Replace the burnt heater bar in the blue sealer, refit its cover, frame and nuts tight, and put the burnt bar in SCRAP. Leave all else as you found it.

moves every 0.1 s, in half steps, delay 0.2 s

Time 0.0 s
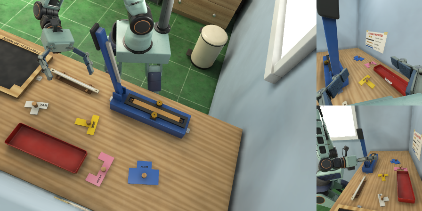C560 R452668370546520413421464450138e472585444

hold
B500502498
B500505491
B500511482
B500517474
B500522467
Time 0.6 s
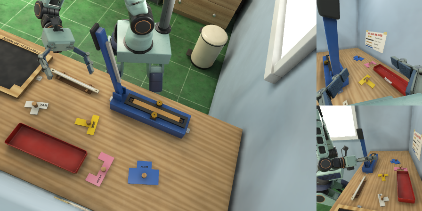C560 R451668371543520412420464452138e474585445

B500525460
B500529454
B501532449
B501534446
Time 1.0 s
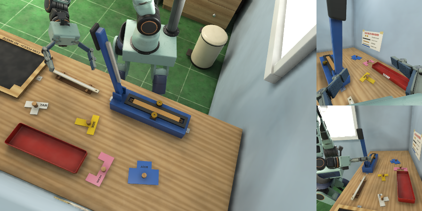C560 R452668379533520408414464462138e483585450

B501535444
B501536443
B501535445
B501533448
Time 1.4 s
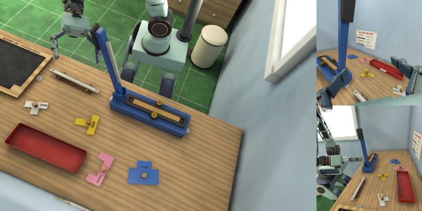C560 R455668391516520403409464477138e498585455

B500531451
B500528456
B500524462
B500519469
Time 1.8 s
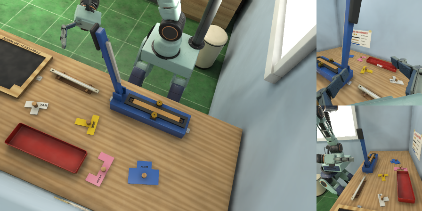C560 R459668400501520402407464492138e511585457

B500515476
B500510484
B500504493
hold
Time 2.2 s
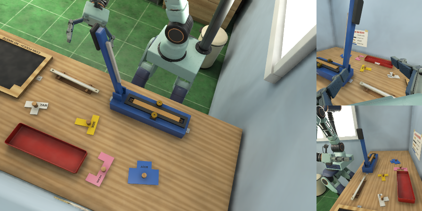C560 R462668405494520402407464499138e518585457

hold
hold
hold
R500498500
R500492500e500492500
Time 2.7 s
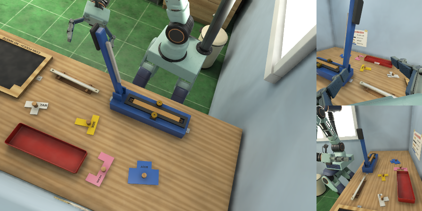C560 R462668405494520402407464499138e518585457

R500482500e500480500
R500470500e498470500
R500462500e500462500
R500454500e504458499
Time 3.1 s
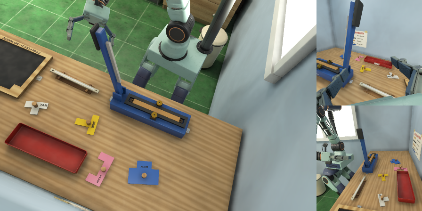C560 R462664405494520402407464499138e518581457

R500448500e509456498
R500452500e504456499
R500460500e498458500
R500462500e498460501
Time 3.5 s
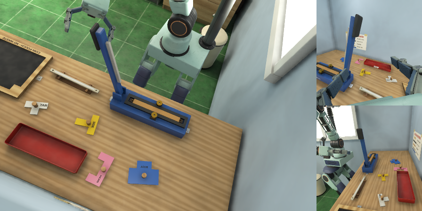C560 R462653405494520402407464499138e520571457

R500460500e500460500
R500462500e500462500
R500462500e498462500
R500462500e498460500
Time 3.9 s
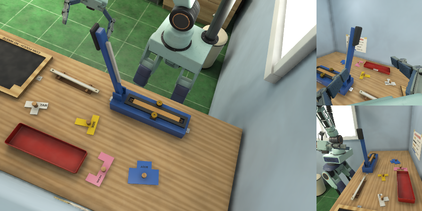C560 R462644405494520402407464499138e519562457

R500458500e500458500
R500458500e500460500
R500460500e500460500
R500462500e498460501
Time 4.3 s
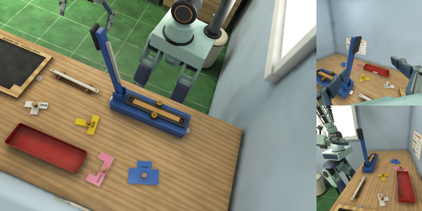C560 R462635405494520402407464499138e519553457

R500460500e498460501
R500462500e500460502
R500460500e500460500
R500460500e500460500
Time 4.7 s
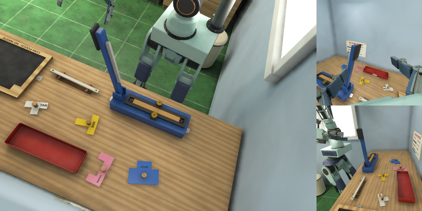C560 R462627405494520402407464499138e519544457

R500464500e498462501
R500470500e491464504
R500482500e491476504
hold
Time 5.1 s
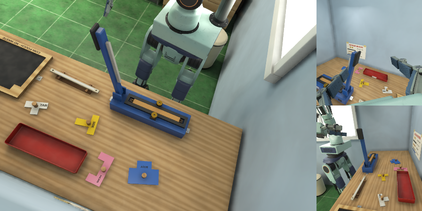C560 R462619405494520402407464499138e518536457

hold
hold
hold
R501502502502500500460
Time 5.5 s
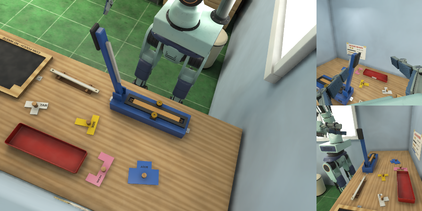C560 R462618405494520402407464499138e518535457

R508518510505494505460
R518540521510488511460
R527568535514478518460
R537588546517470523460
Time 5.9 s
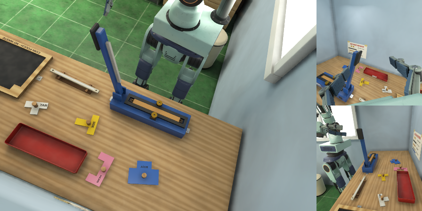C560 R464623407497523403408461493119e516536458

R541602553519464525460
R545604554519462525460
R555602548521458523460
R567596538526452521460
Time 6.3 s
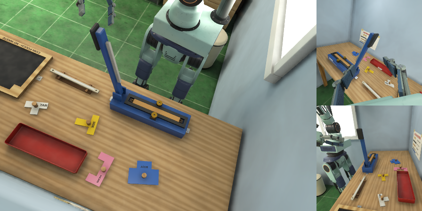C560 R473644418516537408422448466098e505544464

R587576514540448515460
R601550489551450510467
R608512462561458504500
R604482442568468500500
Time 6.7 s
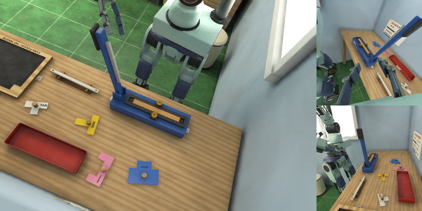C560 R491661422541561432448454428050e505542456

R597464430568480500500
R590460425566492501500
R585472419563504503500
R580490414560516508500
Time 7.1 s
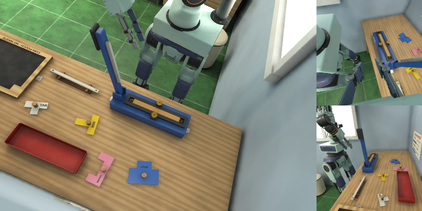C560 R512655407548585478462497408046e533529439

R570516412554530517500
R561536414544542525500
R547552423528550529500
R535566428516556535500
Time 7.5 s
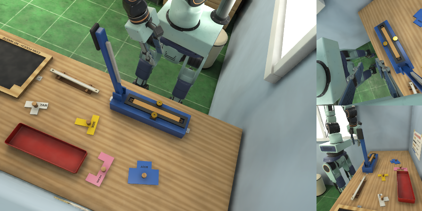C560 R527657388535593507443527422046e540528431

R528576435508558535500
R520578441500558533500
R516574448495554532500
R513556462493542523500
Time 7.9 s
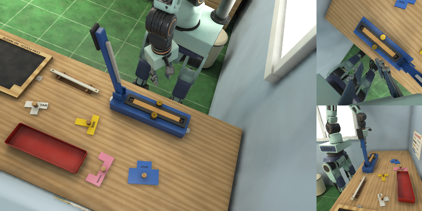C560 R533673373512599505412513455046e538531418

R508536475492528515500
R500518490
hold
hold
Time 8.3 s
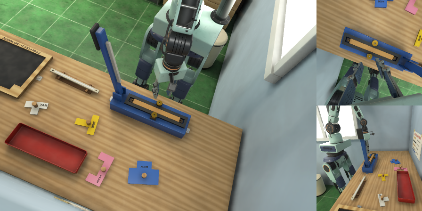C560 R535682367500600500403500475046e542534408

hold
hold
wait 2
R499518496502500500489
R500538492
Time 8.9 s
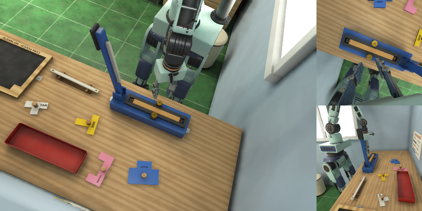C560 R535682367500600500403500475046e542534409

R501550488e505528444
R500550490e511530443
R499542494e509526455
R499530498e507520469
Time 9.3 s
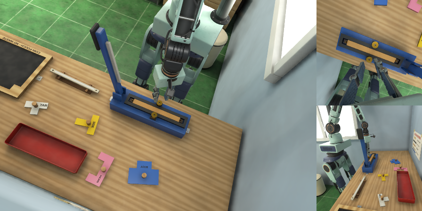C560 R535690365500600501403501475035e542540397

R500516500e506510483
R500504500e501502494
hold
hold
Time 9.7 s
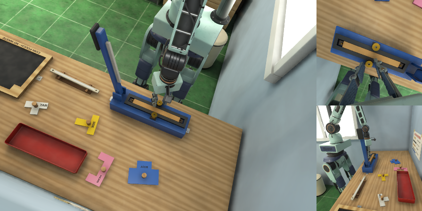C560 R535696365500600501403500475035e543543393

R500500500500478502479
R500500500500450502500
R502500500500422500500
R500500500500400498500e465500510
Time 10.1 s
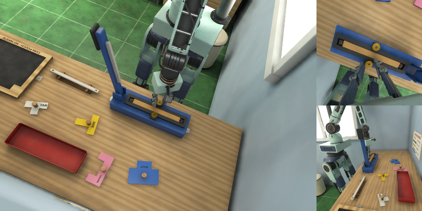C560 R535696365499600500407500464033e543543393

R500500500499390498500
R500500500498390500500
R500500500500390500500
R500498500500388500500
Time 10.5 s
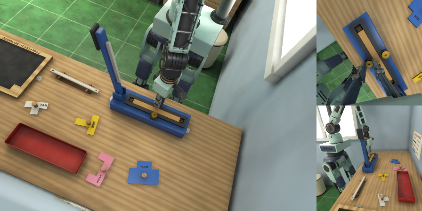C560 R535696365500600500457500410023e536543395

R500498500500390500500e458504511
R500498500500392500500
R500498500500392498500
R500498500500392498500
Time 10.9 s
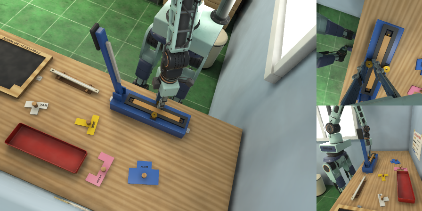C560 R535696365499600500539500408022e528544396

R500498500500388498500
R500498500498388500500
R500498500499390498500
R500498500500390498500e449518517
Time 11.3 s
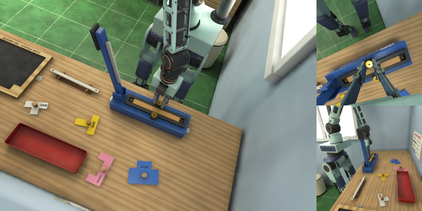C560 R535696365500600500594500467022e520546399

R500498500500390500500
R500498502498390500500
R500498502499388498500e453522518
R500498500500388500500
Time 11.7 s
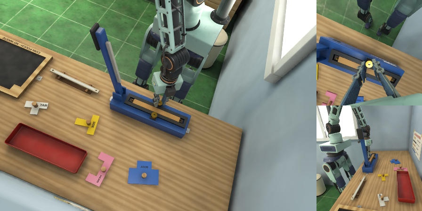C560 R535696365500600500587500549022e511550401

R500498500500388500500
R500498500500390500500e460524513
R500498500500390500500
R500498500500388498500
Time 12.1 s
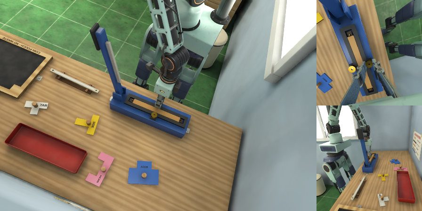C560 R535696365500600500522500598022e502555404

R500498500500388498500
R500498500498390500500e468522513
R500498500498388500500
R500498500498388500500
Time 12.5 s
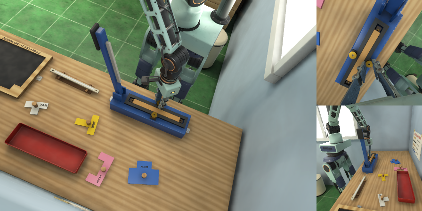C560 R535696365500600501442499581022e495560406

R500498500500390498500e474520512
R500498500500388498500
R500498500499388498500
R500498500498394500500e479518511
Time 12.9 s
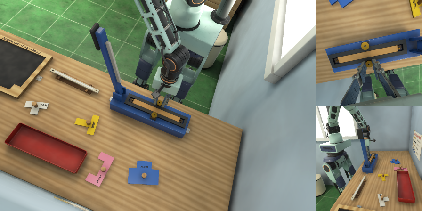C560 R535696365499600501401499510022e490565408

R500498500498414500500
R500498500500436500500
R500498500500466500500
hold
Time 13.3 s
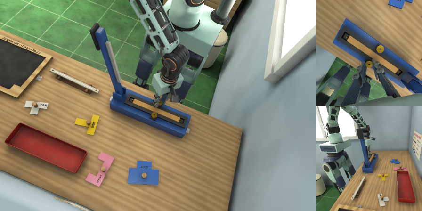C560 R535696365499600500418500442022e487568409

hold
R500498500500524500510
R500498500500552500509e504494501
R500498500500580500500
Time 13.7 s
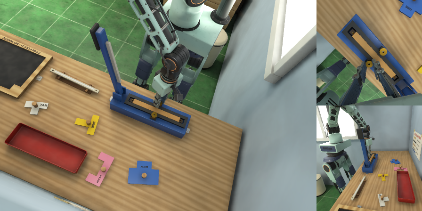C560 R535696365499600500423500437022e487567409

R500500500500602500500
R500500500500610500500e518480494
R502500500500614500500
R500500502500614500500
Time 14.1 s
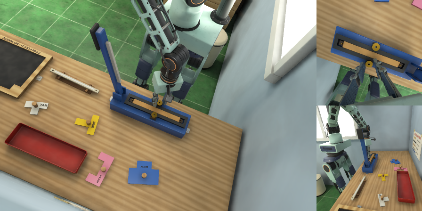C560 R535696365499600500400499497032e490564408

R502500500500614500500e522480495
R500500500500614500500
R500500500502614499500
R500498500500610498500
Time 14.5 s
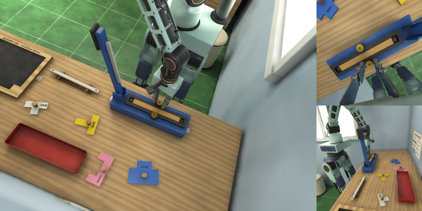C560 R535696365500600500433500574032e496559406

R500500500500614500500e529476490
R500500500502616500500
R500500500502612500500
R500500500502614500500e537478490
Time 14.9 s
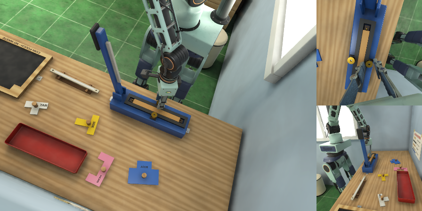C560 R535696365501600500513500599032e502554404

R500500500500614500500
R500500500500612500500e540480489
R500500500502612500500
R500500502502614500500
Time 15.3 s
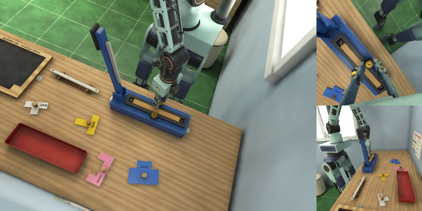C560 R535696365501600499584500555032e511549402

R500500500500614500500e542484489
R500500500500612500500
R500500500502614500500
R500500500502612500500
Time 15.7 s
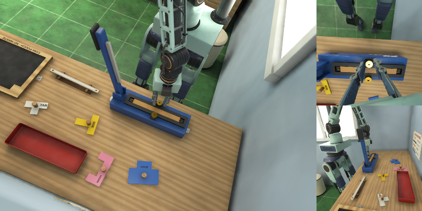C560 R535696365501600499596499472032e520546399

R500500500500614500500e539492491
R500500500500612500500
R500500500502614500500
R500500500502614500500
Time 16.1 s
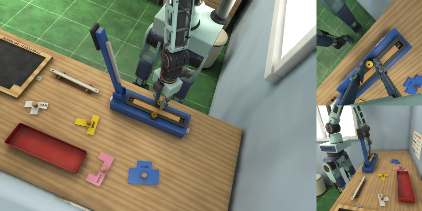C560 R535696365500600499541499409032e529544397

R500500500500612502500e532496493
R500498500500612502500
R500500500500614500500
R500500500500614500500
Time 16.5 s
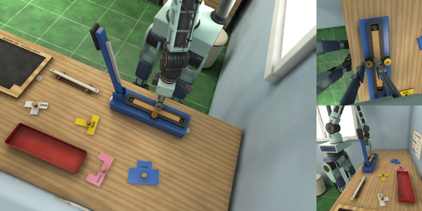C560 R535696365499600500457500410032e537543395

R500500500502608500500
R500500500502586500500
R500500500500562500500e527500492
R500500500500532500500
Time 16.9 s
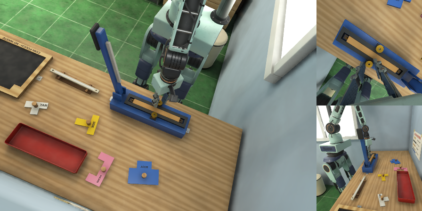C560 R535695365500600500404500472032e543543393

hold
hold
hold
R500500500500476500486
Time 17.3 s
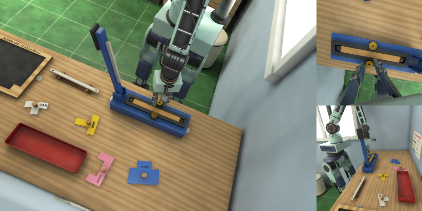C560 R535695365500600501400500492032e545543392

R500500500500448500500
R500500500498420500500
R500500500498398500500
R500500500500388500500
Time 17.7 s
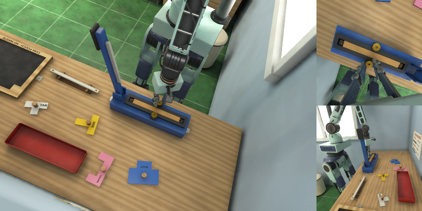C560 R535696365500600500409500458025e543542393

R500500500500388500492
R500500500500386500500
R500500500500388500500e460502511
R500500500500388498500
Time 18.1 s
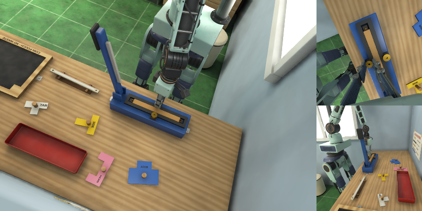C560 R535696365499600500474500404024e538543394

R500500500500388498500
R500498500499386498500
R500498500498386500500
R500498500498386500500
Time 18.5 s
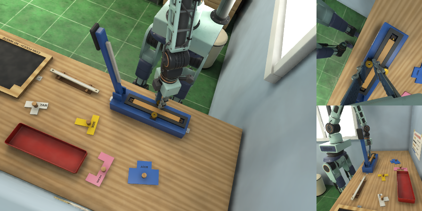C560 R535695365500600500556500417024e529544397

R500498500500388500500
R500498500500390498500
R500498500500388498500e447516514
R500498500500386500500
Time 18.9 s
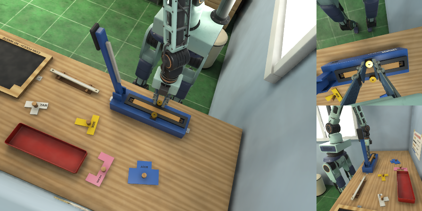C560 R535695365500600500599500488024e520546399

R500498500498388500500
R500498500499388498500e451520517
R500498500500384498500
R500498500500386500500
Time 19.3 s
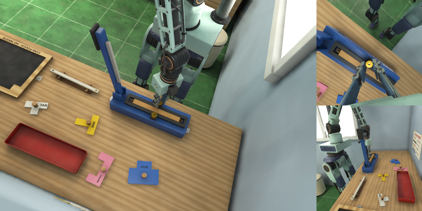C560 R535695365500600500573500568024e510550402

R500498500500388500500e459524515
R500498500500388500500
R500498500499386498500
R500498500499386498500
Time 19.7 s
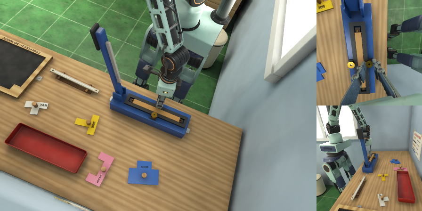C560 R535695365500600501496499600024e502555404

R500498500498388500500e467524511
R500498500498386500500
R500498500498386500500
R500498500500386500500e473520512
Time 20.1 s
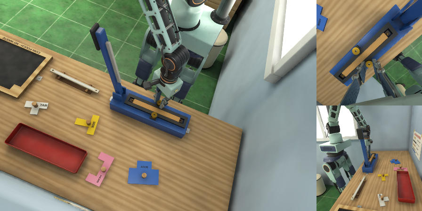C560 R535695365500600501421499562024e495560406

R500498500500388498500
R500498500500386498500
R500498500498390500500
R500498500498410500500e481516510
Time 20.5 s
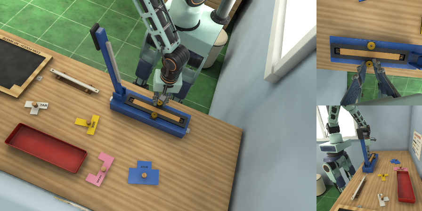C560 R535695365499600501402500481024e490565408

R500498500500436500500
R500498500500466500500
hold
hold
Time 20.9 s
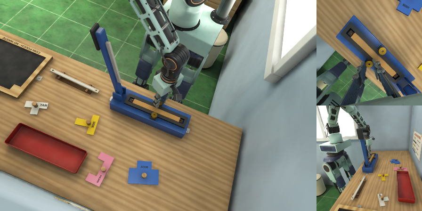C560 R535695365499600500424499436024e487567409

hold
hold
R500498500500524500510
R500498500500552500508
R500498500500580500500e510486500
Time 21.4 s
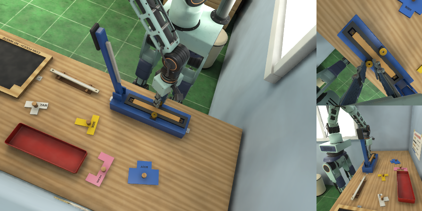C560 R535695365499600500420499441024e487567409

R500500502500602500500
R502500500500610500500
R502500500500614500500e520480492
R500500500500616498500
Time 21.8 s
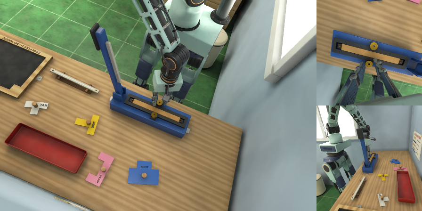C560 R535695365499600500400499507032e491563408

R500500500500616500500
R502500500502614500500
R500500500502616500500e527478492
R498500500500616500500
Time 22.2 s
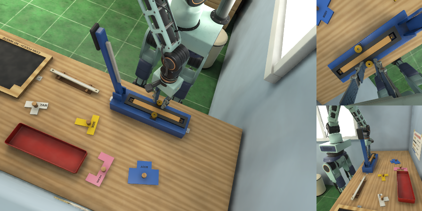C560 R536695365500600500441500580032e497558406

R500500500500614500500
R500498500500616500500e533478491
R500498500502614500500
R500500502502612500500
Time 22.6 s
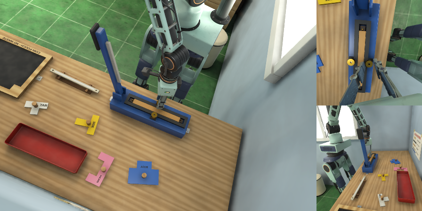C560 R535695365500600500525500597032e504553404

R500500500500614500500
R502500500500614500500e539482491
R500500500500612500500
R500500500500614500500
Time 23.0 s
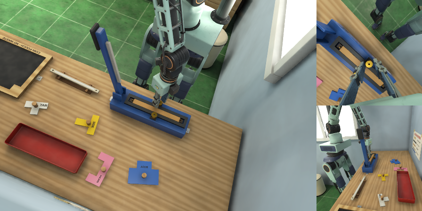C560 R535695365500600500590500544032e513548402

R500500500502612500500
R500500500502612500500
R500500500500614500500e537490490
R502500500500614500500
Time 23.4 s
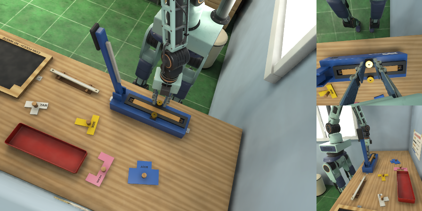C560 R535695365500600500592500460032e523545399

R500500500500614500500
R500500500500614500500
R500500500502614500500
R498500500502614500500
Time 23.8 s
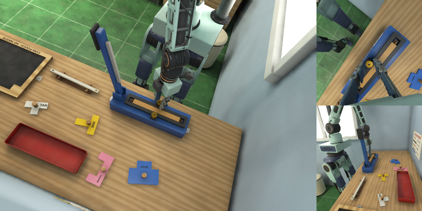C560 R535695365500600499529499404032e531543397

R500500500500614500500
R500500500500614500500e528498494
R500500500502612500500
R500500500502612500500
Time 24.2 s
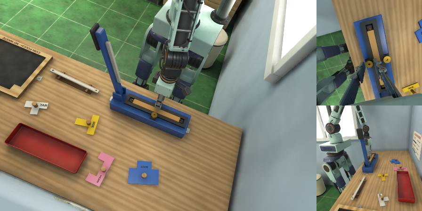C560 R535695365500600500445500417032e538542395

R500500500500608502500
R500500500500588502500
R500500500500562500500
R500500500500532500500
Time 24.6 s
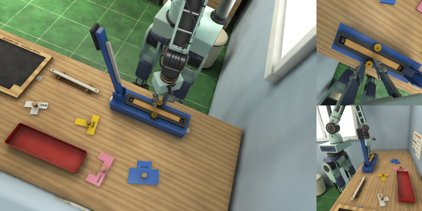C560 R535695365500600500402500480032e545542393

hold
hold
hold
R500500500500476500485
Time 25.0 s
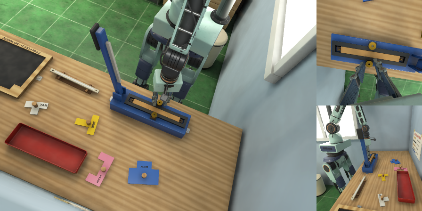C560 R535695365500600500400500494032e546542393

R500500500500450500500
R500500500500420500500
R500500500500396500500
R500500500500388500500
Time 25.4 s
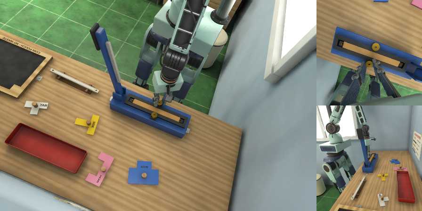C560 R535695365499600500409499459023e544542393

R500500500500388500493
R500500500500386498504
R500500500500386498500
R500500500500388500500e461504509
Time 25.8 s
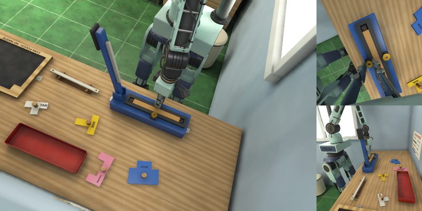C560 R535695365499600500472500404023e538542395

R500500500500388500500
R500500500500390498500
R500500500500388498500
R500500500499386498500
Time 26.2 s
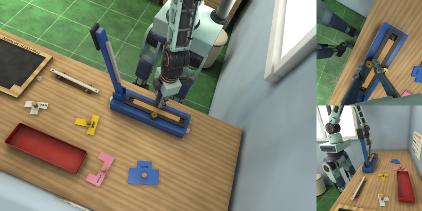C560 R535695365499600500554500416023e530543397

R500500500498384500500
R502500500500386500500e454512514
R502500500500386500500
R500500500500388498500
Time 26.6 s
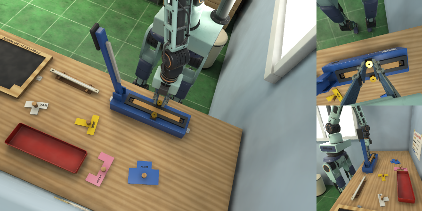C560 R535695365499600500599501488023e521545399

R502500500500388498500
R502498500500388498500
R502498500500384498500
R502498500499386498500
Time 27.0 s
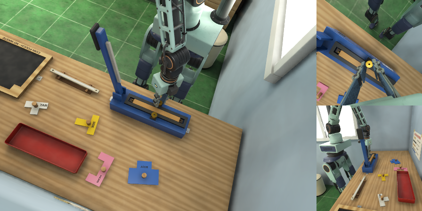C560 R535695365500600500574500567023e512549402

R502498500499386498500e454524514
R502498500500386498500
R502498500500386498500
R502498500498388500500e464524514
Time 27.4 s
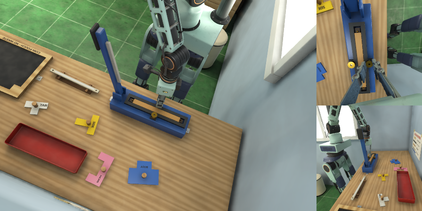C560 R535695365500600501496499600023e502554404

R502498500498386500500
R502498500500384498500
R502498500500386498500
R502498500500386498500e468524513
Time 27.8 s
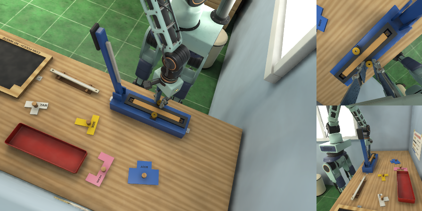C560 R535695365499600501422499562023e495559406

R502498500499386498500
R500498500499384498500
R500498500500390500500e475522511
R500498500500412500500
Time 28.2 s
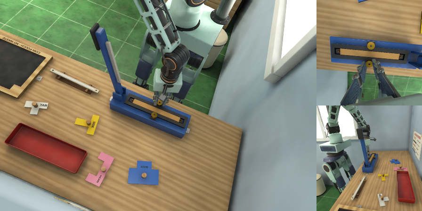C560 R535695365500600500402500480023e490564408

R500498500500436498500
R500498500500466500500
R500498500500490500500
hold
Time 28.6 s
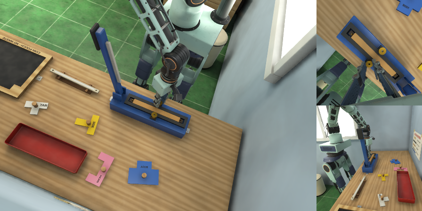C560 R535695365499600500423500436023e487567409

hold
R500500500
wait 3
R500500500500524500510
R500498500500550500509
R500498500500578500500e513486499
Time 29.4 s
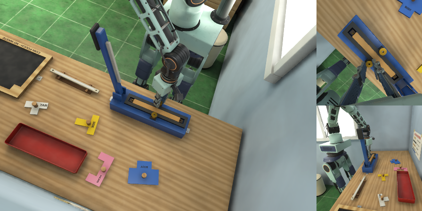C560 R535695365499600500422500437023e488567409

R500500500500602500500
R500500502500612500500
R500500500500614500500e522478493
R500500500500614500500
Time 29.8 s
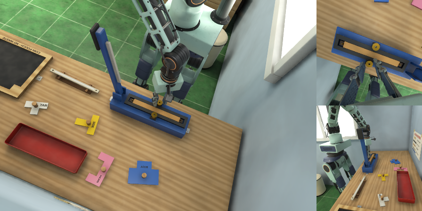C560 R535695365500600500400500497032e492562408

R500500500502614500500
R500500500502614500500e527478492
R500500500500614500500
R500500500500612500500e529478490
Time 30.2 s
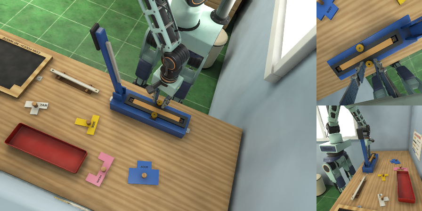C560 R535695365500600501434500575032e497558406

R502500500500614500500
R500500500502616500500
R500500500502612500500e535480490
R500500500500614500500
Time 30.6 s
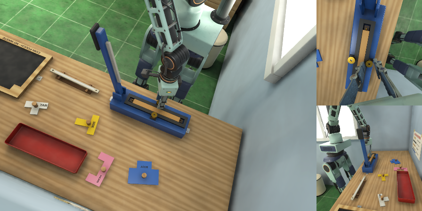C560 R535695365500600500513500599032e505552404

R500500500500614500500
R500498500502612500500
R500500500502612500500e538484488
R500500500500614500500
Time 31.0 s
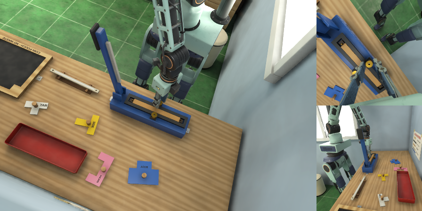C560 R535695365500600500584500554032e514548402

R500500500500614500500
R500500500500612500500
R500500500502614500500e538490488
R500500500502614500500
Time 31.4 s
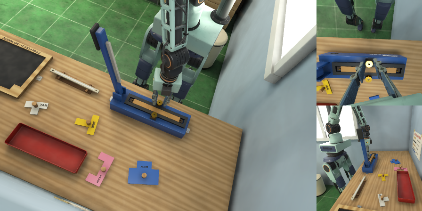C560 R535695365500600499596499471032e524544399

R500500500500614500500
R500500500500614500500
R500500500500614500500e532496493
R500500500502614500500
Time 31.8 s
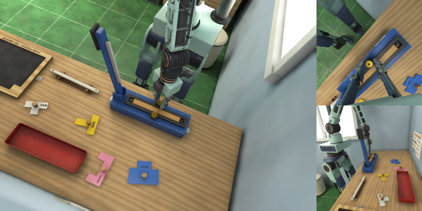C560 R535695365500600499540499408032e532543397

R500500502502612500500
R500500500500612500500
R500500500500612500500
R500500500502614500500
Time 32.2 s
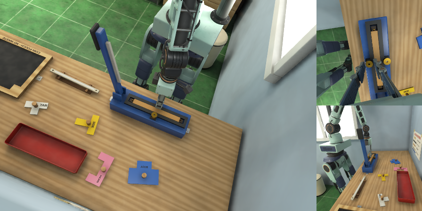C560 R535695365500600500456500410032e539542395

R500500500502608500500e529500492
R500500500500586502500
R500500500500562502500
R500500500500534500500
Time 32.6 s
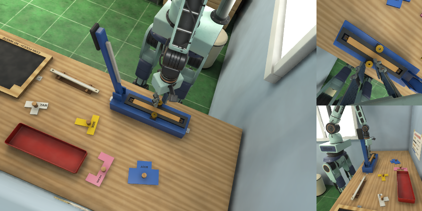C560 R535695365500600500404500472032e545542393

hold
hold
hold
R500500500500476500485
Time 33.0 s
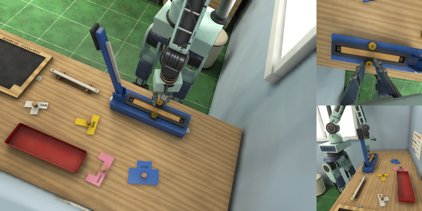C560 R535695365500600500400500494032e546542393

R500500500500448500500
R500500500500420500500
R500500500500398500500
R500500500500388500500
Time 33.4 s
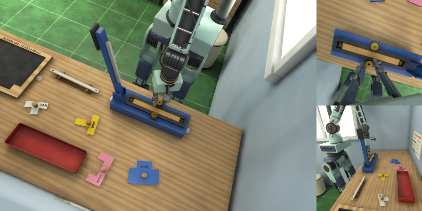C560 R535695365500600500405500468025e544542394

R500500500500386500500
R500500500500386500492e463500510
R500498500498386500500
R500498500499386498500
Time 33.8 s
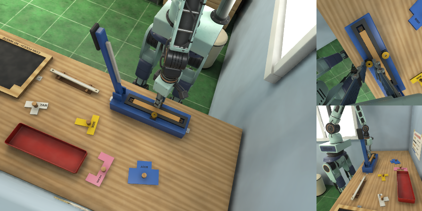C560 R535695365499600500461500408024e538542395

R500498500500386498500
R500498500500386500500
R500498500498388500500
R500498500500388500500
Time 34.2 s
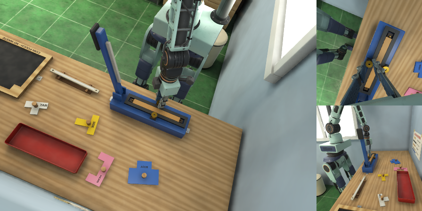C560 R535695365500600500546500411024e530543397

R500498500500386500500e452510513
R500498500500388498500
R500498500500388498500
R500498500498386500500
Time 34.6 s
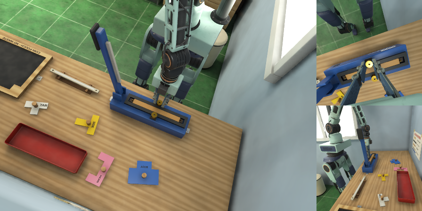C560 R535695365500600500597500477024e520545400

R500498500499386498500
R500498500500388498500
R500498500500386500500
R500498500500386500500e453522516
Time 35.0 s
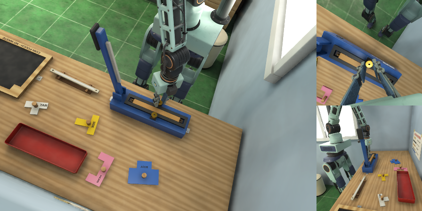C560 R535695365500600500581500559024e512549402

R500498500500384498500
R500498500499386498500
R500498500498388500500
R500498500498388500500
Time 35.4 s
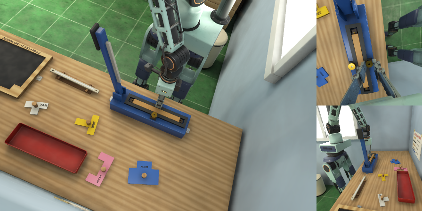C560 R535695365500600501507499600024e502554405

R500498500500386500500e464526512
R500498500500386500500
R500498500499384498500
R500498500499386498500
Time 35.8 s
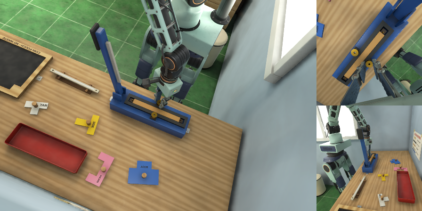C560 R535695365499600501429499570024e495559407

R500498500498386500500e473524512
R500498500500388500500
R500500500500392500500
R500500500500412500500
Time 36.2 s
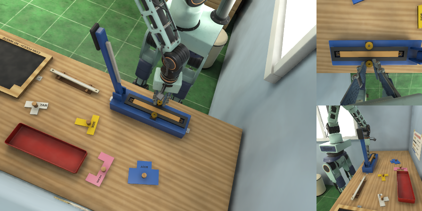C560 R535694365499600500400500490024e490564409

R500500500500436500500
R500498500500466500500e490508506
R500496500
R500494500
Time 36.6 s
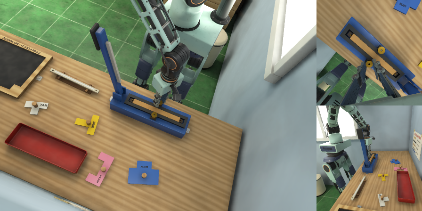C560 R535694365499600500422500437024e487567410

hold
hold
hold
R502484499500506500500
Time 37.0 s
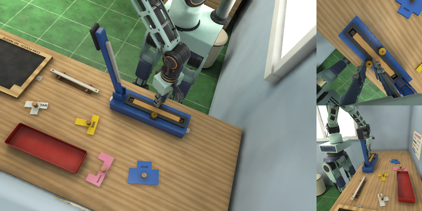C560 R535693365499600500424500436024e487567410

R506470491500518500500
R513476478500546500500
R521490464500572500500
R527498455500586500500e529494455
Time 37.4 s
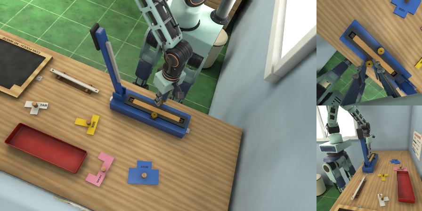C560 R536689363499600500414499450024e490563410

R527500455500590500500
R527500453500594500500
R527500453500596500500
R527500453498596500500
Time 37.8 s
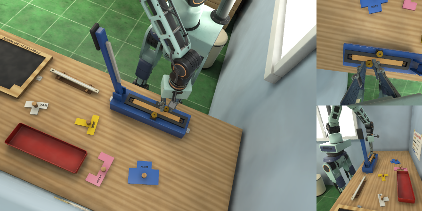C560 R542689352500600501401499516024e497562400

R527500453498594500500e539496464
R527498453500594500500e540498462
R527500453500594500500e544496463
R527500453500594502500e545496465
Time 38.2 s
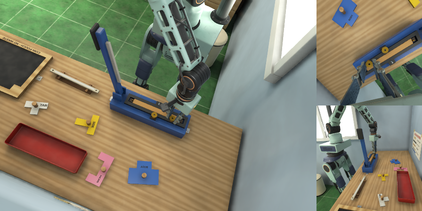C560 R548689342500600501437499577024e506561392

R529498454500596502500
R529498454500596500500
R527500453500594500500
R527500453500594500500
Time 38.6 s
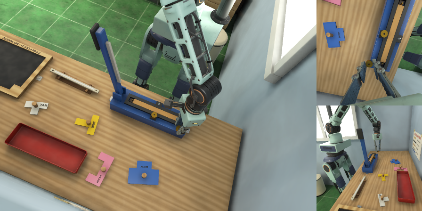C560 R555689332500600501504499600024e517560384

R527500455500594500500
R527506457500590500500e541508475
R524512458500584502500e539514474
R518522467500566502500
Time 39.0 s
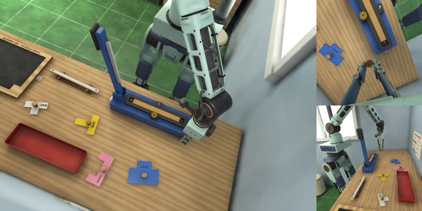C560 R561690321501600501569499572024e527561377

R514534477498548500500
R507552487498528500500
R503564495498514500500
R503566497
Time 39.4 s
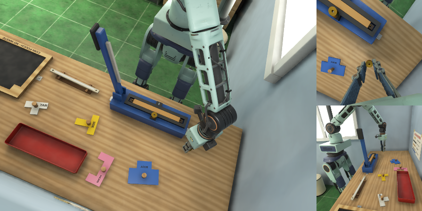C560 R564697316500600501591500541024e534567371

R500558500
R500544502
R500530500
R500516500
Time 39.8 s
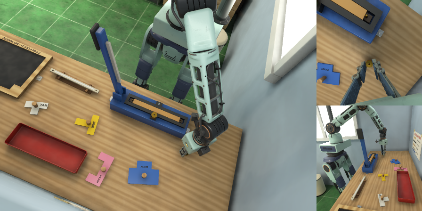C560 R564710316500600500592500539024e535574366

hold
hold
R500498500500500500510
hold
R500500500
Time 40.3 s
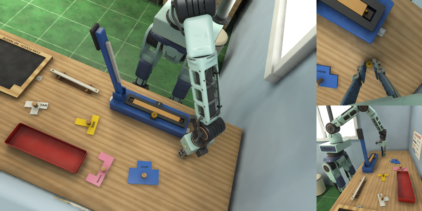C560 R564712316500600500592500539024e536575366

hold
hold
hold
R500478500
R500452500
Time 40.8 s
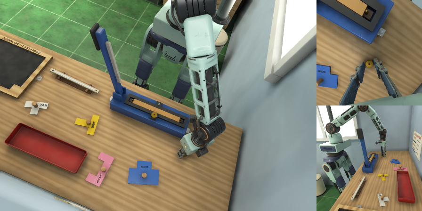C560 R564712316500600500592500539034e536575366

R500428502500504500500
R499418504502508500500
R494430507502518500500e491458531
R489448510502534500511
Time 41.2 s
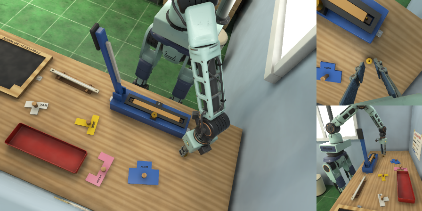C560 R564700316500600499593500537034e535566371

R481468518502556500500
R478478524500574500500
R475488529500584500500
R470496530502590500500
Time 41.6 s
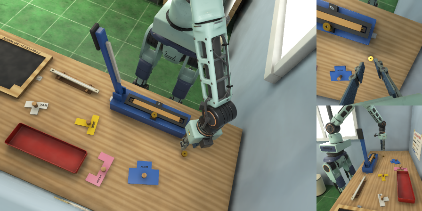C560 R561690319500600500600500505045e536558378

R470500530502592500500
R470498530500594500500
R470498530500594500500
R470498530502592500500e512482517
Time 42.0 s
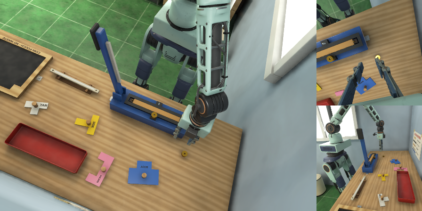C560 R555689325500600500580500440045e541552382

R472498530502594500500
R470498530500594500500
R472498532502594500500
R470498530502594500500
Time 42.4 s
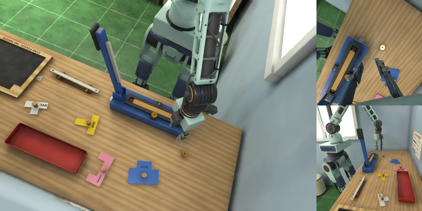C560 R548688332500600499521499402045e544548386

R470500530502594500500
R470498530500592500500
R470498530500594500500
R472498530502592500500
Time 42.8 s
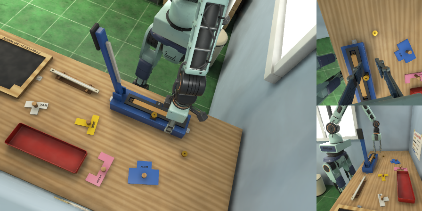C560 R542688339501600500451500413045e548545389

R472500530502592500500e512492509
R472500530501594502500e510492509
R470498530502592500500e513494507
R473498529500586500500e521496505
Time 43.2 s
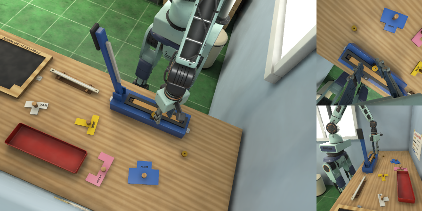C560 R536688346500600499406500466045e551543391

R480500524502568500500e529500499
R486500515502548500500e532504495
R492500506502526500500
hold
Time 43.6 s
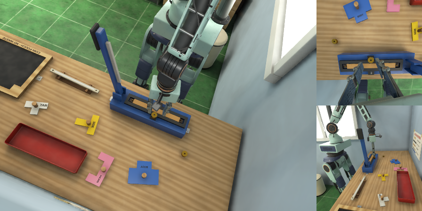C560 R531687351500600500403500523045e556543392

R498500500500500502500
hold
hold
hold
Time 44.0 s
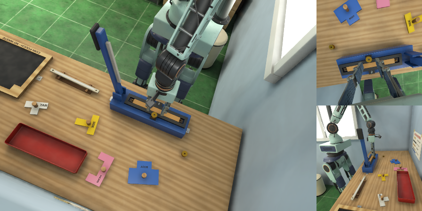C560 R530687352500600500405500531045e557543392

hold
R499518496500498500489
R500536492
R499542494
R499532496
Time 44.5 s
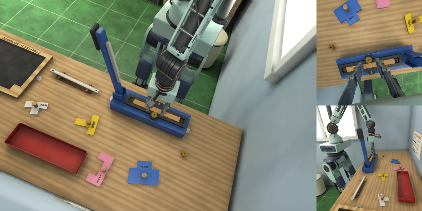C560 R530690351500600500404500530041e556545388

R500518500
R500506500
hold
hold
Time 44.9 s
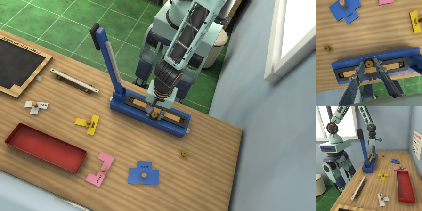C560 R530696351500600500404500530034e555548385

R500500500500478500479
R500500500500450500500
R500498500500418498500
R500498500500396498500
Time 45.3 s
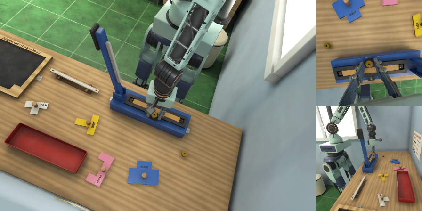C560 R530696351500600500401500512028e553548385

R500500500500384500500
R500500498498384500500
R500498498498382500500
R502498500498384500500e456496512
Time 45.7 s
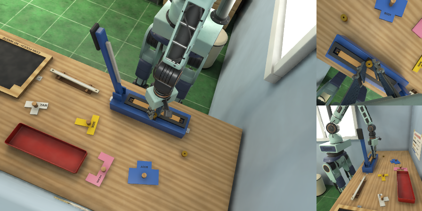C560 R529696351500600500425500434023e545547387

R502498500500382498500
R502498500500384498500
R502498500499384498500
R502498500500384498500
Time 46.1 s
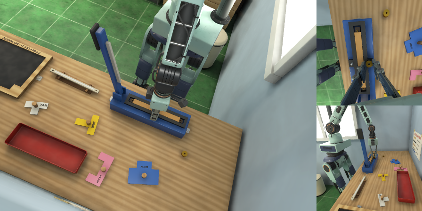C560 R529696350499600500505500400022e537547389

R502498500500384498500
R502498500500382498500
R501498502500384498500e451508515
R501498502500382498500
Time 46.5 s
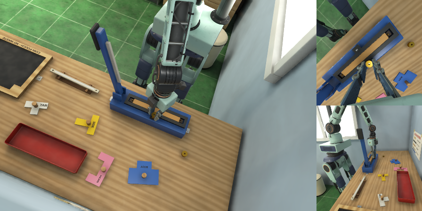C560 R529696350499600500581501441022e529548391

R501498502500384498500
R501498502500384498500
R501498502500386498500
R501498502500384498500e448518519
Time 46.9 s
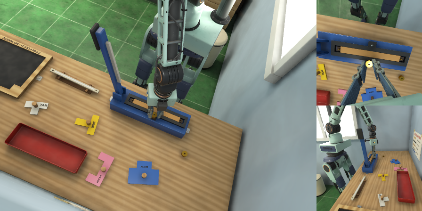C560 R530696350499600500596501526022e519550394

R500498502500382498500
R500498502500384498500
R500498502500384498500
R500496502500382498500
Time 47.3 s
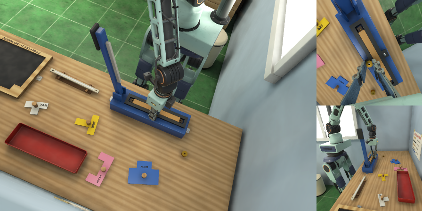C560 R530696350500600500540500591022e509554397

R500496500500382500500
R500496500498384500500e455528516
R500496500498384500500
R500496500499384498500
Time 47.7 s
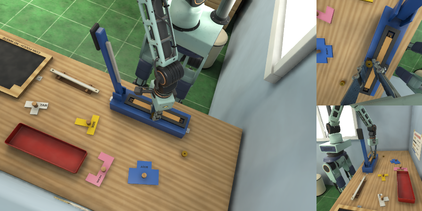C560 R530696351499600500454500589022e500560400

R500496500499382498500
R500496500498384500500
R500496498498384500500e468530513
R500496498498386500500
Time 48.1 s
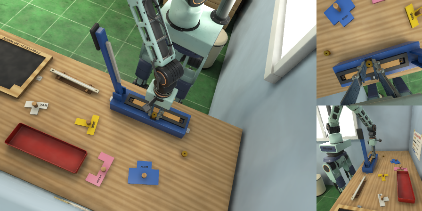C560 R529696351500600500402500520022e493565402

R500496498498408500500
R500496498500436498500
R500496498500466498500
R502496499498488500500
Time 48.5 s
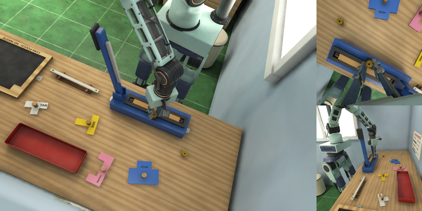C560 R529696351500600500412500453022e488570404

hold
hold
R500496498500524500510
R500496500500552500509e506490499
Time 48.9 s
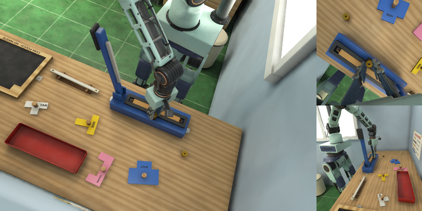C560 R529696351500600500414500448022e487571404

R500500502500584500500
R500502502500606500500
R502500500500614500500
R502500500500618500500e529474490
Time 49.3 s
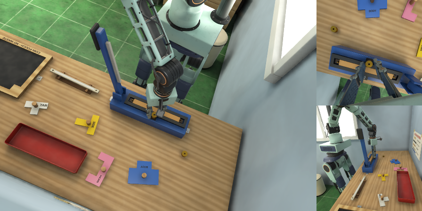C560 R529695350500600500400500504032e491567403

R500500502502618500500
R500500502502618500500
R500500500500618500500
R500500500500618500500
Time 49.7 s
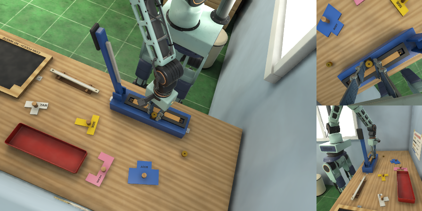C560 R529695351500600500440500580032e498561401

R500500500500616500500e535478490
R500500500500616500500
R500500500502618500500
R500498500502618500500
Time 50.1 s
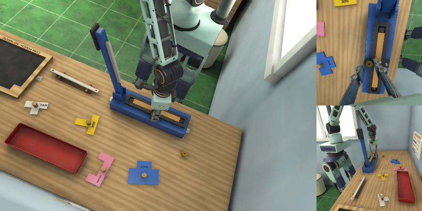C560 R529695351500600500525500597032e507555398

R500500500500618500500
R500500500500616500500
R500500500502616500500
R500500500502616500500e536488488
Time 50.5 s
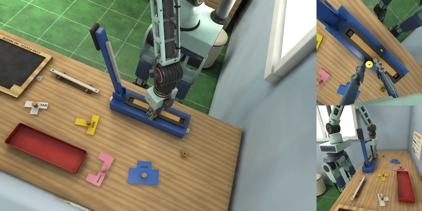C560 R529695351500600500592500540032e517550395

R500500500500616500500
R502500500500618500500
R502500500500616500500
R500500500500616500500
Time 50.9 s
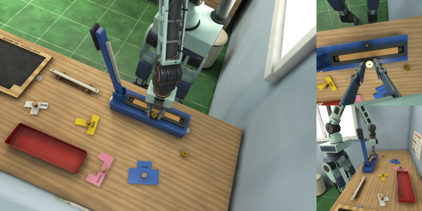C560 R530695351500600500589500454032e526548392

R500500500502616500500
R500500500502616500500
R500500500500614500500e533496491
R500500500500616500500
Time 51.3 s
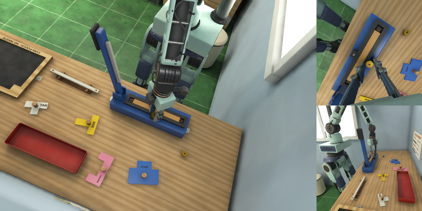C560 R530695351500600500520500402032e535547390

R500500500502616500500
R500500500502618500500
R500500500500616500500
R500500500500616502500e534502494
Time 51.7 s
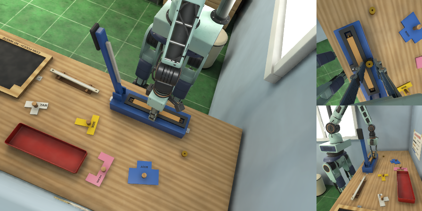C560 R530695351500600500436500423032e543547388

R500500500502616500500
R501500502502614500500
R500500500500590500500
R500500500500560500500
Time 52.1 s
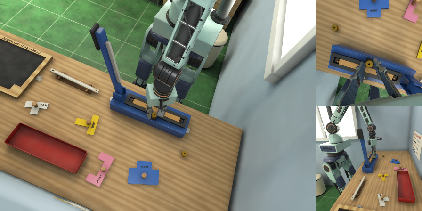C560 R530695351500600500400500501032e551547386

R500500500500532500500
hold
hold
hold
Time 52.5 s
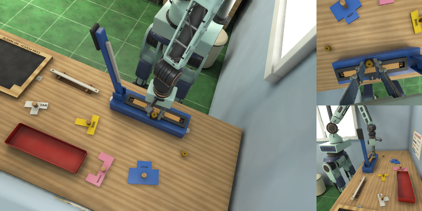C560 R530695351500600500405500530032e553548385

R500500500500476500486
R500500500500448500500
R500500500500418500500
R500500500500394500500
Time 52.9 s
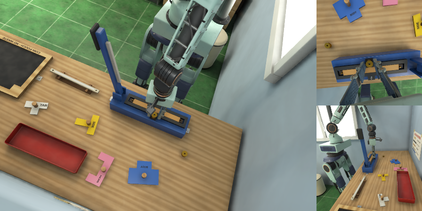C560 R530695351500600500401500512024e552547386

R500500500500386500500
R500500500500384500493
R502500500498384500504
R502500500499384498500
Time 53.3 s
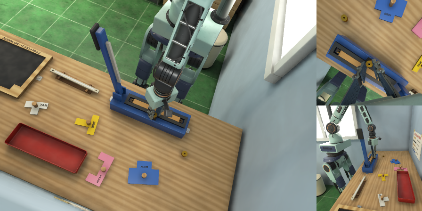C560 R529695351500600500425500434023e545547387

R502500500500382498500
R502500500500384500500
R502500500500382500500
R502500500500382498500
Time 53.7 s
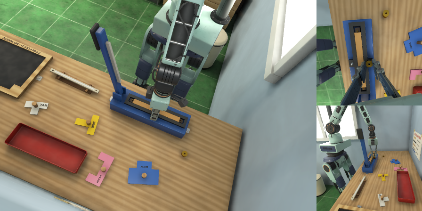C560 R529695351499600500504500400023e537546389

R502500500500382498500
R501498502500384498500e451506515
R501498502500382498500
R501498502500382498500
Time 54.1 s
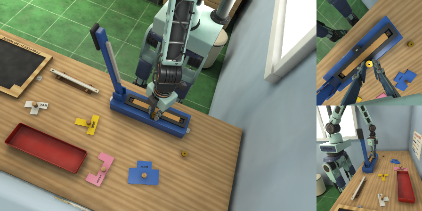C560 R529695350499600500581500441023e529547392

R501498502500384498500
R501498502500386498500
R500498502500384500500
R500498502500384500500e449518517
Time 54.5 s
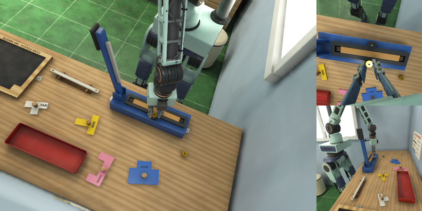C560 R529695350500600500596500526023e520550394

R500498502500384498500
R500498502500382498500
R500498502500382498500
R500498502500384500500
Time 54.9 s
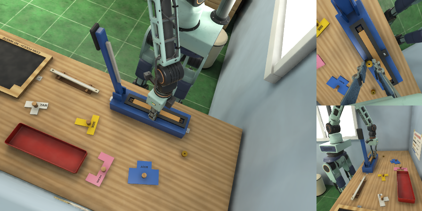C560 R530695350500600500540500592023e509554397

R500498502498382500500
R498498501498380500500
R498498500500380500500
R498498500500382500500e458532515
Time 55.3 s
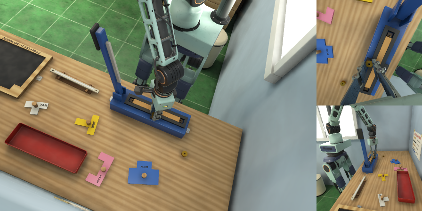C560 R530695351500600500454500589023e501559400

R498498500500384498500
R498498500499384498500
R498498500498382500500
R498498500498386500500
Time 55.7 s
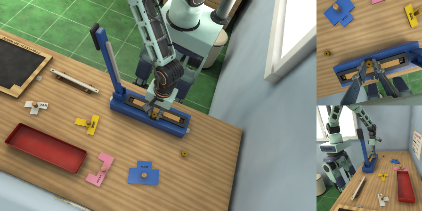C560 R529695351500600500402500521023e492566403

R498498500500408500500e475524511
R500498500500434500500
R500498500500466500500
hold
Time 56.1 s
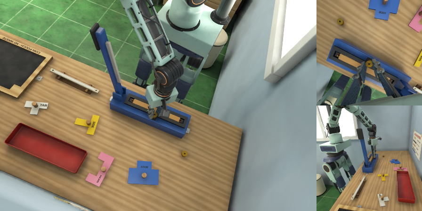C560 R529695351500600500412500453023e488570405

R500498500500498500500
hold
hold
R500498500500524500510
R500498500500552500509
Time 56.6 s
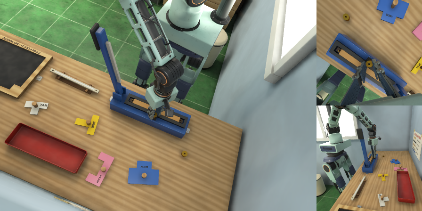C560 R529695351500600500414500449023e487571405

R500498500500580500500
R500500500500604500500e520478492
R502500500500616500500
R502500500500618500500
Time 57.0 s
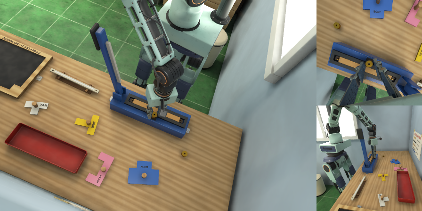C560 R529695350500600500400500493032e491566403

R500500500500616500500
R500500500500616500500e531476491
R500500500502618500500
R500500500502618499500
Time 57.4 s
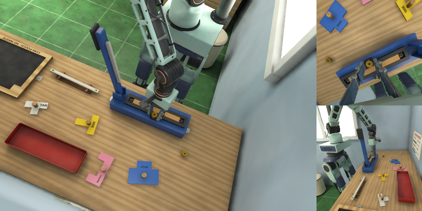C560 R529695350500600500432500573032e498560401

R500500500500616500500
R500500502500618500500
R502500500500618500500
R500500500502618500500
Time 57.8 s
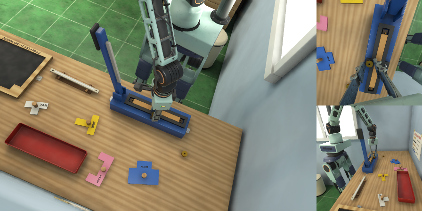C560 R529695351500600500514500599032e507554398

R500500500502616500500e538484486
R500500500502616500500
R500500500500616500500
R500500500500618500500
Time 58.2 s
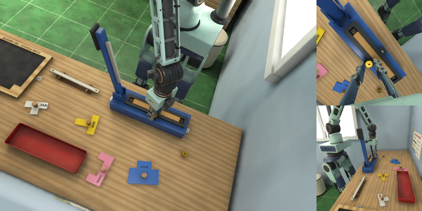C560 R530695351500600500586500551032e517550395

R500500500502618500500
R500500500502616500500
R500500500500616500500
R500500500500616500500e535494492
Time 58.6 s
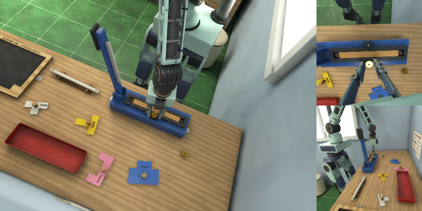C560 R530695351500600500593500464032e526548392

R500500500502614500500
R500500500502616500500
R502500500500616502500
R500500500500618502500
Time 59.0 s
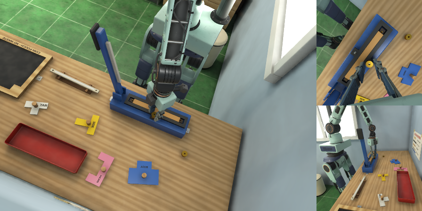C560 R530695350500600500531500405032e535547390

R500500500500616500500e533498491
R500500500500616500500
R500500502502616500500
R502500500502618500500
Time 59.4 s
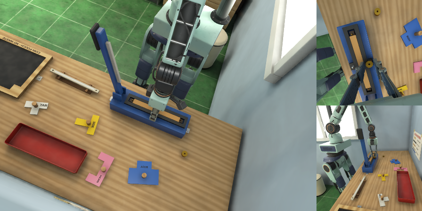C560 R530695350500600500445500416032e543546388

R500500500500618500500
R498500500500612500500e530504493
R500500500500588500500
R500500500500562500500
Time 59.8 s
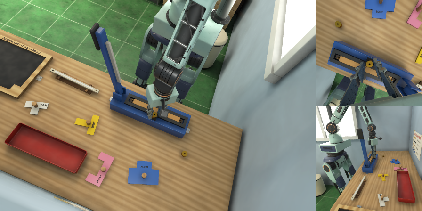C560 R530695351500600500400500491032e551547386

R500500502502532500500
hold
hold
R500500500500476500485
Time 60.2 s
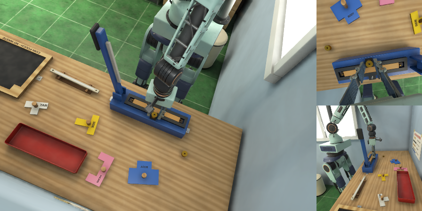C560 R530695351500600500405500530032e554548385

R500500498498448500500
R500500498498418500500
R502500500500394500500
R502500500500384500500
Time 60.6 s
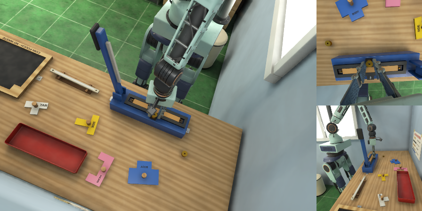C560 R530695351500600500400500504024e551547386

R500500500500384500493e456496512
R500500500500384500504
R500500500499382498500
R500500500499384498500
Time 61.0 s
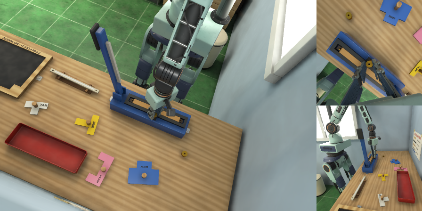C560 R530695350499600500433500426023e543546388

R502500500500384498500
R502500500500384500500
R502500500500386500500
R500498500500382498500
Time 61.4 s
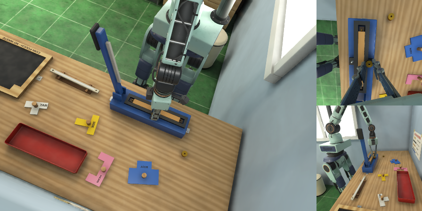C560 R530695351500600500516500401023e535546390

R500498500500384498500
R500498500500382500500e452508513
R502498500498384500500
R500498500499382498500
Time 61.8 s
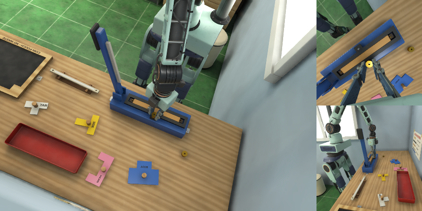C560 R529695350500600500587501450023e526548393

R500498500500384498500
R500498500500384500500
R500498500500384500500
R500498500500384498500
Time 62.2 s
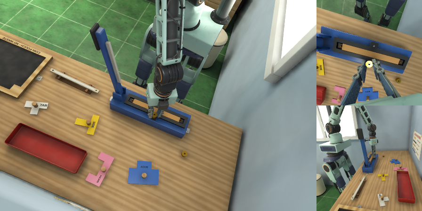C560 R529695350500600500593500537023e516550395

R500498500500382498500
R500498500498384500500
R500498500498384500500e453524518
R500498500500382498500
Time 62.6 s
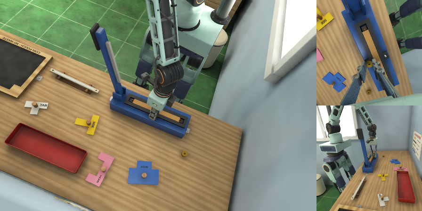C560 R529695350500600500530500595023e507555398

R500498500500384498500
R500498500498384500500
R500498500498382500500
R500498500499384498500e461530516
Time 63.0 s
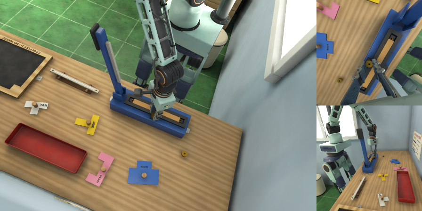C560 R529695350500600501444499583023e498561401

R500498500499382498500
R500498500498382500500
R500498500500388500500e470528514
R500498500500410500500
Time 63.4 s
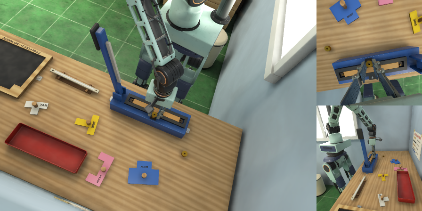C560 R529695351500600500400500508023e491567403

R500498500498436500500
R500498500500468500500
R500498500500490500500
hold
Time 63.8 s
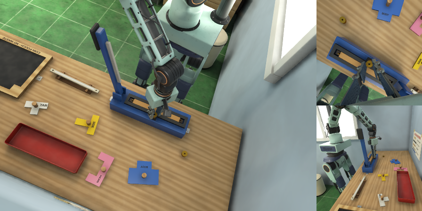C560 R529695351500600500413500450023e487571405

hold
R500498500500524500510
R500498500500552500509
R500498500500580500500e514484495
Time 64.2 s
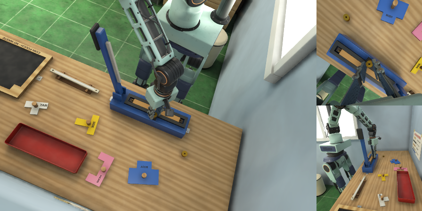C560 R529695351500600500413500450023e488570405

R500500500500604500500
R500500500500614500500
R502500500500614500500
R502500500500616498500e529476490
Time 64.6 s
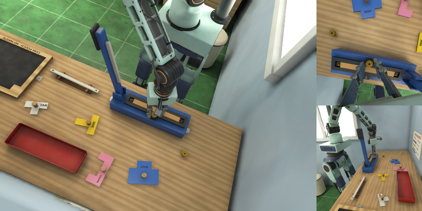C560 R529695350500600500401500514032e492565403

R500500500500618498500
R498500500502614500500
R500500500502616500500
R502500500500614500500e537476490
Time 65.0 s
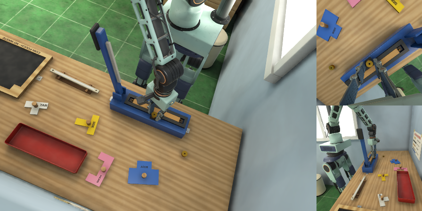C560 R529695351500600500448500586032e500559401

R500500502500616500500
R500500500502616500500
R500500498502616500500
R500500500500614500500
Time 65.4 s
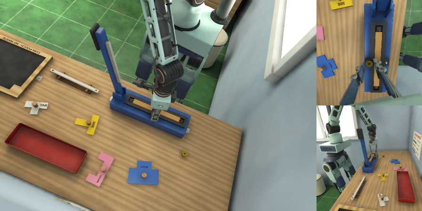C560 R529695351500600500532500595032e509554398

R500500502500614500500e537484490
R500500500502614500500
R500500500502614500500
R500498498500616500500
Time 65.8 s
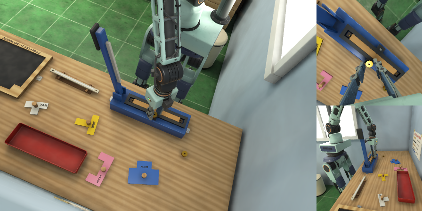C560 R529695351500600500593500536032e518550395

R500500502500614500500
R500500500502614500500
R500500500502616500500
R500500500500614500500
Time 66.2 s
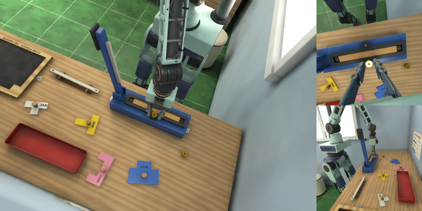C560 R529695351500600500587500451032e527547392

R500500502500616500500e533496491
R500500500500614500500
R500500500502614500500
R500500500502612500500
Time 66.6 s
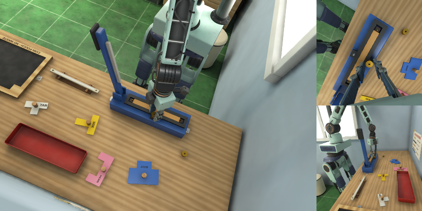C560 R529694351500600500517500401032e535546390

R500500500500612502500
R500500500500588502500
R500500500500562500500
R500500500500532500500
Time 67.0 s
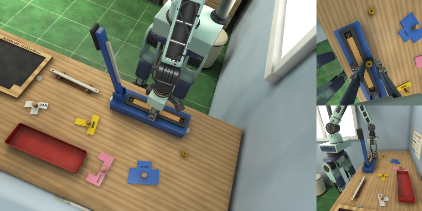C560 R530694350500600500438500421032e544546388

hold
R500500500500500500500
hold
R500500500500496500485
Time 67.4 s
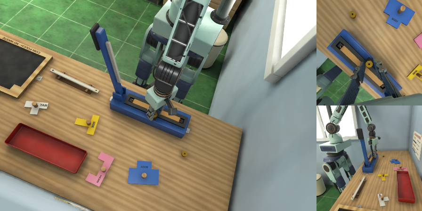C560 R530694350500600500423500436032e545546388

R500500500500476500500e485500503
R500500500500452500500
R498500500500422500500
R500500500500396500500
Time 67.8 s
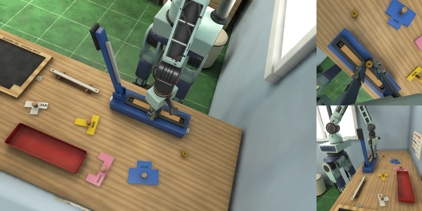C560 R530694350500600500432500427024e542546389

R498500500500386500492
R498500500500386500500
R498500500500388500500
R498500500500386500500e454506512
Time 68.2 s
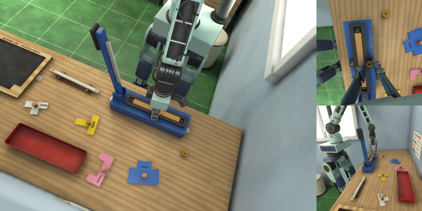C560 R530694351500600500503500400024e535546390

R498500500500384500500
R500500500500386498500
R500500500500386500500
R500500500498386500500
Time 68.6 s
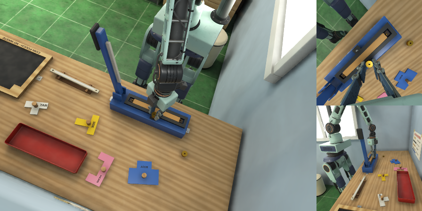C560 R530694351500600500579500438024e526548393

R500500498499386498500
R500498498500384498500
R500498498500384500500
R500498498498384500500
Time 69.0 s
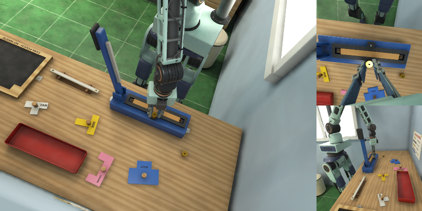C560 R529694351500600500598500521024e517550395

R500498498499388498500e449522517
R500498498500386498500
R500498500498384500500
R502498500498384500500
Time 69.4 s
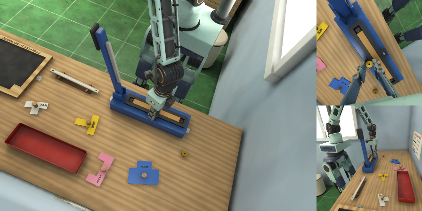C560 R529694351500600500547500588024e508554398

R502498500500386500500
R502498500500384498500e455530516
R500498500500386498500
R500500500499384498500
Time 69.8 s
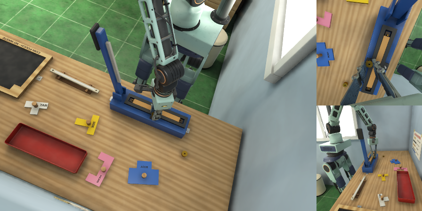C560 R529694350499600500462500592024e499559401

R500500500498384500500
R500500500500386500500e467530511
R502500500500384500500
R500500500500388500500
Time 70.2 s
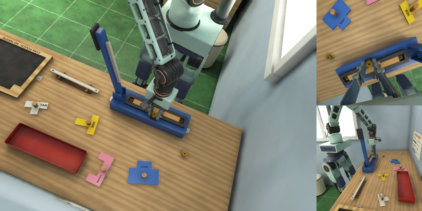C560 R529694350500600500404500530024e491566404

R500500500500408500500
R500500500500436500500e482518508
R500498500498466500500
R500496500
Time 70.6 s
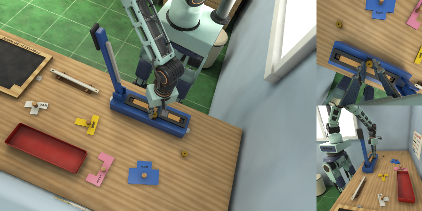C560 R529694350500600500410500457024e487571405

hold
R500496500
hold
hold
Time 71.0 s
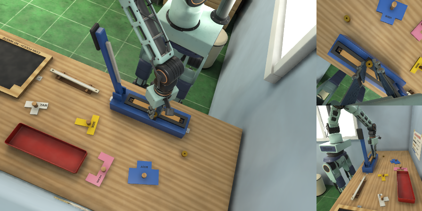C560 R529693350500600500414500449024e486571406

hold
R508484500502504500500
R521470499502512500500
R551476493500528500500
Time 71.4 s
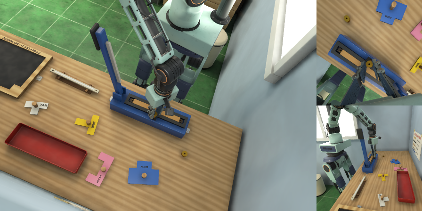C560 R530692350500600500413500450024e487570406

R578492490500544500500
R595500488502554500500
R598500486500558500500e560490438
R600498486500560498500e561494440
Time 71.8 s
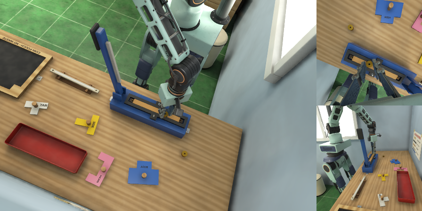C560 R545689348499600500403500478024e497565397

R597498488500558498500e564494445
R597500488500558500500e570494447
R598500486498558500500e575496450
R598502486498558500500e577500454
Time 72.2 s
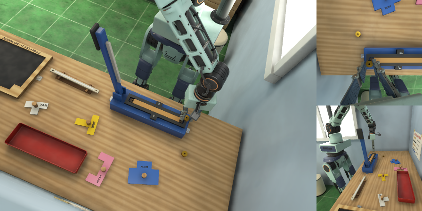C560 R567689345500600500403500522024e512564384

R593508489500554498500
R574526491500544498500
R551544493500532500500
R526558496500518500500
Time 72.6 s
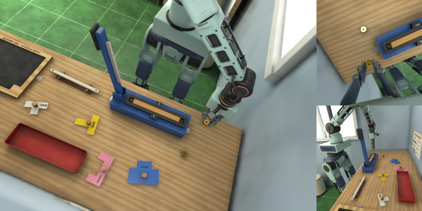C560 R587692342500600500419500558024e528566374

R511564498
R502562500
R500554500
R500540500
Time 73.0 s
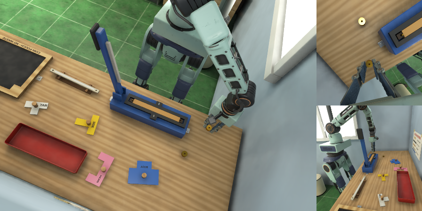C560 R590705342500600501424499565024e534574367

R498526500
R500512500
R500504500
hold
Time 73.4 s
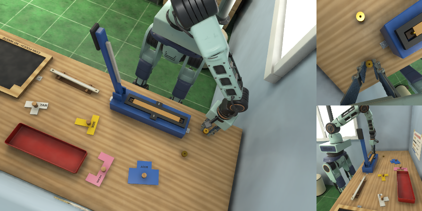C560 R590712342500600500424500564024e536577365

hold
R500500500500500500510
hold
hold
hold
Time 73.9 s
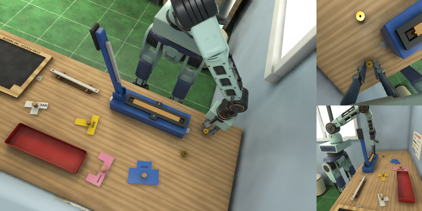C560 R590712342500600500423500564027e536577365

hold
hold
R500478500
R500454500e481472518
R498430501500502500500e479460528
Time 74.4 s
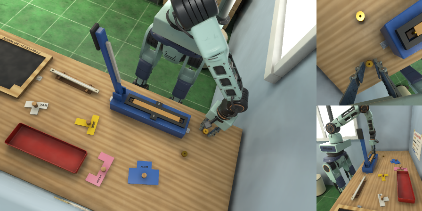C560 R590711342500600500423500564034e536576365

R493416503500506502500e481448537
R478422507504516509500
R458440511506528518540
R435464515506546528540
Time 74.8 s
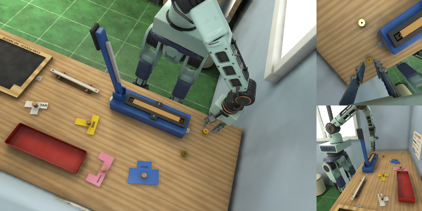C560 R589696342499600500426499567034e532566373

R415482519506558536540
R404490523502566544540
R400494524497568549540
R402496524492564552531e539502491
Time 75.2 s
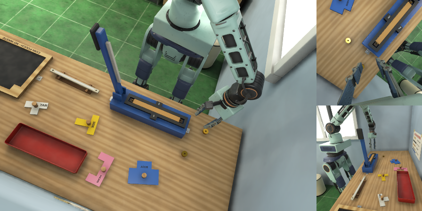C560 R574688346478597508458483589065e538559376

R402496524488562553500
R406496523484558552500
R417496520481548547500
R437498516485534536500
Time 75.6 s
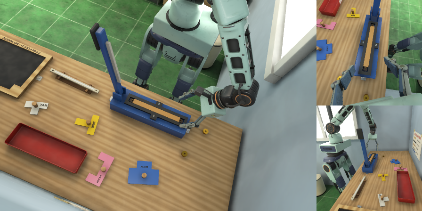C560 R552687352450585519511484598103e546560374

R458498511490522524500
R481498504495510513500
R496500501
hold
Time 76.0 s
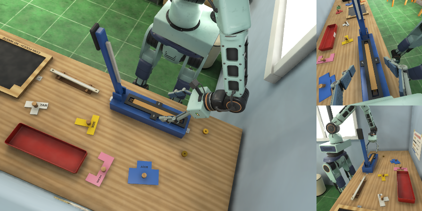C560 R540686355437574525536499593103e550562372

R500500500500500500500
R500500500
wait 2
R489520504
R478538507
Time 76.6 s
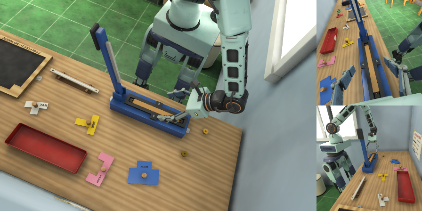C560 R540686355436573525536500593103e550562372

R475544509
R477542509
R482536508
R484528507
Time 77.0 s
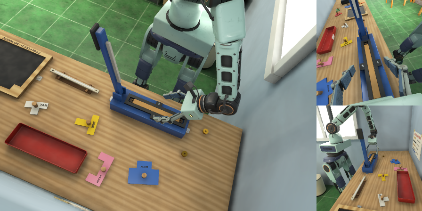C560 R536694356436573525537500593103e549567368

R491516502e489510493
hold
hold
R502500500500502500460
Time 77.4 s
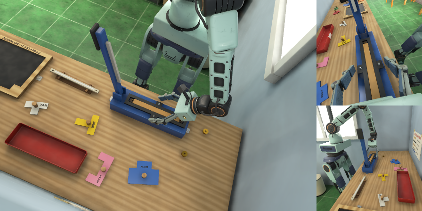C560 R533699357436573525536500593103e547570367

R502500500500502500460
R500500500500500500460
R500500500500500500460
R500500500500500500490
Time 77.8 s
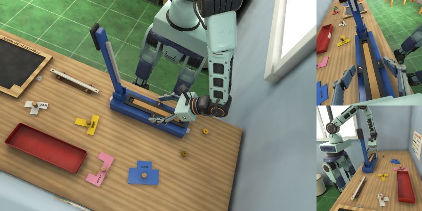C560 R533699357437573525537500593089e547570367

R500500500500500500490
R500500500500500500490
hold
hold
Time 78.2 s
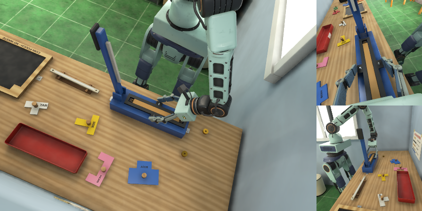C560 R533699357436573525537500593088e547570367

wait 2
R500478500
R499456498
R490450479500504500500
R481458457500508500500
R473478430500512500500
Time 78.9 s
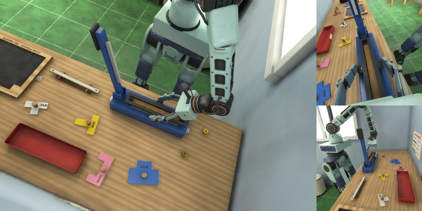C560 R533693356437573525537500593088e546565370

R465494412500514500500
R463504403500516500500
R464510407500516502500
R471526423498512501500e489568467
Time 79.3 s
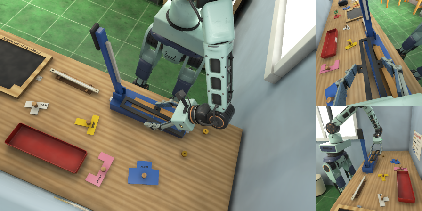C560 R526689340440573532547499588088e542571367

R479548448498506501500
R486564470498502501500
R496570489
R500566498
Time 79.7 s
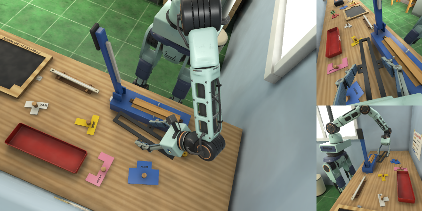C560 R520696326443573538555499584088e541587360

R502560500
R500546500
R500532500
R500514500
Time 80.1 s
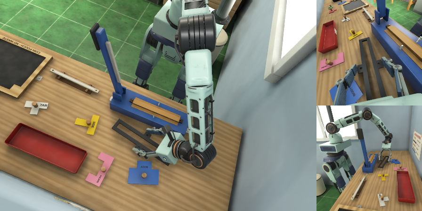C560 R520710325442573537554500584088e542596357

hold
hold
hold
R502500500500502500514
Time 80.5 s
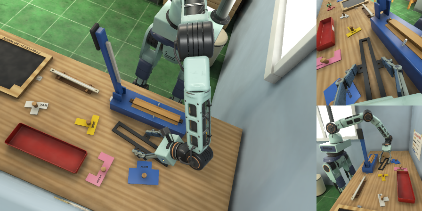C560 R520713325442573537554500584088e543598356

hold
hold
hold
hold
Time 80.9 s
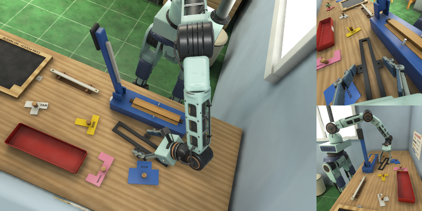C560 R520713325443573537555500584102e543598356

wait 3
R500476500
R500448500
R501422502e488442518
R506406508500498500460
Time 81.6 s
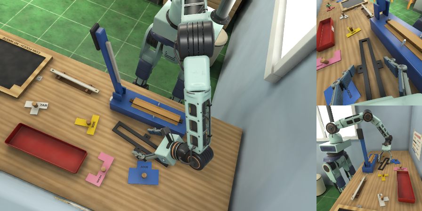C560 R520710325443573537554500584102e542593357

R523412526500494500460
R546434548502490500460
R563460562502488500460
R574480571502486500460
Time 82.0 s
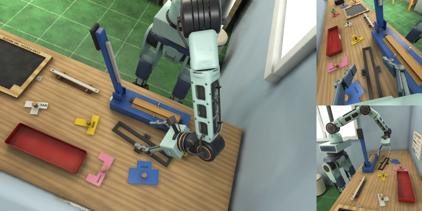C560 R524691329442574534551501586082e543576364

R576490578502486500472
R571494572502486500500e531472516
R557496556502490500500
R538496540502494500500
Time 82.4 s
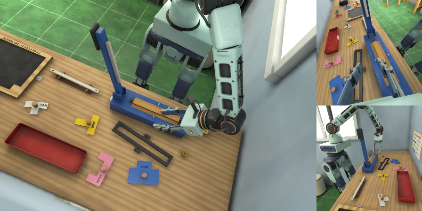C560 R540687345438573528541501591044e550566369

R520498521
hold
hold
hold
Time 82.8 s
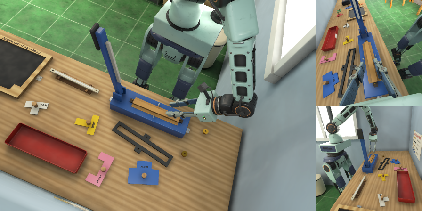C560 R547686352436573525537501593034e553564370

hold
hold
hold
R489518504
R477536509
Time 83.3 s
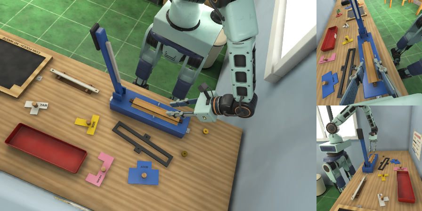C560 R547686352437573526537500593034e553565370

R473544510500498498500
R475542511
R480534508
R485528505
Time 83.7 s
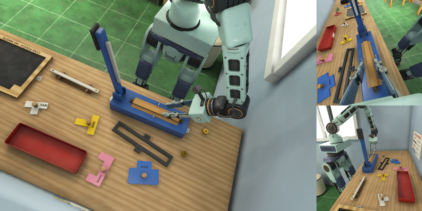C560 R543693353437573525537500593034e552569367

R491516502
R498504501
hold
R502500500500500500485
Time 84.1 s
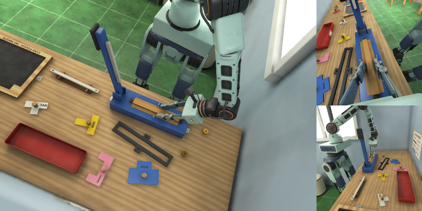C560 R540698354437573525537499593034e551571366

hold
hold
hold
hold
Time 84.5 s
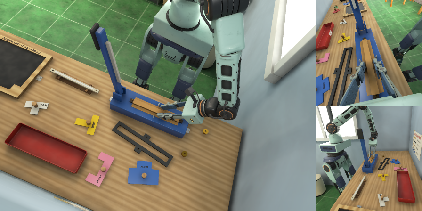C560 R540698355437573525537500593022e551571366

hold
R500480500500500500496
R497460495
R491456477500504500500
R483464457500508500500
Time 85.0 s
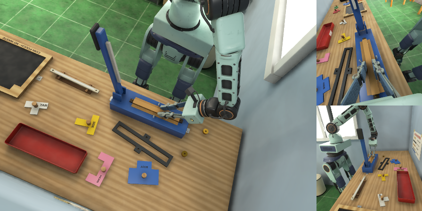C560 R540695354437573525536500593021e551568368

R473480430500512500500
R466494416500514500500e476540478
R464502409500514500500e478552472
R464504409500514502500e488556471
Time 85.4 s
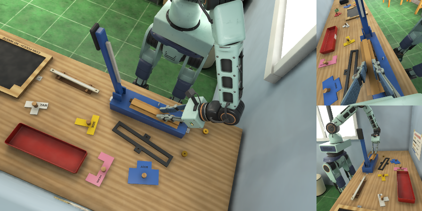C560 R535689343439574530543499590021e546570367

R469518421498512501500e495562470
R476534437498510501500
R484552461
R494564482498500500500
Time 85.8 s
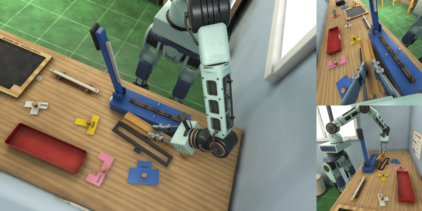C560 R528691325443573537553499585021e544585360

R499564496
R500556498
R500542500
R500530500
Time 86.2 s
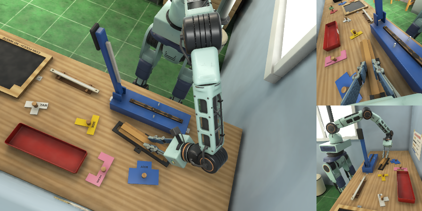C560 R526704321443573538554499584021e545595357

R502514500
hold
hold
hold
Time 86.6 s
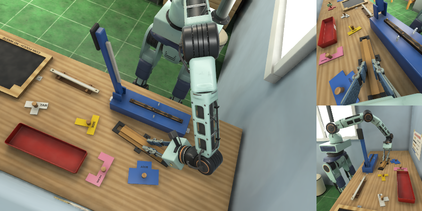C560 R526710321443573537554500584021e546598356

R500500500500500500510
R500500500500500500508
hold
hold
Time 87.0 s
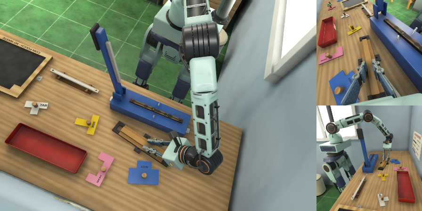C560 R527710321443574537554500584027e546598356

hold
hold
hold
hold
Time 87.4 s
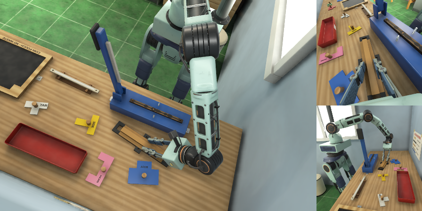C560 R526710321443574537554500584030e546598356

R500478500
R500454502
R503430505
R509414512502498500500e493434521
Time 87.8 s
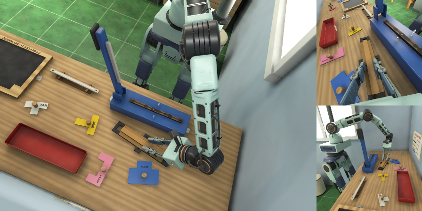C560 R527705321443574537554500584030e546594357

R525424535501494502500
R539448561501490504500
R552470576503488505500
R557486581503486505500
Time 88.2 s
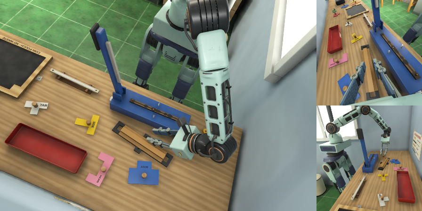C560 R532690328441573534550500587030e546578363

R555494581503486505500
R554494576503488505500e530474513
R543496561503490503500
R528498539504494501500
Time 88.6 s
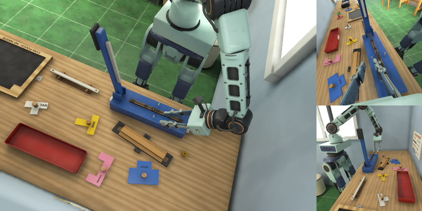C560 R544687346435570528540501592030e554569367

R514500520502498500500
R504500507
hold
hold
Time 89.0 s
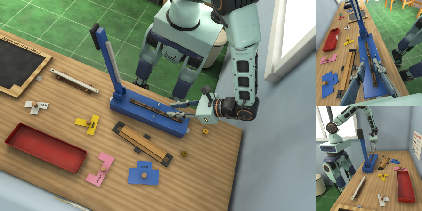C560 R548687351433569526537501593030e556567368

hold
hold
hold
R489518504
R479536510
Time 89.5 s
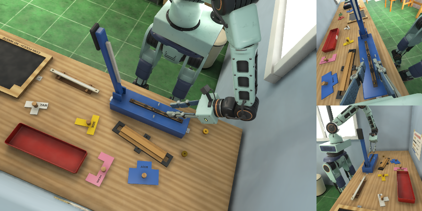C560 R548687351433569527537500593030e556567368

R475542511
R475542509
R480536508
R486526507
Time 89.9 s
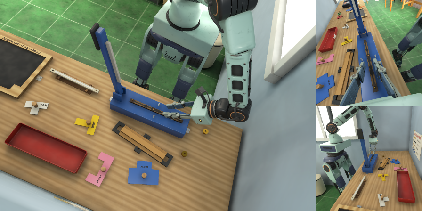C560 R543694353433569527537500593030e555572365

R493514504
hold
hold
R500498500500498500471
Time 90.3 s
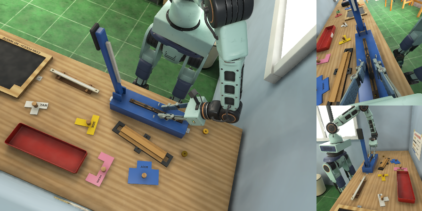C560 R541699354433569527537500593030e554574364

hold
hold
hold
R500500500
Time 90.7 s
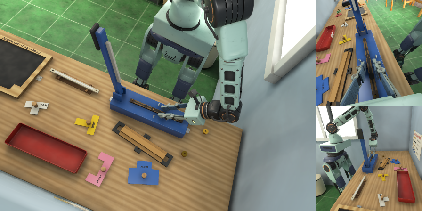C560 R541699354433569526536500593017e555574364

hold
hold
hold
R500478500
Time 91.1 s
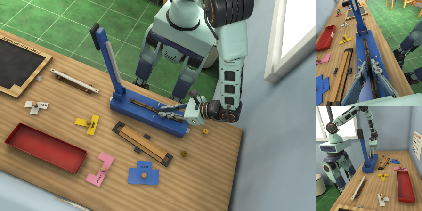C560 R541699354433569526536500593015e555574364

R499456496
R487450478501502502500
R472460454503502505500
R454476432504502507500e482520490
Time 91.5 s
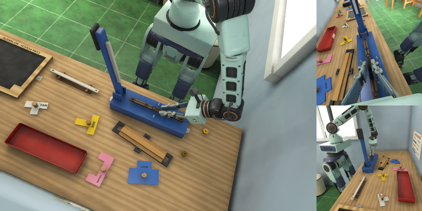C560 R540693354433570526536500593015e553569367

R440490422504500509500e480536481
R422498428502500509500
R411500442499500504500
R401500458
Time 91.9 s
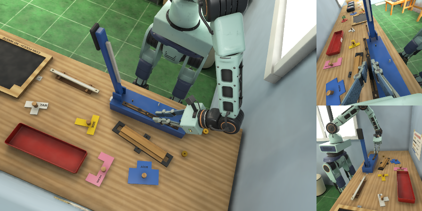C560 R529688339430565530538499592015e549575364

R397500467498502500500
R396502471499502498500
R396502471
R398502472497500497500
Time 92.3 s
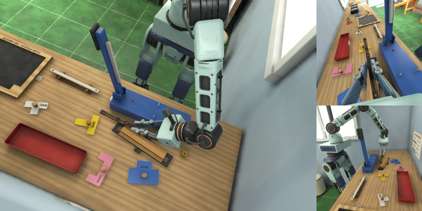C560 R507688330430565531540499592015e539577364

R398502472497502497500e447518506
R397502474e450524505
R396502471498500500500e454528504
R396500469496500499500
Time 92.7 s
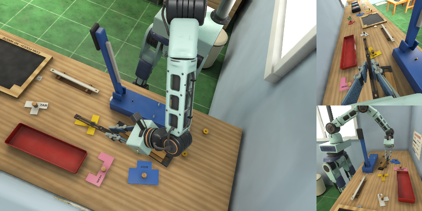C560 R484689324433567531541499591015e527581365

R398502472497502497500
R398502472
R398502472498500500500
R404508473498500500500
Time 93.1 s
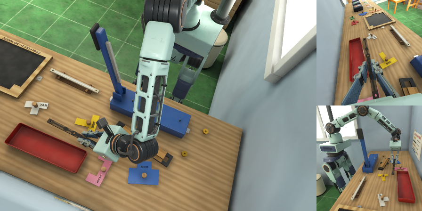C560 R461689318434568532543499590015e518590366

R413516475498500500500
R443530482498500500500
R476538490
R495526495
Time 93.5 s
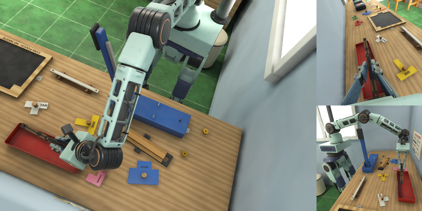C560 R440691313436570532544499590015e512606365

hold
R502502500
hold
R500500500
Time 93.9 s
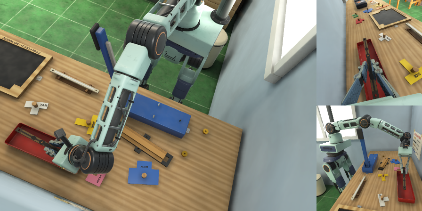C560 R439696312435569532544500590015e512609364

hold
hold
hold
R490520506
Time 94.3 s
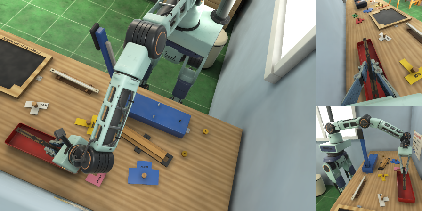C560 R439696312435570532544500590015e512609364

R481542510
R484558508
R491560504498498501500
R498548500
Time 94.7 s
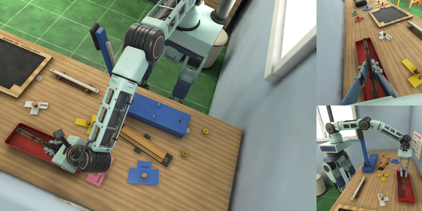C560 R436704314436570532544499590015e511616365

R500532500
R500516498500500500500
hold
hold
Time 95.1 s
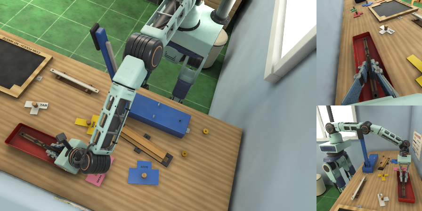C560 R436711314435569531543500590015e512623364

hold
R500502500500500500511
hold
hold
hold
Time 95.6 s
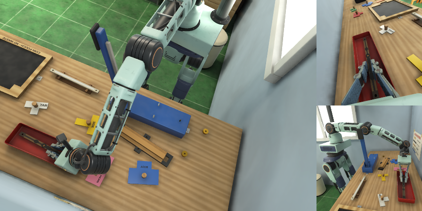C560 R436712314435569531543500590018e512623364

hold
hold
R500474500
R500446502
R497418503499500498500e481418510
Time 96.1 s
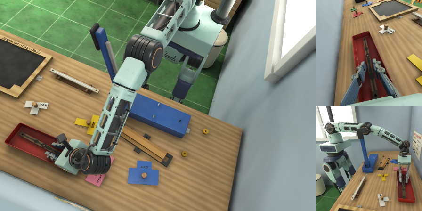C560 R436711314435569531543500590026e512621364

R495406513497500493503
R484404533493500484500
R477420556489500475500
R468436577485500468500
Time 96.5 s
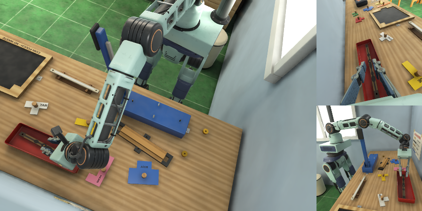C560 R435693316437572529542501591029e507598370

R465450586484500461500
R464456592483500459500
R470466594484500461500
R479474600485500466500
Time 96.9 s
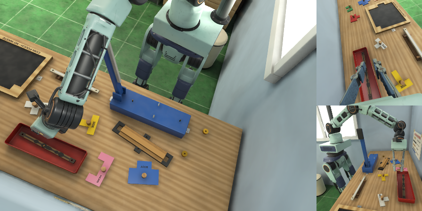C560 R428680333457588520542500591029e493576392

R489486606486500470500e459462612
R505502608491500477500e472466602
R519516603493500484500
R530528598496500489500
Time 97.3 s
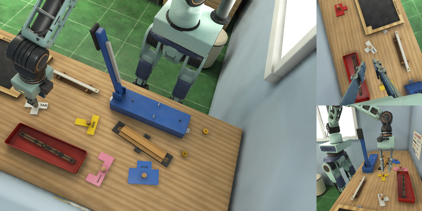C560 R424675356479597509542500591029e485567415

R537536597497500493500
R539540596
R540540594501500496500
R536544582
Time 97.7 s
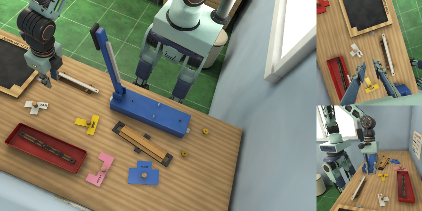C560 R432682378485599506541501591029e486559429

R531550571
R519550543500500498500
R510546519
R503528505
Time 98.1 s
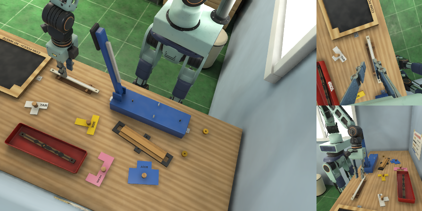C560 R439692395487599506541500591029e486558434

hold
hold
hold
hold
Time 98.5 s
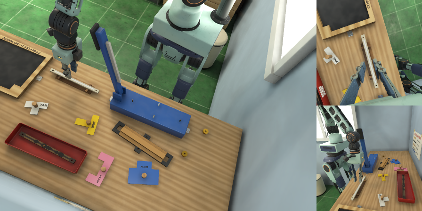C560 R440697396487599506541500591029e485560434

hold
hold
R493520503
R489540504e477530501
R486546505498500500500e475536500
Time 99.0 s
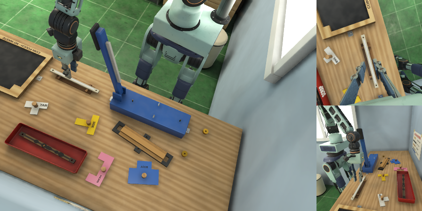C560 R439699396487599506541500591029e484561433

R486544507
R486536505
R488526505
R493514504
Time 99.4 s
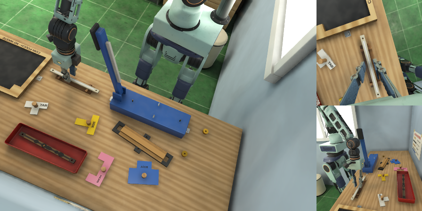C560 R436708397488599505541500591029e479568433

hold
hold
R500498500500500500471
hold
hold
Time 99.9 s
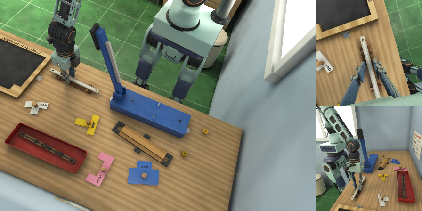C560 R436710398488599505541500591029e478569433

hold
hold
hold
hold
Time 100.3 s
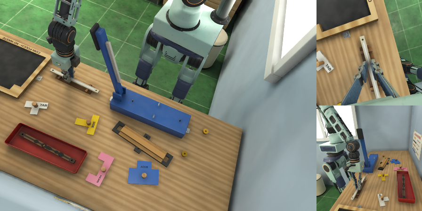C560 R435710398488599505541500591016e478569433

hold
R500478500
R500454500
R500438498
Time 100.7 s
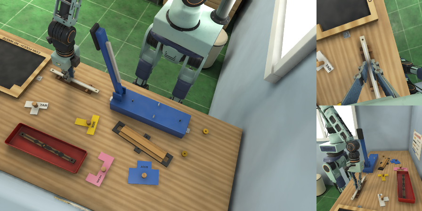C560 R436710398488599505541500591015e479568433

R501430494
R500428484
R501430467
R503436443499500498500
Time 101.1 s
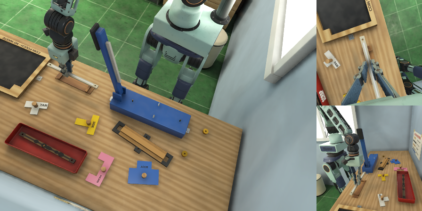C560 R436695397487599505541500591015e484560437

R506440423499498496500
R506444413499498496500
R511448410499500496500
R523454413
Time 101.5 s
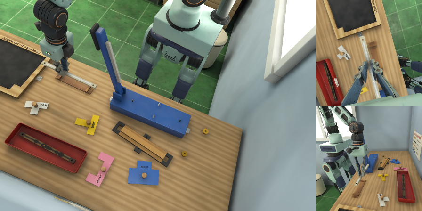C560 R436681383489599505540500591015e487557432

R539460415499498498500e508500465
R557470423
R573482435
R587492446
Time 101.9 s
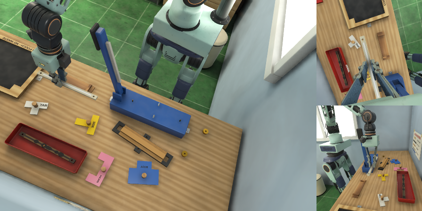C560 R443671364492600504540500592015e490557424

R594500458
R599504464
R598506466500498500500
R600508466
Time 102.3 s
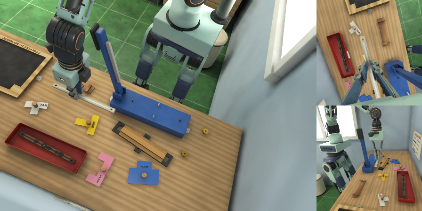C560 R462670352491600504540500592015e497552417

R600508466e527490471
R600508468e526494469
R601510470500498500500e531494466
R599512480e532494469
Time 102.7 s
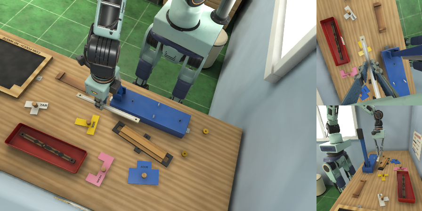C560 R484672344490599504539500592015e504549410

R600518493
R595526516502500500500
R588534537
R575538557502498500500
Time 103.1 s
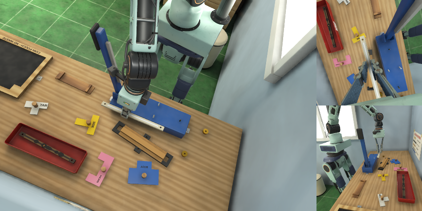C560 R506675341490599504538501592015e513547404

R561542572
R556544577500500500500
R549540571501500502500
R537540554
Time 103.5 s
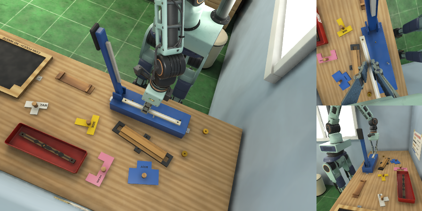C560 R522684354488599504537500593015e520544402

R520536527
R508522510
hold
hold
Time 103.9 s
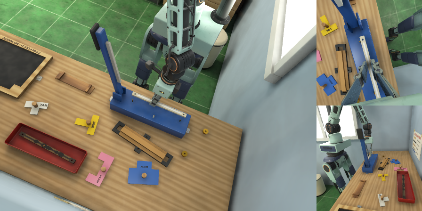C560 R529693364487599505537500593015e524545397

R500500500
R500500500e493502503
hold
hold
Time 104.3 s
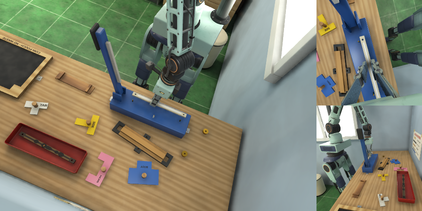C560 R529693364487599505537500593015e523545398

hold
R499500498
R496500493
R494500490
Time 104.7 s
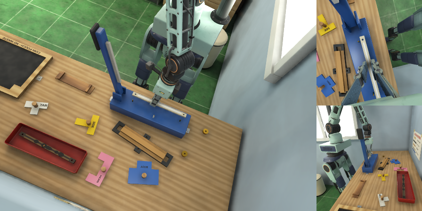C560 R529693364487599505537500593015e523545398

R494500490
R494500490
R494500490
R494500490
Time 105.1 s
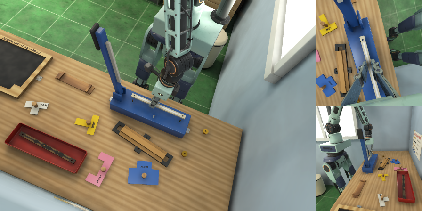C560 R528693362487599505537500593015e522546397

R496500491
R497502493
R499504498
R500508500
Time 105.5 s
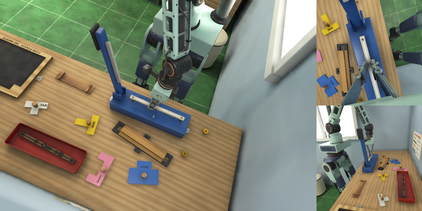C560 R527693360487599505537500593015e521547397

R502510500
R500510500
R500510500
R500512500
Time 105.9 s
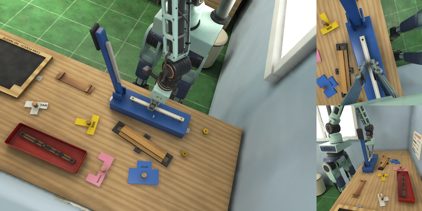C560 R527695360487599505537500593015e521548395

R500512500
R500510500
R500510500
R500510500
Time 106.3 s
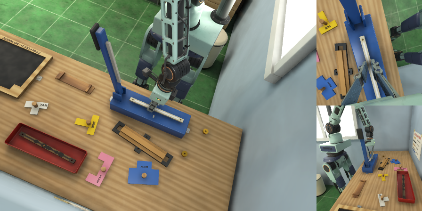C560 R527698360487599505537500593015e521550393

R500510500
hold
hold
R500500500500498500511
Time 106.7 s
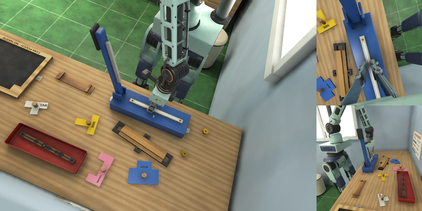C560 R527699360487599505537500593015e521551391

hold
R500500500500500500500
hold
hold
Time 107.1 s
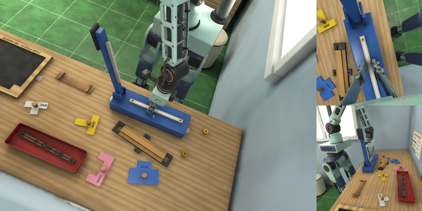C560 R527699360487599505537500593026e521551391

hold
R500476500
R502454492501502502507
R505452460508506516500
R510464424518508529500
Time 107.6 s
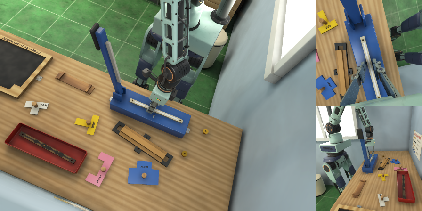C560 R527694359487599505537500593026e522548395

R517482401522512536500
R516494395523514540500
R517500393522512544500
R516504395520510544500
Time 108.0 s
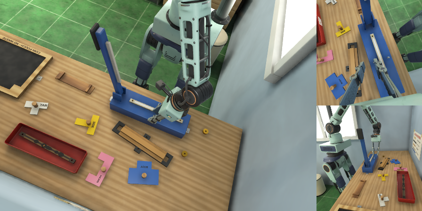C560 R529689340464591522546496589033e533559377

R516516405517510541500
R512528421513508534500
R505540454507502522500
R501544480502500511500
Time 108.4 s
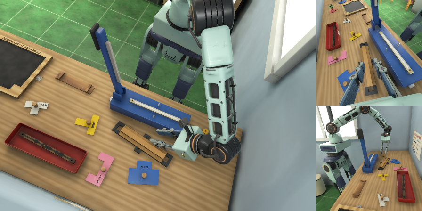C560 R533692319443573538554498584033e550587359

R497530493
R499510498498498501500
hold
hold
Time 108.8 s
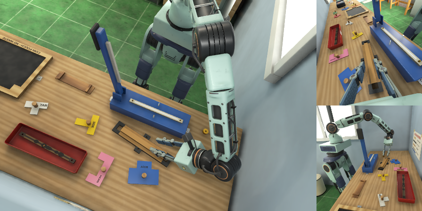C560 R533698317440569539554499584033e554596356

hold
hold
hold
R488518505e486508499
R478536513
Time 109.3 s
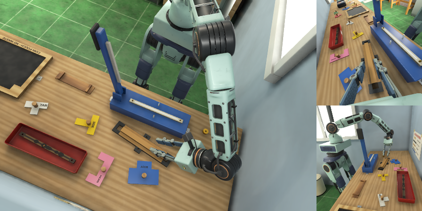C560 R533698317439570539554500584033e554596356

R474544514
R476540513
R481534512
R486526509
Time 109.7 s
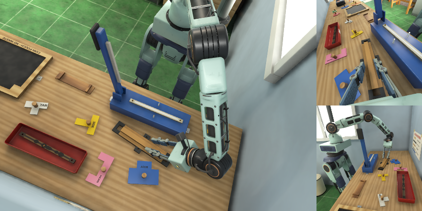C560 R528706320439569539554500584033e551599355

R493516504
hold
R500500500
R500500500500500500485
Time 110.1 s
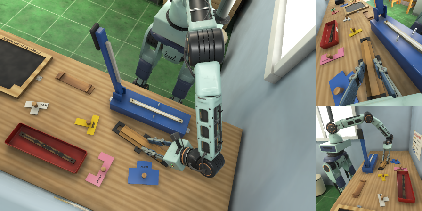C560 R526710321439569539554500584033e550601355

hold
hold
hold
hold
R500500500500500500496
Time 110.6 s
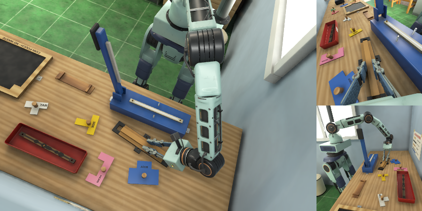C560 R526710321439569539554500584021e550601355

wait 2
R500480500
R500458500
R502442500
R501438504500500500500
R505438514500498500500
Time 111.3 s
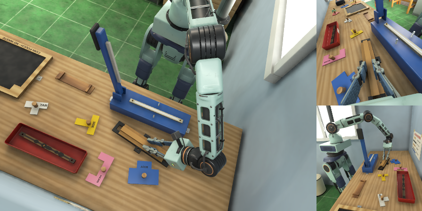C560 R526704321439570538554500584021e550595356

R510442529500496500500
R519458552502492500500e496436526
R528474574502488500500
R531488585502488500500
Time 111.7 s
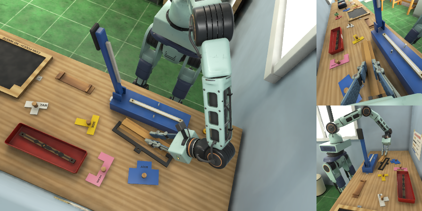C560 R528691326439570536551501586021e549580361

R533496588502488500500
R532500590502486500500
R530502581502488500500
R522512556502492500500
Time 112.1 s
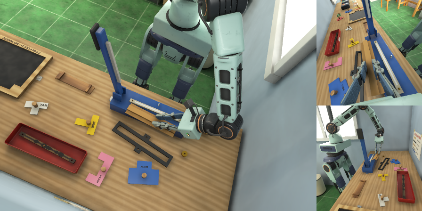C560 R535689344435570529541500591021e552568368

R512522529
R504520511
hold
hold
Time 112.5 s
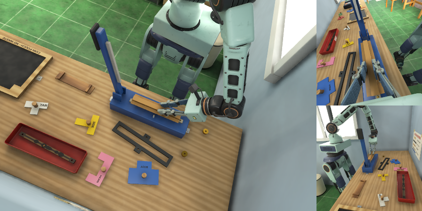C560 R539692355433569527536500593021e555568368

hold
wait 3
R502500499
R505502497
R505504497500498500500
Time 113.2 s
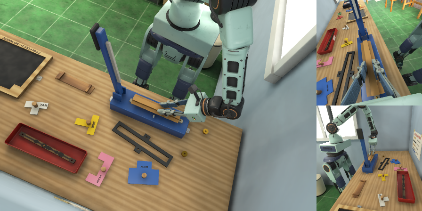C560 R539692355433569527537500593021e555568368

R502506499
R500508500
R500510500
R500510500e493506496
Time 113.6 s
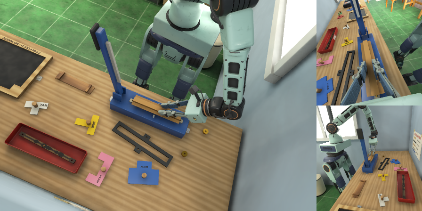C560 R540693354433569526536500593021e556569367

R500510500
R498512500
R500512500
R500512500
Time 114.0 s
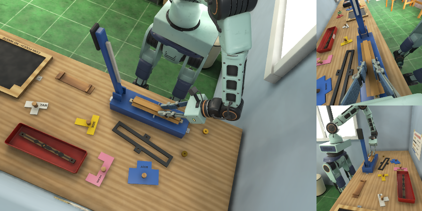C560 R540696354433569526536500593021e555571366

R500510500
R500508500
hold
hold
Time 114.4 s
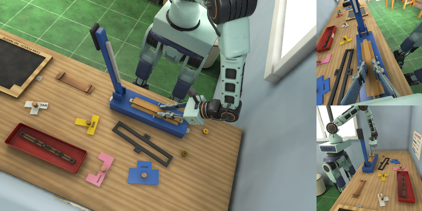C560 R540698354433569526536500593021e556573365

R500500500
hold
R500500500500500500510
R500500500500500500508
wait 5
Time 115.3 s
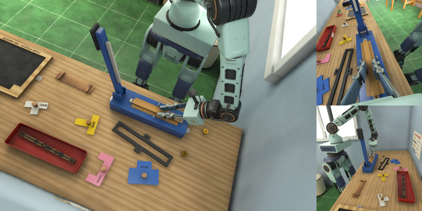C560 R540698354433569526536500593022e556573365

hold
hold
hold
R500478500
R497458493498502500540
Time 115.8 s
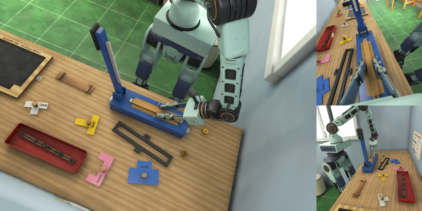C560 R540698354433569526536500593030e556573365

R487456466498506500540
R478466437500510500540
R471482415502514500540
R466496408500516500540
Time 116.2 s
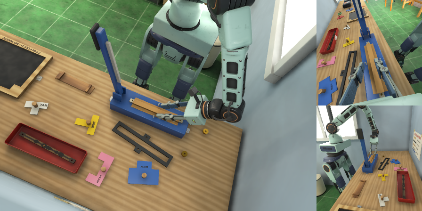C560 R537690347434570528540500592051e553569367

R465506405500516500539
R467514412500514500500
R475534430498510500500e493572470
R484550455498506501500e496570474
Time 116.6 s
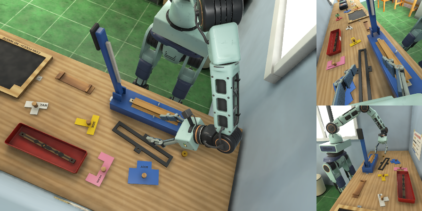C560 R530690327439570537551499586104e550581361

R491552475498502501500
R498544489
R500526498
hold
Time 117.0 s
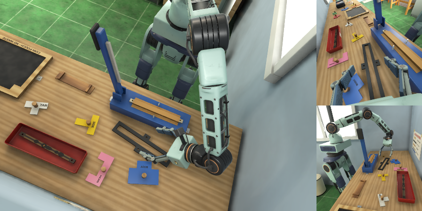C560 R527700321440570539554500584104e549594357

R500500500500500500500
hold
hold
hold
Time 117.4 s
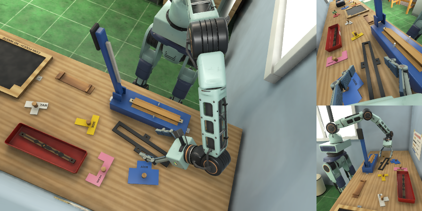C560 R527701320440570539554500584104e550595356

hold
R490518508
R478536513
R474544516
R476542515
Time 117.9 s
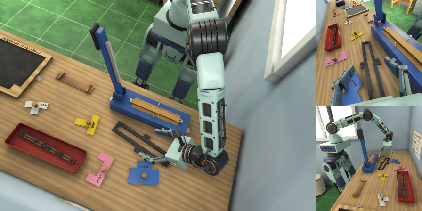C560 R525705322440570539554500584104e549596356

R481536512
R486528509
R493514504498502500500
hold
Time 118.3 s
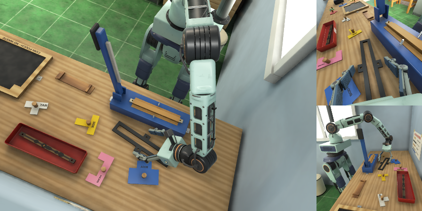C560 R521713325440570539554500584104e547600355

R500500500500500500500
R500500500500500500460
R500500500500500500460
R500500500500500500460
R500500500500500500460
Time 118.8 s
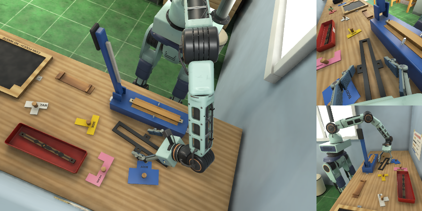C560 R520714325440570539555500584101e546600355

R500500500500500500490
R500500500500500500490
R500500500500500500490
hold
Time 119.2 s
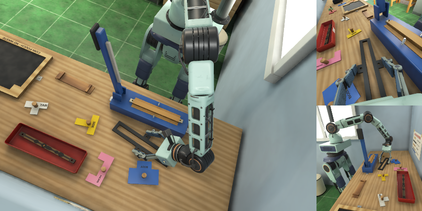C560 R520714325440570539555500584088e546600355

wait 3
R500478500
R500456500
R500438500
R500432502
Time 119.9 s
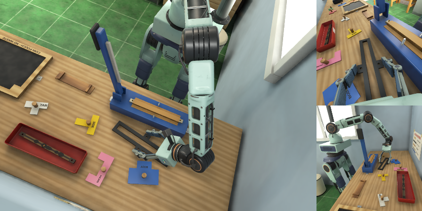C560 R520710325440570539555500584088e546596356

R503428507502498500500e492444519
R508434518502496500500
R517446541500494500500
R526462564500490500500
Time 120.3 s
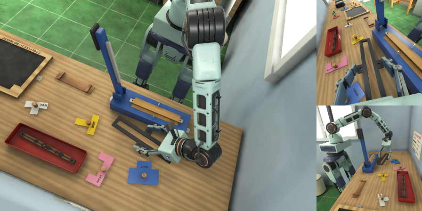C560 R521696326440570538553500585088e545583360

R532480582502486500500
R536494591502486500500
R538500591502486500500
R536504584502486500500e518470519
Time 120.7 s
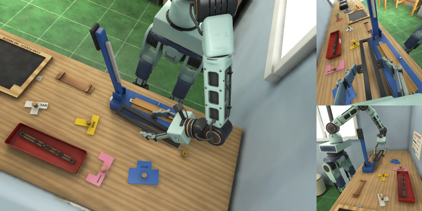C560 R527689341436570532545501589088e548569367

R523516559500492500500
R512528529500498498500
R504522507502500499500
hold
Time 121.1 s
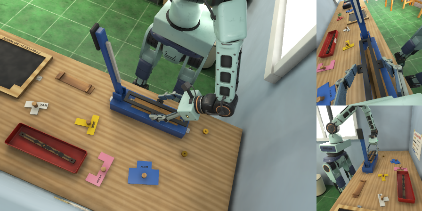C560 R533691356434570526537501593088e551566369

hold
hold
hold
hold
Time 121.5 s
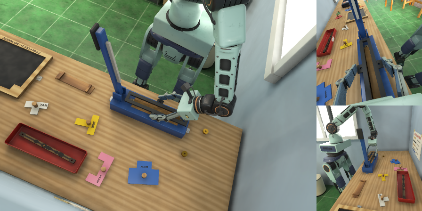C560 R533693357434570526537500593088e551567369

hold
R500500502
R500502502500500502500
R500504500
R500506500
R500506500
R500508500
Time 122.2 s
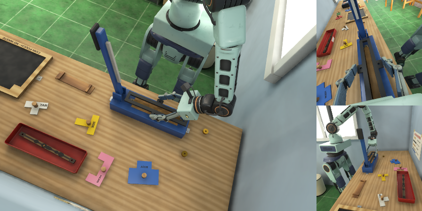C560 R533694357433570526537500593088e552568368

R500510500
R500510500
R500510500
R500512500
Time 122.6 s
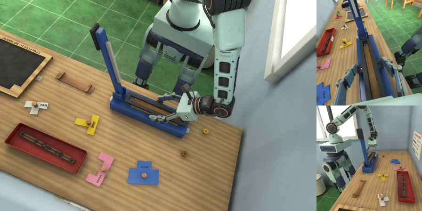C560 R533696357433570526537500593088e552569367

R500512500
R500510500
hold
R502502500
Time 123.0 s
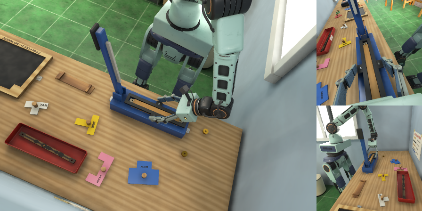C560 R533699357433570526537501593088e553571366

hold
hold
R500502500500500500514
hold
hold
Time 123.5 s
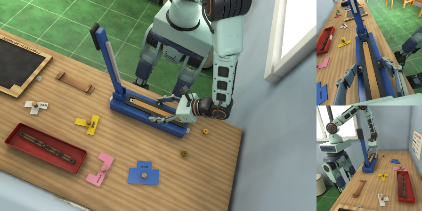C560 R534699357433570526537500593089e553571366

hold
hold
hold
R500478500
R503458497500498498500
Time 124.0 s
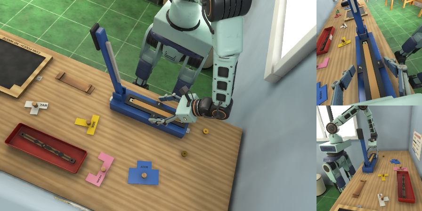C560 R533700357433570526537500593102e553572366

R515454479503490486500
R530460460506482473460
R547476441507476461460
R558494427507468454460
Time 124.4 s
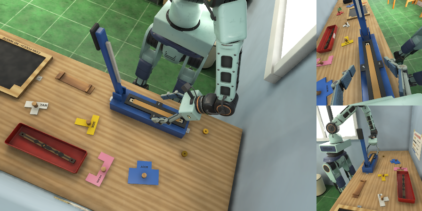C560 R537690353439576523530495595102e549563372

R562502422505462452460
R562502420503460451460e441506507
R562500420499460452471e437514504
R562504422495458454500
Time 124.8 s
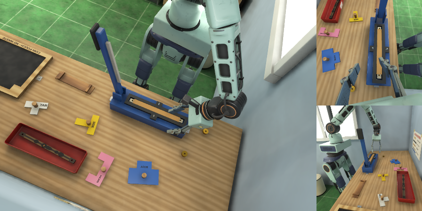C560 R550689336464592514499485599057e538561374

R558512427492460457500
R552524434490464463500
R538540453492474473500
R523554473493484484500
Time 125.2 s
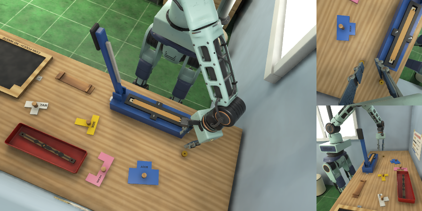C560 R562692320492600503467495594042e527568373

R511554486496492491500
R505544495
R500524500
hold
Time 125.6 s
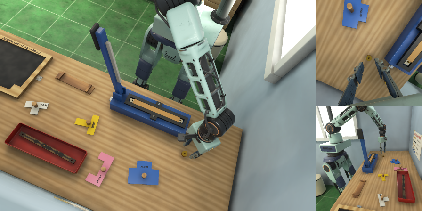C560 R566703316500600500459500591042e525576369

R500500502
hold
hold
hold
hold
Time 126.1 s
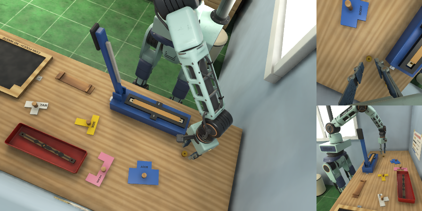C560 R565704316500600500459500591042e525576369

R498514500500500500493
R495526497
R493532496
R494532499
R498530500
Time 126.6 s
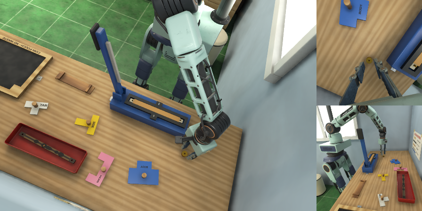C560 R564708316500600500459500591035e525579367

R498524500
R498512500
R500504500
hold
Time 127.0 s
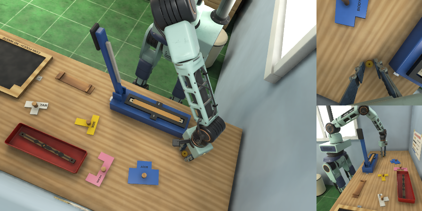C560 R564713315500600500459500591035e525582366

R500500500500500500482
hold
hold
hold
hold
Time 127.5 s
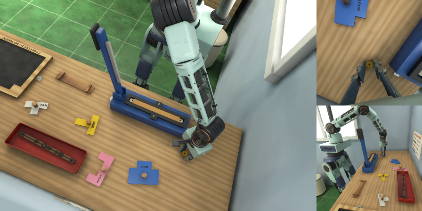C560 R564713316500600500459500591025e525582366

R500500500500500500492
hold
hold
R500478500
R500454500e488474516
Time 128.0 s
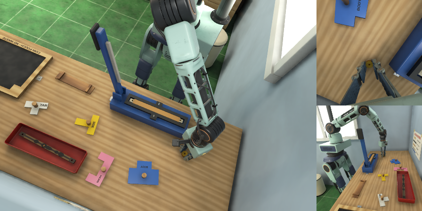C560 R564713316500600500459500591024e525582366

R500436500
R500430502500498500500
R493430511500490500500
R486438523502478500500
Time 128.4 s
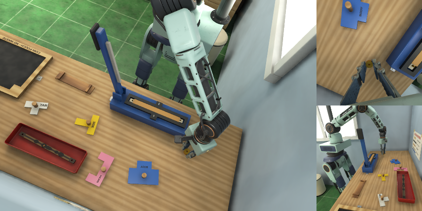C560 R564701316500600499459501591024e523575370

R473456543502458500500
R463472563500438500500
R453486579500422498500
R446496588502414500500e435486559
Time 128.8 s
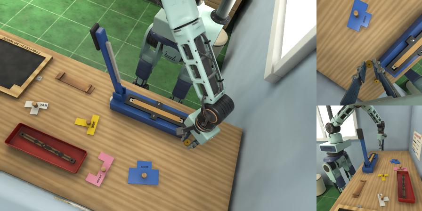C560 R559690325500600499433500574024e516566380

R446502588502412500500
R446502590500412500500
R446500590500410500500
R446500590502412500500
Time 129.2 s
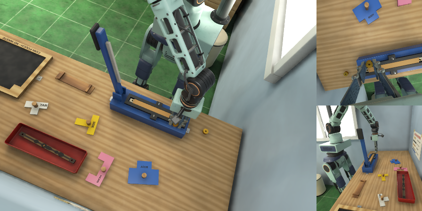C560 R547690345500600499401500516024e503562394

R449500587502416500500
R455502576502424500500e459498570
R469508554502444500500e469506546
R481514530502468500500
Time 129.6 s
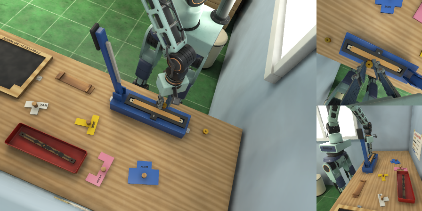C560 R536690363500600499411500455024e493559410

R491512512502486500500
R499504504500496500500
hold
hold
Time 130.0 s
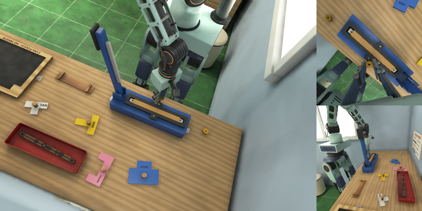C560 R534692368500600500419500442024e490561413

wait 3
R500500498
R504502493
R504502491
R504502491
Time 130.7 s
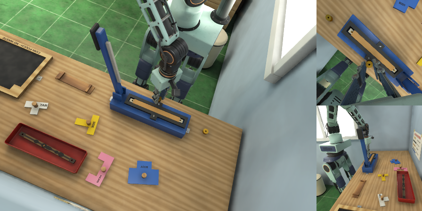C560 R534692367500600500419500442024e491561413

R504500491
R506500491
R503502495
R500504498
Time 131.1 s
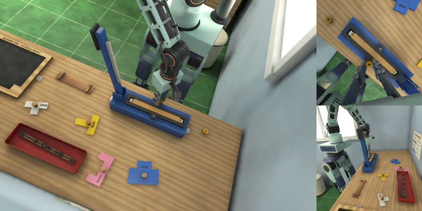C560 R535692365500600500419500442024e491562410

R500506500
R500508500
R500508500
R500508500
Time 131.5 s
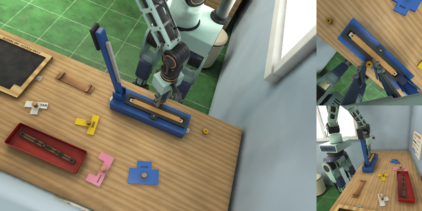C560 R535693365500600500419500442024e491562409

R500508500
R500508500
R500506500
hold
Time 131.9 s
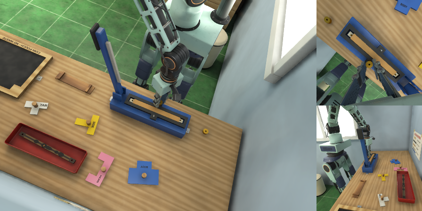C560 R535695365500600500419500442024e491563408

R500500500
hold
hold
hold
hold
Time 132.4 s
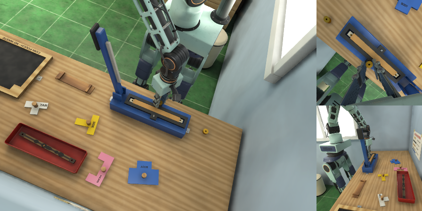C560 R535695365500600500419500442024e491563408

hold
R500500500500524500500
R500502500500550500500
R500502500500580500500
R500502500500604500500e523482491
R500502500502614500500
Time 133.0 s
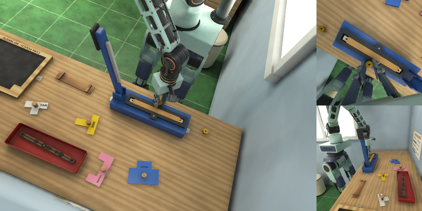C560 R535695365500600500403500475024e493561407

R500502500502618500500
R500502500502620500500e531478489
R500502500500618500500
R500502500500618500500
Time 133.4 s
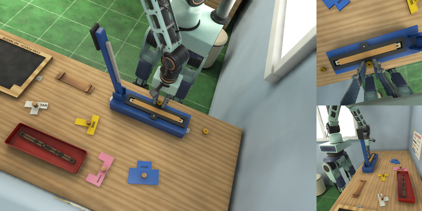C560 R535695365500600500419500558024e499556405

R500502500502618500500e534480485
R500502500502620500500
R500504500502616500500
R500504500502618500500e539484484
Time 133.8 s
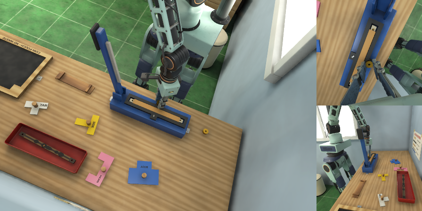C560 R535695365500600499495501600024e508551403

R500504500502618500500
R500504500502618500500
R500504500502618500500
R500504500502616500500
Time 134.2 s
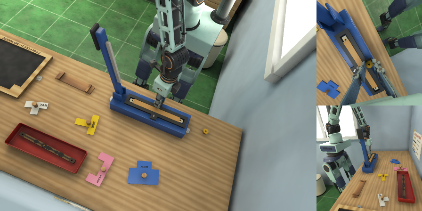C560 R535695365500600500575500566024e517547400

R500504500502618500500e538492486
R500504500502618500500
R500504500502618500500
R500504500500616500500
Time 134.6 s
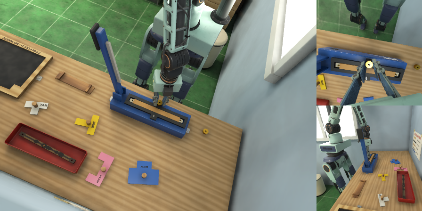C560 R535695365500600500599500483024e526545398

R500504500500618500500
R500504500502618500500
R500504500502616500500e529500488
R500504500502618500500
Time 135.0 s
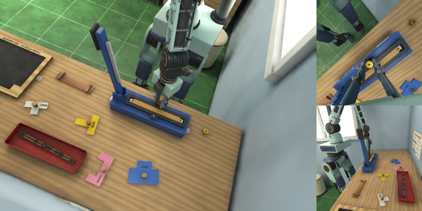C560 R535696365500600500549500413024e534543396

R500504500502618500500
R500504500502618500500
R500504500501616502500
R500504500502620500500
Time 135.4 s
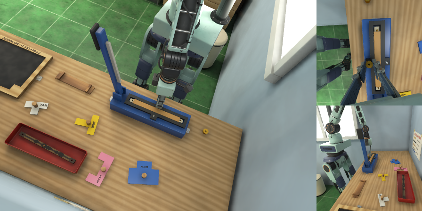C560 R535696365501600500464500407024e540543394

R500504500500618500500
R500504500500618500500e527504488
R500504500502612500500
R498504500502590500500
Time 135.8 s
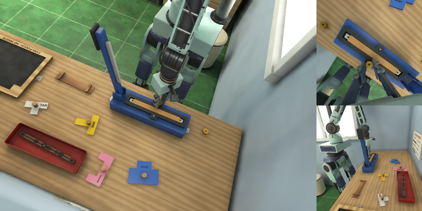C560 R535696365500600499404500471024e547543392

R498504500502564500500
R498504500500534500500
hold
hold
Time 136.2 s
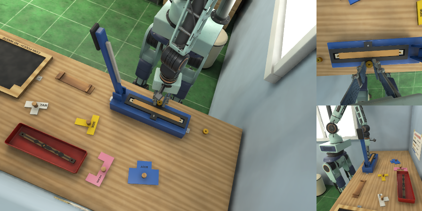C560 R535696365500600500402500521024e552543391

R500500500500500500500
hold
hold
hold
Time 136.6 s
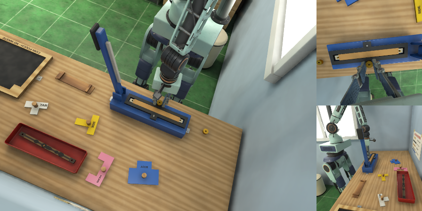C560 R535696365500600500402500522024e552543391

R500502500500476500510
R500504500500448500507
R500504500500418500500
R502500500500396500500
R500498500500384500500
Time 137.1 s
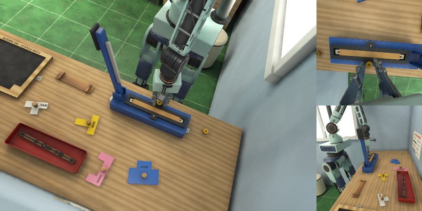C560 R535696365500600500401500486031e549543391

R500500500500384500500
R500500498500382500500
R500500500500384500500
R500500500500384498500e461500509
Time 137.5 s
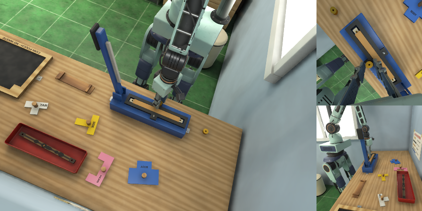C560 R535696365500600500449500414031e544543393

R500500500500384498500
R500500500500384500500
R502500500500382500500
R500500500500384500500
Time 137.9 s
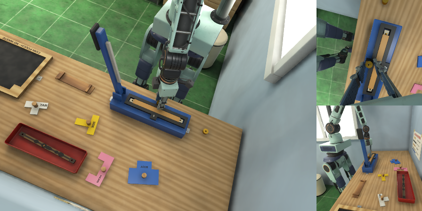C560 R535696365500600500535500406031e536543394

R498498500499384498500e454504514
R500498502500384498500
R500500502500382500500
R500502498500384500500
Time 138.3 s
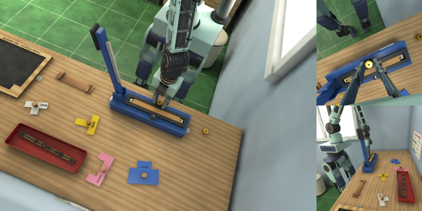C560 R535696365500600500595500469031e528544397

R500500500500384500500e454512514
R498500500498384500500
R500500500499384498500
R502500500500382500500
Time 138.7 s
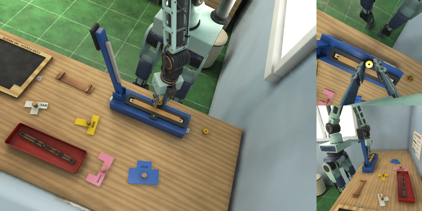C560 R535696365499600500584501554031e519546399

R500500500500382500500
R500500502500384500500
R498500500500382500500
R500500500500386500500e456522514
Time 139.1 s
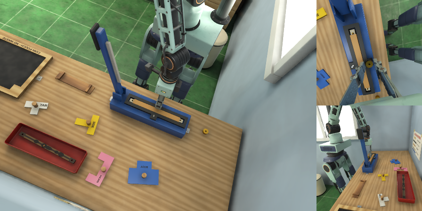C560 R535696365500600500510500600031e510550402

R500498500498386500500
R500498500498384500500
R500500500500382500500
R500500500500382500500
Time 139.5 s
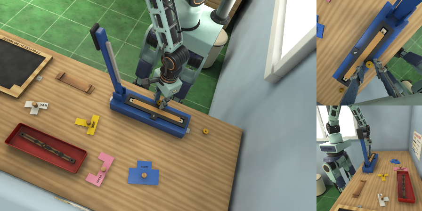C560 R535695365500600499429500571031e501555405

R500500500500382500500e462528512
R500500500500384500500
R500500500500388500500
R500500500500410500500
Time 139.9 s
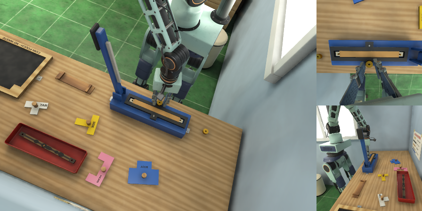C560 R535695365500600500401500489031e494561407

R500500500500436500500
R498500500500468500500
R500500500500490498500
hold
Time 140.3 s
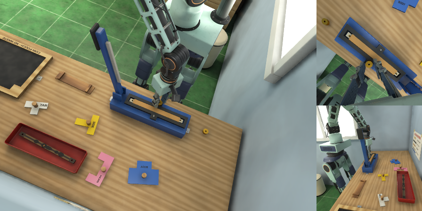C560 R535695365500600500418500442031e491563408

R500500500500500500500
R500500500500504500486
R500500500500524500500e502498500
R500500500500548500500
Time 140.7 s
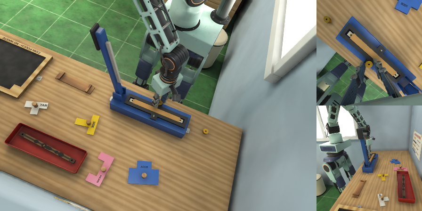C560 R535695365500600500418501443030e491563408

R499500498500580502500
R500500498500606502500e523480491
R500500500500616500492
R498500500500616500500
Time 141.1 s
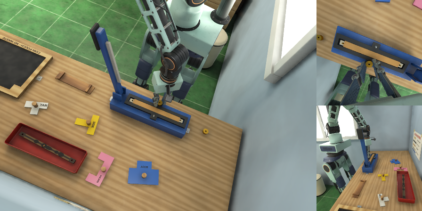C560 R535695365500600500400500496024e494560407

R500500498502618500500
R500500498502616500500
R500500500500616502500e536478486
R500500500501616502500
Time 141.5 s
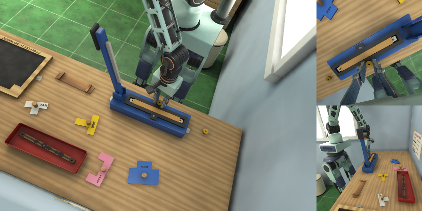C560 R535695365501600500434501575024e501555405

R500502500502618500500
R500502500502618500500
R500502500502618500500
R500502500502618500500
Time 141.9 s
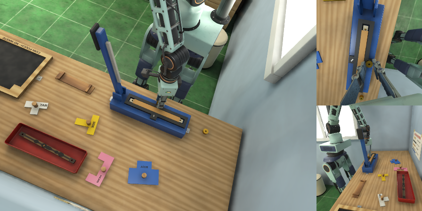C560 R535695365500600500517500599024e510550402

R500502500502616500500
R500502500502616500500e540488487
R500502500502618500500
R500502500502616500500
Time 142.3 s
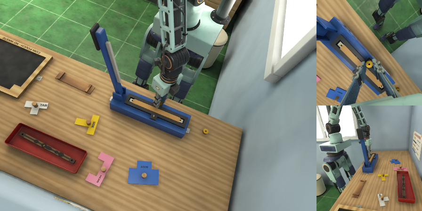C560 R535695365500600500588500548024e519546399

R500502500502618500500e538492488
R500502500502618500500
R500502500500618502500
R500502500500616502500
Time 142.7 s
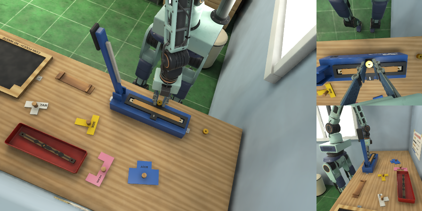C560 R535695365500600500592500462024e528544397

R500502500502616500500
R500502500502616500500e527498490
R500502500502616500500
R500502500500616500500
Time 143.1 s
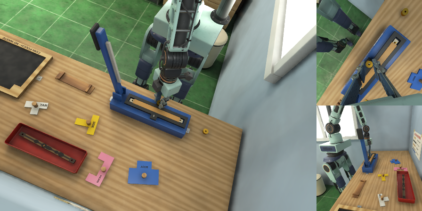C560 R535695365500600500528500404024e535543395

R500502500502616500500
R500502498502616500500
R500502498501616502500
R500502498501616502500
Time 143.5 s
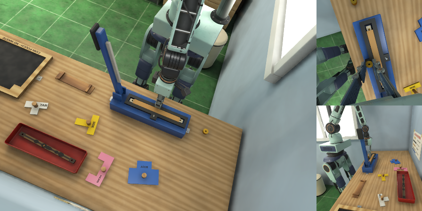C560 R535695365501600500443500418024e542542393

R500502500500616500500
R500502500500612500500e524502493
R500502498500590500500
R500502498500564500500
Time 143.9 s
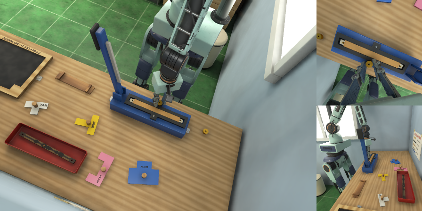C560 R535695365500600500400500491024e549543392

R500502498500532500500
hold
R500502498500500500500
hold
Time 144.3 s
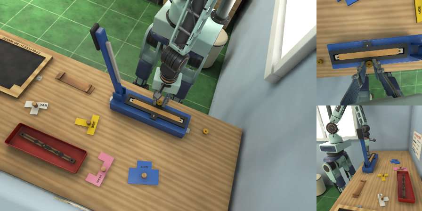C560 R535695365500600500402500522024e552543391

R500500500500500500500
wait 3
R500502500500474500510
R500502500500446500508
R500502500500418500500
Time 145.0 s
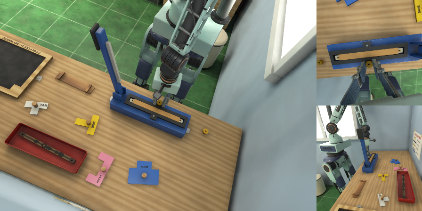C560 R535695365500600500402500520024e551543391

R500500500500396500500
R500500500500386500500
R500500500500384500500
R502500500498384500500
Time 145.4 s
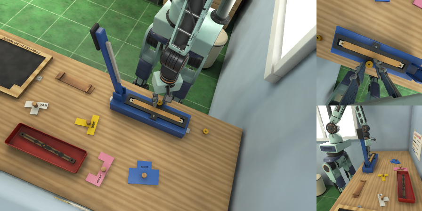C560 R535696365500600500411500454032e546543392

R502500500498382500500
R500500500500384500500e463502510
R500500500500384500500
R498500500500384498500
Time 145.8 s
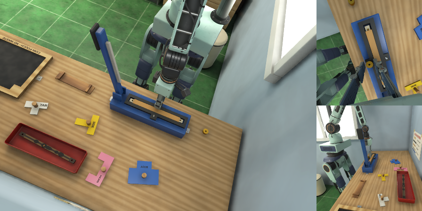C560 R535696365500600500480500402032e539543394

R500500500500384500500
R500500500500384500500
R502500500500382500500
R500500500500384500500
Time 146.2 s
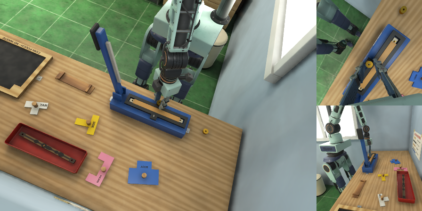C560 R535696365500600500564500423032e532543396

R500500500500384500500
R500500500500384500500
R500500500500384500500e450512511
R500500500500384498500
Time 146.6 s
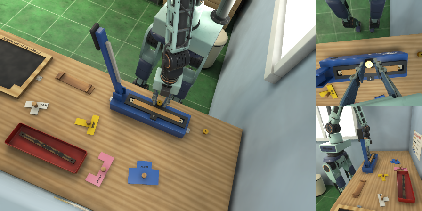C560 R535696365499600500600501502032e525545398

R498500500500384498500
R500500500498382500500
R502500500498382500500
R500500502500384500500
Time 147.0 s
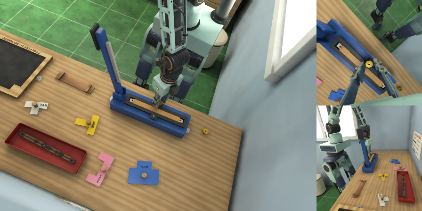C560 R535696365500600500562500579032e514548401

R498500500500382500500
R500502500500382500500
R500500500500384500500e460524513
R500500500498384500500
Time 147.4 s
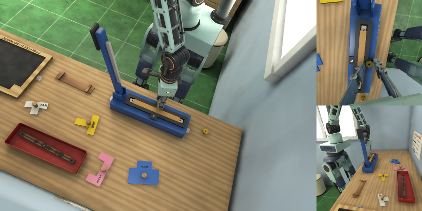C560 R535696365500600500477500597032e505553403

R500500500498382500500
R502500500500382500500
R500500500500382500500e465528510
R500500500500384500500
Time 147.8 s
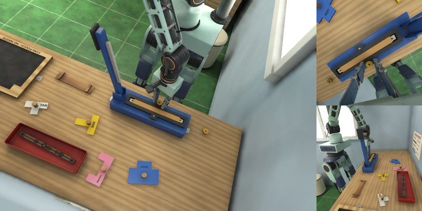C560 R535696365500600500410500543032e498557405

R500500500500386500500
R500500500500408500500
R500500500500436498500
R500500500500466498500e488512505
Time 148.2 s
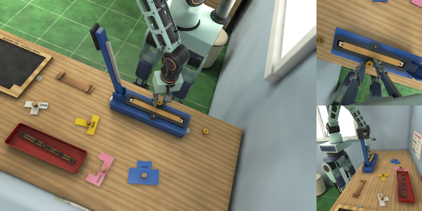C560 R535696365500600500408500461032e492562407

hold
hold
hold
R500500500500524500485
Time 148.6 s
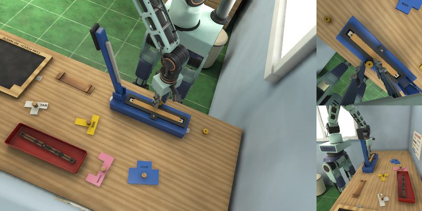C560 R535696365500600500419501442032e491564408

R500500500500552500500
R500500500500580502500e516486493
R500500500500604502500
R502502500500616500500
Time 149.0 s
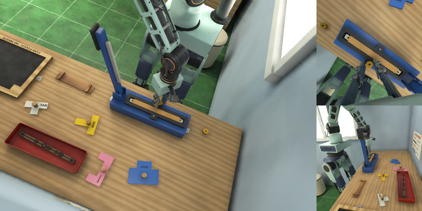C560 R535696365500600500406500465024e493562407

R502502500500616500500
R502502500500618500494e529478490
R502502500502616499500
R502502500502616499500
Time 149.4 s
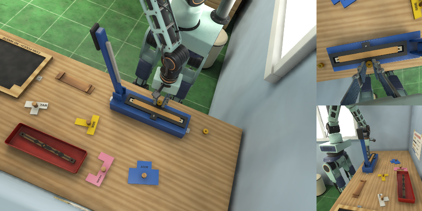C560 R535696365500600499413500549023e499556405

R502502500500620500500
R502502500500618500500
R502502500502618500500e536482486
R502502500502618500500
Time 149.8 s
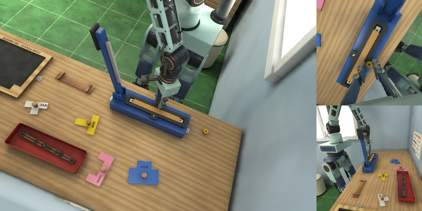C560 R535696365500600499483501599023e508551403

R502502499502616500500
R502502499502618500500
R502502499500616500500
R502502499500616500500e538488488
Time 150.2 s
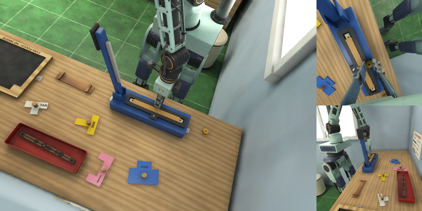C560 R535696365500600500567500574023e517547400

R502502499500618500500
R502502499500618500500
R502502499500618500500
R500502498500616500500
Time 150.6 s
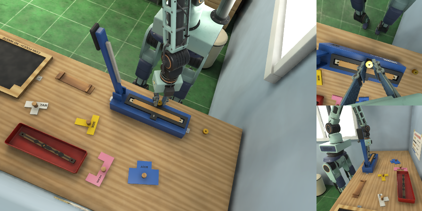C560 R535696365500600500600500494023e526544397

R500502498502618500500
R500502498502616500500
R500502498500618500500
R500502500500616500500e527498490
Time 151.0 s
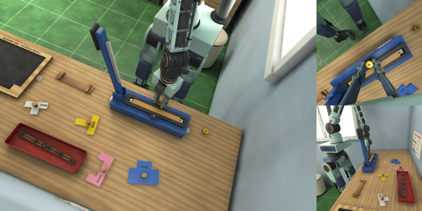C560 R535696365500600500558500419023e534543395

R500502500500616500500
R500502500502616500500
R500502500502618500500
R500502500502620500500
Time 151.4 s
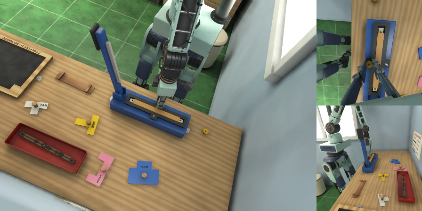C560 R535696365501600500474500403023e540543393

R500502500502620500500e529502492
R500502500502616500500
R500502500502612500500
R500502500502590500500
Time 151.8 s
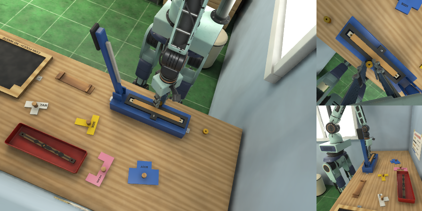C560 R535696365501600500408500461023e547543392

R500502500500564500500
R500502500500532500500
hold
hold
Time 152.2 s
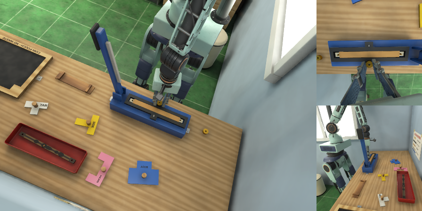C560 R535696365501600499402501520023e551543391

R500502500500476500510
R500502500500448500509
R500502500500418500500
R500500500500396500500
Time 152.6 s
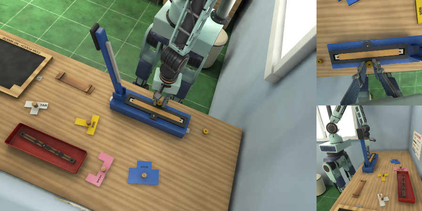C560 R535696365501600500400501510029e550543391

R500500500500386500500e467498509
R500500500500386500500
R500500500498384500500
R500500500498386500500
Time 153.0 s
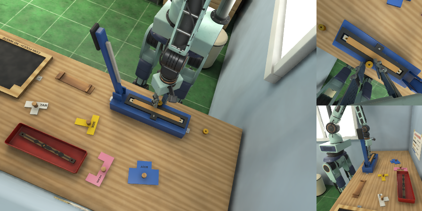C560 R535696365500600500422500437032e544543392

R500500500500384500500
R500500500500386500500
R500500500500388500500e461502507
R500500500500386500500
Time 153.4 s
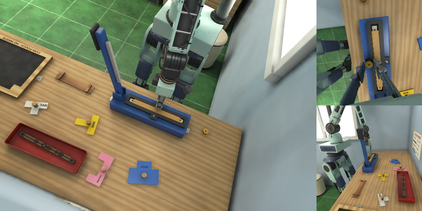C560 R535696365500600500499500400032e538543394

R500500500500386500500
R502500500500386498500
R500500500500388498500
R498500500500386500500
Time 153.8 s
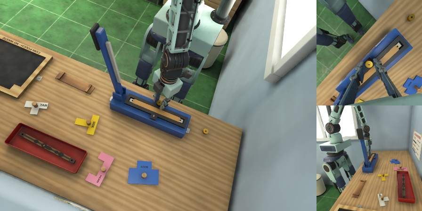C560 R535696365500600500576500435032e529544396

R500500500500386500500
R502500500500386500500
R500500500498386500500
R500500500498386500500e453516516
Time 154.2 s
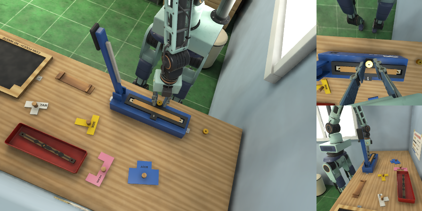C560 R535696365500600500599500517032e521546398

R500500502500386500500
R500502502500386500500
R500502500500386500500
R500500500500384500500
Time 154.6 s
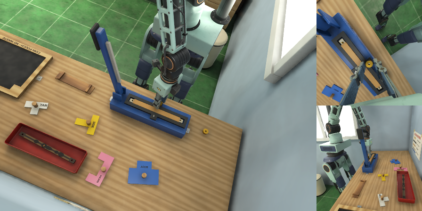C560 R535696365500600500551500586032e512549401

R500500500500386500500
R500500500500384500500e458524513
R500500500500386500500
R500500500500390498500
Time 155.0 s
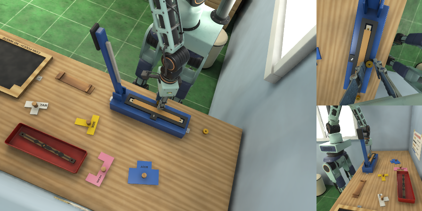C560 R535696365500600500466500594032e503554403

R502500500500410498500
R500500500498436500500
R500500500498468500500
R500500500500488500500
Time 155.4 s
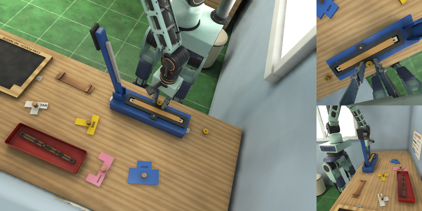C560 R535696365500600500412500547032e498558405

hold
hold
R500500500500524500481e502498499
R500500500500552500500
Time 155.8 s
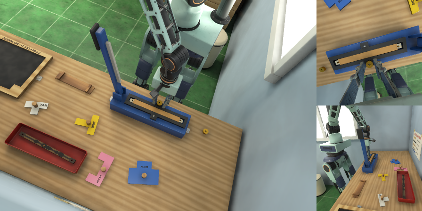C560 R535696365500600500407500537032e497558405

R500500500500578500500
R502500500500598500500
R502500500502604500500e529484490
R502500500502606500500
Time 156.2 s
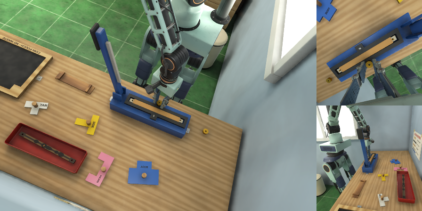C560 R535696365500600499433500575025e502555404

R502500500500606500500
R502500499500608500500
R502500499502608500500e532484487
R502500499502606500500
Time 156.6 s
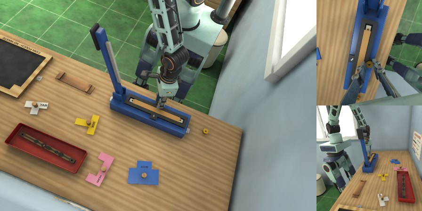C560 R535696365500600500508500600024e510550402

R502500499500606500500
R502500499500608500500
R502502499500606500500
R502502499500608500500e533492489
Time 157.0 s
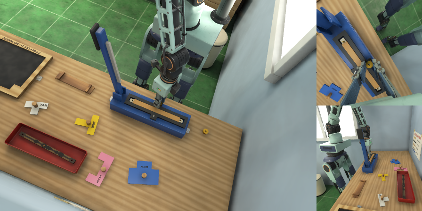C560 R535696365500600500578500563024e518547399

R500502498500608500500
R500502498500606500500
R500502498500608500500
R500502498500606500500
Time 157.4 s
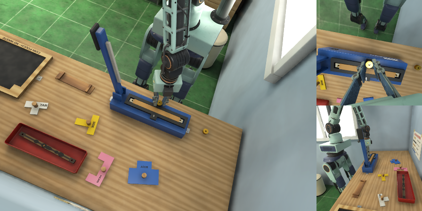C560 R535696365500600500599500486024e526545397

R500502498500606500500
R500502498500606500500
R500502498500608500500
R499502498500602500500
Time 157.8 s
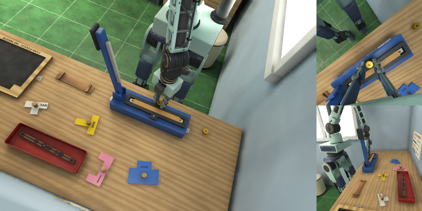C560 R535696365500600500557500418024e534543395

R499502498500586500500
R499502498502570500500
R499502498502562500500e510500494
R500502500500560500500
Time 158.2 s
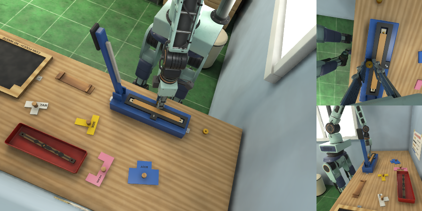C560 R535696365500600500490500401024e539543393

R500502500500560500500
R500500500500558500500
R500500500500556500500
R500500500500560500500
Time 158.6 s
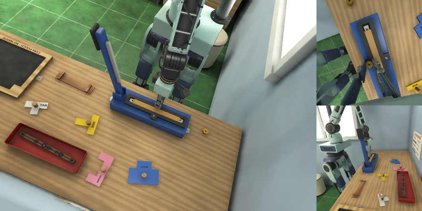C560 R535696365500600500447500415023e541543393

R500500500500560500500
R500500500500560500500
R500500500502562500500
R500500500502558500500
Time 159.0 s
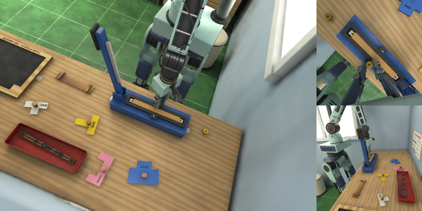C560 R535696365501600500416500446023e545543392

R500500500500536500500
R500500502500516500500
hold
R500500500
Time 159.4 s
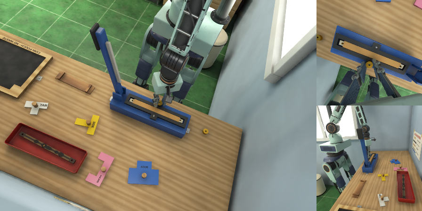C560 R535696365500600500403500475024e547543391

R500500500500500500510
R500500500500500500509
hold
hold
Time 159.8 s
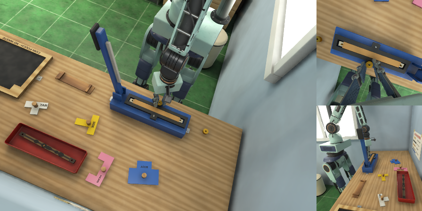C560 R535696365500600500403500476032e547543391

hold
hold
R502480500500498500500
R504462499500490500509
R520468492500468500500
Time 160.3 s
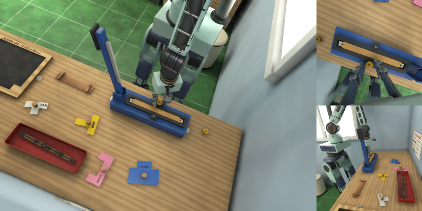C560 R535696365500600500403500476033e548542393

R536486486500442500500
R548496478500420500500e504500501
R553498475500410500500e501502496
R555500476500406500500
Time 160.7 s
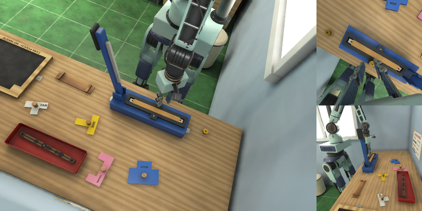C560 R541690362500600500415500447033e550539396

R557500476500404500500
R557500474500404498500
R559500477500404498500
R557500476499406498500
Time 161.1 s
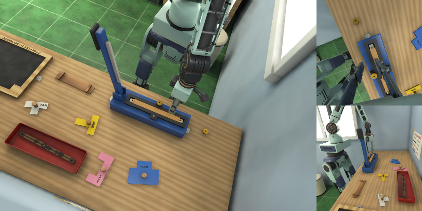C560 R553690357500600500473500404042e552541394

R557500476498406500500
R555500476500408500500
R557500474500404498500e489516477
R557500474500406498500e487518476
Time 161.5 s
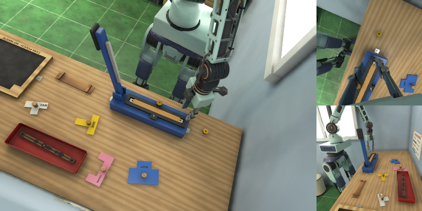C560 R566690351500600500543500410042e553543391

R555500476500406498500e491520475
R557502476498406500500e493522476
R555504478498408500500e494524472
R550512479500416498500
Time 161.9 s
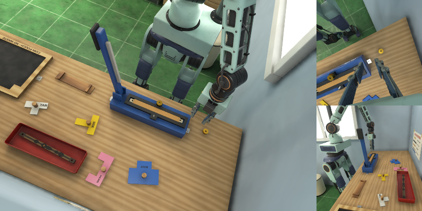C560 R578690346500600501592501462042e551548385

R543522481500428498500
R532536487500448500500
R523546491498464500500
R511548496499482498500
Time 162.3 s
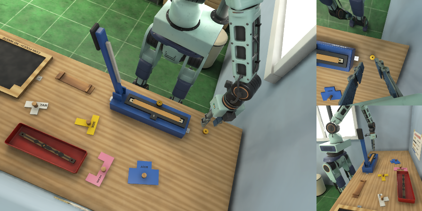C560 R589694341499600501598500521042e552555377

R504544499500494498500
R498526500
R500508500
hold
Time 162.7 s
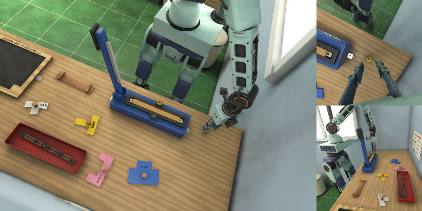C560 R591704340500600501594500533042e554561372

hold
hold
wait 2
R499520504498500500493
R498540508
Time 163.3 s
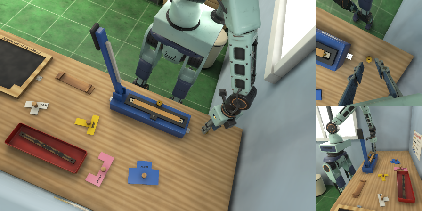C560 R591704341500600501594500533042e554561372

R499544506
R500534502
R500520500
hold
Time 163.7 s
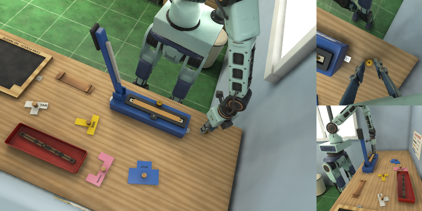C560 R591711342500600500594500533035e558566369

hold
R500498502500500500482
hold
R500500500
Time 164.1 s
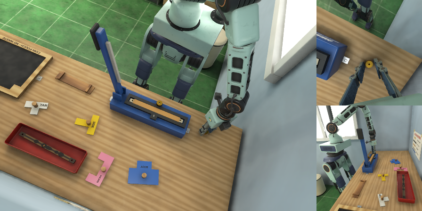C560 R591713342500600500594500533035e558566369

hold
hold
R500500500500500500492
hold
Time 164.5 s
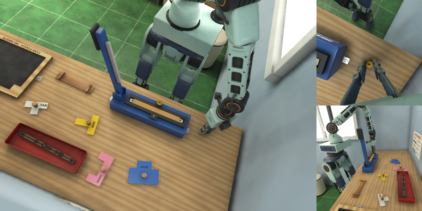C560 R591713342500600500594500533024e558566369

hold
R500478500
R500456500
R500438500
R498434500500496500500
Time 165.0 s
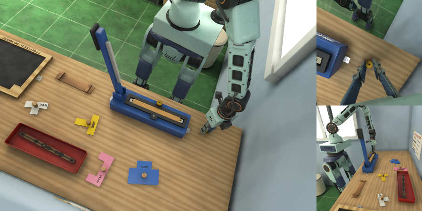C560 R591708342500600499594500533024e556563371

R491436502502488500500
R483444504502476500500
R472456504500460500500e451480523
R464470506500446500500
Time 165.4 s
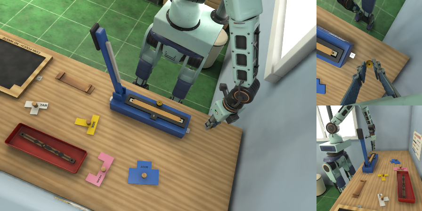C560 R589694342500600500591500542024e550554378

R451484509500426500500
R442494509500412500500
R438498510500408500500
R438500512500406500500
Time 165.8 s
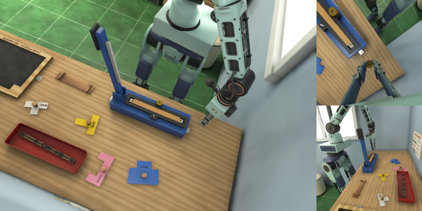C560 R579690344500600499557500582024e537552382

R438500512500404500500e426514519
R440500512500404500500e425516521
R438500510500406500500e430516525
R440500511500408500500e434516528
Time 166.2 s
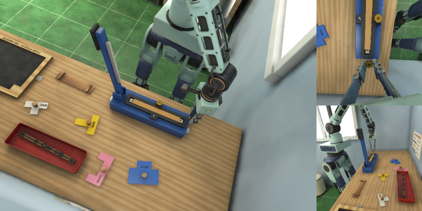C560 R565690347500600500488500599024e521555387

R440500512500406500500e435518532
R436500512500404502500e436520534
R438502512498406500500
R438500510500404500500
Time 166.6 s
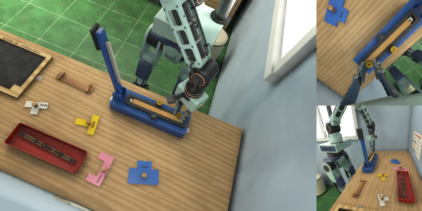C560 R551690349500600500426500567024e506559394

R440500511500406500500
R440500511500406500500
R440500512498408501500
R444502510498414501500e455524543
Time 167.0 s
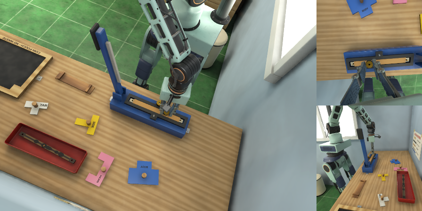C560 R538690352501600500400501502024e493564403

R459508507500436500500
R472514504502460500500
R487510501500480500500
hold
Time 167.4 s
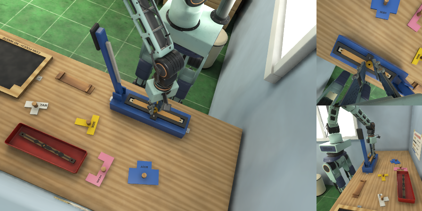C560 R528691354501600500411501454024e486569410

hold
hold
hold
hold
hold
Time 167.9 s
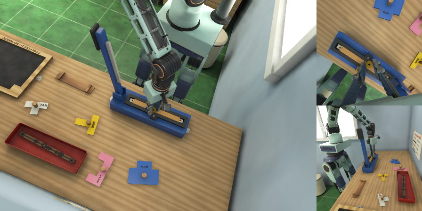C560 R528692354501600500412501452024e485569410

R502500499
R503500495
R504502491
R507502489
R506502491500498502500
R506502491
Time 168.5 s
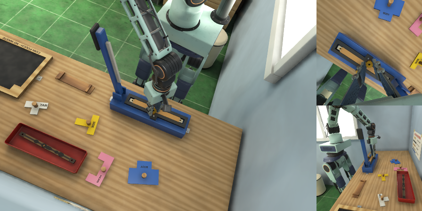C560 R528692352501600500412501452024e486570408

R504502491
R503502495
R500502500
R500504500
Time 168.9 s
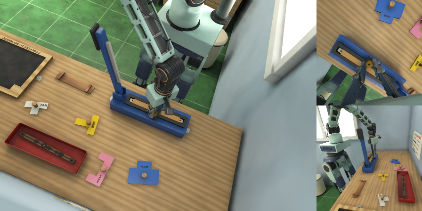C560 R530692350500600500413500451024e487570406

R500508500
R500510500
R500508500
R500508500
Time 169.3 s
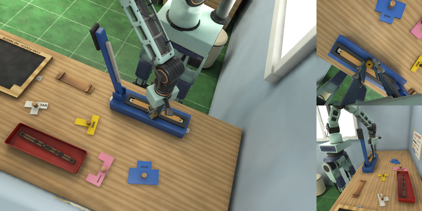C560 R530694350500600500413500451024e487571405

R500508500
hold
hold
hold
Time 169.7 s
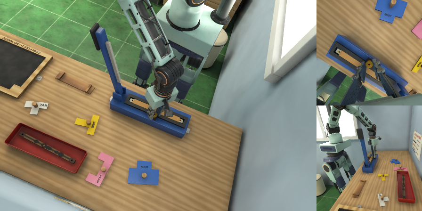C560 R529695350500600500413500452024e486572405

R500502500500524500500
R500502500500552500500
R500502500500582500500e512488493
R500502500500604500500
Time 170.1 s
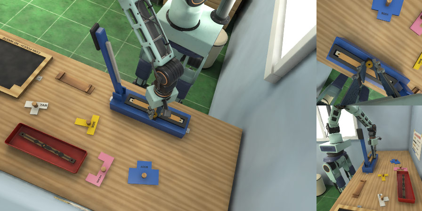C560 R529695350500600500405500469024e488570404

R500504500500616498500
R502504500502618500500
R502504500502616500500e527478488
R502504500502614500500
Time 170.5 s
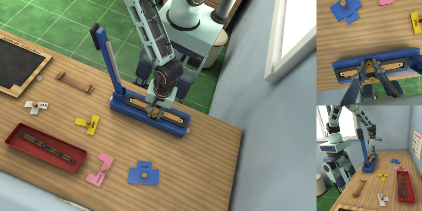C560 R529695350500600500413500550024e493565402

R502504500500618500500
R502504500500618500500
R502504500502618500500
R502504500502616499500e534480485
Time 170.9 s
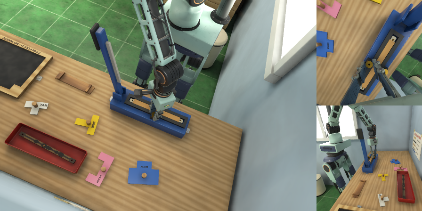C560 R529695351500600500484500599024e500559400

R502504500500618500500
R502504500500618500500
R502504499502618500500e541484485
R502504499502618500500
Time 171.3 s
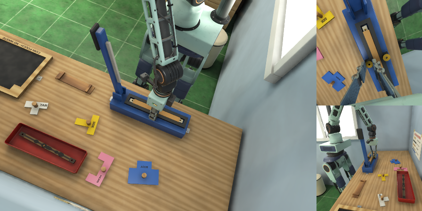C560 R529695351500600499566500575024e509553397

R502504499500616500500
R502504499500618500500
R500504498500618498500
R500504498500616500500
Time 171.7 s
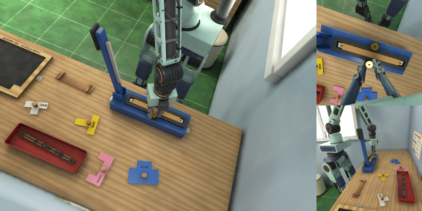C560 R529695351500600500600500495024e519550394

R500504498500616500500
R500504498500616500500e536494486
R500504500502618500500
R500504500500616500500
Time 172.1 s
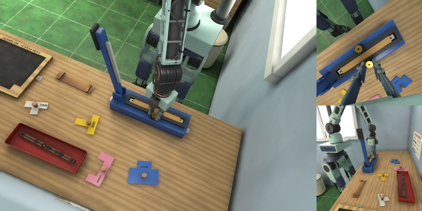C560 R530695351500600500560500420024e528548392

R500504500500618500500
R500506500502618500500
R500506500502616500500
R500506500502616500500e536502486
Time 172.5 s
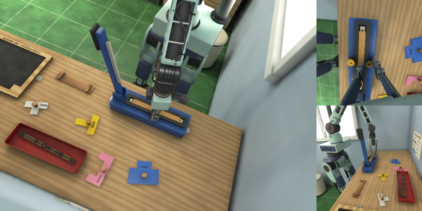C560 R530695351500600500475500403024e536547389

R500506500502616500500
R500506500502618500500
R500506500502618500500
R500506500502614500500
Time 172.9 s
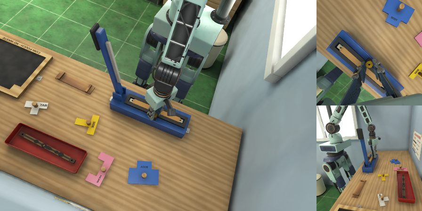C560 R530695350500600500409500458024e544547387

R500506500502592500500
R500506500502564500500
R500506500500534500500
hold
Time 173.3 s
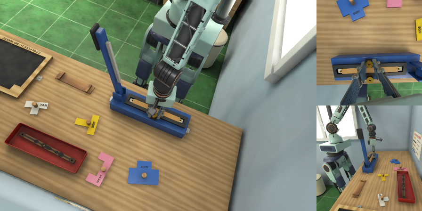C560 R530695350500600500403500525024e552548385

hold
R500500500500500500500
hold
hold
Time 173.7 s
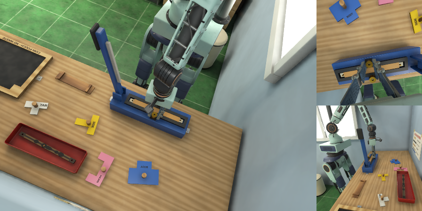C560 R530695350500600500405500531024e552548385

hold
R500502500500476500510e505502497
R500504500500448500507
R502504500500416500500
R500502500500394500500
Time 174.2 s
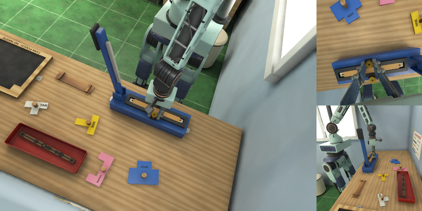C560 R530696350500600500402500518031e552548385

R500500500500384500500
R500500500500382500500
R500500500498384500500
R500500500498382500500
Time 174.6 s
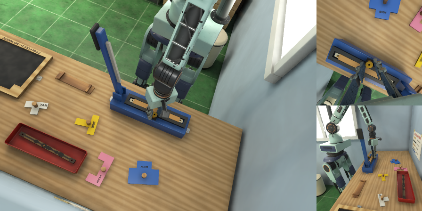C560 R530696350500600500418500443031e545547386

R500500500500384500500e456500512
R500500500500384500500
R500498500500384500500
R500498500500382500500
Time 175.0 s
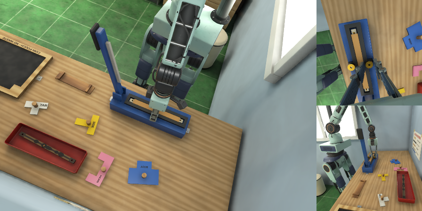C560 R530696350499600500493500400031e536547389

R500500500500384498500
R500502500500386498500
R500500500500384500500
R500500500500384500500
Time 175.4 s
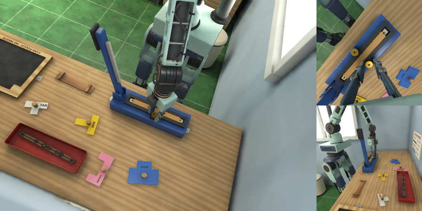C560 R530696350500600500574500433031e528548391

R500500500500382500500
R500500500499386498500e449514515
R501500502500384498500
R500500500500384500500
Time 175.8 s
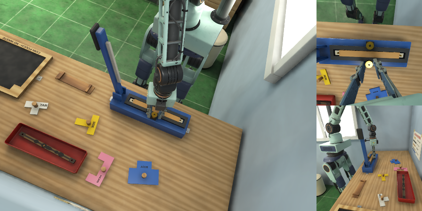C560 R530696350500600500599500515031e518550394

R500500498498382500500
R500500500498384500500
R500500502500382500500e451524515
R500500500500384500500
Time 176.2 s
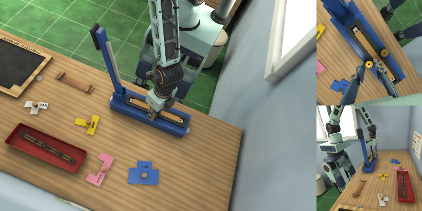C560 R530696350500600500550500587031e509554397

R500500500500382500500
R500500500500384500500
R500500500500384500500
R500500500498384500500e462530514
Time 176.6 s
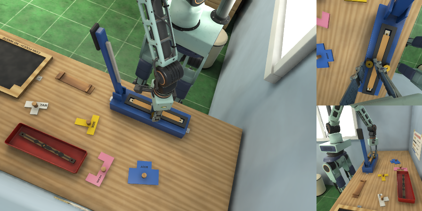C560 R530696350500600500464499593031e500560399

R500500500499382498500
R500500500500384498500
R500500500500384500500e467534511
R502500500498386500500e464538514
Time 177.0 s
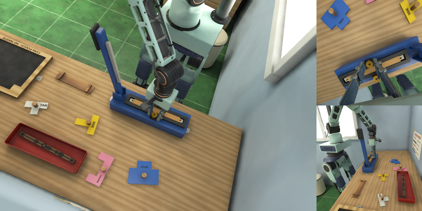C560 R529696350500600500405500531031e492566402

R500500500498410500500
R500500500500436500500
R500500500500466500500
hold
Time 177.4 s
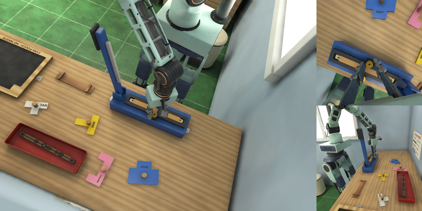C560 R530696350500600500410500457031e486572404

hold
hold
R500500500500524500486e503500497
R500500500500552500500
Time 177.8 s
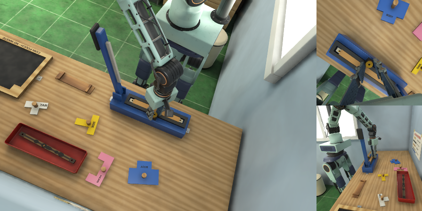C560 R530696350500600500414500449031e486572405

R500500500500582500500
R502500500502604500500e523478491
R502502500502614500500
R502502500500616500492
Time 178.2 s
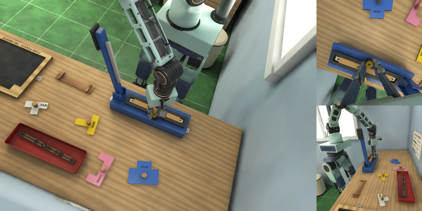C560 R529696350500600500400500494024e489568403

R502502500500620500500e527474488
R502502500502618500500
R502502500502616500500
R502502500502618500500
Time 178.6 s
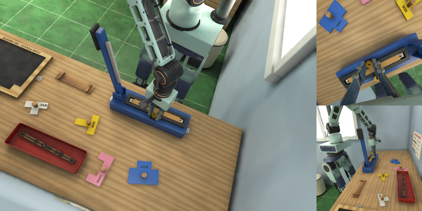C560 R529696350500600500432500573024e496562401

R502502500502618500500e536478488
R502502499502620500500
R502502499502618500500
R502502499500618500500
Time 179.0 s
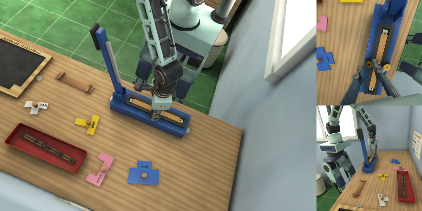C560 R529696351500600500515500599024e504557398

R502502499500616500500
R502502499502616500500e536484486
R502502499502618500500
R502502499500618500500
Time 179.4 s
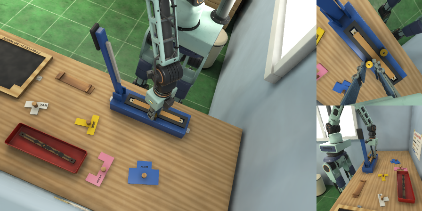C560 R529696351500600500586500551024e514552395

R502502499500618500500
R500502498500616500500
R500502498500616500500
R500502498500616500500
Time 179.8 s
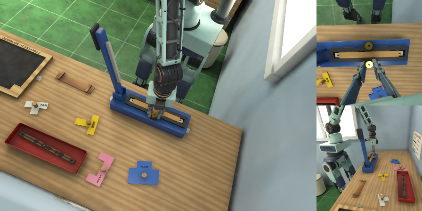C560 R529696351500600500593500464024e523549393

R500504498500616500500
R500504498500618500500e536496488
R500504498502616500500
R500504500502616500500
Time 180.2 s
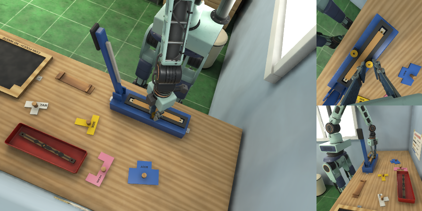C560 R530696351500600500530500405024e532547390

R500504500500616500500
R500504500500618502500
R500504500502618500500e538502488
R500504500502618500500
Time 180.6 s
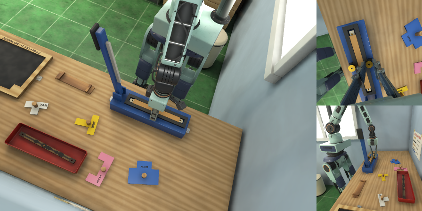C560 R530696350500600500445500416024e541547388

R500504500502618500500
R500504500502610500500
R500504500502590500500
R500504500502564500500
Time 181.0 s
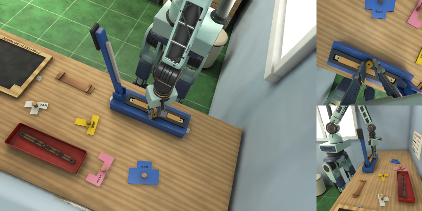C560 R530696350500600500401500490024e549547386

R500504500500532500500
R500504500500510500500
hold
hold
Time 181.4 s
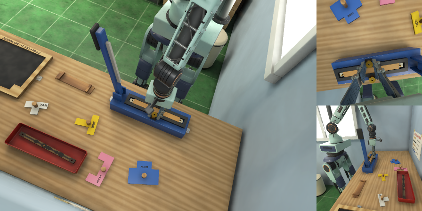C560 R530696350500600500405500530024e552548385

R500500500500500500500
hold
hold
hold
R500502500500474500510e505502497
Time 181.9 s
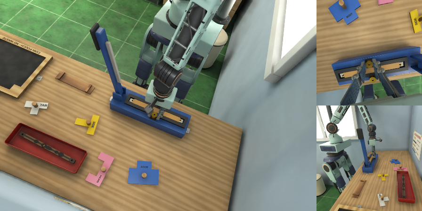C560 R530696350500600500405500531024e552548385

R500504500500446500508
R500504500500420500500
R500500500500396500500
R500498500500386500500
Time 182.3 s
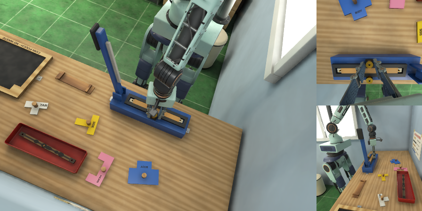C560 R530696350500600500400500494032e551548385

R502500500500382500500
R502500500500382500500
R500500500498384500500
R500500500498384500500e452500511
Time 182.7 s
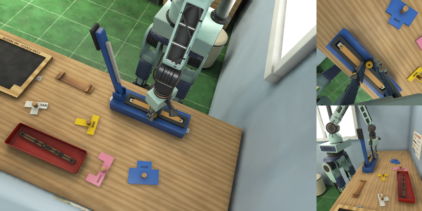C560 R530696350499600500442500419032e544547387

R500500500500384500500
R500500500500384500500
R500500500500384498500
R500500500500384498500
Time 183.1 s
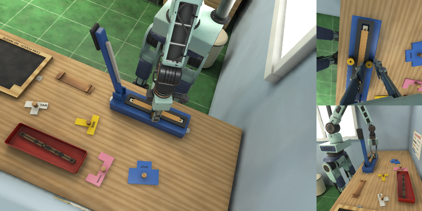C560 R530696350499600500527500404032e534547389

R500500500500386500500
R500500500500384500500
R500500500500384500500
R500500500500384500500e451514515
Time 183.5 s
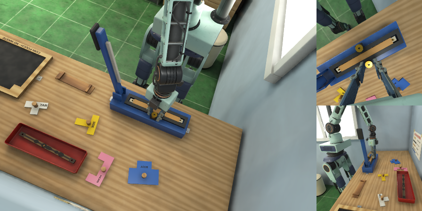C560 R530696350500600500592500461032e526548391

R500502502500386498500
R500500502499384498500
R500500500498382500500
R500500500500384500500
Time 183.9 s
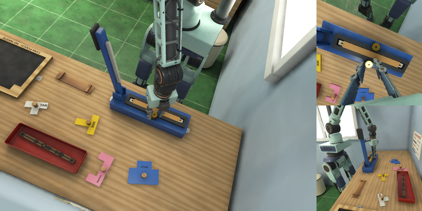C560 R530696350500600500588500547032e515552395

R500500500500384500500
R500500500500382500500
R502500500500382500500
R500500500498382500500
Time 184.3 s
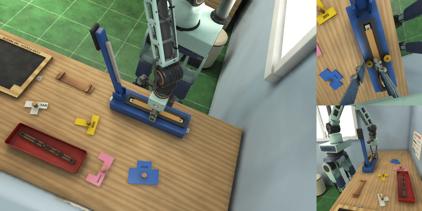C560 R530696350500600500520500598032e506556397

R498502500498382500500e456528514
R500502500500384500500
R500500500500384500500
R500500500500382500500
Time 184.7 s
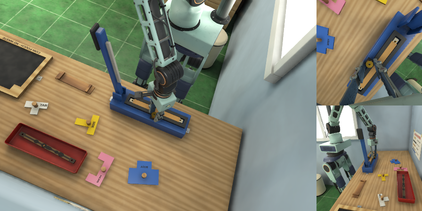C560 R530696350500600500436500577032e497562400

R500500500500382500500e466530513
R500500500500382500500e459538515
R500500500500386500500
R500500500499408498500e473528512
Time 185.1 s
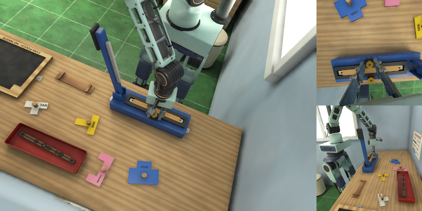C560 R530696350499600500400499499032e490568403

R500500500499436498500
R500500502500466500500
hold
R502500499500498500500
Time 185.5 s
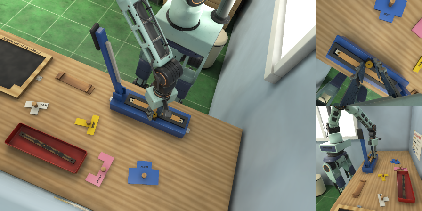C560 R529696350500600500414500450032e486572404

hold
hold
R500500500500524500485
R500500500500552500500
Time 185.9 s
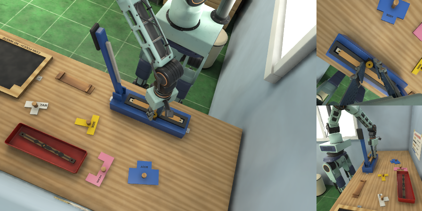C560 R530696350500600500414500449032e486572404

R500500500500582500500e514486495
R500500502502606500500
R502500500502616500500
R502500500502616500500e527474490
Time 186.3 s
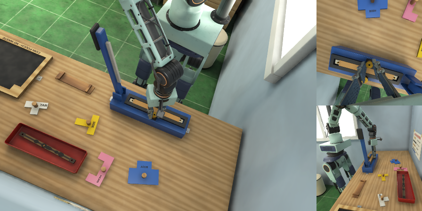C560 R529696350500600500400500505023e489569403

R502502500500616500494
R504502501500618500500
R504502501500616500500e531474489
R504502501502616500500
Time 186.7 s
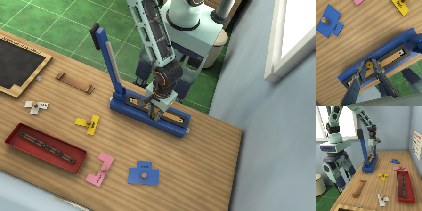C560 R529696350500600500441500581023e496563401

R504502499502616500500
R504502499500618500500
R504502499500618500500e538478486
R505502497500618498500
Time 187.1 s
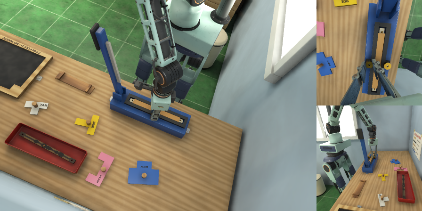C560 R529696351500600500524500597023e504557398

R505502497500620498500
R505502497500618500500
R503502497500616500500
R503502497500616500500
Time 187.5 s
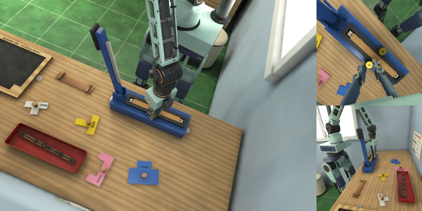C560 R529696351500600500591500541023e513552395

R503502497500616500500
R501502496500616500500e538492486
R501502496500618500500
R501502496500618500500
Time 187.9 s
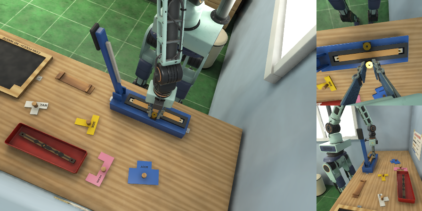C560 R530696351500600500589500455023e523549393

R499502496500618500500
R499502496500616500500
R499504498502618500500
R499504498502616500500
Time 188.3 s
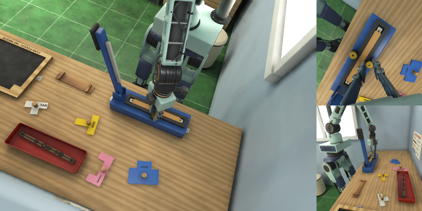C560 R530696351500600500520500402023e532547390

R499504498502616500500e536500488
R498504500501616502500
R498504500501616502500
R498504500502616500500
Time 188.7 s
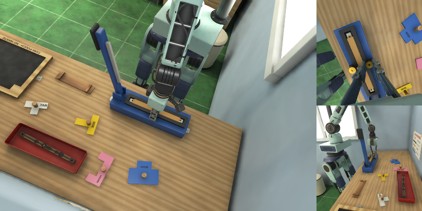C560 R530696350500600500437500422023e540547388

R500504502500620500500e535504490
R500504502501612502500
R500504502502590500500
R500504502502564500500
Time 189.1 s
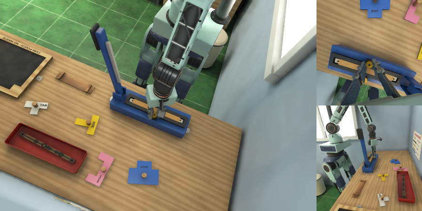C560 R530696350500600500400500498023e548548386

R500504502502534500500e525506491
hold
hold
hold
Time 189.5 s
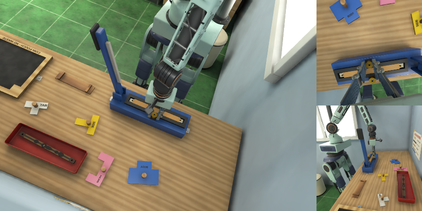C560 R529696350500600500404500529023e553548385

R500504500500476500510
R500504500500448500509
R500502500500418500500
R502500500500394500500
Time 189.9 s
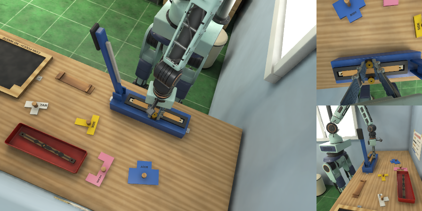C560 R529696350500600500401500511032e551548385

R502500500500384500500
R500500500500384500500
R500500500500386500500
R500500500500386500500e456498512
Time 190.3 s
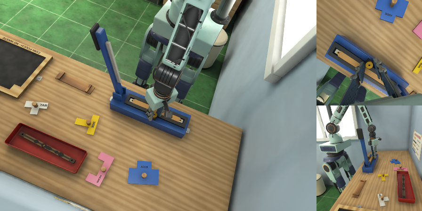C560 R530696350500600500426500433032e544547386

R500500500500384500500
R498500501499384498500
R500500502500386498500
R500500500500386500500
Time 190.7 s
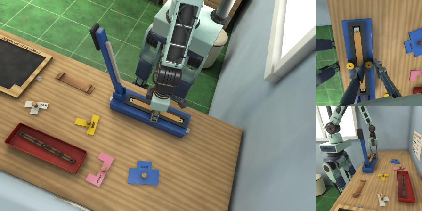C560 R530696350500600500505500400032e535547389

R502500500500386500500
R501500502500384500500
R500500500498386500500
R500500500500384498500
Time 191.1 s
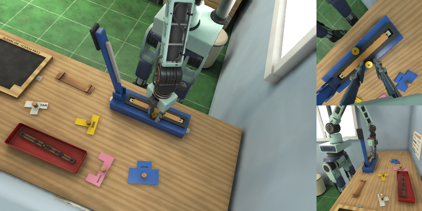C560 R530696350500600500580500439032e527548391

R500500500500384500500e448514512
R498500500500386500500
R500500500500384500500
R500500500500386498500
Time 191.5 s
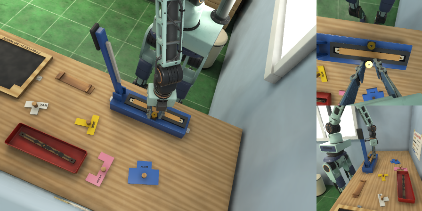C560 R529696350500600500597500524032e517551394

R500500500500384498500
R500500500498386500500
R502502500498384500500
R501500502500384500500
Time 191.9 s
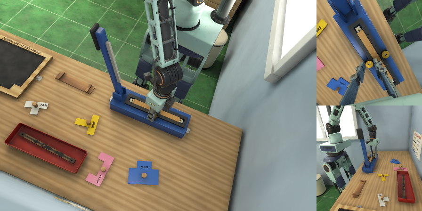C560 R529696350500600500544500590032e507555397

R500500500500384500500e456528514
R500500500498386500500
R498500500498384500500
R500500500500390500500
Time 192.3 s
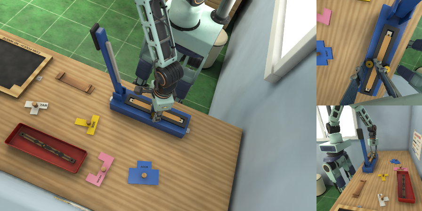C560 R530696350500600500458500591032e498561400

R500500500500410500500
R500500500500438500500
R502500500500466500500e486512505
hold
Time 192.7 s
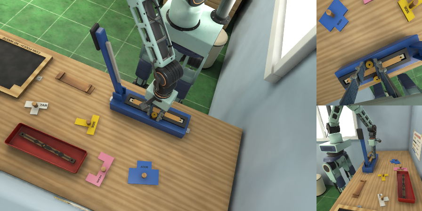C560 R529696351500600500411500545032e494565401

hold
hold
R500502502500524500481
R500502500500550500500
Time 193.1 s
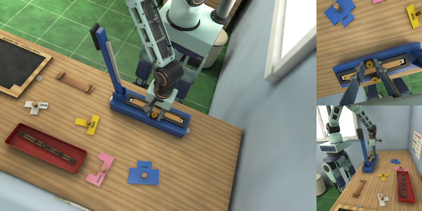C560 R530696350500600500409500541032e493566402

R500500500500576500500
R500498498500598500500
R500498498500608500500e529478490
R500500498500610500500
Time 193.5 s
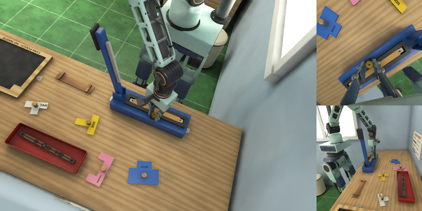C560 R529697351500600500443500582024e497562400

R500500498502608500500
R500500498502608500500
R500500498502608500500
R500500498502608500500
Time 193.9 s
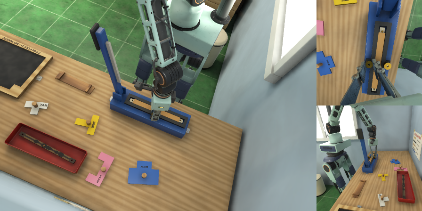C560 R529697350500600500522500598024e505557398

R500500498502608500500e535482490
R500500498500610500500
R500500498500606500500
R500500498502608500500
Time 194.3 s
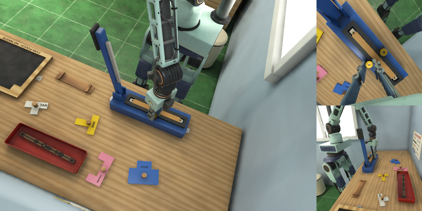C560 R529697350500600500587500550024e514552395

R500500498502608500500
R500500498500608500500
R500500498500610500500e535490490
R500500498500608500500
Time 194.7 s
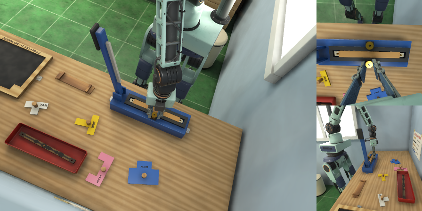C560 R529697350500600500596500470024e523550392

R500500498500608500500
R500500498500608502500
R500500498500610502500
R500500498502604500500
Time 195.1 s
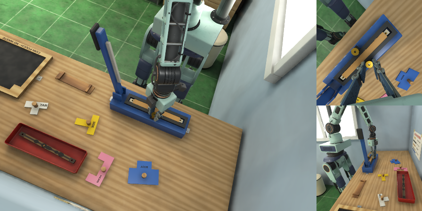C560 R529697350500600500543500410024e531548390

R500500498502588500500e525500491
R500500498500572500500
R502500499500562500500
R501500496500560500500
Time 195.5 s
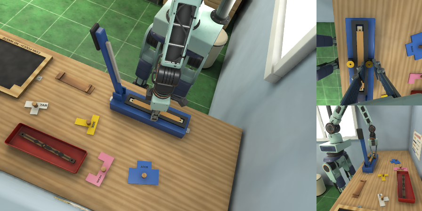C560 R529697351500600500477500403024e537547388

R500500498500560500500
R500500498500560500500
R500500498500562502500
R499500498500562502500
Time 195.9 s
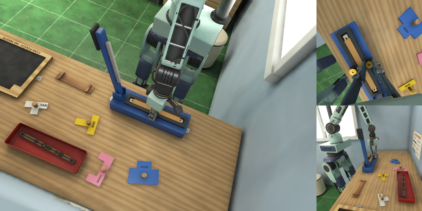C560 R530697350500600500438500422023e541547387

R499500498500562500500
R498500500500564500500
R498502500500564500500
R498502500500558500500
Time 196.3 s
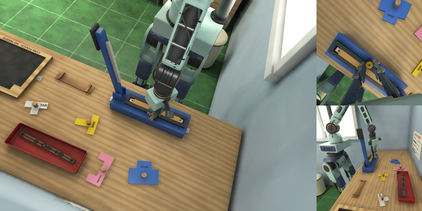C560 R530696350500600500410500457024e546548386

R498502501500536500500
hold
hold
R500500500502524500500e507502497
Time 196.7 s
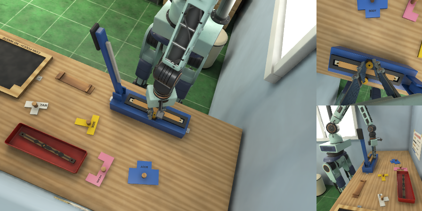C560 R530697350500600499401500484024e548548385

R500500500502546500500
R500500500500534500500
hold
hold
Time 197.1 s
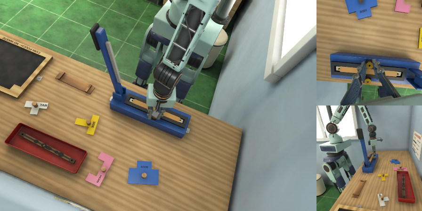C560 R530697350500600500400500505023e550548385

R501500502502502500511
hold
hold
hold
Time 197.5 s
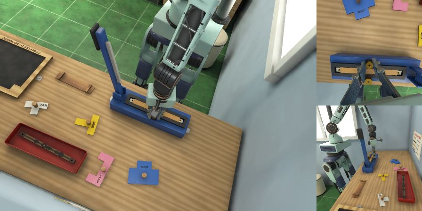C560 R530697350500600500400500506034e551548385

hold
hold
R500480500
R499458498498500500500
R495438486489500502500
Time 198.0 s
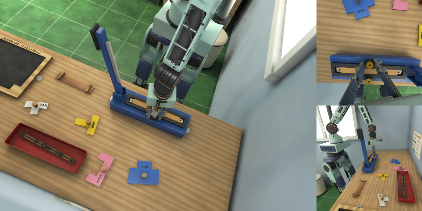C560 R530695350500600500400500506034e551547386

R492428471480500506537
R488426456471500510500
R485434449465500510500
R484436445463500510500
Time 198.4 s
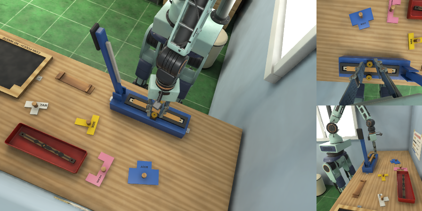C560 R528680344496599486400497506045e553538399

R484438445463500510500
R485438443463500510500
R484440447465500510500
R487450460471500510500
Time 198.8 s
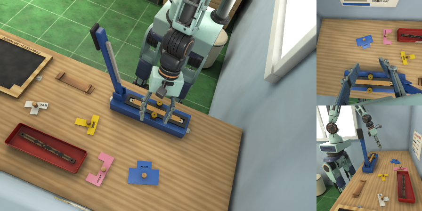C560 R525666332489590459401491508071e551532411

R492466473480500506500
R497482485489500502500
R499494494
hold
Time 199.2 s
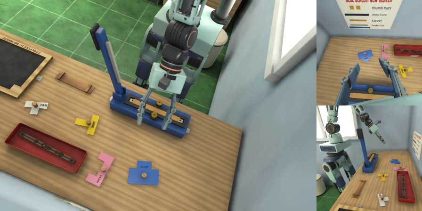C560 R522658326484582445401488510071e546531416

hold
hold
hold
hold
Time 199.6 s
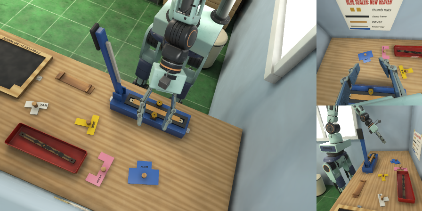C560 R523658325485582445401488510071e546531416

hold
hold
hold
hold
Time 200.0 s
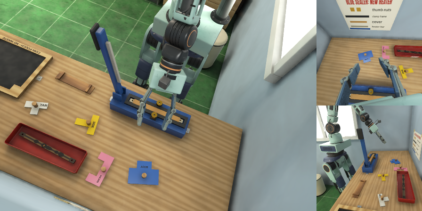C560 R523658325485582445401488510071e546531416

hold
hold
hold
hold
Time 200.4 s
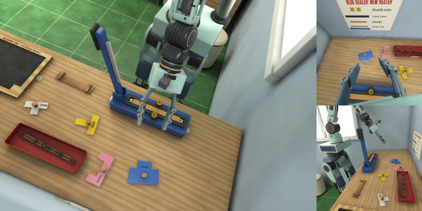C560 R523658325485582445401488510071e546531416

done
